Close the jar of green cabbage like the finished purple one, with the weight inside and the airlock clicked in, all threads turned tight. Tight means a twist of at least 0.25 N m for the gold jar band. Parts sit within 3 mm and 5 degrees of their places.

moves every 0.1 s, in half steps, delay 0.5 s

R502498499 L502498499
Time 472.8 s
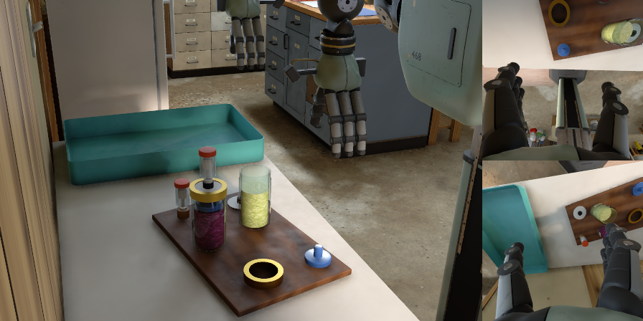C524 R501575570501600500527500404126t500425645i523574647m500574647r477574647e543493631 L542591487500600500473500596126t500576645i523426647m500426647r477426647e581497427

hold
R503496501
R502494506498502501500
R501490510497506503500
R498488513497506503500
R497484518497508503500e514496510
R496480520494510502500e518494515
R497478522494510502500e519498521
R498476526493512504500e520500523
R497474528491514505500e526502527
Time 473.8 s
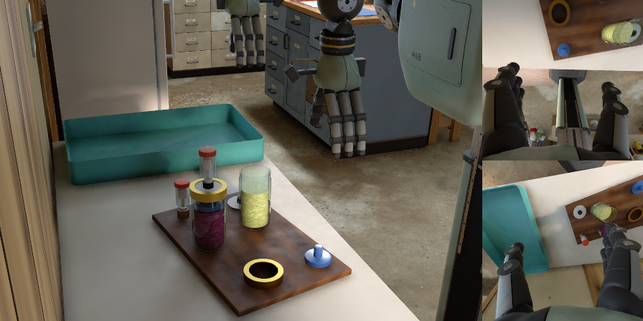C524 R501574571500600499525499403126t500425645i523574647m500574647r477574647e544493633 L541591487501600500473500596126t500576645i523426647m500426647r477426647e581497427

R498472532490514503500e529504531
R498472534489516504500e529506532
R499470536487516504500e533510536
R501470535487516504500e533514538
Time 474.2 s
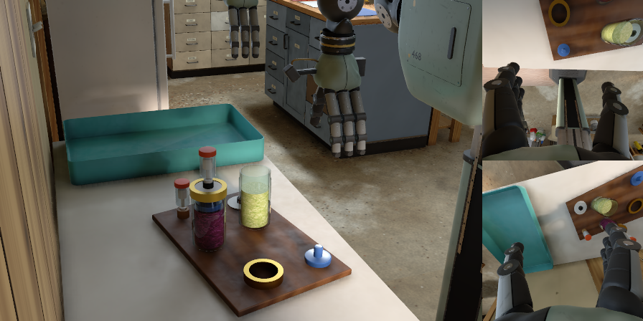C524 R499570575498600495518496402126t500425645i523574647m500574647r477574647e548493637 L542590487501600500473500596126t500576645i523426647m500426647r477426647e581497427

R502470537484518503500e534518539
R503470535482518502500e536520541
R505472534480516502500e536526541
R507474534480516502500e534532541 L504500499
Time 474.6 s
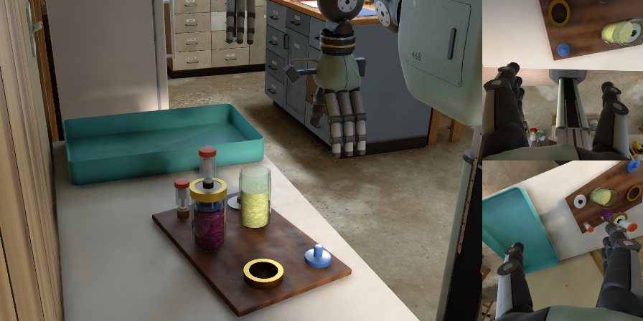C524 R498564582494599488507489401126t500425645i523574647m500574647r477574647e555494645 L542590487501600500473500596126t500576645i523426647m500426647r477426647e581497427

R508476531477516501500e534536541
R509476527475514502500e529542539
R509478522475512500500e527548538
R509480516473510500500e522552535
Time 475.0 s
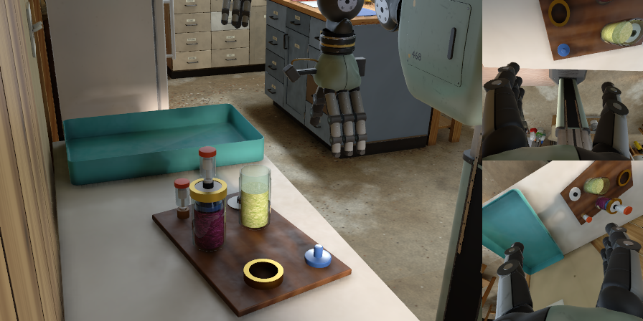C524 R498558590490597477495476403126t500425645i523574647m500574647r477574647e563498654 L542590487501600500473500596126t500576645i523426647m500426647r477426647e581497427

R509482510470508499500e517556532
R510484505470506499500e512562530
R510484499472504499500e506560523
R510484491470502497500e500562519
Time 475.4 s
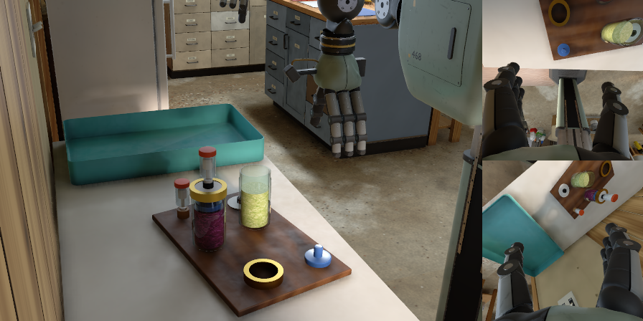C524 R499553596485591462485459410126t500425645i523574647m500574647r477574647e571507664 L542591487501600500473500596126t500576645i523426647m500426647r477426647e581497427

R509482482470498497500e490564514
R508480474470494497500e482562508
R508480468472492497500e474562504
R510478461472488499500e466562498
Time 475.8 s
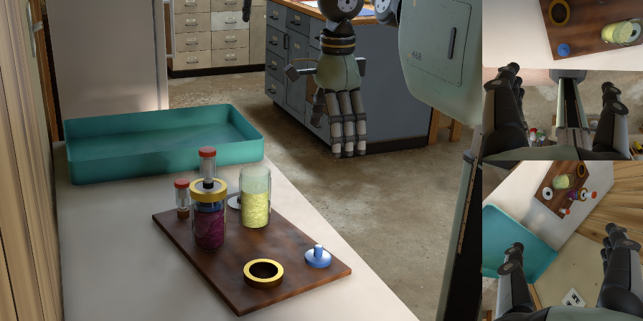C524 R500549599482581444479441422126t500425645i523574647m500574647r477574647e575520671 L542591487501600500473500596126t500576645i523426647m500426647r477426647e581497427

R510476453472486499500e457560491
R505476444473486496500e446556482 Le499500503
R499480433477484495500e431554470
R494484416480480498500
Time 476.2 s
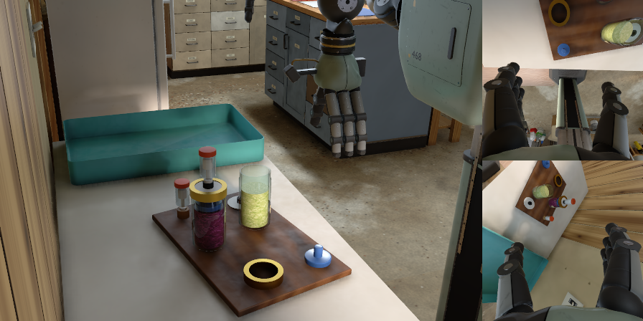C524 R501545595484566426478425437126t500425645i523574647m500574647r477574647e573534675 L542591487501600500473500596126t500576645i523426647m500426647r477426647e581497427

R485500402485478501500
R483516388491476505500
R487528382495470512500e412518430
R498536385500466519500e423500432
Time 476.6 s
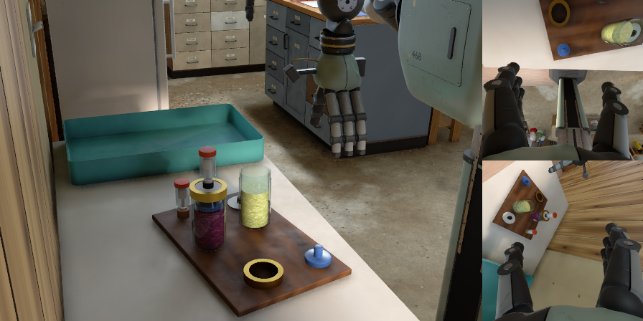C524 R502540585493550413482414452126t500425645i523574647m500574647r477574647e564548673 L542591487500600500473500596126t500576645i523426647m500426647r477426647e581497427

R509538392503466522500e430488434
R517540396506466525500e435482431
R521540403509464527500e446468429
R523544408509464529500e452464429
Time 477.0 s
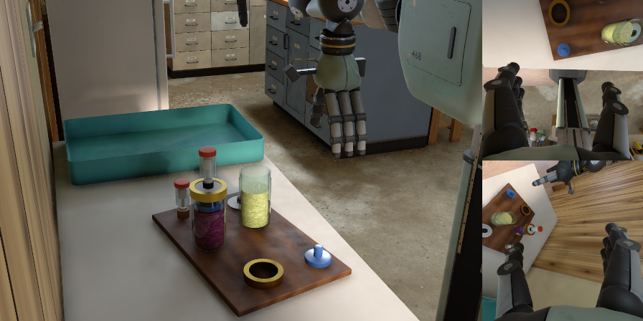C524 R499540564508540409489409459126t500425645i523574647m500574647r477574647e544558661 L542591487501600500473501596126t500576645i523426647m500426647r477426647e581497427

R523544417511466528500e456458430
R526548424513468527500e463454432
R525548435514468529500e470452432
R522548445514468529500e475450435
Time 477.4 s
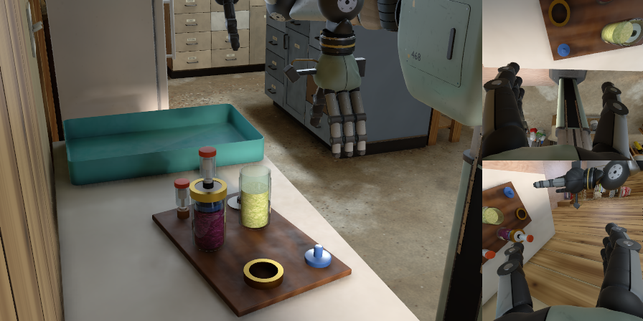C524 R500549541526544414514410458126t500425645i523574647m500574647r477574647e529556646 L542591487501600500473501596126t500576645i523426647m500426647r477426647e581497427

R517548455516470529500e482444437
R510548465517472528500e487442439
R505546475517472528500e492444442
R499544484517474528500e498440442
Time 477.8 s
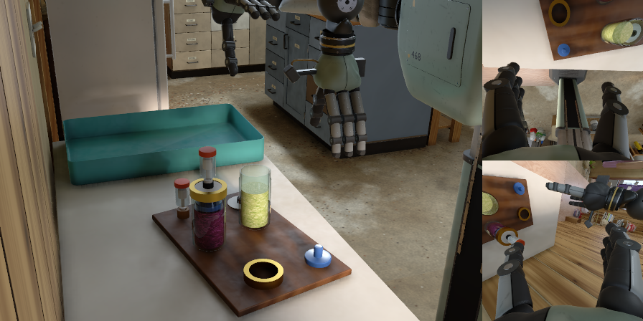C524 R505559522537558427544420459126t500425645i523574647m500574647r477574647e519547631 L542591487501600500473501596126t500576645i523426647m500426647r477426647e581497427

R495540491519476527500e501444445
R489536499519478527500e505444446 L503498501
R485532505519478525500e509448451
R478526511519480525500e510454455
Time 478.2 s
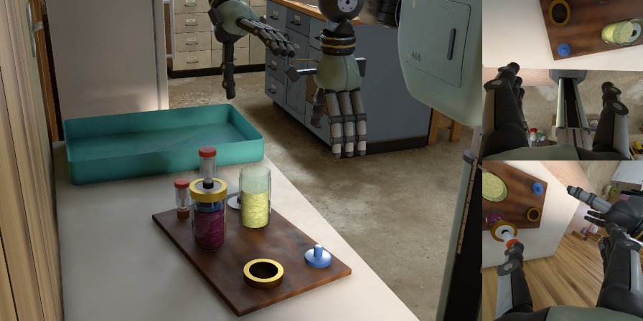C524 R508571512538573444568437464126t500425645i523574647m500574647r477574647e515535618 L542591487501600500473501596126t500576645i523426647m500426647r477426647e581497427

R476520516518482524500e513454456
R473516519518484522500e515456462
R473510521517486520500e515460463
R473506521517486520500e516464465
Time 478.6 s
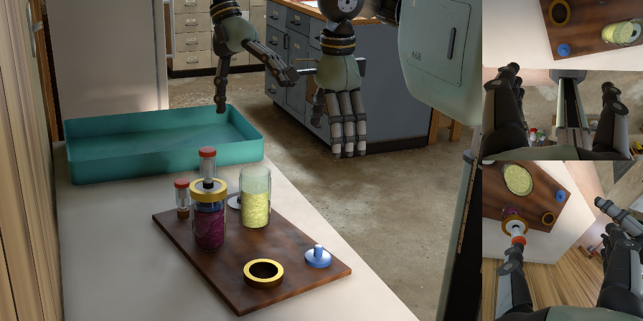C524 R506580510531587462586457472126t500425645i523574647m500574647r477574647e515523606 L542591487501600500473500596126t500576645i523426647m500426647r477426647e581497427

R473502521514488518500e517468469
R473500521513490515500e516472472
R478496522513492513500e513478475
R480496521510494511500e512480477
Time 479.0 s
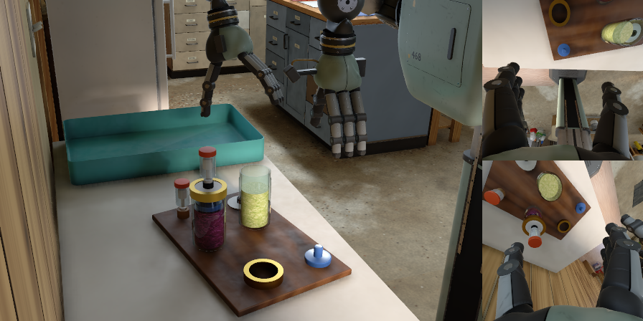C524 R500586514520596478595476480126t500425645i523574647m500574647r477574647e518513598 L542591487501600500473500596126t500576645i523426647m500426647r477426647e581497427

R482496516509494510500
R486494515507494508500
R489494512506496506500
R494496508504498505500
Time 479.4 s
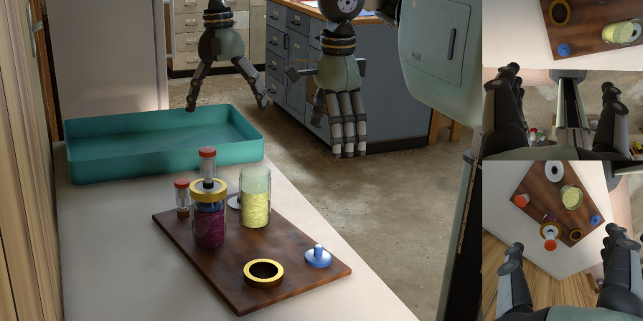C524 R493587519509599491599490487126t500425645i523574647m500574647r477574647e521505592 L542591487501600500473500596126t500576645i523426647m500426647r477426647e581497427

R499498504
hold
R503498501
hold
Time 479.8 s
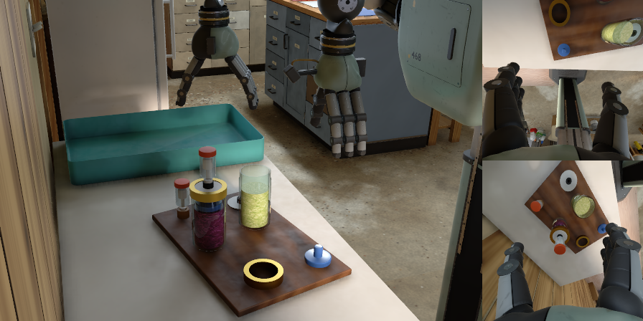C524 R489586523502600498600498492126t500425645i523574647m500574647r477574647e524501589 L542591487501600500473500596126t500576645i523426647m500426647r477426647e581497427

hold
hold
hold
R503498503
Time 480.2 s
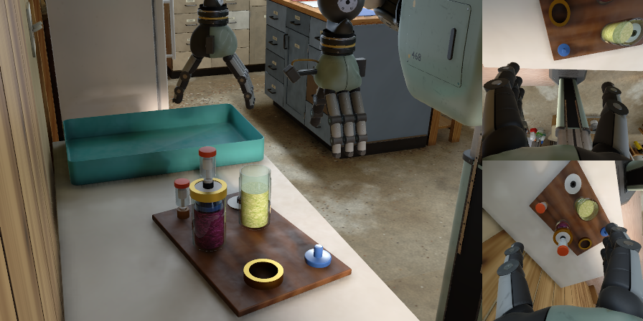C524 R487586524500600500600500492126t500425645i523574647m500574647r477574647e524501589 L542591487501600500473500596126t500576645i523426647m500426647r477426647e581497427

R505498503
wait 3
Ri500503499r500503499
Ri500512495r500512495
Ri500518491r500518491
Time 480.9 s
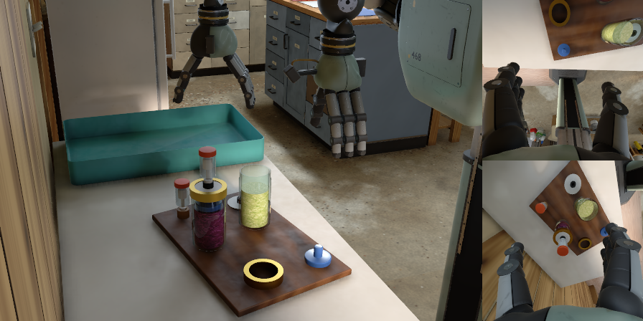C524 R488586524500600500600500492126t500425645i523574647m500574647r477574647e524501589 L542591487501600500473500596126t500576645i523426647m500426647r477426647e581497427

Ri500519489r500519489
Ri500518487r500518487
Ri500513490r500513490
Ri500509493r500509493
hold
Rt500501500 Lt500499500i500501500m500501500r500501500
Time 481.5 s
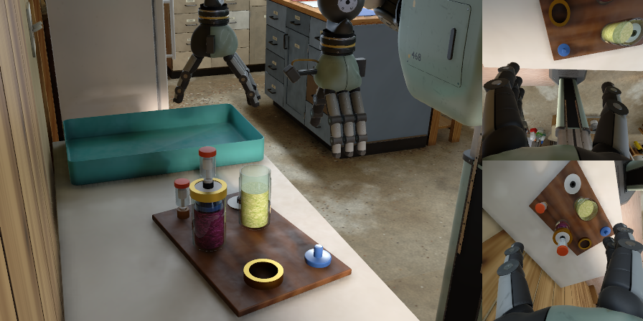C524 R488586524500600500600500492126t500425645i523586641m500574647r477586641e524501589 L542591487501600500473500596126t500576645i523426647m500426647r477426647e581497427

R510498497t500504500m500496500e507490489 L504496499504494499500t500496500i500504500m500504500r500504500
R522498489t500508500m500493500e513482483 L506492494510486499500t500492500i500508500m500508500r500508500
R535504478502500499500t500510500m500490500e509490482 L512494484518478496500t500490500i500510500m500510500r500510500
R549518469t500511500m500489500e498504482 L517502475525470494500t500489500i500511500m500511500r500511500
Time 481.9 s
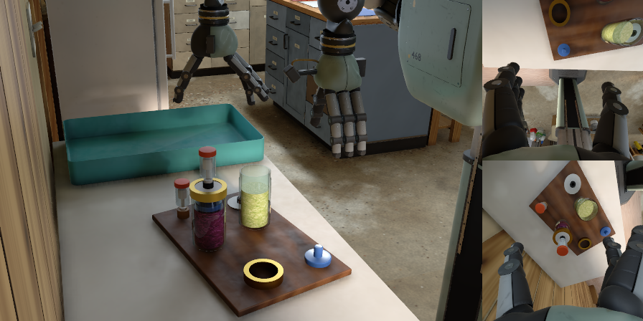C524 R488586524500600500600500492126t500424645i523602630m500574647r477602630e524501589 L542591487501600500473500596126t500576645i523426647m500426647r477426647e581497427

R557530462499500498500t500509500m500489500e491514480 L519510469529464493500i500499500m500499500r500499500
R560538459499500496500t500508500m500489500e488520477 L519514469531460492500t500490502i500505501m500505501r500505501
R561542461t500506500m500489500 L520514470531460492500t500505500i500501500m500501500r500501500
R562544463499500498500t500506499m500489499 L520516472531460492500t500503499
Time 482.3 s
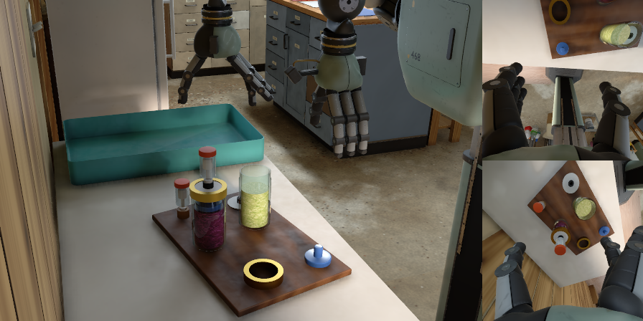C524 R490586522500600500600500492121t500430645i523603629m500568647r477603629e526498588 L542590486501600505466496594121t500570645i523432647m500432647r477432647e583498425

R562546463t500506499m500489499 L520518472531458492500t500500498i500503499m500503499r500503499
R560546464499500496500t500507500m500489500 L521518474531460492500
R558546464t500508499m500489500 L521518474532460494500t500496500i500501500m500501500r500501500
R556548465499500498500t500509500m500488501 L519520475532460494500t500480501i500510501m500510501r500510501
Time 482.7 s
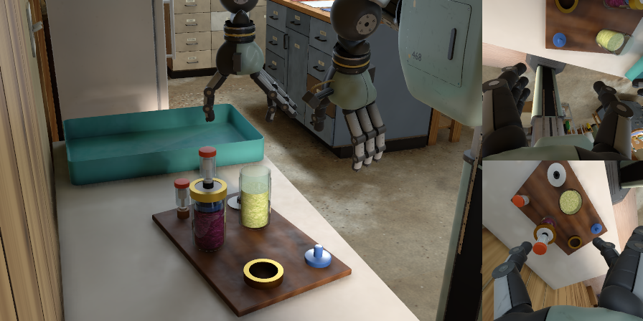C524 R502593514502600500600498492098t500440646i523603629m500555647r477603629e525500584 L546592480503596527441479578105t500560646i523438647m500438647r477438647e594509409

R557552467499500498500t500509500m500488500 L519522475531460492500t500499500i500501500m500501500r500501500
R555554468499500496500t500509500m500495500 L519522475531460492500t500495501i500503500m500503500r500503500
R553556468t500509500m500495500 L520522477531460492500t500507499i500496499m500496499r500496499
R551556469499500498500t500509500 L520522479531460492500
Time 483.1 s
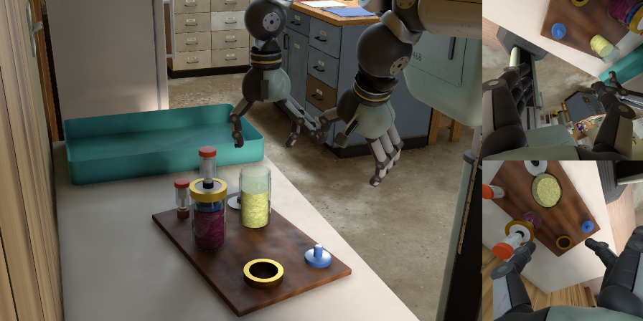C524 R515603505504600500600496492079t500446645i523603629m500543646r477603629e522506577 L550596474496587550420468550102t500561645i523442647m500442647r477442647e612526396

R550560471499500498500t500510500 L522524478531460492500
R546562473499500498500 L520524479531460492500
R539564477499500498500t500511498i500498501m500482495r500498501 L520524479531458492500i500499500m500499500r500499500e594558537
R529560484499500498500t500501500i500499500m500499500r500499500 L520524479532458494500
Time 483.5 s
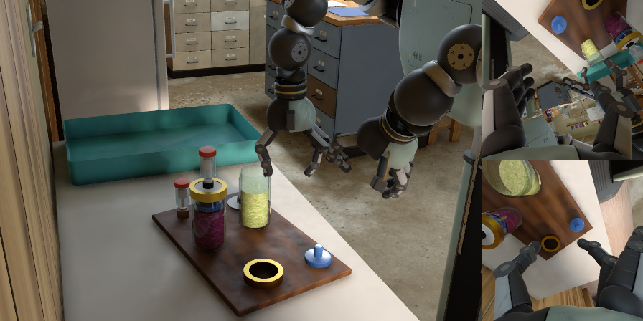C524 R527615497506600500600494492058t500456645i523603629m500532647r477603629e521513568 L554601469483573566407465515092t500555646i523445647m500445647r477445647e634542392

R518548492t500502500i500500499m500502500r500500499 L519524481532460494500
R510534497499500498500t500501501 L520526483531462492500
R504520501i500501499r500501499 L517526486529462493500
Ri500500501r500500501 L515526487527464493500e561532552
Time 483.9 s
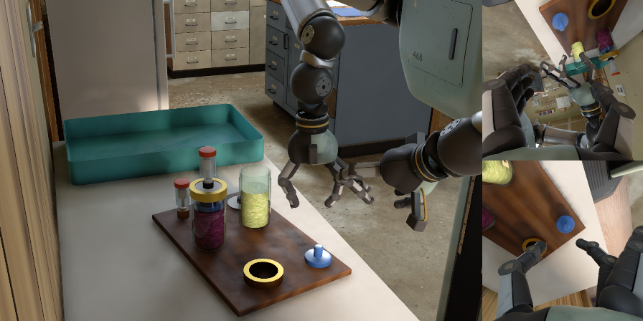C524 R537628490507600500599493492047t500465645i523603629m500529647r477603629e521523558 L557606464466558574406472478099t500559645i523443646m500443646r477443646e655554395

Rt500501500 L512522492522470495500e546530546
Ri500500501r500500501 L510516497516478497500
L504508501510488497500
hold
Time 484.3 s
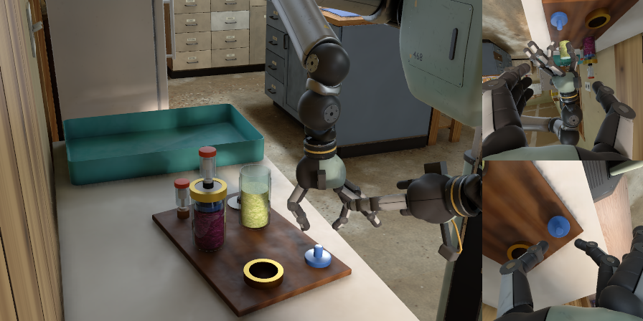C524 R541638488509600500599492492042t500468645i523602629m500528646r477602629e521531553 L561611459446543573417487446099t500559645i523442646m500442646r477442646e674565406

Ri500501499r500501499
hold
hold
hold
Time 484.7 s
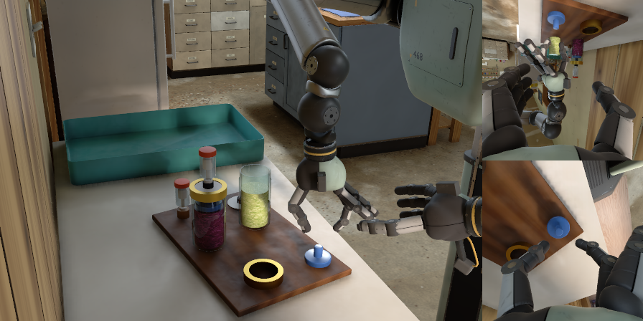C524 R541639488509600500599492492042t500469645i523602629m500529646r477602629e521531553 L562615457433534566430499429099t500559645i523442646m500442646r477442646e685571416

hold
R499498503
L503498503
hold
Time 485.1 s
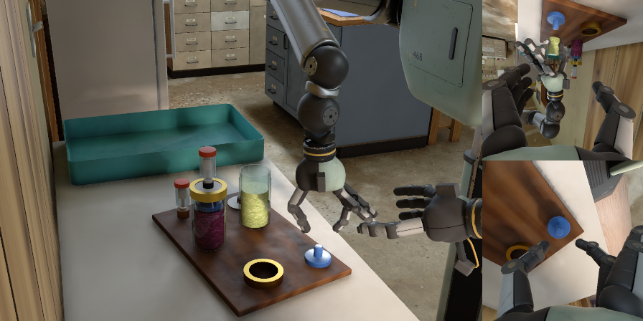C524 R541639488509600500599491492042t500469645i523601630m500529646r477601630e521531553 L562615457433534566430500429099t500559645i523442646m500442646r477442646e685571416

R501498504
L501498504
hold
R501502502t500503500m500498501
R499512504t500505500m500496500
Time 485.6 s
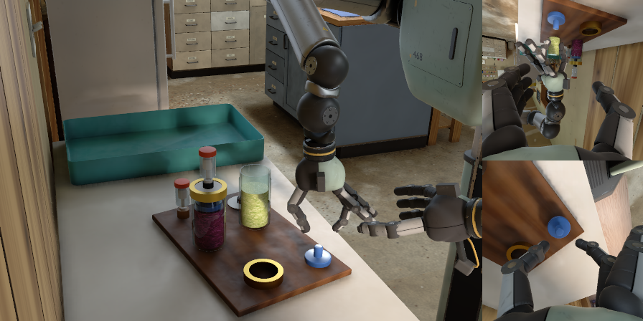C524 R540639488509600500599491492042t500469645i523601630m500529646r477601630e521531553 L562615457433534566430500429099t500559645i523442646m500442646r477442646e685571416

R500522506498500501500t500505500m500495500
R500530506t500505500m500495500
R500532506t500505500m500495500
R500528506t500505500m500495500
R501524504t500505500m500495500
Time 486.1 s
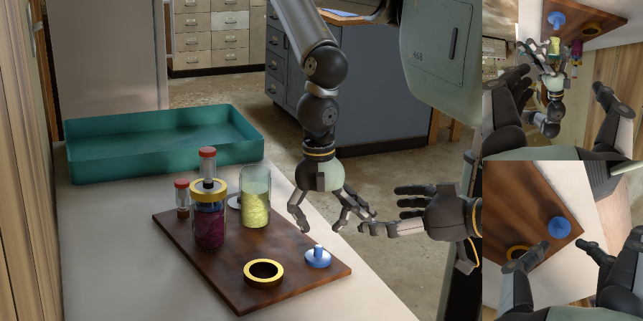C524 R540639488509600500599491492040t500470645i523601630m500528647r477601630e521531553 L562615458433534566430500429099t500559645i523442646m500442646r477442646e686571416

R501522504t500505500m500495500
R501518502t500505500m500495500
Rt500505500m500495500
Rt500505500m500495500
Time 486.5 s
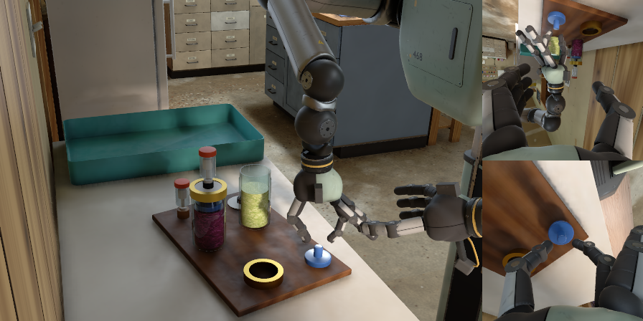C524 R540646489508600500599492492029t500476645i523601630m500522647r477601630e520536553 L562615458433534566430500429099t500559645i523442646m500442646r477442646e686571416

R501498504t500505500m500495500
Rt500502499i500501499m500497499r500501499
Rt500507497i500499501m500489495r500499501
Rt500511495i500496503m500481491r500496503
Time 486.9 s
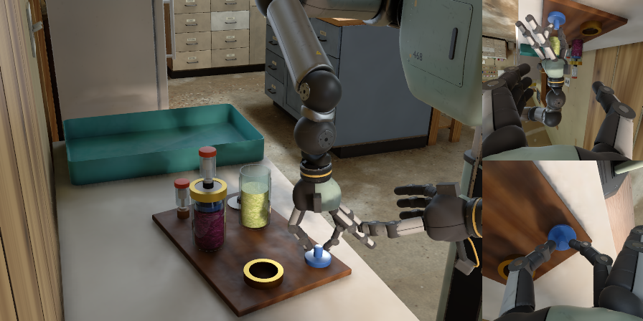C524 R540650489508600500599492492018t500481645i523601630m500517647r477601630e520539552 L562615458433534566430500429099t500559645i523442646m500442646r477442646e686571416

R501492502t500514494i500493506m500479490r500493506
R499476504500496500500t500514494i500493506r500493506
R495456510500488500500i500494505r500494505
R483434525500476500500i500494504r500494504
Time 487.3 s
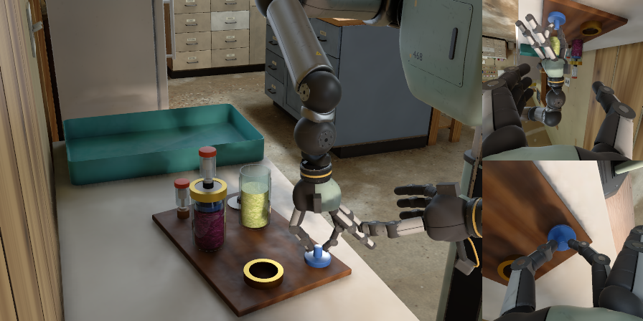C524 R540650489508600499599492492014t500483645i523601630m500515647r477601630e520539552 L562615458433534566430500429099t500559645i523442646m500442646r477442646e686571416

R473422538500468500500i500495503r500495503e498430539
R463418548498464501500e499426549
R457418554500464500500e501430554
R455422557500462500500e503436556
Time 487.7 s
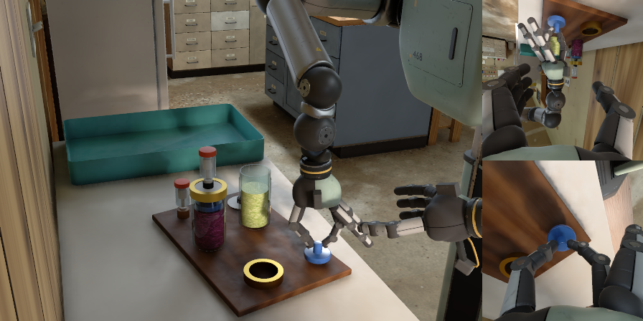C524 R540647489509600500599491495012t500484645i523595636m500514646r477595636e520538552 L562615457433534566430500429099t500559645i523442646m500442646r477442646e686571416

R454426559500462500500e508438556
R451426562500462500500
R451432564502462499500
R451438564502464499500
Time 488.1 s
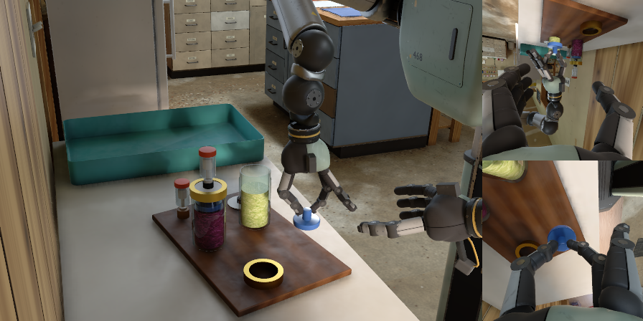C524 R531629499508600501597492522011t500485644i523585643m500514646r477585643e519521564 L562615458433534566430500429099t500559645i523442646m500442646r477442646e686571416

R455450557500468500500
R464470545501476502500
R478488530501484502500
R490496516
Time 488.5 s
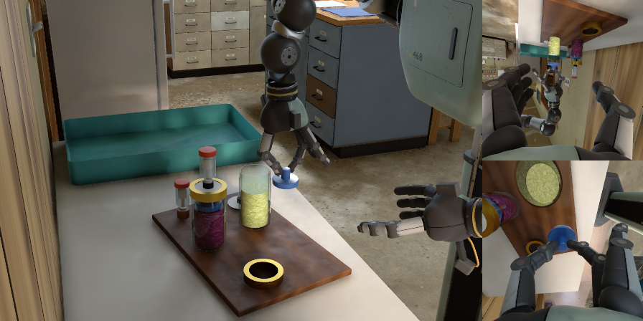C524 R522615510508600503589492545011t500485644i523584643m500514646r477584643e521510574 L562615458433534566430500429099t500559645i523442646m500442646r477442646e686571416

hold
hold
hold
hold
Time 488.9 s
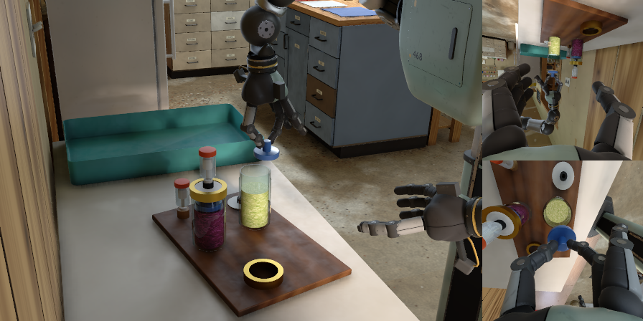C524 R513607521507600505577492563011t500485644i523584643m500514646r477584643e523503585 L562615458433534566430500429099t500559645i523442646m500442646r477442646e686571416

hold
hold
hold
hold
R494512508
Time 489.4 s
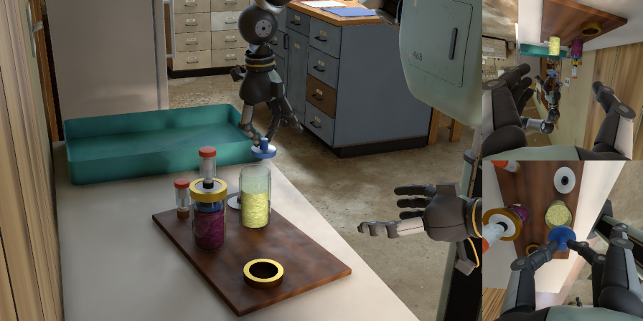C524 R512607522506600505576492564011t500485644i523584643m500514646r477584643e524502586 L562615458433534566430500429099t500559645i523442646m500442646r477442646e686571416

R488526516
R484536522
R484540522
R488538516e490518495
R495536510
R499534504500500500500
R501534502
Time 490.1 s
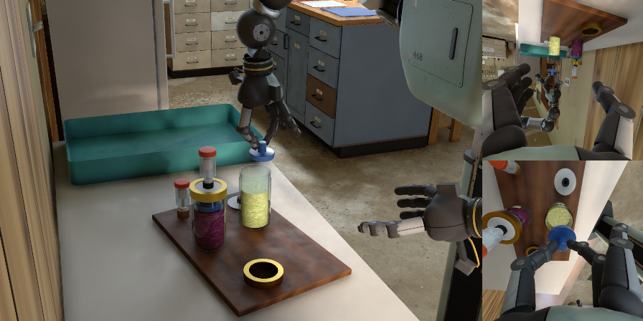C524 R511610523506600505576492565011t500485644i523584643m500514646r477584643e522504586 L562615457433534566430500429099t500559645i523442646m500442646r477442646e686571416

R501532502
R501528504
R503516503
hold
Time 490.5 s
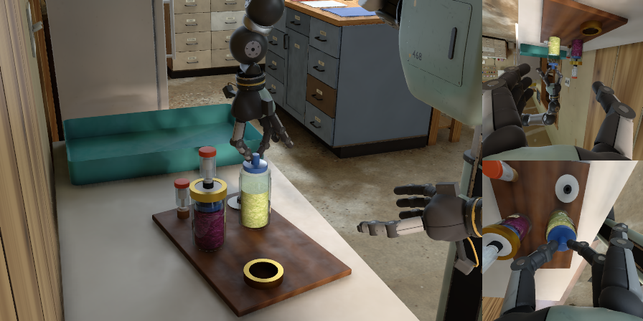C524 R508618526506600505576492564011t500485644i523584643m500513646r477584643e520508587 L562615458433534566430500429099t500559645i523442646m500442646r477442646e686571416

hold
hold
Rt500510496i500504498m500485494r500504498
R501500502t500503499i500501499m500495498r500501499
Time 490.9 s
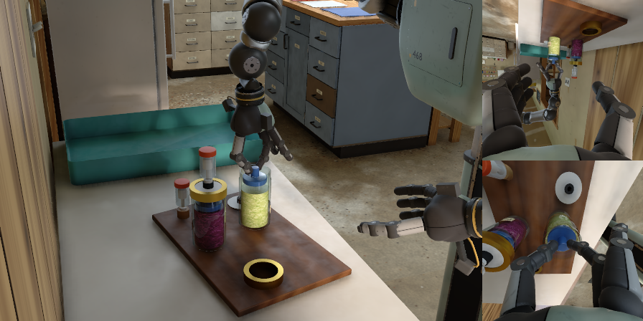C524 R508626526507600506576491564011t500485644i523584643m500514646r477584643e518513585 L562615458433534566430500429099t500559645i523442646m500442646r477442646e686571416

Rt500499500i500500501m500501500r500500501
Ri500499501r500499501
R501498504t500499500i500497502r500497502
Rt500499500i500499501m500500499r500499501
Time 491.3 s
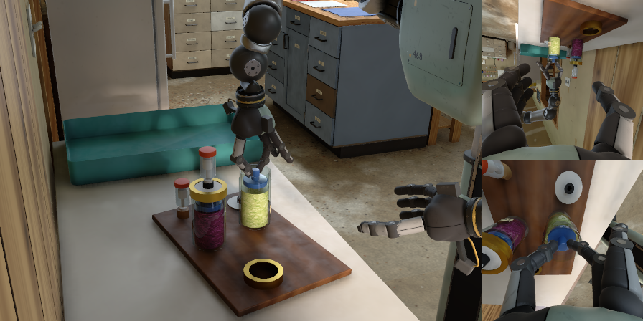C524 R508626526507600506576491564011t500485644i523584643m500514646r477584643e518513585 L562615458433534566430500429099t500559645i523442646m500442646r477442646e686571416

Rt500498500i500503498m500502500r500503498
R501496502t500498500i500507496r500507496
R501484502t500498500i500513491r500513491
R503470501i500511493r500511493
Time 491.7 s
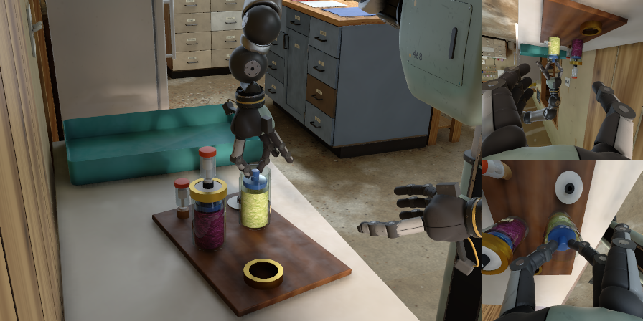C524 R508626526507600506576491564015t500483645i523585643m500516647r477585643e518513585 L562615458433534566430500429099t500559645i523442646m500442646r477442646e686571416

R503464503t500499500m500501500
R503468503i500507495r500507495
R501480504i500504497r500504497
R501492502
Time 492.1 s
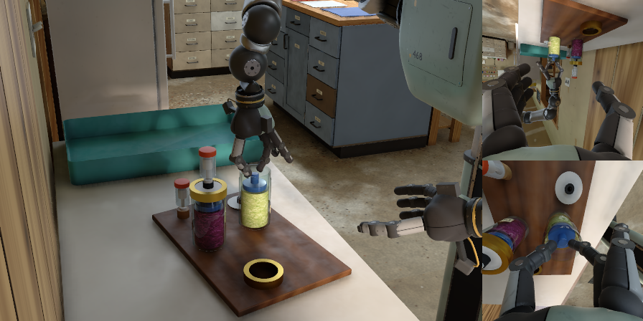C524 R508626526507600506576491564018t500481645i523586642m500517646r477586642e518513585 L562615458433534566430500429099t500559645i523442646m500442646r477442646e686571416

Ri500505495r500505495
hold
Ri500504496r500504496
hold
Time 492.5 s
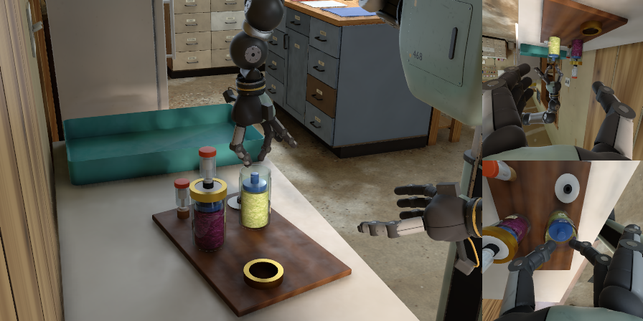C524 R508619526506600505576492565020t500480645i523596635m500518646r477596635e519509587 L562615458433534566430500429099t500559645i523442646m500442646r477442646e686571416

hold
R501512504500516500500t500501500
R501524504500530500500t500504499i500499501m500494498r500499501
R501526504500532500500t500501500i500501500m500499500r500501500
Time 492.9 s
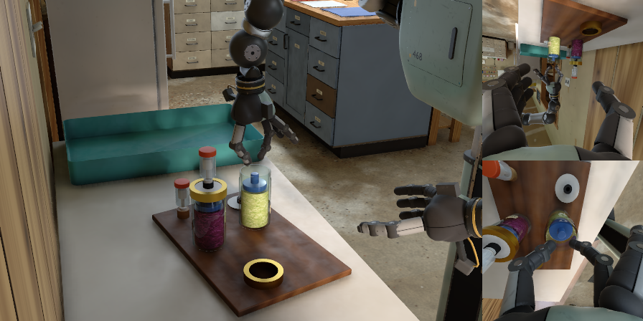C524 R508619526507600506576491564020t500480645i523600631m500518646r477600631e519509587 L562615458433534566430500429099t500559645i523442646m500442646r477442646e686571416

R503522501500526500500t500503499i500500501m500496499r500500501e493516498
R503520501500514500500t500507498i500496504m500490497r500496504
R503518503t500501500i500499500m500499500r500499500
R503512503t500505499i500499501m500494498r500499501
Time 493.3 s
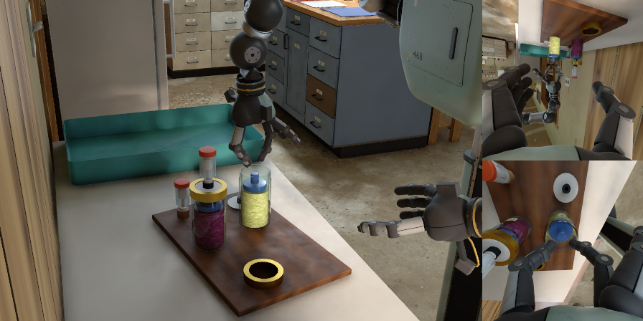C524 R508621527507600505581491558020t500481645i523602629m500518646r477602629e519510587 L562615458433534566430500429099t500559645i523442646m500442646r477442646e686571416

Rt500497501i500503497m500506502r500503497
Rt500496501m500506502
Rt500495502m500507503
Rt500497501m500502501
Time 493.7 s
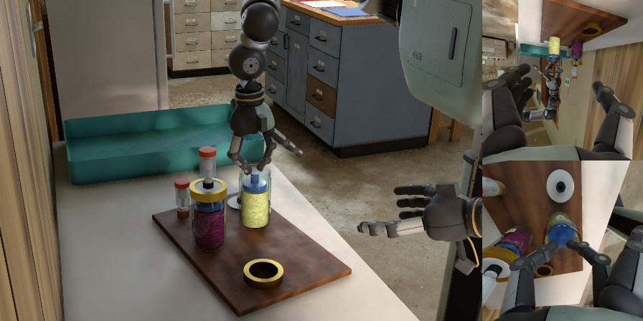C524 R508626526508600504589491545009t500485644i523601631m500511644r477601631e517514587 L562615458433534566430500429099t500559645i523442646m500442646r477442646e686571416

Rm500496501
R501500502m500495500
Rm500495500
Rt500501500m500498499
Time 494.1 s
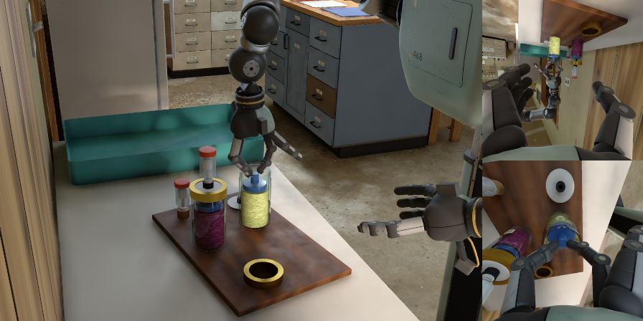C524 R509627526508600504589491546013t500484644i523600631m500515646r477600631e517515587 L562615458433534566430500429099t500559645i523442646m500442646r477442646e686571416

Rt500504499i500501499m500494498r500501499
Rt500506498i500499501m500492496r500499501
Ri500497502r500497502
R503500501i500497502r500497502
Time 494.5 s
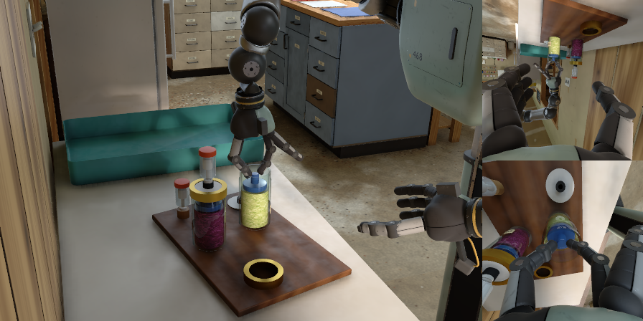C524 R509627526508600504589491546013t500482645i523600631m500513647r477600631e517515587 L562615458433534566430500429099t500559645i523442646m500442646r477442646e686571416

R502500499i500496503m500495498r500496503
Rt500504499i500494504m500496499r500494504
Ri500493505r500493505
Ri500495503r500495503
Rt500504499i500495503m500494498r500495503
Rt500505499i500495503m500493498r500496503
Rt500504499i500497502m500495499r500497502
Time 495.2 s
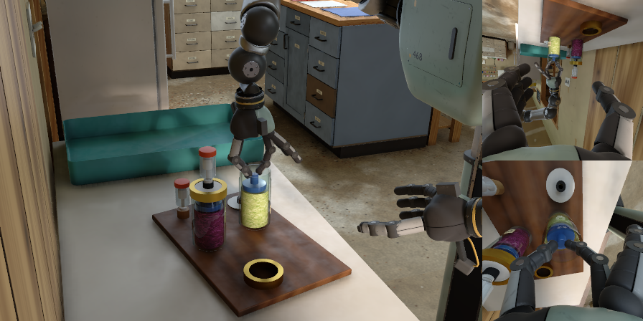C524 R508627526508600504589491546010t500484644i523596634m500511646r477596634e517515586 L562615458433534566430500429099t500559645i523442646m500442646r477442646e686571416

R503498501t500501500i500501500m500498500r500501500
Rt500499500i500503498m500501500r500502498
R503498501
R501494502t500499500m500501500
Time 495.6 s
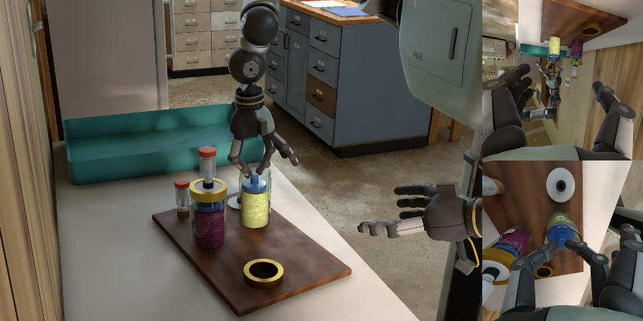C524 R508627526508600504589491546010t500484645i523589639m500511646r477589639e517515586 L562615458433534566430500429099t500559645i523442646m500442646r477442646e686571416

R501484502t500498500m500502500
R501474504t500498500i500502499m500503500r500502499
R503470503i500507495m500504500r500507496
R503472503i500509493m500504500r500508494
R501482504i500509493r500509493
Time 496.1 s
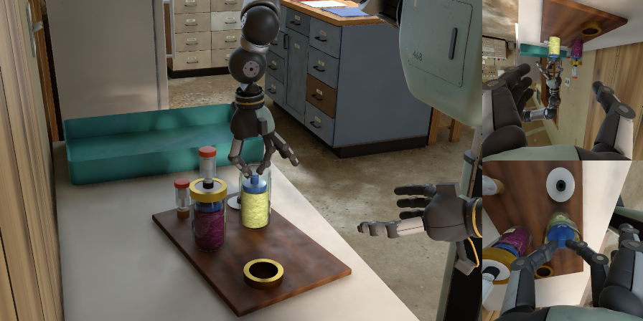C524 R509627526508600504589491546011t500483645i523589639m500512646r477589639e517515586 L562615458433534566430500429099t500559645i523442646m500442646r477442646e686571416

Ri500507494r500507494
hold
Ri500503498
hold
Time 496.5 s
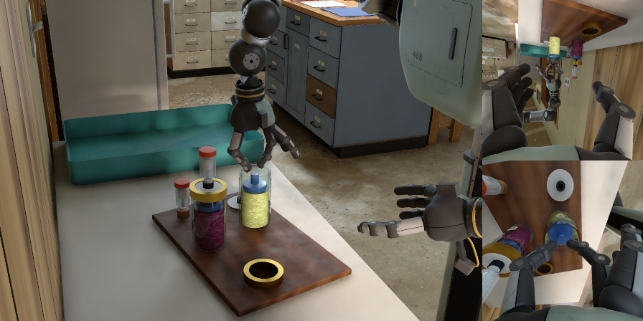C524 R509622526508600504589491546015t500481645i523592638m500515646r477592637e518512587 L562615458433534566430500429099t500559645i523442646m500442646r477442646e686571416

Rr500501499
hold
hold
R501480502t500496500m500503500
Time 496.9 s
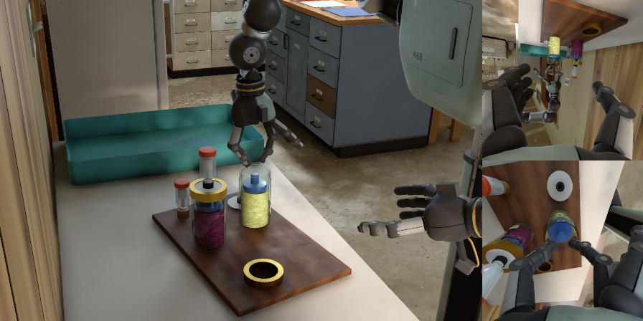C524 R509620526508600504589491546019t500481645i523601630m500517647r477601630e518511588 L562615458433534566430500429099t500559645i523442646m500442646r477442646e686571416

R497466503497496499500t500493500m500507500
R479478513496486499500t500490500m500510500
R462500525495478497500t500489500m500511500
R455524538494470496500
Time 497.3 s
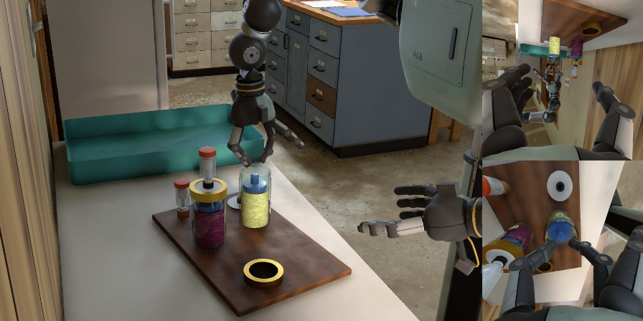C524 R509620526508600504589491546019t500481645i523603629m500517647r477602629e518511588 L562615458433534566430500429099t500559645i523442646m500442646r477442646e686571416

R460542546492466494500m500505500e483538533
R475552552492466494500t500497500e477556545
R486556555492466496500e479558547
R498556551494466496500e485550538
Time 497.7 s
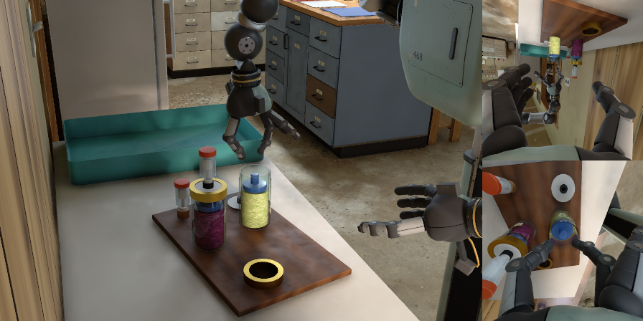C524 R506616527508600503585491552032t500475645i523602629m500524647r477602629e519509590 L562615458433534566430500429099t500559645i523442646m500442646r477442646e686571416

R507558548496466493500e487552532
R511558541496468493500e488554529
R513554534496470495500e490550522
R511544522497476497500e494532506
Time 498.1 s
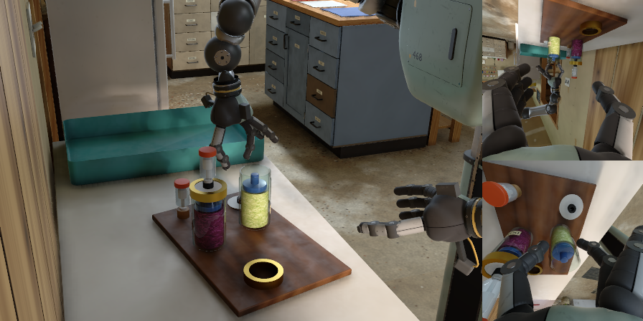C524 R498626537513599500569491571045t500468645i523602629m500531647r477602629e516516597 L562615458433534566430500429099t500559645i523442646m500442646r477442646e686571416

R508530510497486497500
R504516505499492498500
hold
hold
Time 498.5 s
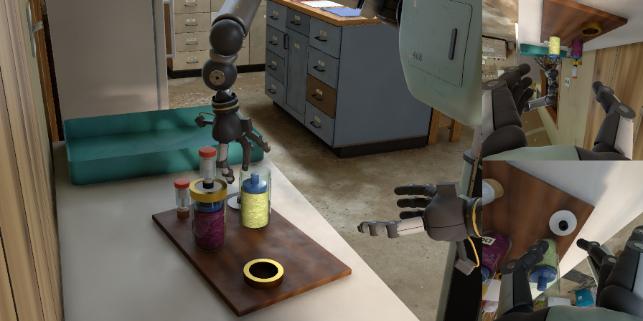C524 R499638546518598500549491587045t500468645i523602629m500531647r477602629e513528605 L562615458433534566430500429099t500559645i523442646m500442646r477442646e686571416

hold
hold
R502508499t500504500m500497500
R503518497t500505500m500495500
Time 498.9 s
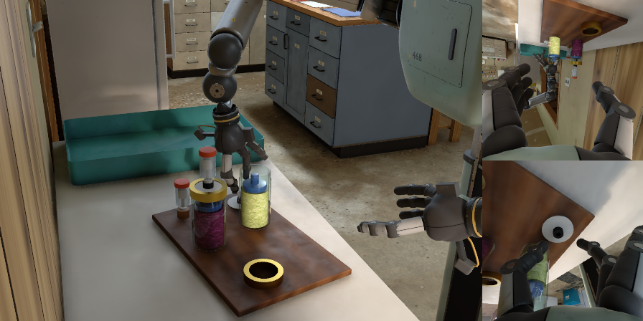C524 R501644548520598501540491591045t500468645i523602629m500531647r477602629e512533606 L562615458433534566430500429099t500559645i523442646m500442646r477442646e686571416

R503524497t500505500
R503526495t500505500m500495500
R503524497t500505500m500495500
R502522499t500505500m500495500e496524499
R503520501t500505500m500495500e496528501
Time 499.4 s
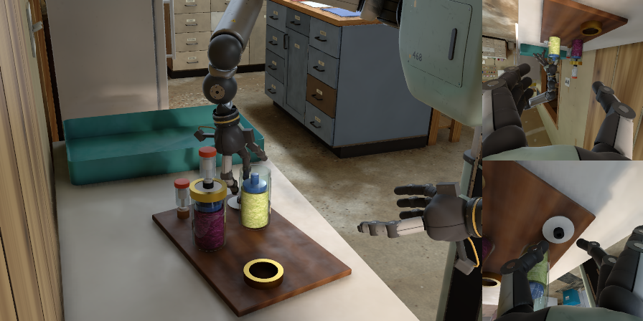C524 R501645548520598501540491591043t500469645i523602629m500530647r477602629e512533605 L562615458433534566430500429099t500559645i523442646m500442646r477442646e686571416

R503516501t500505500m500495500e497522499
R501510502t500505500m500495500e498512501
Rt500505500m500495500e499508503
Rt500505500m500499500
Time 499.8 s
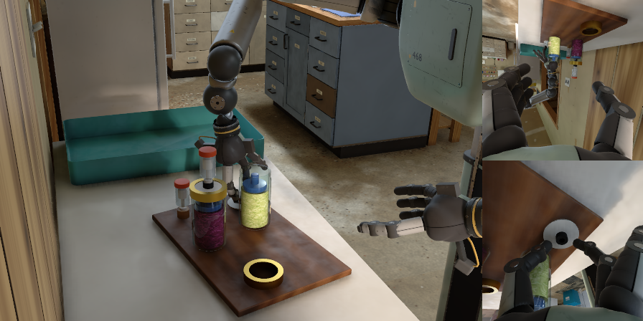C524 R501651547520598501540491591032t500474645i523602629m500524647r477602629e511537603 L562615458433534566430500429099t500559645i523442646m500442646r477442646e686571416

R502504506t500505500
Rt500505500m500500499
Rt500505500
R502500506t500506500
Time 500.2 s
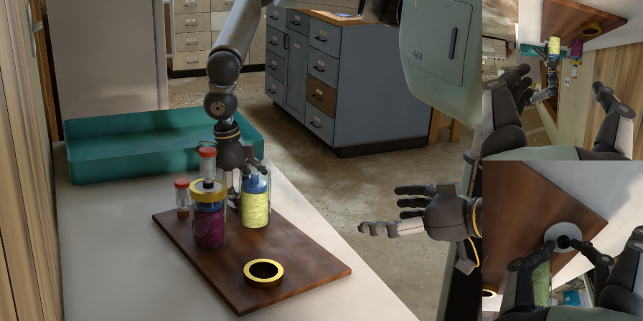C524 R501653546519598500540492591023t500479645i523602629m500520647r477602629e511541604 L562615458433534566430500429099t500559645i523442646m500442646r477442646e686571416

R502484506502498499500t500506500
R502460506500494500500t500501500
R503430501500486500500t500503498m500493498r500499501
R501406497500480500500t500505497i500497503m500487496r500496504
R502392493500478500500t500508496i500493506m500485495r500494505
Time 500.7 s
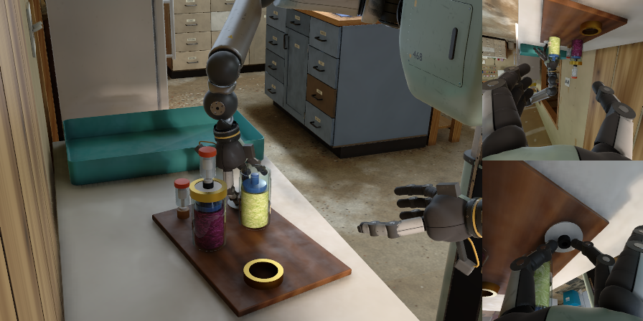C524 R501653546519598500540492592020t500483645i523602629m500521647r477602629e511541604 L562615457433534566430500429099t500559645i523442646m500442646r477442646e686571416

R502390493500476500500i500492506r500494505
R499390490500474500500t500509497i500493506r500494505e520428483
R498392486500476500500t500508497i500494505r500494505
R500390481502476499500i500493504r500493505e527422468
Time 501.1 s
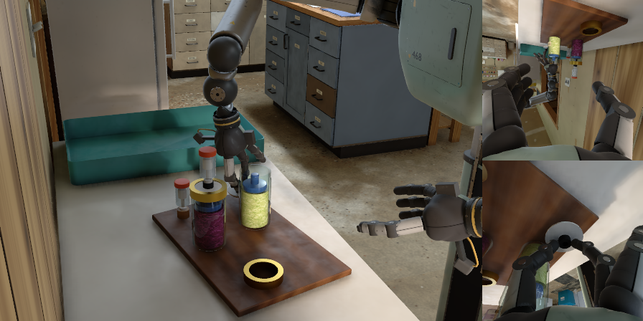C524 R501643546519598502533492594018t500485645i523602629m500521647r477602629e512536605 L562615458433534566430500429099t500559645i523442646m500442646r477442646e686571416

R503394476502476499500e534416457
R506400467500476500500e536424450
R514410453499474498500i500502499r500495503e540430443
R535462447499476498500r500495503e526460443
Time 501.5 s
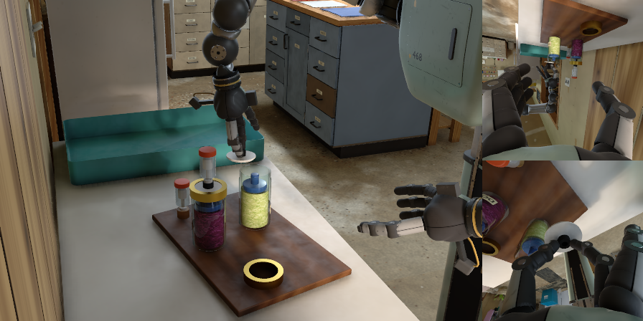C524 R500619544518598505515492599016t500486645i523594636m500520646r477596635e515521604 L562615458433534566430500429099t500559645i523442646m500442646r477442646e686571416

R554516447500476500500
R558560464500476500500r500496502
R549574482500478500500e475542481
R534568495500484500500
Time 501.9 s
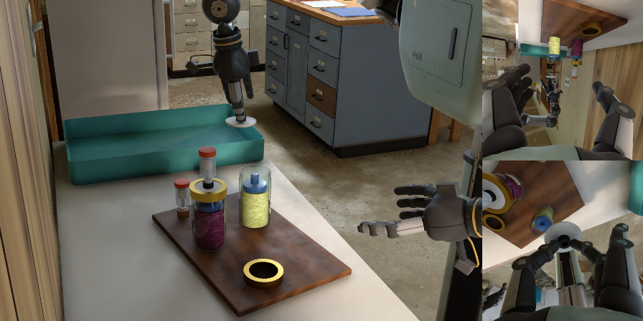C524 R501597538517598509497492600016t500486645i523584643m500520646r477589640e522504596 L562615458433534566430500429099t500559645i523442646m500442646r477442646e686571416

R519546500498490501500r500497501
R509524503498494501500
R505506503r500497501
Rr500497501
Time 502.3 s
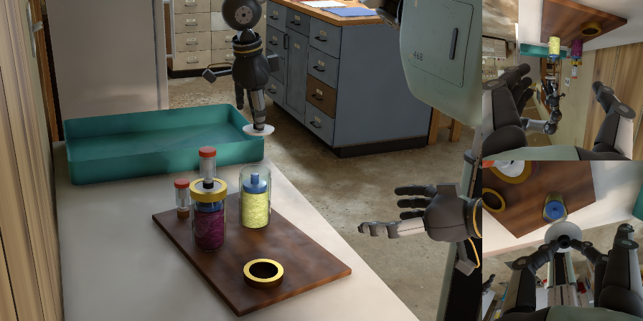C524 R513604527515598513477491597016t500486645i523589640m500520646r477583643e523503586 L562615457433534566430500429099t500559645i523442646m500442646r477442646e685571416

hold
hold
hold
hold
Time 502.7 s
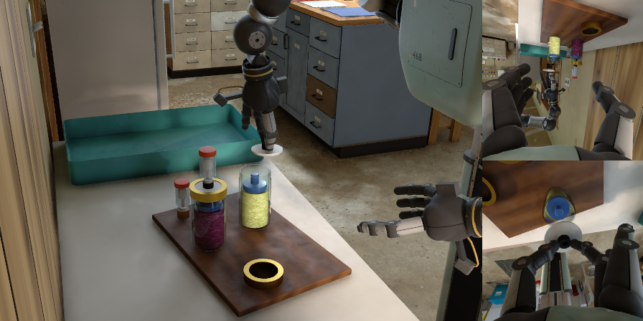C524 R515611527514598513472491596016t500486645i523589640m500520646r477581644e521507585 L562615458433534566430500429099t500559645i523442646m500442646r477442646e686571416

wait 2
R489514497503500501500
R477528493508500504500
R474532490508500504500
R478528490506500504500
R486522496503500503500
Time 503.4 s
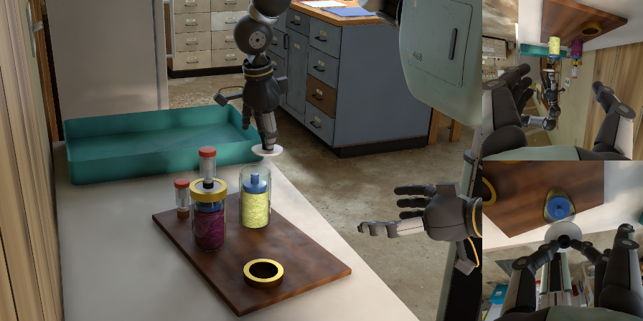C524 R515611527514598513472492596016t500486645i523589640m500520646r477578645e521507585 L562615458433534566430500429099t500559645i523442646m500442646r477442646e686571416

R496516501
R501514504
R503512503
R503510501
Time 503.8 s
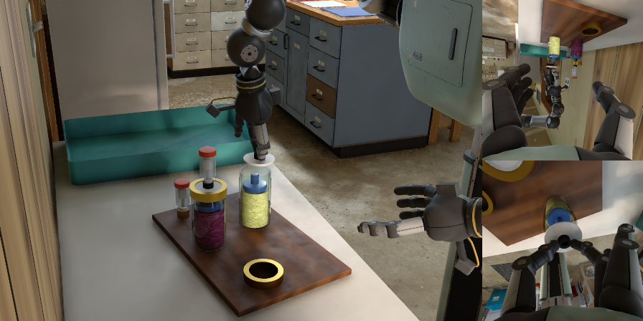C524 R510616525513598517472487595016t500486645i523589640m500520646r477578645e520510578 L562615457433534566430500429099t500559645i523442646m500442646r477442646e686571416

R501508502
hold
hold
hold
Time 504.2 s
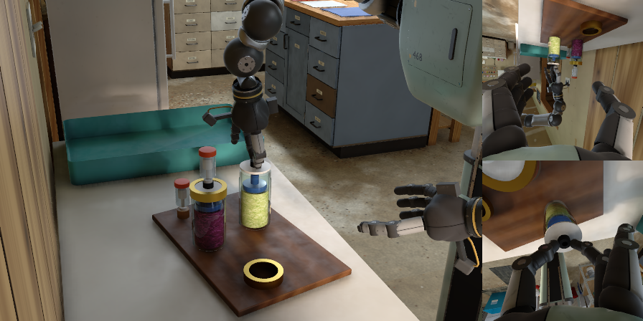C524 R509620525512598518472485595016t500486645i523589640m500520646r477578645e519512575 L562615458433534566430500429099t500559645i523442646m500442646r477442646e686571416

hold
hold
R503500501t500504499m500493498
R503502501t500501500m500499500
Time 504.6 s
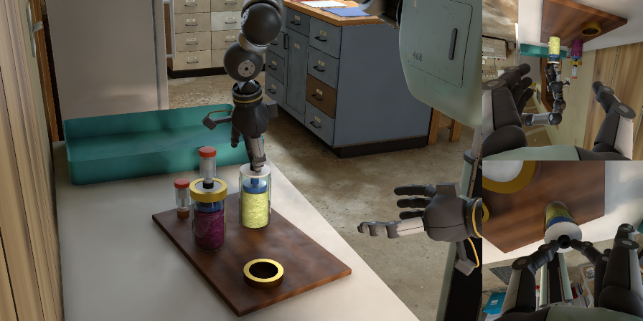C524 R509622525512598518472485595016t500486645i523589640m500520646r477578645e519514575 L562615457433534566430500429099t500559645i523442646m500442646r477442646e686571416

Rt500499500m500501500
hold
Rt500498500m500500499
R501500504t500497500m500501499
Rt500493500m500504499r500502499
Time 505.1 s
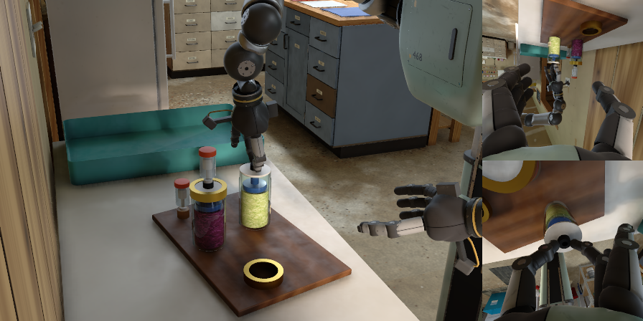C524 R509622525512598518472485595016t500486645i523589640m500520646r477578645e519514575 L562615458433534566430500429099t500559645i523442646m500442646r477442646e686571416

R501498504t500486500i500507495m500507500r500512494
R501484504t500484500i500509493m500506500r500517491
R501470502t500485501i500507495m500502501
R503464501t500495501i500504497r500513491
R503466501t500501500i500504497m500498500
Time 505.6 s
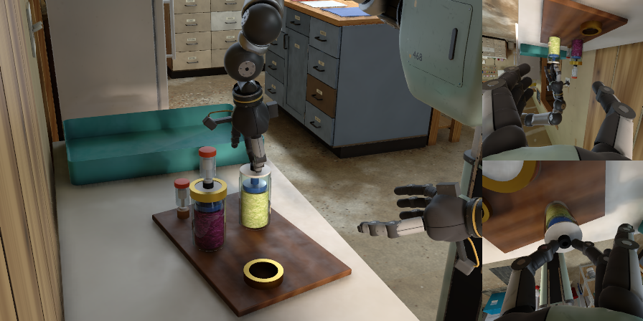C524 R509622524512598518472485595019t500485644i523589640m500522646r477578645e519514575 L562615458433534566430500429099t500559645i523442646m500442646r477442646e686571416

R501480504i500504496m500498500
R501492504t500503500i500504496m500498500r500504496
Ri500504497r500503497
Ri500503498
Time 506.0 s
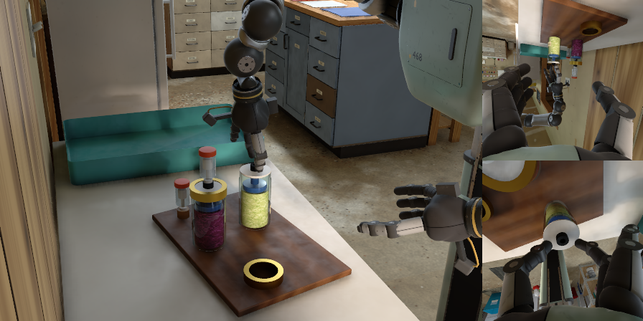C524 R509619525512598518472485595038t500472644i523594636m500528646r477593637e520512576 L562615458433534566430500429099t500559645i523442646m500442646r477442646e686571416

hold
Ri500504496r500503498
Ri500504496
Rr500504496
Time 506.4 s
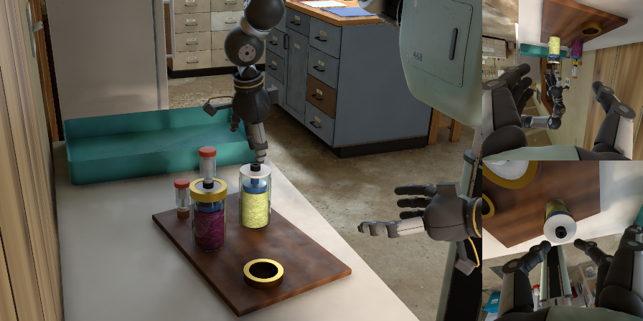C524 R509615525511598518472485595036t500472645i523597634m500526647r477600632e521509576 L562615458433534566430500429099t500559645i523442646m500442646r477442646e686571416

Rr500502498
Rt500493502i500497502m500507502r500498502
Rt500477505i500488509m500521504r500488509
Rt500461503i500478515m500539503r500478515
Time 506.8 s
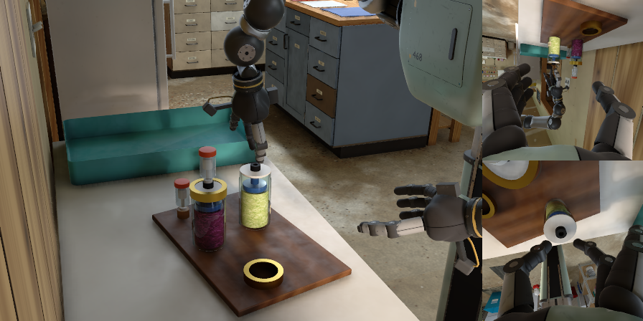C524 R509615525512598518472485595034t500473645i523599632m500525647r477599632e521509576 L562615458433534566430500429099t500559645i523442646m500442646r477442646e686571416

Rt500461500i500476515m500540499r500477514
Rt500468495i500481510m500527496r500481509
Rt500481495m500516496r500489505
Rt500489496
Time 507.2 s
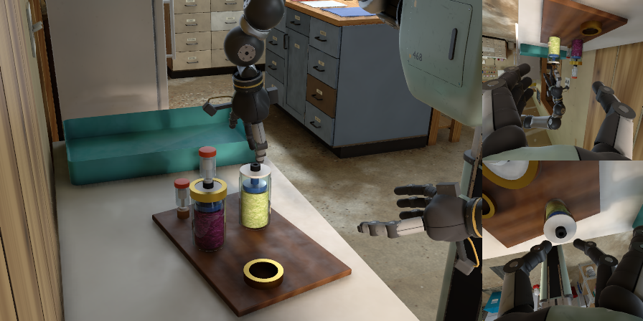C524 R509615525512598518472485595036t500472645i523602630m500526647r477602629e521509576 L562615458433534566430500429099t500559645i523442646m500442646r477442646e686571416

hold
R501496502t500499499i500498500m500499499r500497500
R502482499t500504500i500495500m500494500r500494500
R503468491498500501500t500508500i500492500m500491500r500492500
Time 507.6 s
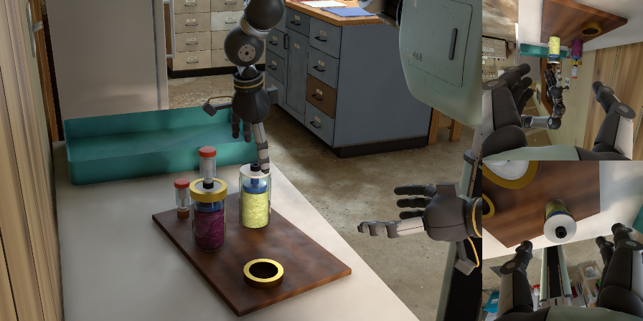C524 R509615525512598518472485595119t500432647i523576646m500568648r477577645e521509576 L562615458433534566430500429099t500559645i523442646m500442646r477442646e686571416

R505474463497500503500t500511500i500490500m500490500r500490500
R506492435495500504500t500510500i500489500m500490500r500490500
R506512416493500504500t500503501i500501500m500501500r500501500
R505528412491500505500t500502501i500499500m500501500r500499500
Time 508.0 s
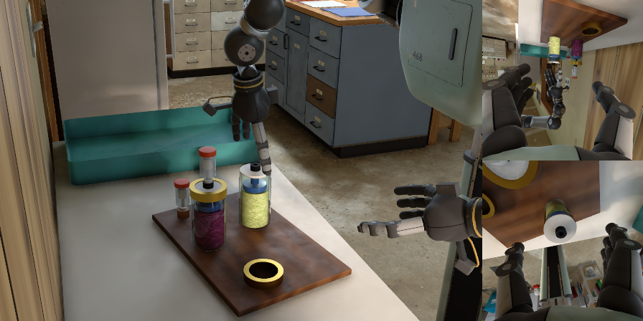C524 R509614525512598518472485595126t500425645i523573647m500573647r477574647e521509576 L562615458433534566430500429099t500559645i523442646m500442646r477442646e686571416

R506540414491500505500t500496500i500498500m500499500r500498500
R506544422491500505500t500501499r500496500
R506550422491500505500t500503499i500496500r500496500
R507554424491500505500t500505499m500497500
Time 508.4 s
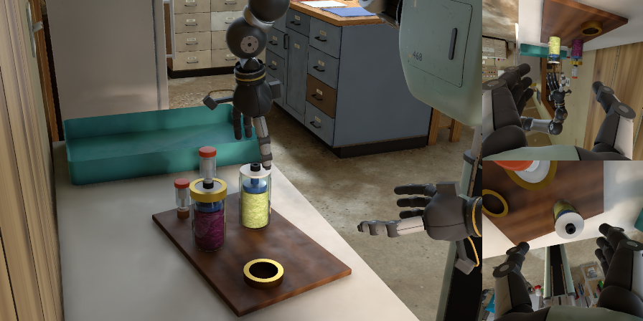C524 R509610516510598516473487595108t500436645i523562647m500562647r477562647e523508571 L562615458433534566430500429099t500559645i523442646m500442646r477442646e686571416

R506560429490500508500
R505564437490500508500t500501500i500499500m500499500
R504568448491500505500t500499500
R503566463493500504500t500499500m500501500r500501500e505566469
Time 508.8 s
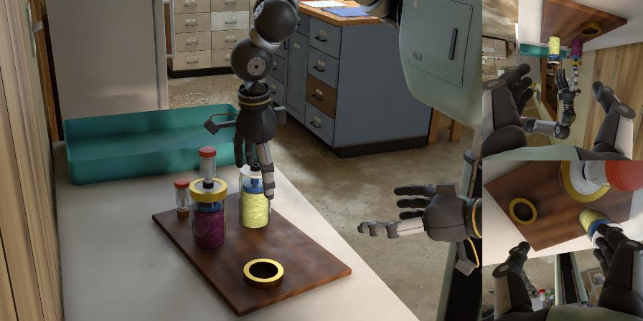C524 R510618497507599511473492596108t500435646i523560647m500561647r477560647e524516557 L562615457433534566430500429099t500559645i523442646m500442646r477442646e686571416

R503556478493500504500t500504500i500498500m500499500r500498500
R502538493495500504500t500502500i500500499m500500499r500499500
R503520501t500503500i500499500
Rt500500499i500501500
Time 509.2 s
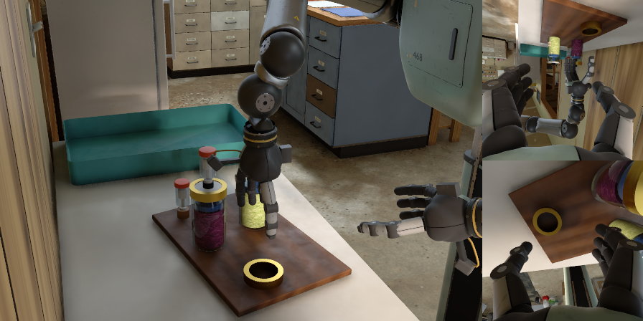C524 R511632481503600505473496596101t500440645i523558647m500558647r477558647e527527545 L562615457433534566430500429099t500559645i523442646m500442646r477442646e686571416

hold
R501498502t500499500
hold
hold
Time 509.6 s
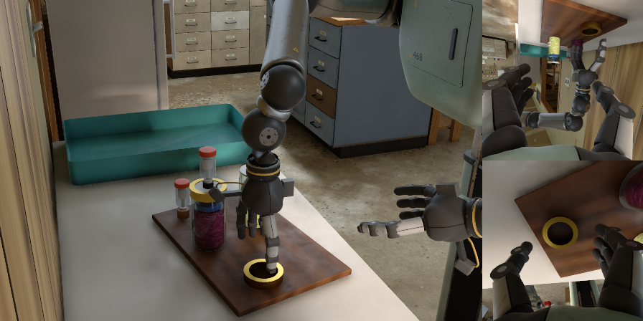C524 R511644475500600500473500596100t500441645i523557647m500558647r477558647e527538541 L562615458433534566430500429099t500559645i523442646m500442646r477442646e686571416

Rm500499500
hold
R503500501t500502500i500498500m500497500r500499500e499512498
R503508501t500505500i500495500m500494500r500496500e501520496
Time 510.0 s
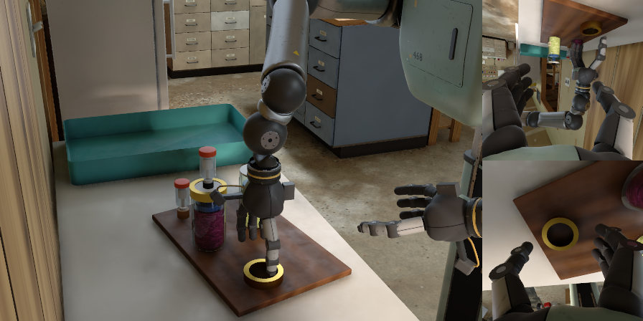C524 R511645475500600500473500596100t500441645i523558647m500559646r477558647e527538541 L562615458433534566430500429099t500559645i523442646m500442646r477442646e686571416

R503520501e499526496
R504526499i500495500m500494500r500496500e500536494
R504528499t500503500i500495500m500494500r500496500e503532491
R503526501i500495500m500494500r500496500
R503524501t500503500i500495500m500494500r500496500
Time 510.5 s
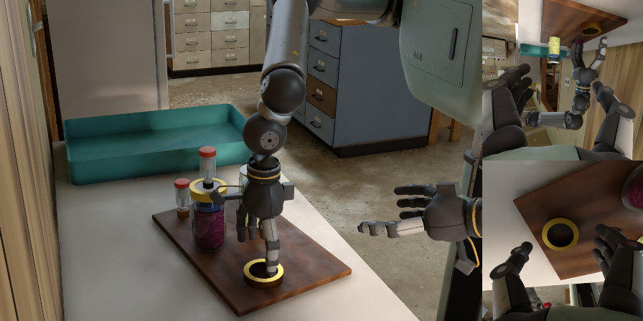C524 R511645474500600500473500596100t500440645i523558647m500558646r477558647e527539541 L562615458433534566430500429099t500559645i523442646m500442646r477442646e686571416

R501522502t500503500i500495500m500494500r500496500
R501518502t500504500i500495500m500494500r500495500
Rt500504500i500495500m500494500
R501500504t500505500i500495500m500495500r500495500e500510500
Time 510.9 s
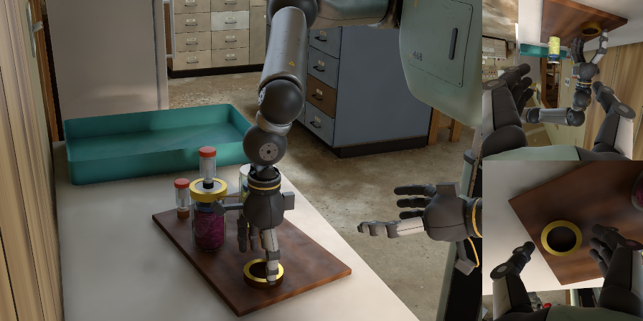C524 R512650474500600500473500596089t500444645i523552646m500551646r477553647e527545540 L562615458433534566430500429099t500559645i523442646m500442646r477442646e686571416

R503498503t500505500i500495500m500495500r500495500
Rt500505500i500495500m500495500r500495500
Rt500499500i500495500m500500501r500495500
Rt500499500i500495500r500495500
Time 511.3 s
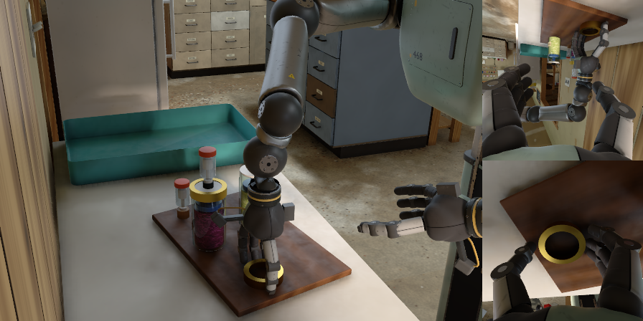C524 R512655474500600500473500596079t500447645i523547646m500544646r477549647e528549539 L562615458433534566430500429099t500559645i523442646m500442646r477442646e686571416

Ri500495500r500495500
Ri500495500r500495500
Ri500495500r500495500
Ri500495500r500495500
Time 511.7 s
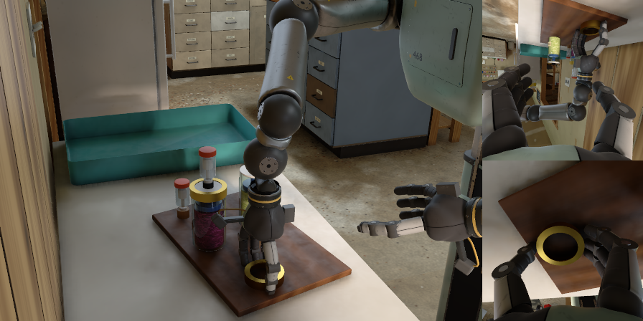C524 R512656474500600500473500596072t500451645i523541646m500540646r477543647e527550539 L562615458433534566430500429099t500559645i523442646m500442646r477442646e686571416

R501496502i500495500r500495500
R501482504500496500500i500495500r500499500
R502466506500490500500t500503500i500500501
R506446511498482501500t500510500i500498500m500497499r500497499
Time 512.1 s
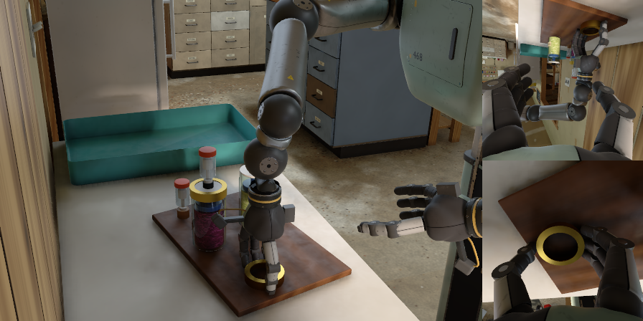C524 R512656474500600500473500596074t500450645i523536646m500541647r477538647e527550539 L562615458433534566430500429099t500559645i523442646m500442646r477442646e686571416

R511432520500472500500t500517499i500495499m500493499r500493499
R514426531500468500500t500520499i500491498m500491499r500490499
R517426541500466500500r500490498
R514430550500464500500t500519499i500489498m500491499r500489498
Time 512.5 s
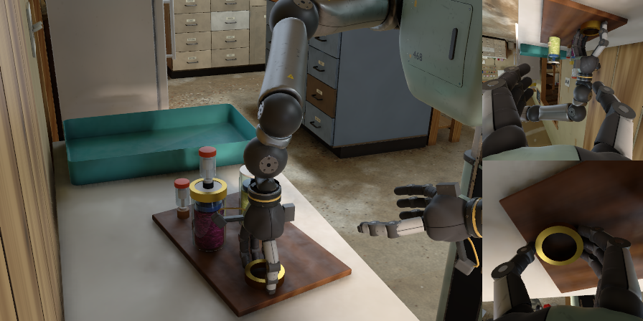C524 R512654474500600500472500596074t500449645i523532647m500541647r477534647e527549539 L562615458433534566430500429099t500559645i523442646m500442646r477442646e686571416

R512436557500464500500
R512440563501464497500
R509444566501464497500
R504448572500464500500
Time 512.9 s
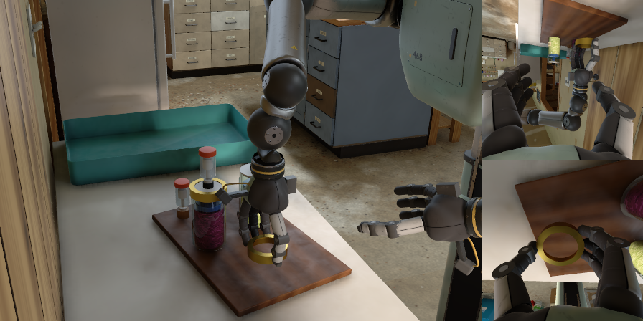C524 R514641477500600500455500589070t500452645i523532647m500540647r477535647e524537545 L562615458433534566430500429099t500559645i523442646m500442646r477442646e686571416

R501454573500464500500
R494456578502464499500
R489462577502464499500
R481472578500464500500
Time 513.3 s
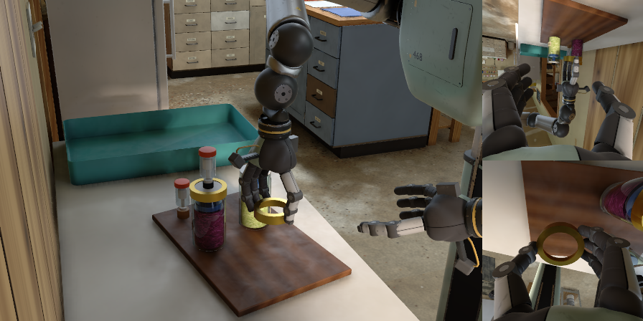C524 R516627489500600500432500574069t500452645i523532647m500540647r477535647e520524558 L562615458433534566430500429099t500559645i523442646m500442646r477442646e686571416

R475480580500466500500
R472496574500468500500
R472512562502470499500
R480526536502478499500
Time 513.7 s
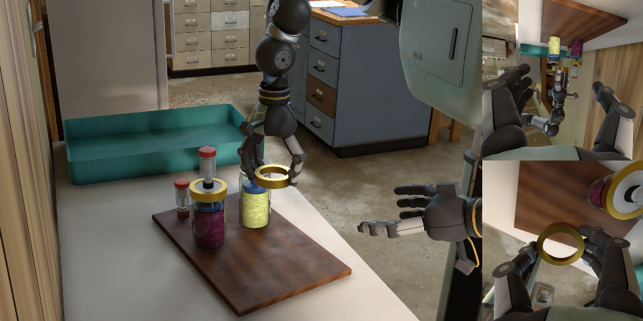C524 R516617505500600500415500552069t500452645i523532647m500540647r477535647e519514574 L562615458433534566430500429099t500559645i523442646m500442646r477442646e686571416

R492530513
R499520504500496500500
hold
hold
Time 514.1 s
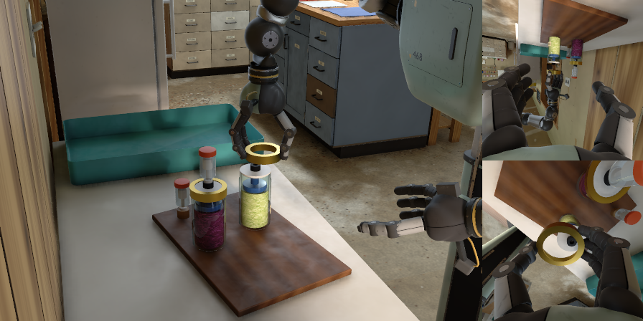C524 R511613521500600499404500529069t500452645i523532647m500539647r477535647e519509590 L562615458433534566430500429099t500559645i523442646m500442646r477442646e686571416

hold
hold
hold
hold
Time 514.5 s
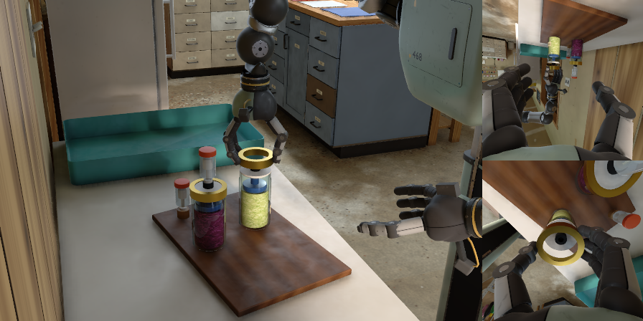C524 R508618526500600500402500518069t500452645i523532647m500539647r477535647e518511592 L562615457433534566430500429099t500559645i523442646m500442646r477442646e686571416

hold
R500506500497500503500t500525497i500486497m500488499r500486498
R499514498495500504500t500526496i500485496m500487498r500485497
R500514500
R500510500
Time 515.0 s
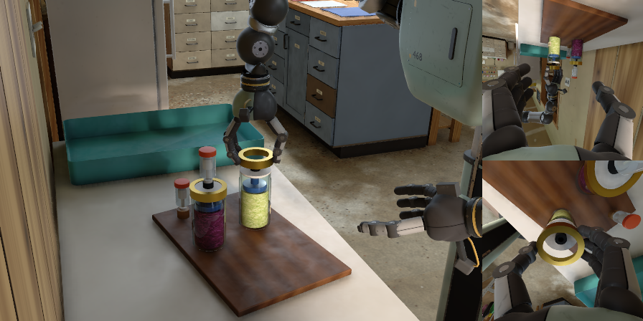C524 R508618526500600500402500518069t500452645i523532647m500539647r477535647e518511592 L562615458433534566430500429099t500559645i523442646m500442646r477442646e686571416

R501510502
R503510501
R503510503
R501512504
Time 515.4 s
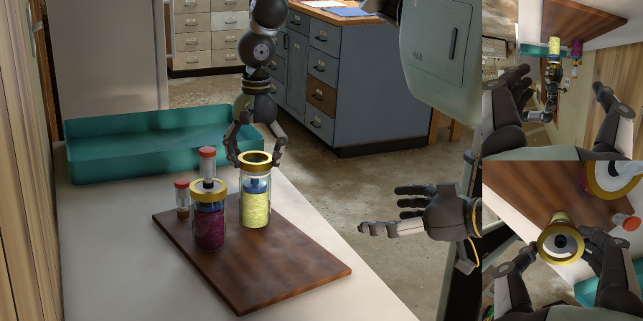C524 R508620525499600498402499518069t500453645i523531647m500539647r477534647e518512593 L562615458433534566430500429099t500559645i523442646m500442646r477442646e686571416

R501512504
R501512504
R501512504
hold
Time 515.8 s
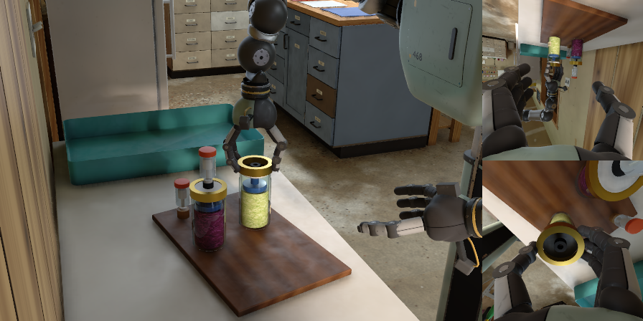C524 R508623525499600498402499518069t500453645i523531647m500539646r477534647e517514592 L562615458433534566430500429099t500559645i523442646m500442646r477442646e686571416

hold
hold
hold
R501500504
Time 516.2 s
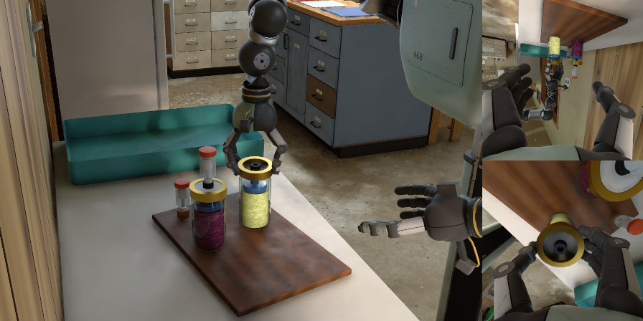C524 R508624525498600498402499518069t500452645i523531647m500539646r477534646e517515591 L562615458433534566430500429099t500559645i523442646m500442646r477442646e686571416

R501494504
R501490504
R501486504
R503482501
R503482501
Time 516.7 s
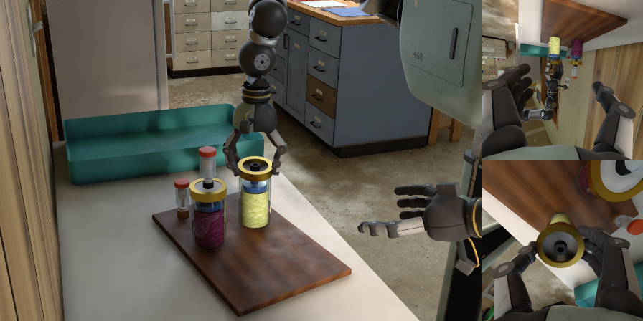C524 R508624525498600498402498518069t500452645i523531647m500538646r477534646e516515591 L562615458433534566430500429099t500559645i523442646m500442646r477442646e685571416

R503484501
R501486502
R501490502
hold
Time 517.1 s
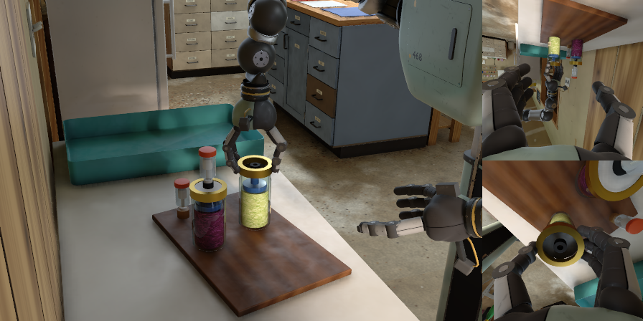C524 R508623525499600498402499518069t500452645i523531646m500539646r477534646e517514592 L562615458433534566430500429099t500559645i523442646m500442646r477442646e686571416

hold
hold
hold
hold
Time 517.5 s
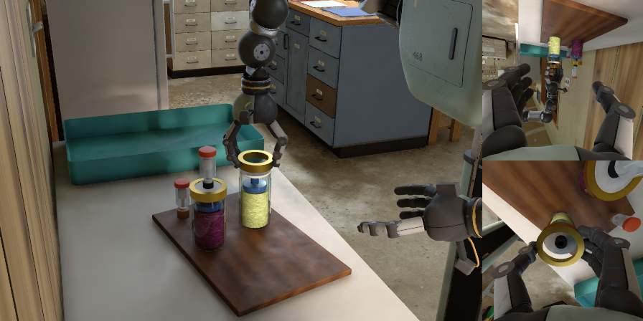C524 R508620525499600498402499518069t500452645i523531646m500539646r477534646e518512593 L562615458433534566430500429099t500559645i523442646m500442646r477442646e686571416

hold
R501502504496500501500
R501504504494500500500
R501504504494500500500
R501504504496500499500
R501506504
R501510502
R501510502498500501500
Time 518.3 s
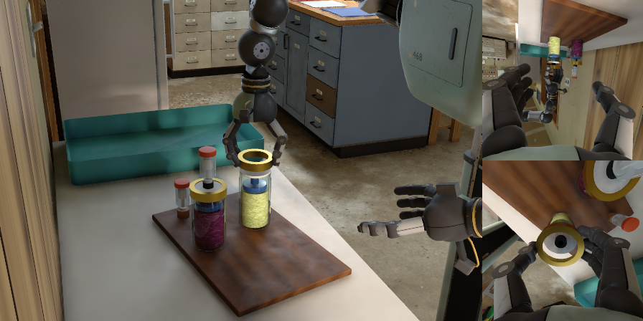C524 R508619525498600497402499518069t500452645i523531646m500539646r477534646e518512594 L562615457433534566430500429099t500559645i523442646m500442646r477442646e686571416

R503510501
R503510501e499502492
R501510502
R501510504
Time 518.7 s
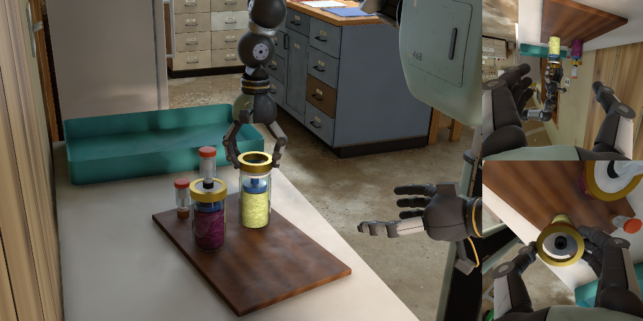C524 R508621525499600494402500518069t500452645i523531646m500539646r477534646e517514596 L562615458433534566430500429099t500559645i523442646m500442646r477442646e686571416

R501514504
hold
hold
hold
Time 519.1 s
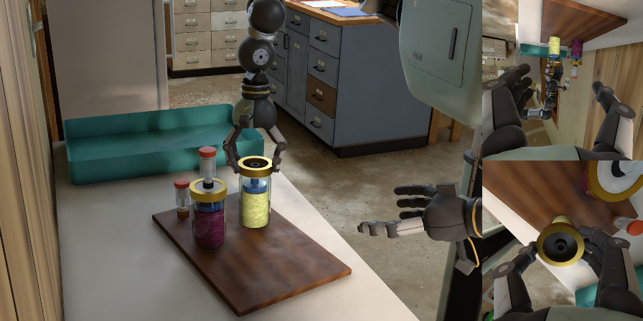C524 R508623525499600493402500518069t500452645i523531647m500539646r477534646e517515595 L562615458433534566430500429099t500559645i523442646m500442646r477442646e686571416

hold
hold
R501502504
R501496504
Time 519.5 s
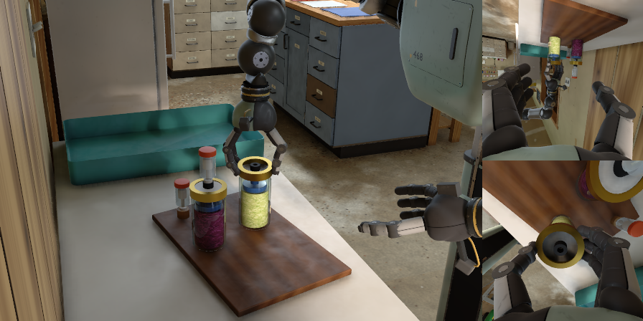C524 R508624525499600493402500518069t500452645i523531647m500538646r477534646e516515595 L562615458433534566430500429099t500559645i523442646m500442646r477442646e686571416

R501492504
R501488504
R501484504
R503482503
R503482503
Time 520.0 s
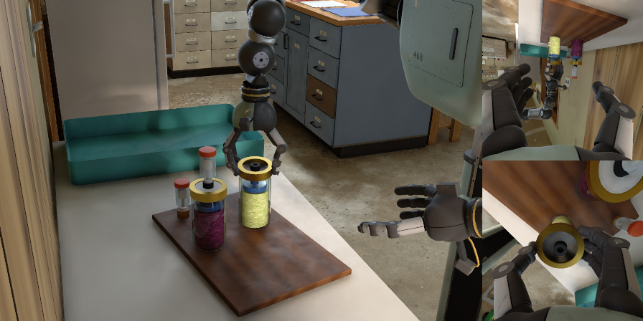C524 R508624525499600494402500518069t500452645i523531647m500538646r477534646e517515594 L562615458433534566430500429099t500559645i523442646m500442646r477442646e685571416

R501486502
R501490502
hold
hold
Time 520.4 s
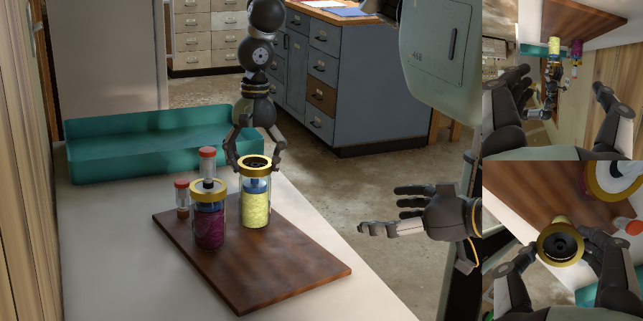C524 R508622525499600493402500518069t500452645i523531646m500539646r477534646e517514596 L562615458433534566430500429099t500559645i523442646m500442646r477442646e686571416

hold
hold
hold
Ri500486496m500489500
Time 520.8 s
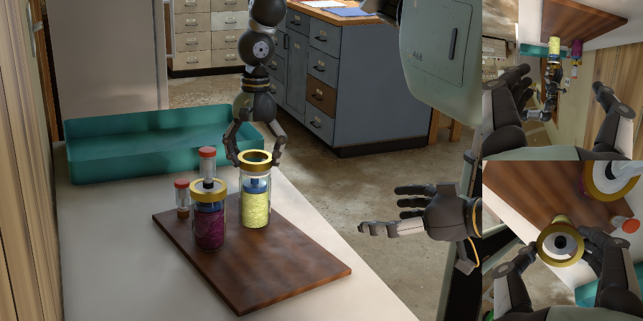C524 R508619525499600493402500518069t500452645i523531646m500539646r477534646e518513596 L562615458433534566430500429099t500559645i523442646m500442646r477442646e686571416

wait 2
R501504504496500499500
R501508504492500501500
R502510506
R501510504
R503510501
R502510499
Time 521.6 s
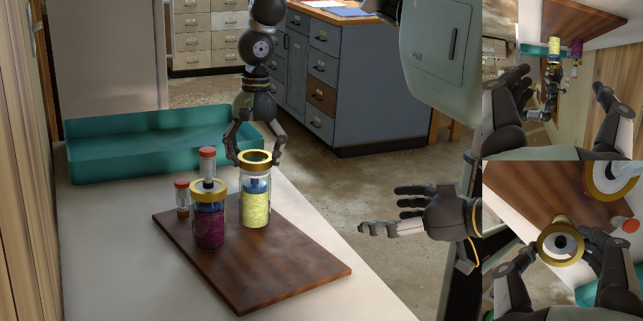C524 R508619525499600493402500518069t500452644i523531646m500539647r477534647e518513596 L562615458433534566430500429099t500559645i523442646m500442646r477442646e686571416

R501512502
R501512504
R501512504
R501514504
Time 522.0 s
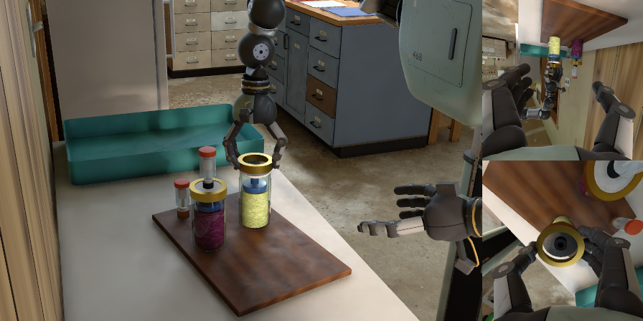C524 R508622525499599489402501518069t500452644i523531646m500539647r477534647e517515599 L562615458433534566430500429099t500559645i523442646m500442646r477442646e686571416

hold
R502512506
hold
hold
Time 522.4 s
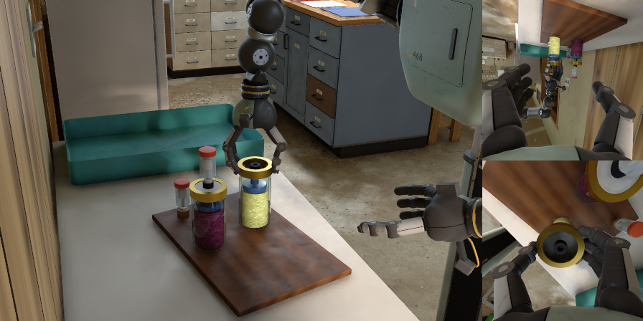C524 R508624525499599489402501518069t500452644i523531646m500539647r477534646e516516598 L562615457433534566430500429099t500559645i523442646m500442646r477442646e686571416

hold
R502502506
R502496506
R502492506
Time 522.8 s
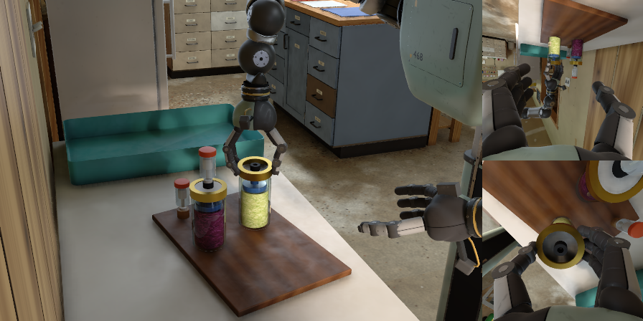C524 R508625525498599490402500518069t500452644i523531646m500539647r477534646e516516597 L562615458433534566430500429099t500559645i523442646m500442646r477442646e685571416

R501488504
R503484503
R503482501
R503482501
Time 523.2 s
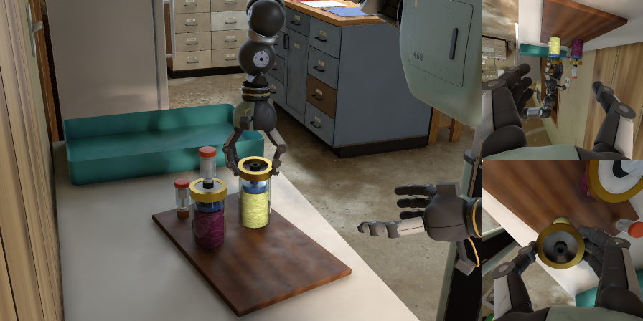C524 R508625525498599490402500518069t500452644i523531646m500539647r477534646e516516597 L562615458433534566430500429099t500559645i523442646m500442646r477442646e685571416

R501484502
hold
hold
hold
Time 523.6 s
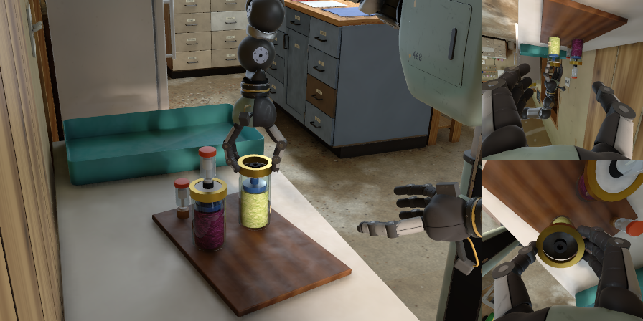C524 R508622525499599490402501518069t500452644i523531646m500539647r477534646e517515599 L562615458433534566430500429099t500559645i523442646m500442646r477442646e686571416

hold
hold
hold
hold
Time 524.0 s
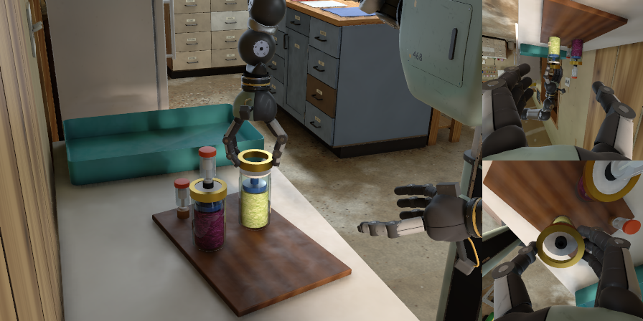C524 R508620525499599489402501518069t500452644i523531646m500539647r477534646e517514599 L562615458433534566430500429099t500559645i523442646m500442646r477442646e686571416

R503502503496500499500
R503506503492500501500
R501510504
R501512504
R501512502
R501510502498500501500m500487499
R501510502
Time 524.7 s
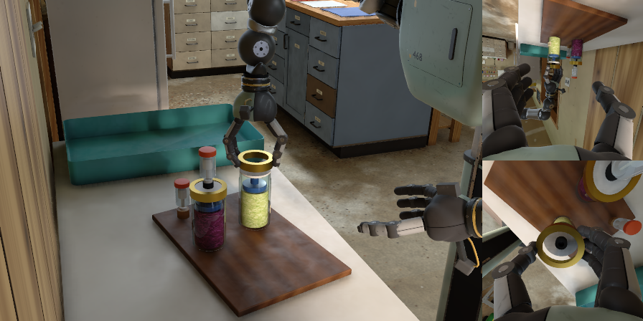C524 R508620525499599488402501518069t500452644i523531646m500539647r477534646e517514600 L562615457433534566430500429099t500559645i523442646m500442646r477442646e686571416

R503510503
R503510503
R501514504
hold
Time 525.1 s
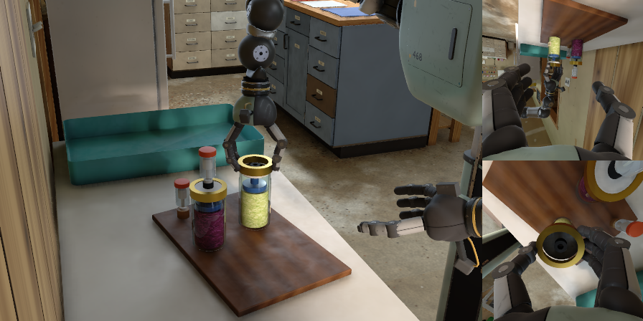C524 R508623525499599486402501518069t500452644i523531646m500539647r477534646e517516601 L562615458433534566430500429099t500559645i523442646m500442646r477442646e686571416

hold
hold
hold
hold
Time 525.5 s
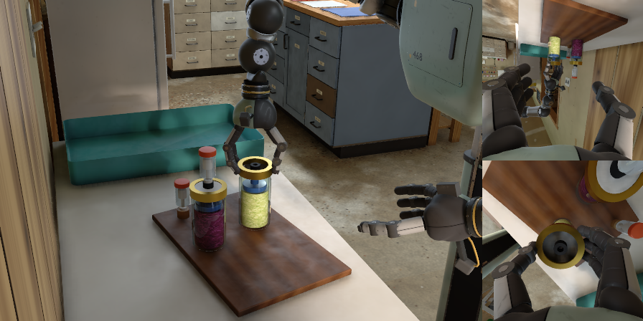C524 R508624525498599485402501518069t500452644i523531646m500539647r477534646e516517602 L562615458433534566430500429099t500559645i523442646m500442646r477442646e686571416

R503504503
R503498503
R501492504
R501488504
R503484503
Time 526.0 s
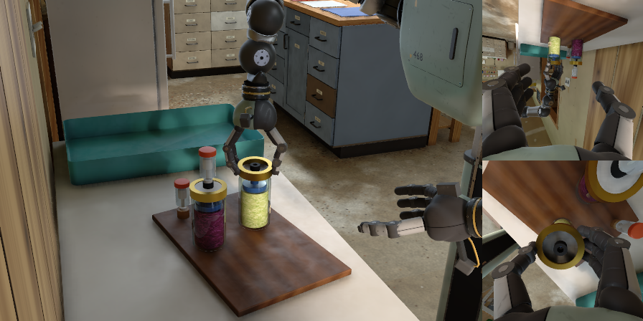C524 R508625525498599486402500518069t500452644i523531646m500539647r477534646e516518601 L562615458433534566430500429099t500559645i523442646m500442646r477442646e685571416

R503482503
R503482501
R501486502
R501492502
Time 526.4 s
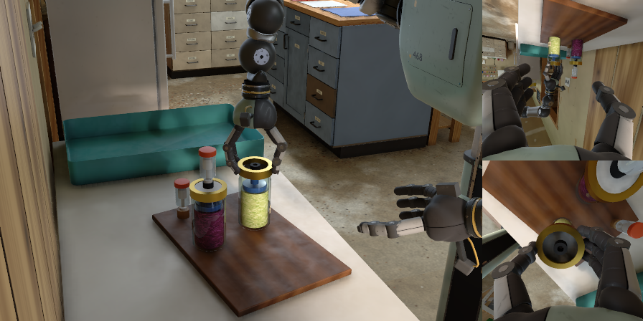C524 R508624525498599486402501518069t500452644i523531646m500539647r477534646e516517601 L562615458433534566430500429099t500559645i523442646m500442646r477442646e685571416

hold
R501498504
Re503494495
hold
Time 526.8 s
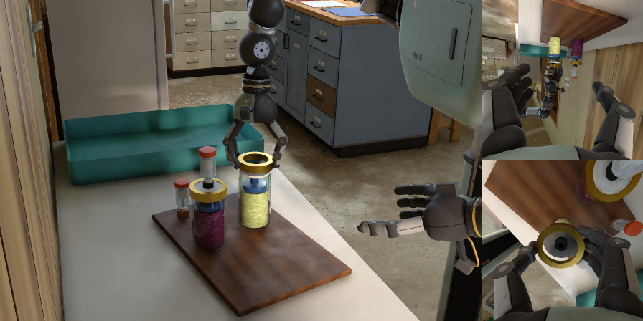C524 R508621525498599485402501518069t500452644i523531646m500539647r477534646e517515603 L562615458433534566430500429099t500559645i523442646m500442646r477442646e686571416

hold
hold
R501502504497500499500
R501508504
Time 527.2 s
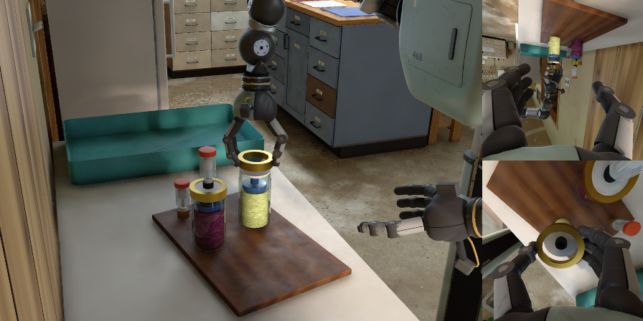C524 R508620525498599485402501518069t500452644i523531646m500539647r477534646e517515603 L562615458433534566430500429099t500559645i523442646m500442646r477442646e686571416

R501510504498500501500
R501510504
R501508504
R501506502
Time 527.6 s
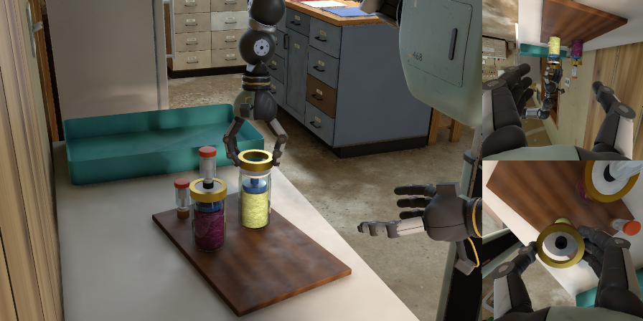C524 R508620525498599485402501518069t500452644i523531646m500539647r477534646e518514602 L562615458433534566430500429099t500559645i523442646m500442646r477442646e686571416

R501506502
R501504504
R501502504
R502502506
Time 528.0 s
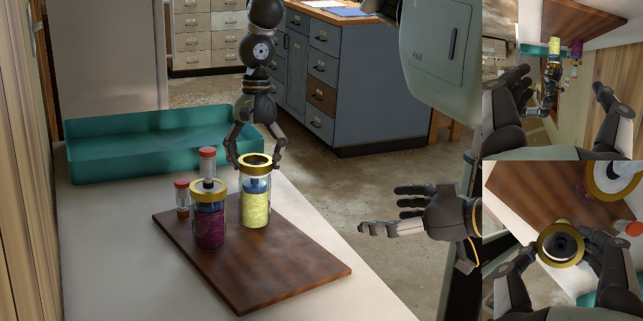C524 R508622525499599484402501518069t500452644i523531646m500539647r477534646e517516603 L562615458433534566430500429099t500559645i523442646m500442646r477442646e686571416

hold
R501502504
R501504502
R501506502
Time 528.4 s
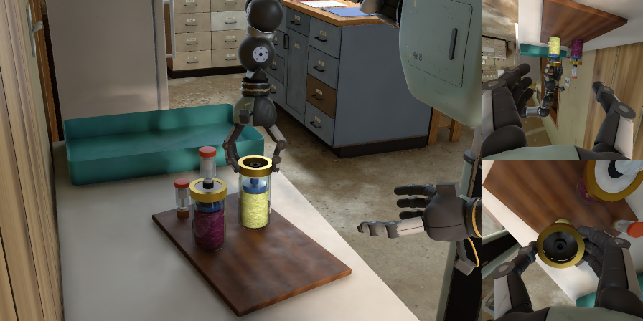C524 R508623525498599484402501518069t500452644i523531646m500539647r477534646e517516603 L562615458433534566430500429099t500559645i523442646m500442646r477442646e686571416

R501508502
R503508501
hold
hold
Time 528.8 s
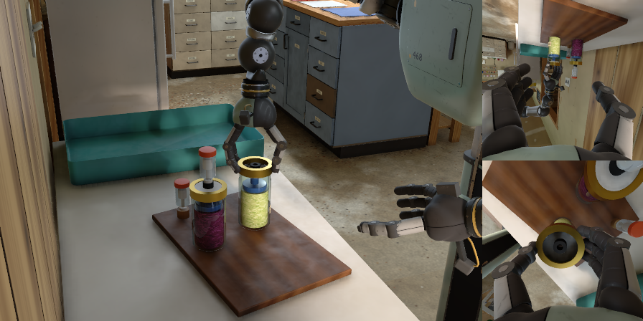C524 R508624526498599484402501518069t500452644i523531646m500539647r477534646e517517603 L562615458433534566430500429099t500559645i523442646m500442646r477442646e686571416

hold
hold
hold
R503504503498530501500
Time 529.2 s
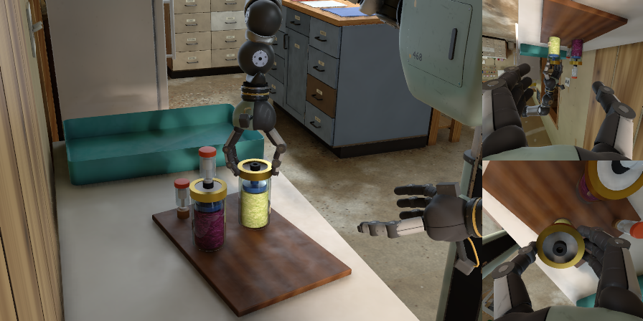C524 R508626526499599484402502518069t500452644i523531646m500539647r477534646e516518603 L562615458433534566430500429099t500559645i523442646m500442646r477442646e686571416

R504506505498562501500
R504508505500582500500
R506506504500596500500e494508481
R506506506500602500500
R506508504499604498500
R508508504499602498500
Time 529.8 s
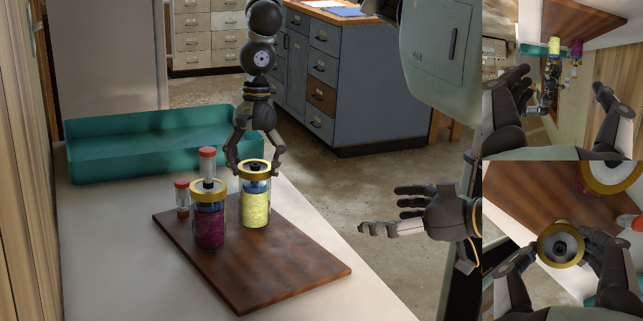C524 R508626526496599484406502533069t500452644i523531646m500539647r477534646e516518603 L562615458433534566430500429099t500559645i523442646m500442646r477442646e686571416

R508508504500604500500e496508455
R509508501500602500500e496508455
R509506501499602498500e498508454
R509508501499604498500e504496453
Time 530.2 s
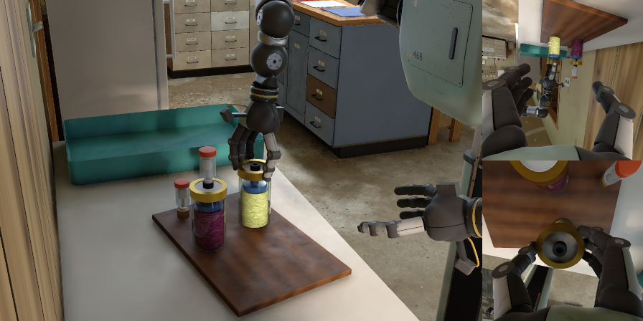C524 R508626526487599490449502586069t500452644i523531646m500539647r477534646e515520600 L562615458433534566430500429099t500559645i523442646m500442646r477442646e685571416

R508508499500602500500e507486451
R508506498500602500500e507492456
R506508498499602498500e502504468
R504508499499604498500e502504474
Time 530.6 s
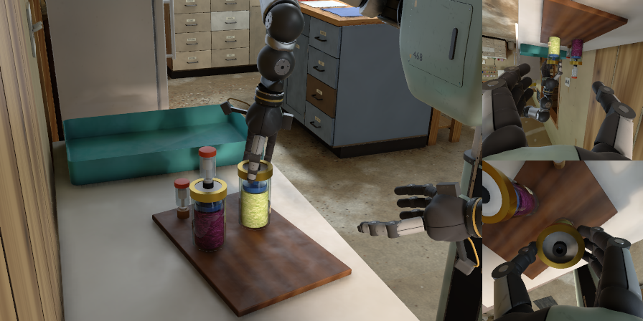C524 R509626527484599502523502597069t500452644i523531646m500539647r477534646e514522592 L562615458433534566430500429099t500559645i523442646m500442646r477442646e685571416

R503508497499604498500e499512484
R503506497500602500500e497512490
R503506497500602500500e497510497
R501508497499602498500
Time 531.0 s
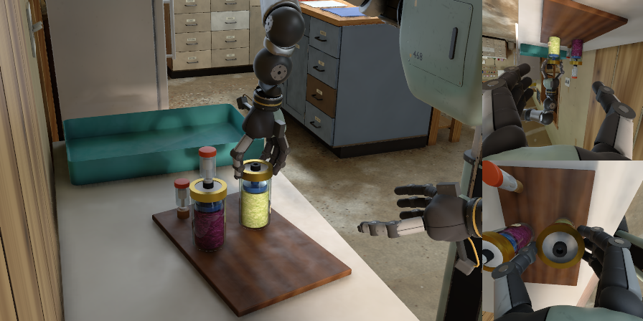C524 R510626527489599513584502554069t500452644i523531646m500539647r477534646e515519583 L562615458433534566430500429099t500559645i523442646m500442646r477442646e685571416

R501506497497602499500e492518515
R499506498497604499500e494512519
R499506498499602498500
R497506499499604498500
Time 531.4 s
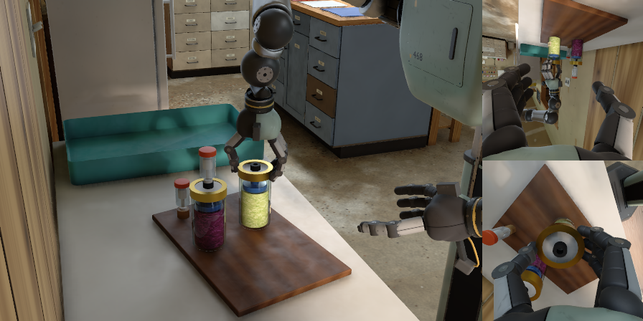C524 R510626526501599516598502481069t500452644i523531646m500539647r477534646e515520580 L562615458433534566430500429099t500559645i523442646m500442646r477442646e685571416

R498506501499602498500
R496506501497602499500t500527497m500488498r500487498e490536547
R497506503497604499500
R497506503497604499500e496530552
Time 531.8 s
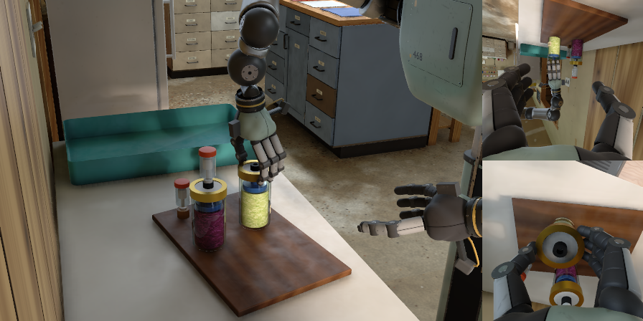C524 R510626525512599511557502418069t500452644i523531646m500539647r477534646e514522583 L562615458433534566430500429099t500559645i523442646m500442646r477442646e685571416

R497506505499600498500
R497506505500592500500
R499506504498574501500
R499506504498544501500
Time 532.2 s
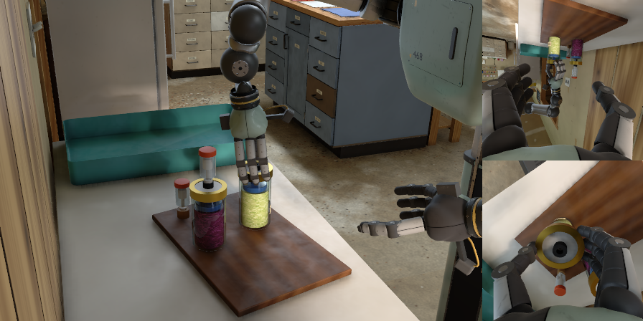C524 R509626524516599499485502401069t500452644i523531646m500539647r477534646e512529592 L562615458433534566430500429099t500559645i523442646m500442646r477442646e686571416

R501506504498516501500
R501506504
hold
Rt500520499i500490498m500490499r500490499
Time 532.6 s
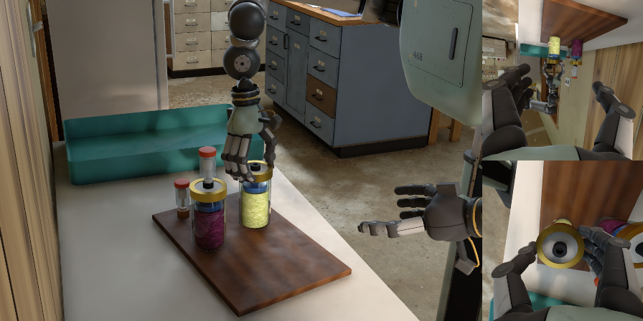C524 R508626525512599490425502434069t500452644i523531646m500539647r477534647e511535601 L562615458433534566430500429099t500559645i523442646m500442646r477442646e686571416

Rt500507500i500496500m500497500r500496500
R501504504t500499500i500501500m500501500r500501500
R501502504
Rt500499500i500501500m500501500r500501500 L500498506
R501498504m500501500r500501500 L490498520
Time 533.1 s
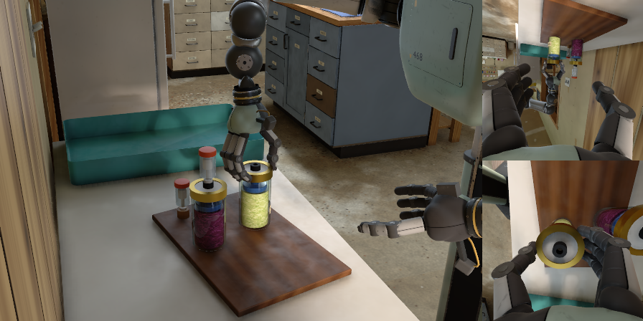C524 R508626525510599488417502444069t500452644i523531646m500539647r477534647e511537604 L562615458433534566430500429099t500559645i523442646m500442646r477442646e685571416

R501496504500496500500t500498500i500503500m500503500r500503500 L478500535
R503496501499470504500t500494500i500509500m500508500r500509500e501484489 L467500548
R503496501497440511500t500493501i500516500m500509500r500514500 L463502554e447482452
R504496501499416515500t500495501i500516500m500507500r500511500 L463506554e423448432
R504496501499400515500t500499501i500510500 L464510558e390422420
R504498501501396515500t500502500i500503500 L464514556499500503500e366424426
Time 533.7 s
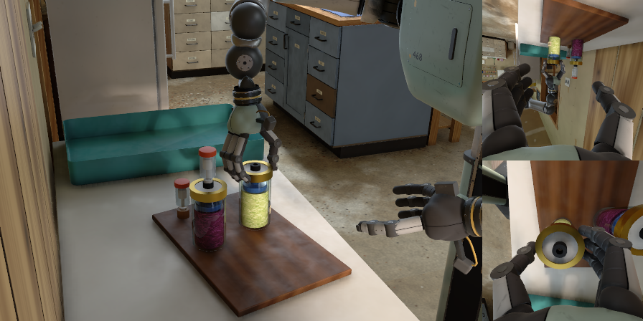C524 R508627525510599488417501444073t500450644i523533646m500541647r477536647e511537605 L561615459433534566430500429099t500559645i523442646m500442646r477442646e685571415

R505498503501394515500t500503500 L462516559e357446441
R507498502502392512500t500504500 L462516559e359470462
R506496504504392511500t500503500 L464516558e371490477
R506496504505394509500 L466518557e386514491
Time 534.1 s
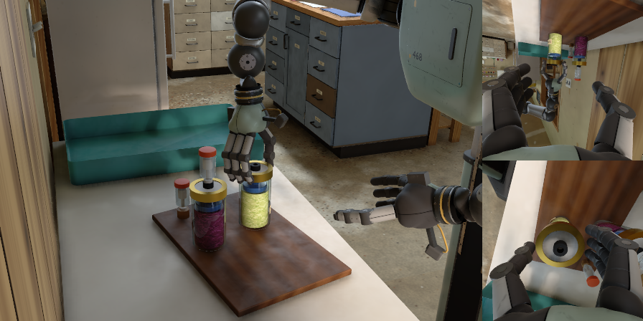C524 R508626525508599490446496416087t500444645i523546647m500549647r477547647e512533602 L553616470433534566430500429099t500559645i523442646m500442646r477442646e673566405

R506496504504396507500 L466518557e397526500
R506498504502394506500 L464518556e410536506
R502498506501392502500 L463520554e426546511
R502498506500394500500 L465520553e428544517
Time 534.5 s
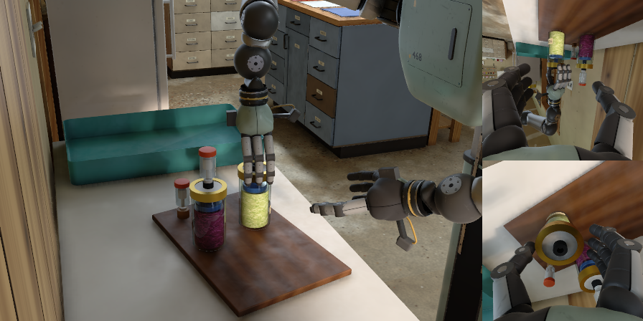C524 R509626525504600496523495403086t500446645i523549647m500550647r477549647e513526597 L545620481433534566430500429099t500559645i523442646m500442646r477442646e643554393

R501498504501396502500 L467520553e427540522
R501498504501392502500 L467524553e425538527
R501498504500394500500 L467530548500500500500e430536529
R501498504500394500500 L465530549e433536532
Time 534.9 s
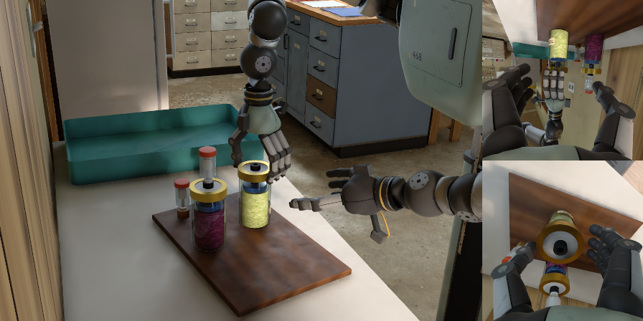C524 R510625525500600500586500448084t500448645i523549647m500550647r477549647e515520593 L537624493433534566430500429099t500559645i523442646m500442646r477442646e621559392

R501500504500394500500 L467530547e439534532
R499498504498394501500 L471524539500498500500e449528531
R499498504499394503500e500498500 L473518534e457522529
R499498503501394502500 L473514532e461518528
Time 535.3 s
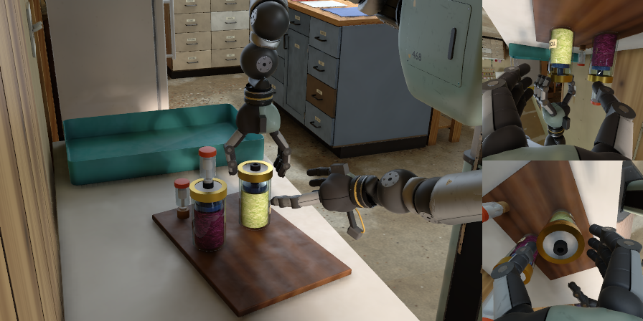C524 R510625526500600500597500526084t500448645i523549647m500550647r477549647e516515590 L529629504433534566430500429099t500559645i523442646m500442646r477442646e605568396

R499500503501394502500e497506499 L473516532500500500500e462516527
R498498501501392502500e498506501 L473514532
R499500503500394500500 L472512530
R500498500500392500500e497504499 L473512528
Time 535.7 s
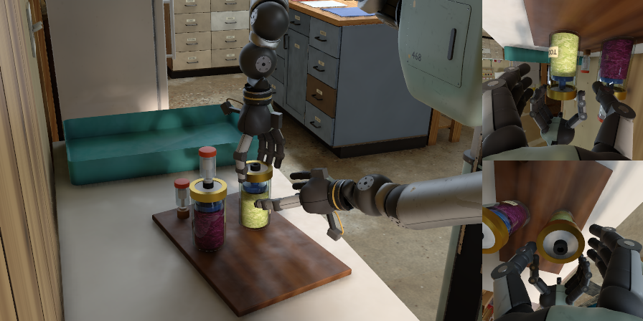C524 R509626526500600500549500587084t500448645i523549647m500550647r477549647e519510588 L522636514433534566430500429099t500559645i523442646m500442646r477442646e593576403

R500496500501394502500 L476510524
R501500502501406502500 L488506514
R502498499500424500500 L497502505
R504498499500456500500
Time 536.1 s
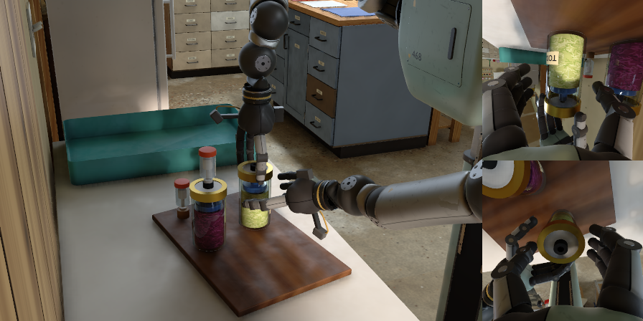C524 R509626526500600500471500596084t500448645i523549647m500550647r477549647e519511589 L515639521433534566430500429099t500559645i523442646m500442646r477442646e585579409

L503498501
hold
hold
Rt500502500i500498500m500499500r500499500
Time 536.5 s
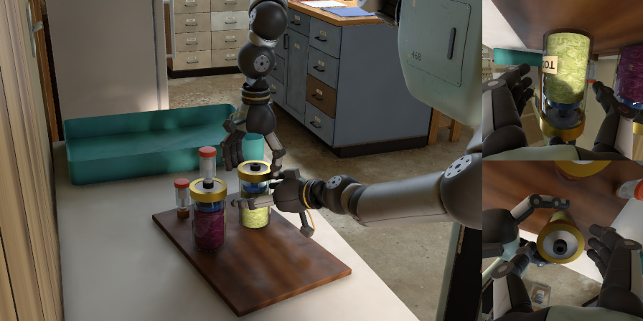C524 R508626526500600500413500549084t500448645i523549647m500550647r477549647e519509587 L510642526433534566430500429099t500559645i523442646m500442646r477442646e580582414

R501500502t500505500i500495500m500496500r500495500
hold
Rt500504500i500495500m500496500r500495500
Rt500498500i500495500m500496500r500495500
Rt500498500i500495500m500496500r500495500
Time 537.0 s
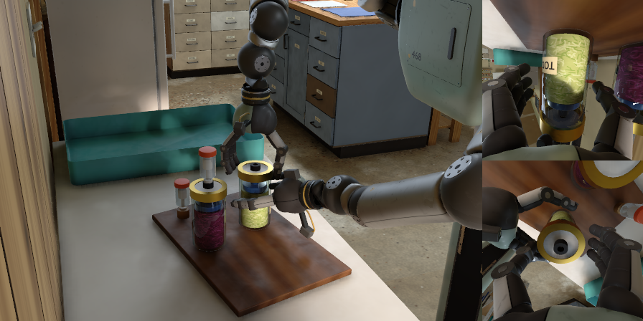C524 R508626526500600500405500531084t500448645i523549647m500550647r477549647e520508587 L510642526433534566430500428099t500559645i523442646m500442646r477442646e580582414

Ri500495500m500495500r500495500
Ri500495500m500495500r500495500
Ri500495500m500495500r500495500
Ri500495500m500495500r500495500
Ri500495500m500500499r500495500
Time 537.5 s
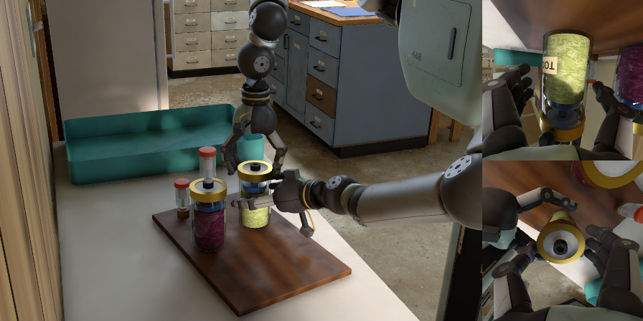C524 R508626526500600500405500531077t500450645i523543647m500545647r477543647e520508587 L510642525433534566430500428099t500559645i523442646m500442646r477442646e580582414

Ri500495500m500501500r500495500
Ri500495500r500495500
Ri500499500r500495500
Rt500509500i500497500m500496500r500497500
Rt500523498i500491498m500489499r500491498
R504500501500504500500t500535494i500484496m500483497r500485496 Lt500498500i500502500m500502500r500502500
R503504501500530500500t500535493i500482495m500482497r500482495 L502498499t500495500i500505500m500505500r500505500
R503506503499560498500t500535492i500480495m500480496r500481495 Lt500495500
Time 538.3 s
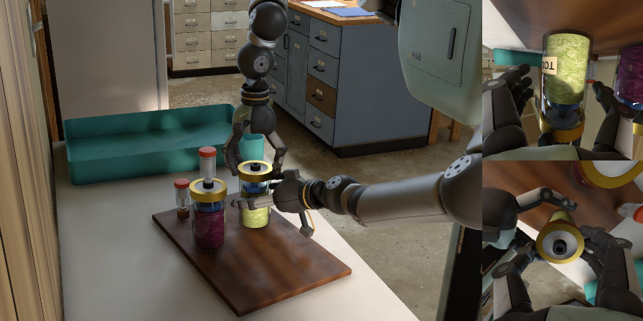C524 R508626526500600500405500531075t500449645i523534647m500542647r477533647e520508587 L510642525433534566430500428099t500559645i523442646m500442646r477442646e580582414

R504506505499584498500t500535493m500481497 L500498500i500505500m500505500r500505500
R506506504499600498500 L499498498i500505500m500505500r500505500
R508506504499606498500e489526510 Lt500498500i500505500m500505500r500506500
R508506504499608498500 Lt500498500i500505500m500506500r500506500
R508506504499604498500 Lt500497500i500505500m500505500r500505500
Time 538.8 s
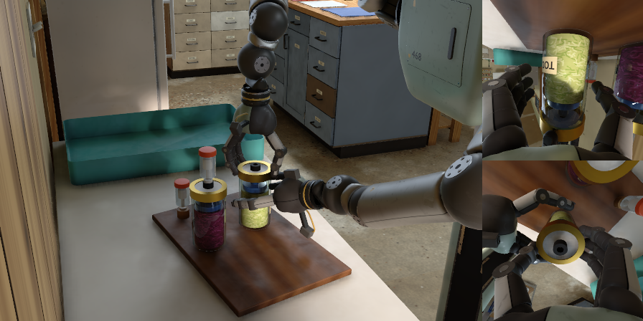C524 R508626526500600500411500545069t500453645i523533646m500540647r477532646e519509587 L510642525433534566430500428094t500557645i523445646m500445646r477445646e580582414

R508506504499604498500 Lt500496500i500505500m500505500r500505500
R507506502497606499500e490528508 Lt500496500i500505500m500505500r500505500
R509506501497608499500 Lt500495500i500505500m500505500r500505500
R509508501499608498500 Lt500495500i500505500m500505500r500505500
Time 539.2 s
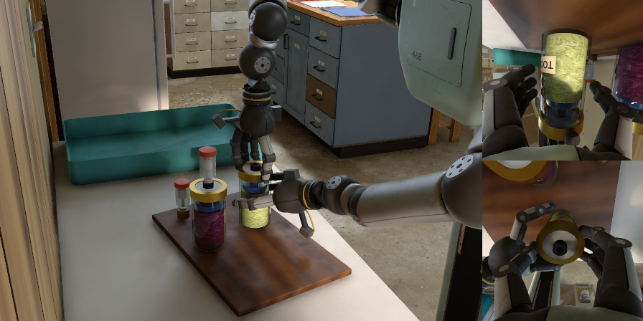C524 R509626527500600500464500593068t500453645i523533646m500540646r477532646e517514590 L510642525433534566430500428086t500554645i523450646m500450646r477451646e580582414

R506508500499606498500 Lt500495500i500505500m500505500r500505500
R506508498499608498500e492526502 Lt500496500i500505500m500505500r500505500
R506508498498604501500e494522500 Lt500496500i500500501m500500501r500505500
R506508498500606500500e492524502 L499498498t500495500i500499500m500499500r500505500
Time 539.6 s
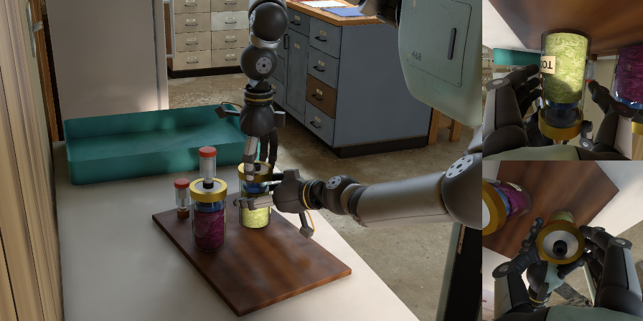C524 R510626526500600500541500591069t500453645i523533646m500540646r477532646e515519592 L510642525433534566430500428077t500551645i523456646m500456646r477456646e580582414

R504508499499606498500 Lt500495500r500499500
R504508499499606498500e496514499 Lt500495500i500503500m500503500r500503500
R502508499499608498500e499504496 Lt500483498i500510499m500510499r500511499
R502506499500606500500e497510497 Lt500472494i500517498m500517498r500519497
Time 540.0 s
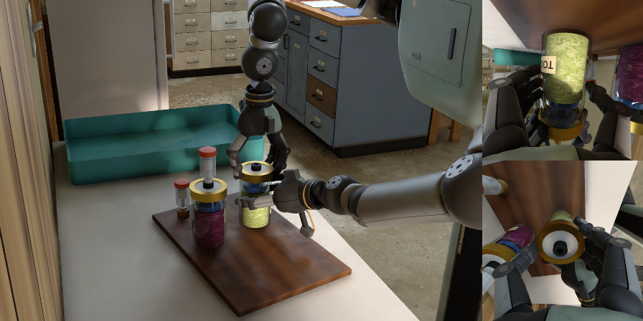C524 R510626526500600500594500535069t500453645i523533646m500539646r477532646e513524593 L510642525433534566430500429069t500546645i523460646m500460646r477461646e580582414

R502506499500606500500e498508494 Lt500468492i500519497m500519497r500520496
R500506500499606498500e500500494 Lt500466491i500520497m500520497r500521496
R500506500499602498500 Li500520497r500521496
R500506500500594500500e499504496
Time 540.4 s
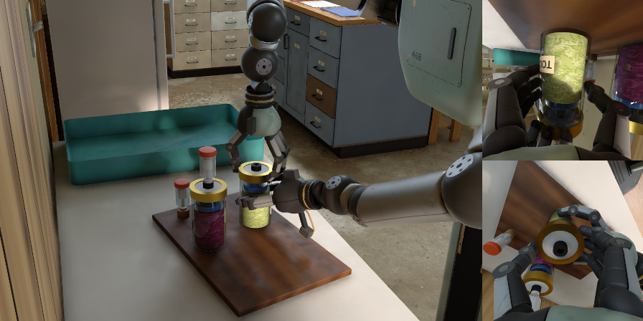C524 R510626525500600500591500458069t500453645i523533646m500539646r477531646e513527593 L510642525433534566430500429067t500543645i523458647m500458647r477460647e580582414

R500506500500576500500e502494493
R500506500500548500500
hold
hold
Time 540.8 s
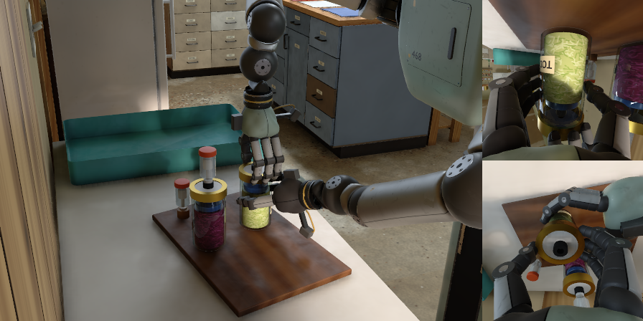C524 R509627524500600500534500406069t500453645i523533646m500539646r477532646e513526593 L510642525433534566430500428064t500542645i523460646m500460646r477462646e580582414

hold
Lt500482497i500510499m500509499r500510499
L502498499t500501500i500501500m500501500r500501500
Li500499500m500499500r500499500
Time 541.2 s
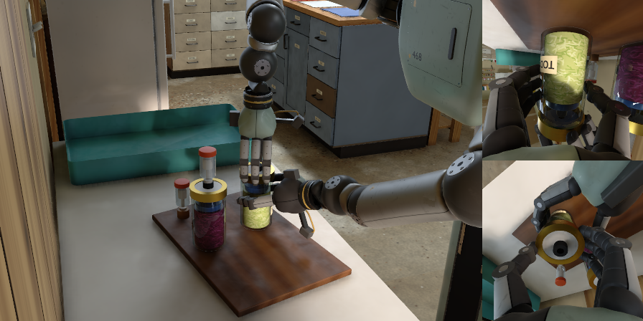C524 R509627524500600500492500400069t500453645i523532646m500540646r477532646e513526592 L510642525434535567429500430063t500542645i523461646m500461646r477464646e580581414

hold
Lt500500499i500499500m500499500r500499500
Lt500501500m500499500r500499500
Lt500504500i500496500m500495500r500495500
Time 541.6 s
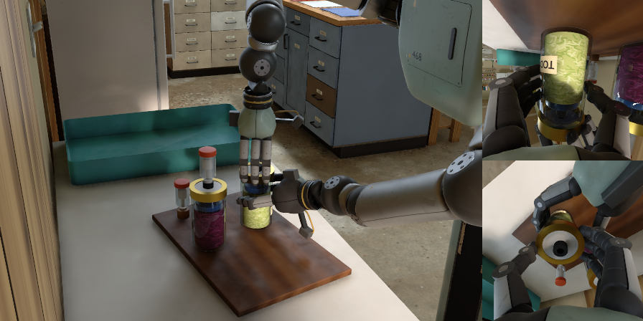C524 R509627524500600500492500400069t500453645i523533646m500540646r477532646e513526592 L510642525435535567428500430064t500543645i523461646m500461646r477463646e580581413

Lt500509500i500491500m500491500r500488500
Lt500511500i500488500m500489500r500487500
Lt500512500i500488500m500489500r500487500
Rt500528496i500487498r500488498 Lt500510500i500490500m500490500r500490500
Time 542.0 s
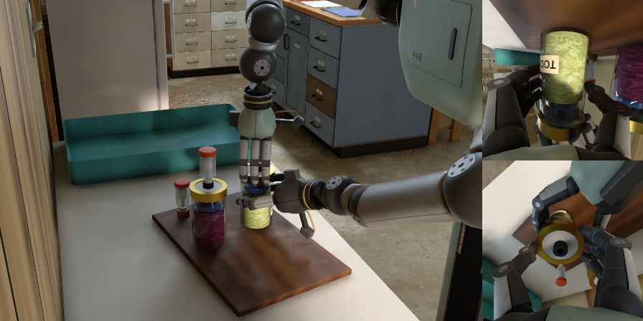C524 R509627524500600500490500400069t500453645i523533646m500539646r477531646e513526592 L510642525433534566430500429068t500545645i523458646m500459646r477461646e580581413

Rt500527497i500491500m500487499r500493500 Lt500506500r500493500
Rt500510503i500517504m500502503r500517504
Rt500488505i500541500m500518504r500543499
Rt500473501i500564484m500526501r500566484
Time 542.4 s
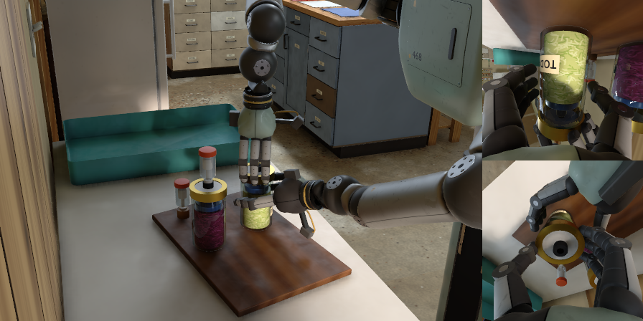C524 R509627524500600500490500401069t500453645i523533646m500539646r477531646e513526592 L510642525433534566430500428085t500552645i523449646m500450646r477451646e580582414

Ri500549484m500528498r500550484
R503498501t500480497m500519497
Ri500512491r500512491
Rt500494498i500508494m500504499r500508494 L503498501
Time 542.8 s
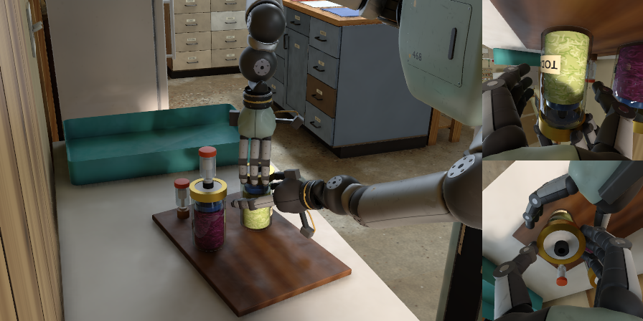C524 R509627524500600500489500401071t500455646i523540649m500544648r477538649e513526592 L510642525433534566430500428099t500559645i523442646m500442646r477443646e580582414

Rt500498498i500507495m500500499r500507495
R501486502t500502499m500496500
R501470502t500506499m500493499
R501454515499504503500t500509500m500491500
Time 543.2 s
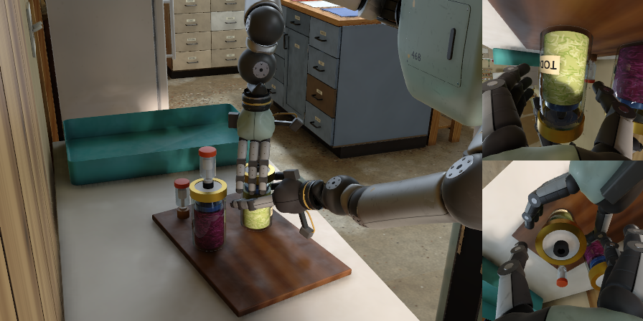C524 R509628524500600500489500401125t500429647i523595635m500572648r477594635e513527592 L510642525433534566430500428100t500560645i523442646m500442646r477442646e580582414

R497448530497508505500t500511500m500490500e510470539
R488452552498512507500t500509500m500489500e520450550
R477462573499514509500t500508500m500489500e525454563
R465474579499516509500t500506499m500489499e520478574
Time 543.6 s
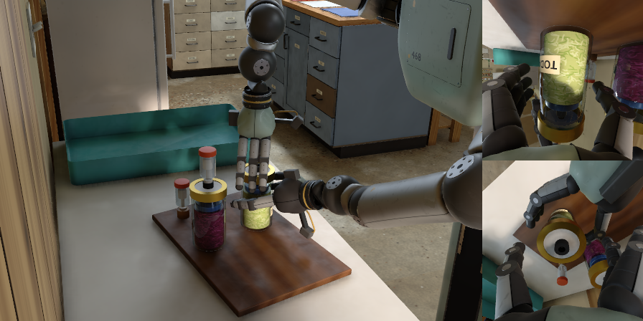C524 R509626524500600500489500401125t500428645i523603629m500571647r477603629e513526592 L510642525433534566430500428100t500560645i523442646m500442646r477442646e580582414

R454486578499516509500t500506500m500489500e514498569
R440498562499514509500t500506499m500489500e509506548
R424506546499514509500t500507499m500489500
R421516515501514508500t500508500m500490500
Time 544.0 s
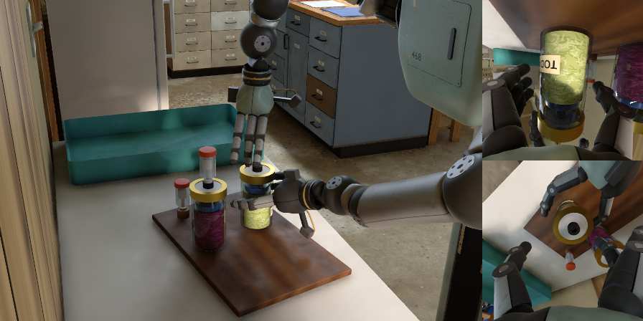C524 R506615535494600499481498402099t500440646i523603629m500557647r477603629e517516604 L510642525433534566430500429100t500560645i523442646m500442646r477442646e580582414

R418522489501516510500t500509500m500495500
R426528465501516510500t500509500m500496500
R431532451501516510500t500509500
R442534445501514510500t500509500
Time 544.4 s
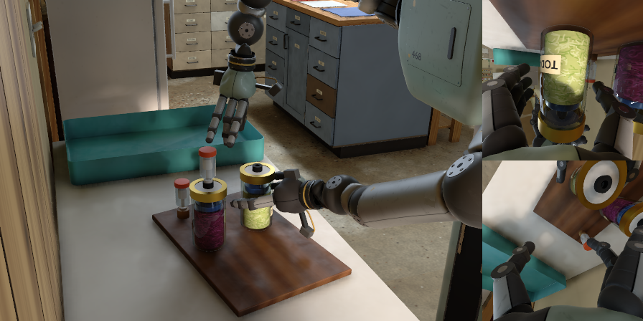C524 R495613547489599498472495404083t500445645i523603629m500546647r477603629e520516615 L510642525433534566430500428100t500560645i523442646m500442646r477442646e580582414

R456534447501512510500t500503500i500499501m500489499r500499501
R471532461501510508500t500500499i500500499m500499500r500500499
R484528476500506506500t500502500
R494516489499502504500i500501499r500501499
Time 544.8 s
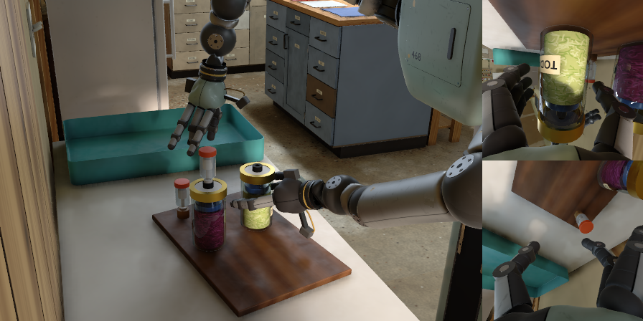C524 R477619544483599501461494408067t500454645i523603629m500539647r477603629e516520609 L510642525433534566430500428100t500560645i523442646m500442646r477442646e580582414

Rt500503500i500502498r500502498
hold
Ri500504497r500504497
hold
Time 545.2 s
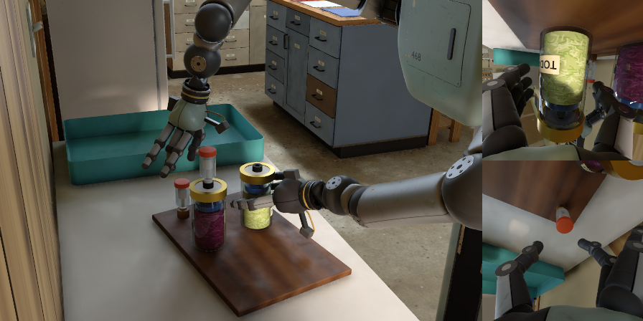C524 R468627534478597504453492412057t500458645i523601630m500533646r477601630e513526595 L510642525433534566430500428100t500560645i523442646m500442646r477442646e580582414

Ri500503497r500503497
Ri500501499r500501499
hold
R503500501t500501500m500499500
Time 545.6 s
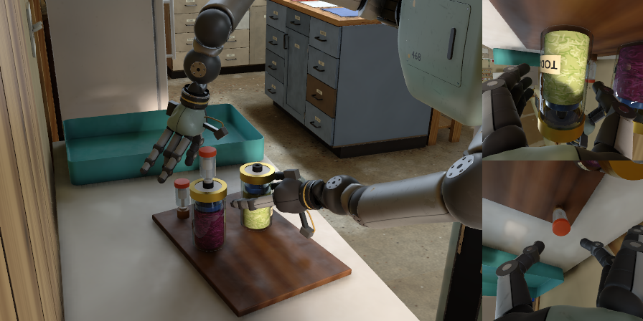C524 R467628533476597504453492412058t500461645i523600632m500536647r477600632e512528593 L510642525433534566430500428100t500560645i523442646m500442646r477442646e580582414

R506512498t500504500m500495500
R509526495t500505500
R509536495500502500500t500505500m500495500
R509538495t500505500m500495500
R506534498t500505500m500495500
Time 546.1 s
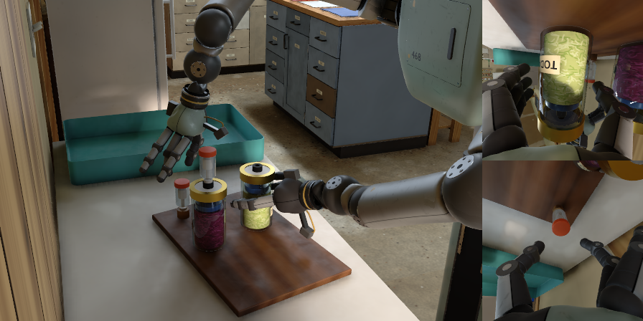C524 R467628533476597503453492412058t500461645i523603629m500536647r477603629e512528593 L510642525433534566430500428100t500560645i523442646m500442646r477442646e580582414

R503532501t500505500m500495500
R503528501t500505500m500495500
R503526501t500505500m500495500
R501518502t500505500m500495500
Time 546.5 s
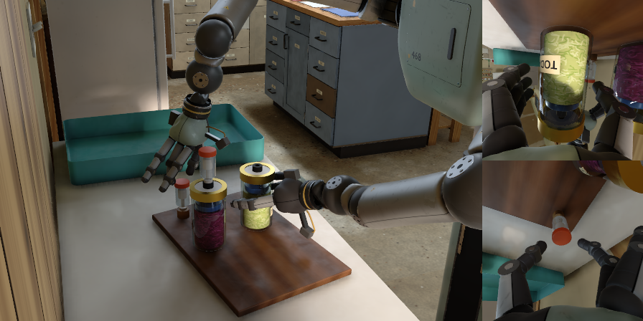C524 R468634532476597504452492413049t500465645i523603629m500532647r477603629e511531592 L510642525433534566430500428100t500560645i523442646m500442646r477442646e580582414

Rt500505500m500495500
Rt500505500m500495500
Rt500505500m500495500
Rt500503499m500494498
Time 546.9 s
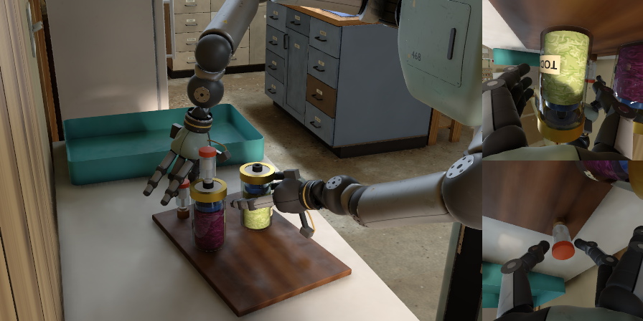C524 R469641532476597504452492412039t500470645i523603629m500526647r477603629e511536590 L510642525433534566430500428100t500560645i523442646m500442646r477442646e580582414

Rt500518494i500496504m500473488r500496504
Rt500530486i500494505m500456473r500494505
R503486501t500536480i500494505m500451465r500494505
R503470501i500494505m500452466r500494505e503478497
R503458501500498500500t500536481i500494505m500451466r500494505
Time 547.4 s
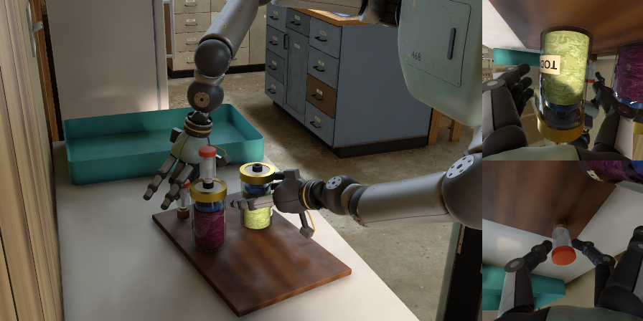C524 R469643532476597504452492412029t500475645i523603629m500522647r477603629e510537590 L510642525433534566430500428100t500560645i523442646m500442646r477442646e580582414

R504452501i500494505r500494505
R506436500500496500500i500493505r500493505
R508418499500492500500
R516404499500490500500
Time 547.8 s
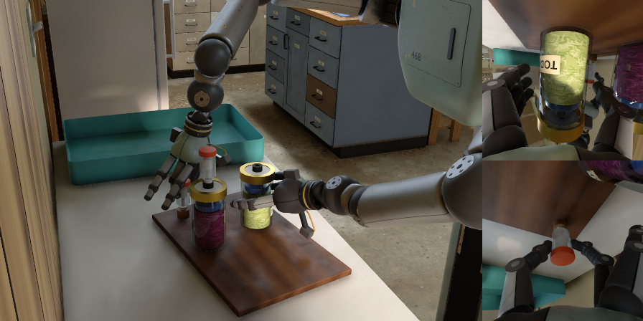C524 R469641532476597503452491413024t500477644i523597634m500519646r477597634e511535590 L510642525433534566430500428100t500560645i523442646m500442646r477442646e580582414

R525402498500488500500e518444515
R537400496500488500500i500498501r500498501e521440514
R551406494500490500500e530428509
R568424490500490500500e531434505
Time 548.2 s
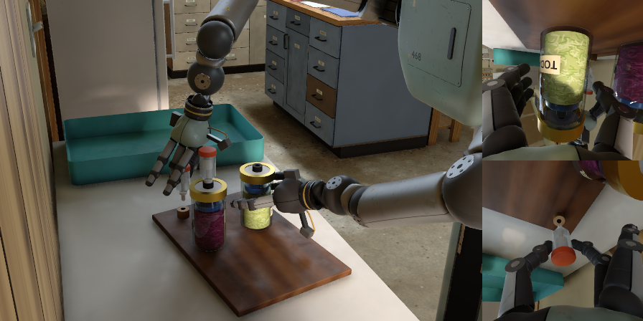C524 R469632532476597503454491412024t500477644i523592638m500519646r477592638e512530592 L510642525433534566430500428100t500560645i523442646m500442646r477442646e580582414

R582440488500488500500i500497502r500497502e525452507
R594466486499488498500e516470503
R600488484499490498500e518466492
R598508485502490499500e517470482
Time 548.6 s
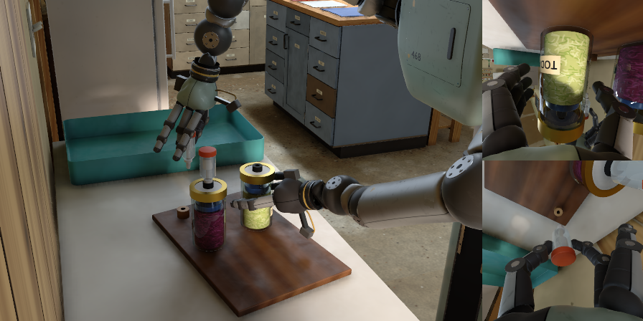C524 R474611531476597501462491408024t500477644i523589640m500519646r477589640e516517597 L510642525433534566430500428100t500560645i523442646m500442646r477442646e580582414

R592522487502490499500i500501499r500501499e506488479
R566532491499492498500e496506480
R532532496
R513522500i500498501r500498501
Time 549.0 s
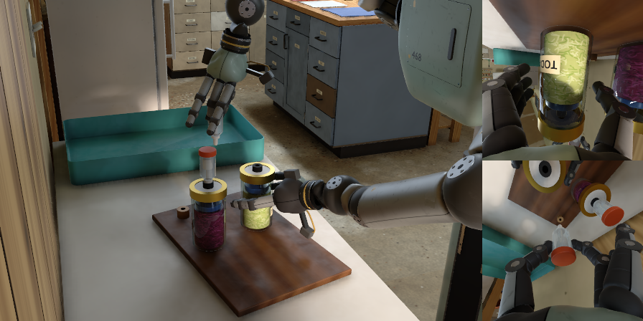C524 R491598528475597498470491405024t500477644i523586642m500519646r477586642e522506599 L510642525433534566430500428100t500560645i523442646m500442646r477442646e580582413

R504508501
R503500501
Ri500497501r500497501
hold
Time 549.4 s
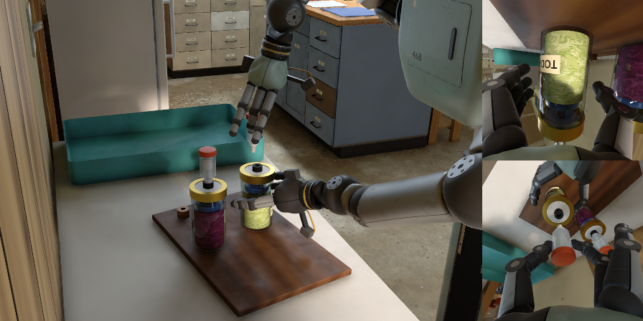C524 R509602525475597497476491403024t500477644i523585642m500519646r477585642e524502595 L510642525433534566430500428100t500560645i523442646m500442646r477442646e580582414

hold
Ri500497501r500497501
hold
hold
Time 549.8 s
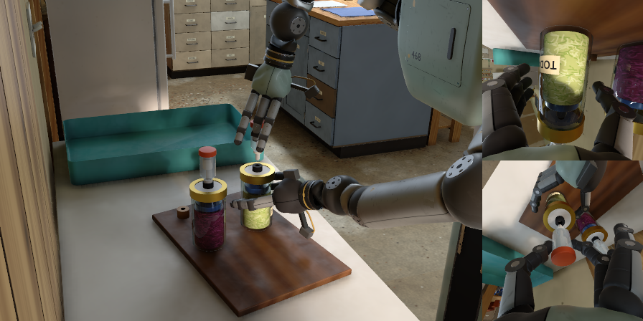C524 R510605525476597497477491403024t500477644i523584643m500519646r477584643e523503594 L510642525433534566430500428100t500560645i523442646m500442646r477442646e580582414

R502506499
R501512497
R502512499
R503510501
R503508501
R503508501
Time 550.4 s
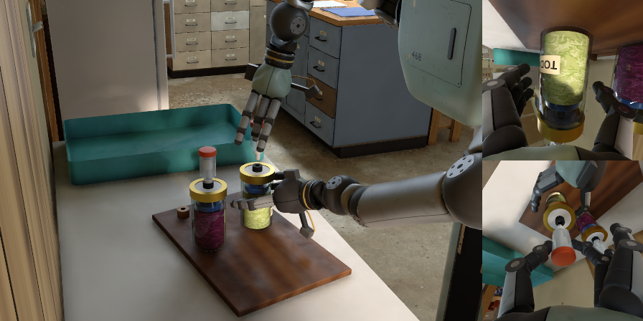C524 R510605525476597497477491403024t500477644i523579644m500519646r477579644e523503594 L510642525433534566430500428100t500560645i523442646m500442646r477442646e580582414

hold
hold
hold
hold
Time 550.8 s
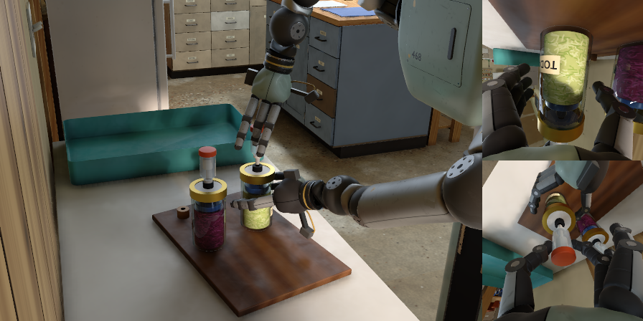C524 R510608525476597497477491403024t500477644i523579644m500519646r477579644e522505593 L510642525433534566430500428100t500560645i523442646m500442646r477442646e580582414

hold
R503508501
R503516501
R501518502
R501518502
R503518501
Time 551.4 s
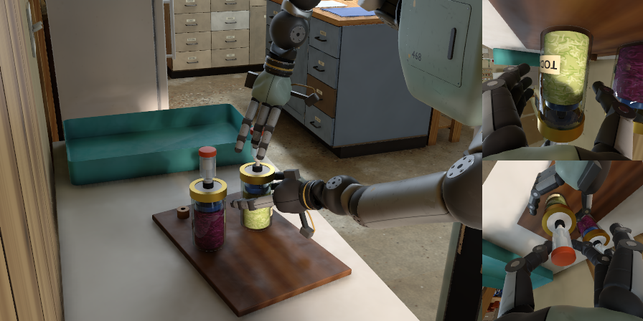C524 R510609525476597497477491403024t500477644i523579644m500519646r477579644e521506593 L510642525433534566430500428100t500560645i523442646m500442646r477442646e580582414

R503524501
R501530502
R501534504
R501536502
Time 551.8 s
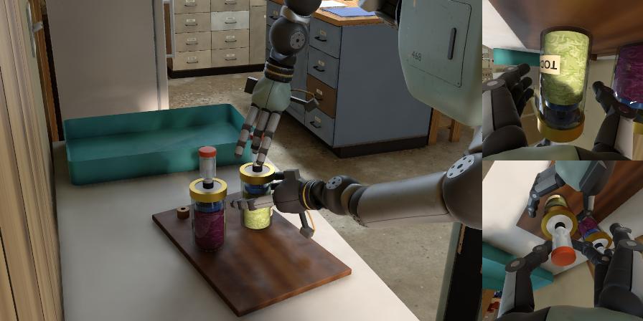C524 R510612525476597497477491403024t500478644i523579644m500519646r477579644e520507592 L510642525433534566430500428100t500560645i523442646m500442646r477442646e580582414

R503534501
hold
hold
R503524501
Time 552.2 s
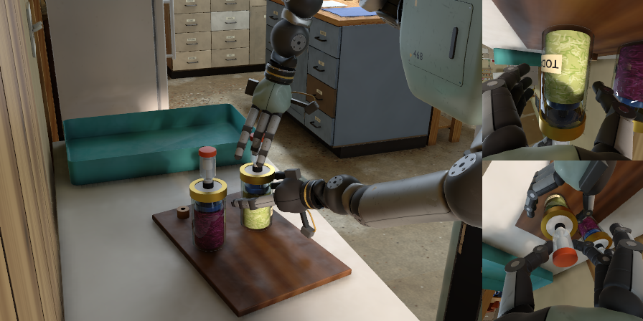C524 R510613525475597497477490403024t500479643i523579644m500521645r477579644e520508592 L511641525433534566430500428100t500560645i523442646m500442646r477442646e580582414

R503514501
R503506501
R503500501e503494497
R503498501
R503496501
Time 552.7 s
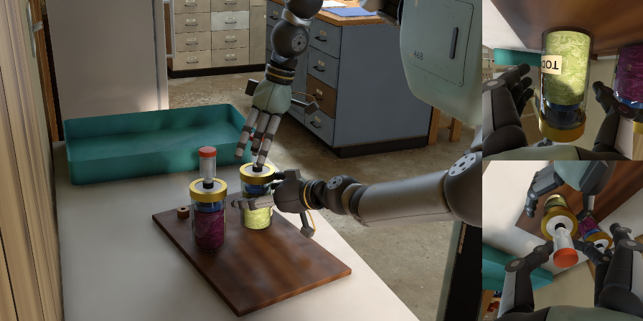C524 R510613525475597496477490403024t500479642i523579644m500521645r477579644e519509592 L510642525433534566430500428100t500560645i523442646m500442646r477442646e580582414

hold
hold
R503498501t500518493m500471487
R503500501t500501500m500499500
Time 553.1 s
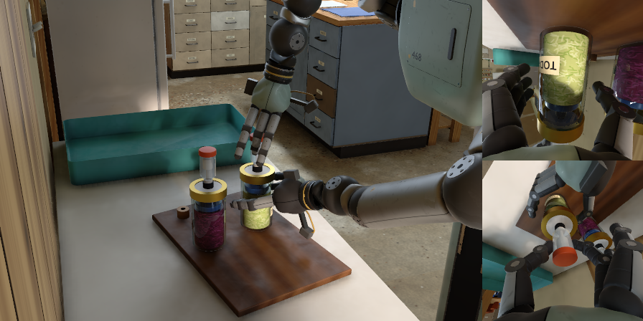C524 R510612525476597497477491403024t500479643i523579644m500520645r477579644e520508592 L510642525433534566430500428100t500560645i523442646m500442646r477442646e580582414

Rt500499500m500500501
Rm500501500
R501502502t500500499
Rt500499499m500500499 L502498499
Rt500495500i500502499m500504499r500502499 L512494492
R503496501t500489501i500512494m500510500r500512494 L524488482
R503482501t500485501i500514492m500515500r500514492 L530484476
R503464501t500485502i500514492m500514501r500514492 L532484471
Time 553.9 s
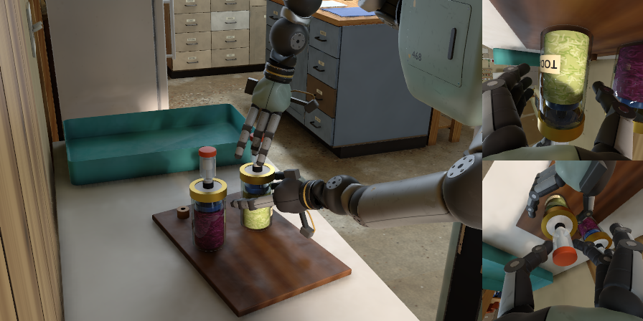C524 R510612525476597497477491403029t500476644i523579644m500523647r477579644e520507592 L510642525433534566430500428100t500560645i523442646m500442646r477442646e580582413

R506452504t500486501i500513491m500512501r500513491 L534482470
R507442508i500510492r500510492 L538478467e534472470
R508440518t500495500i500507494m500504500r500507494 L539472466
R512442530 L541468464
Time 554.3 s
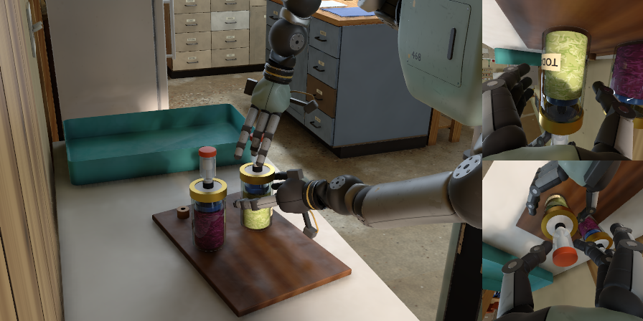C524 R510612525476597497477491403036t500473643i523581643m500526646r477581643e520508592 L512640523433534566430500428100t500560645i523442646m500442646r477442646e582581411

R518450543i500503498r500503498 L534474470
R523458551i500504496r500504496e526476553 L525482479
R519468546i500503497r500503497 L514490491
R514478536
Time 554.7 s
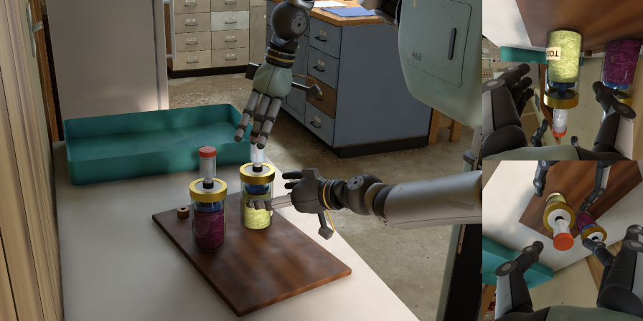C524 R511603525476597497477491403066t500457645i523599632m500541647r477599632e523503595 L519637516433534566430500428100t500560645i523442646m500442646r477442646e590576405

R508490518
R502496506
hold
hold
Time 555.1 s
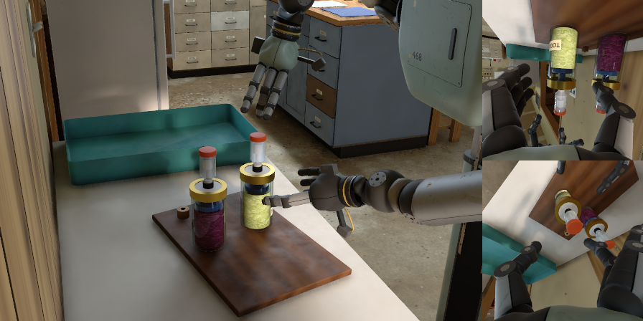C524 R514592533476597497477491403069t500456645i523601631m500543647r477601631e528497606 L527631509433534565430500428100t500560645i523442646m500442646r477442646e600571399

hold
hold
hold
hold
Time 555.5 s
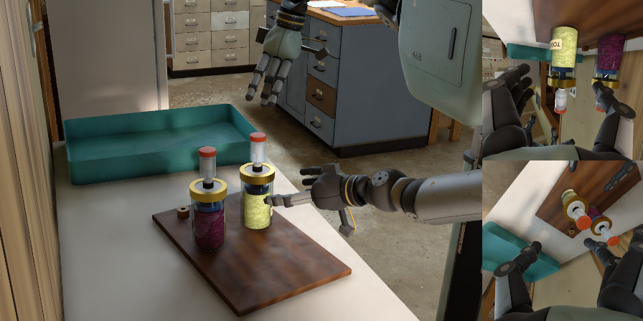C524 R516589538476597497477491403069t500456645i523602629m500543647r477602629e531496611 L527631508433534566430500428100t500560645i523442646m500442646r477442646e601571399

hold
hold
L502500499
hold
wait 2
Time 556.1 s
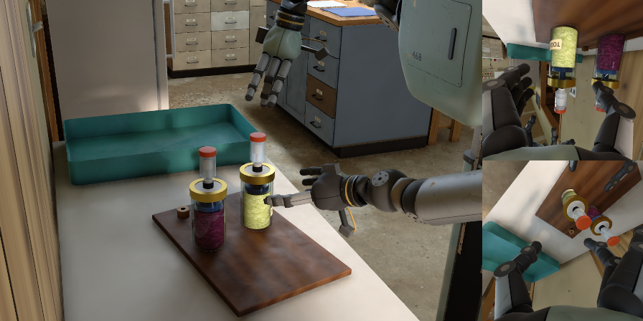C524 R515589538476597497477491403069t500456645i523602629m500543647r477602629e531496610 L527631508433534566430500428100t500560645i523442646m500442646r477442646e601571399

hold
hold
hold
hold
hold
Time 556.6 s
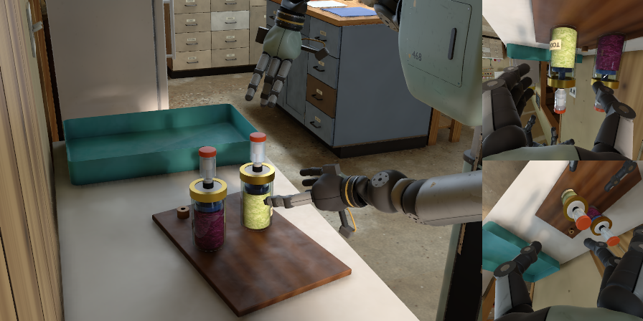C524 R516589538476597497477491403069t500456645i523602629m500543647r477602629e531496610 L527631508433534566430500428100t500560645i523442646m500442646r477442646e601571399

hold
hold
hold
hold
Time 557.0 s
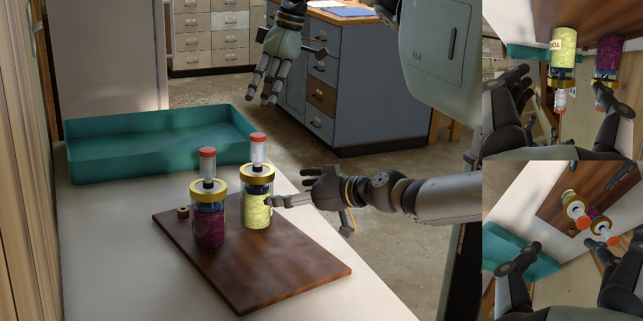C524 R516589538476597497477491403069t500456645i523602629m500543647r477602629e531496610 L527631508433534566430500428100t500560645i523442646m500442646r477442646e601571399

hold
hold
hold
hold
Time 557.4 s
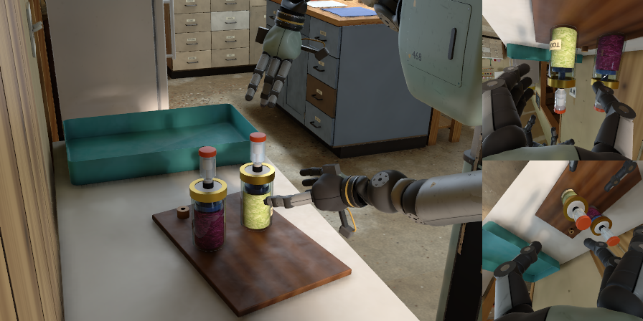C524 R516589538476597497477491403069t500456645i523602629m500543647r477602629e531496610 L527631508433534566430500428100t500560645i523442646m500442646r477442646e601571399

done
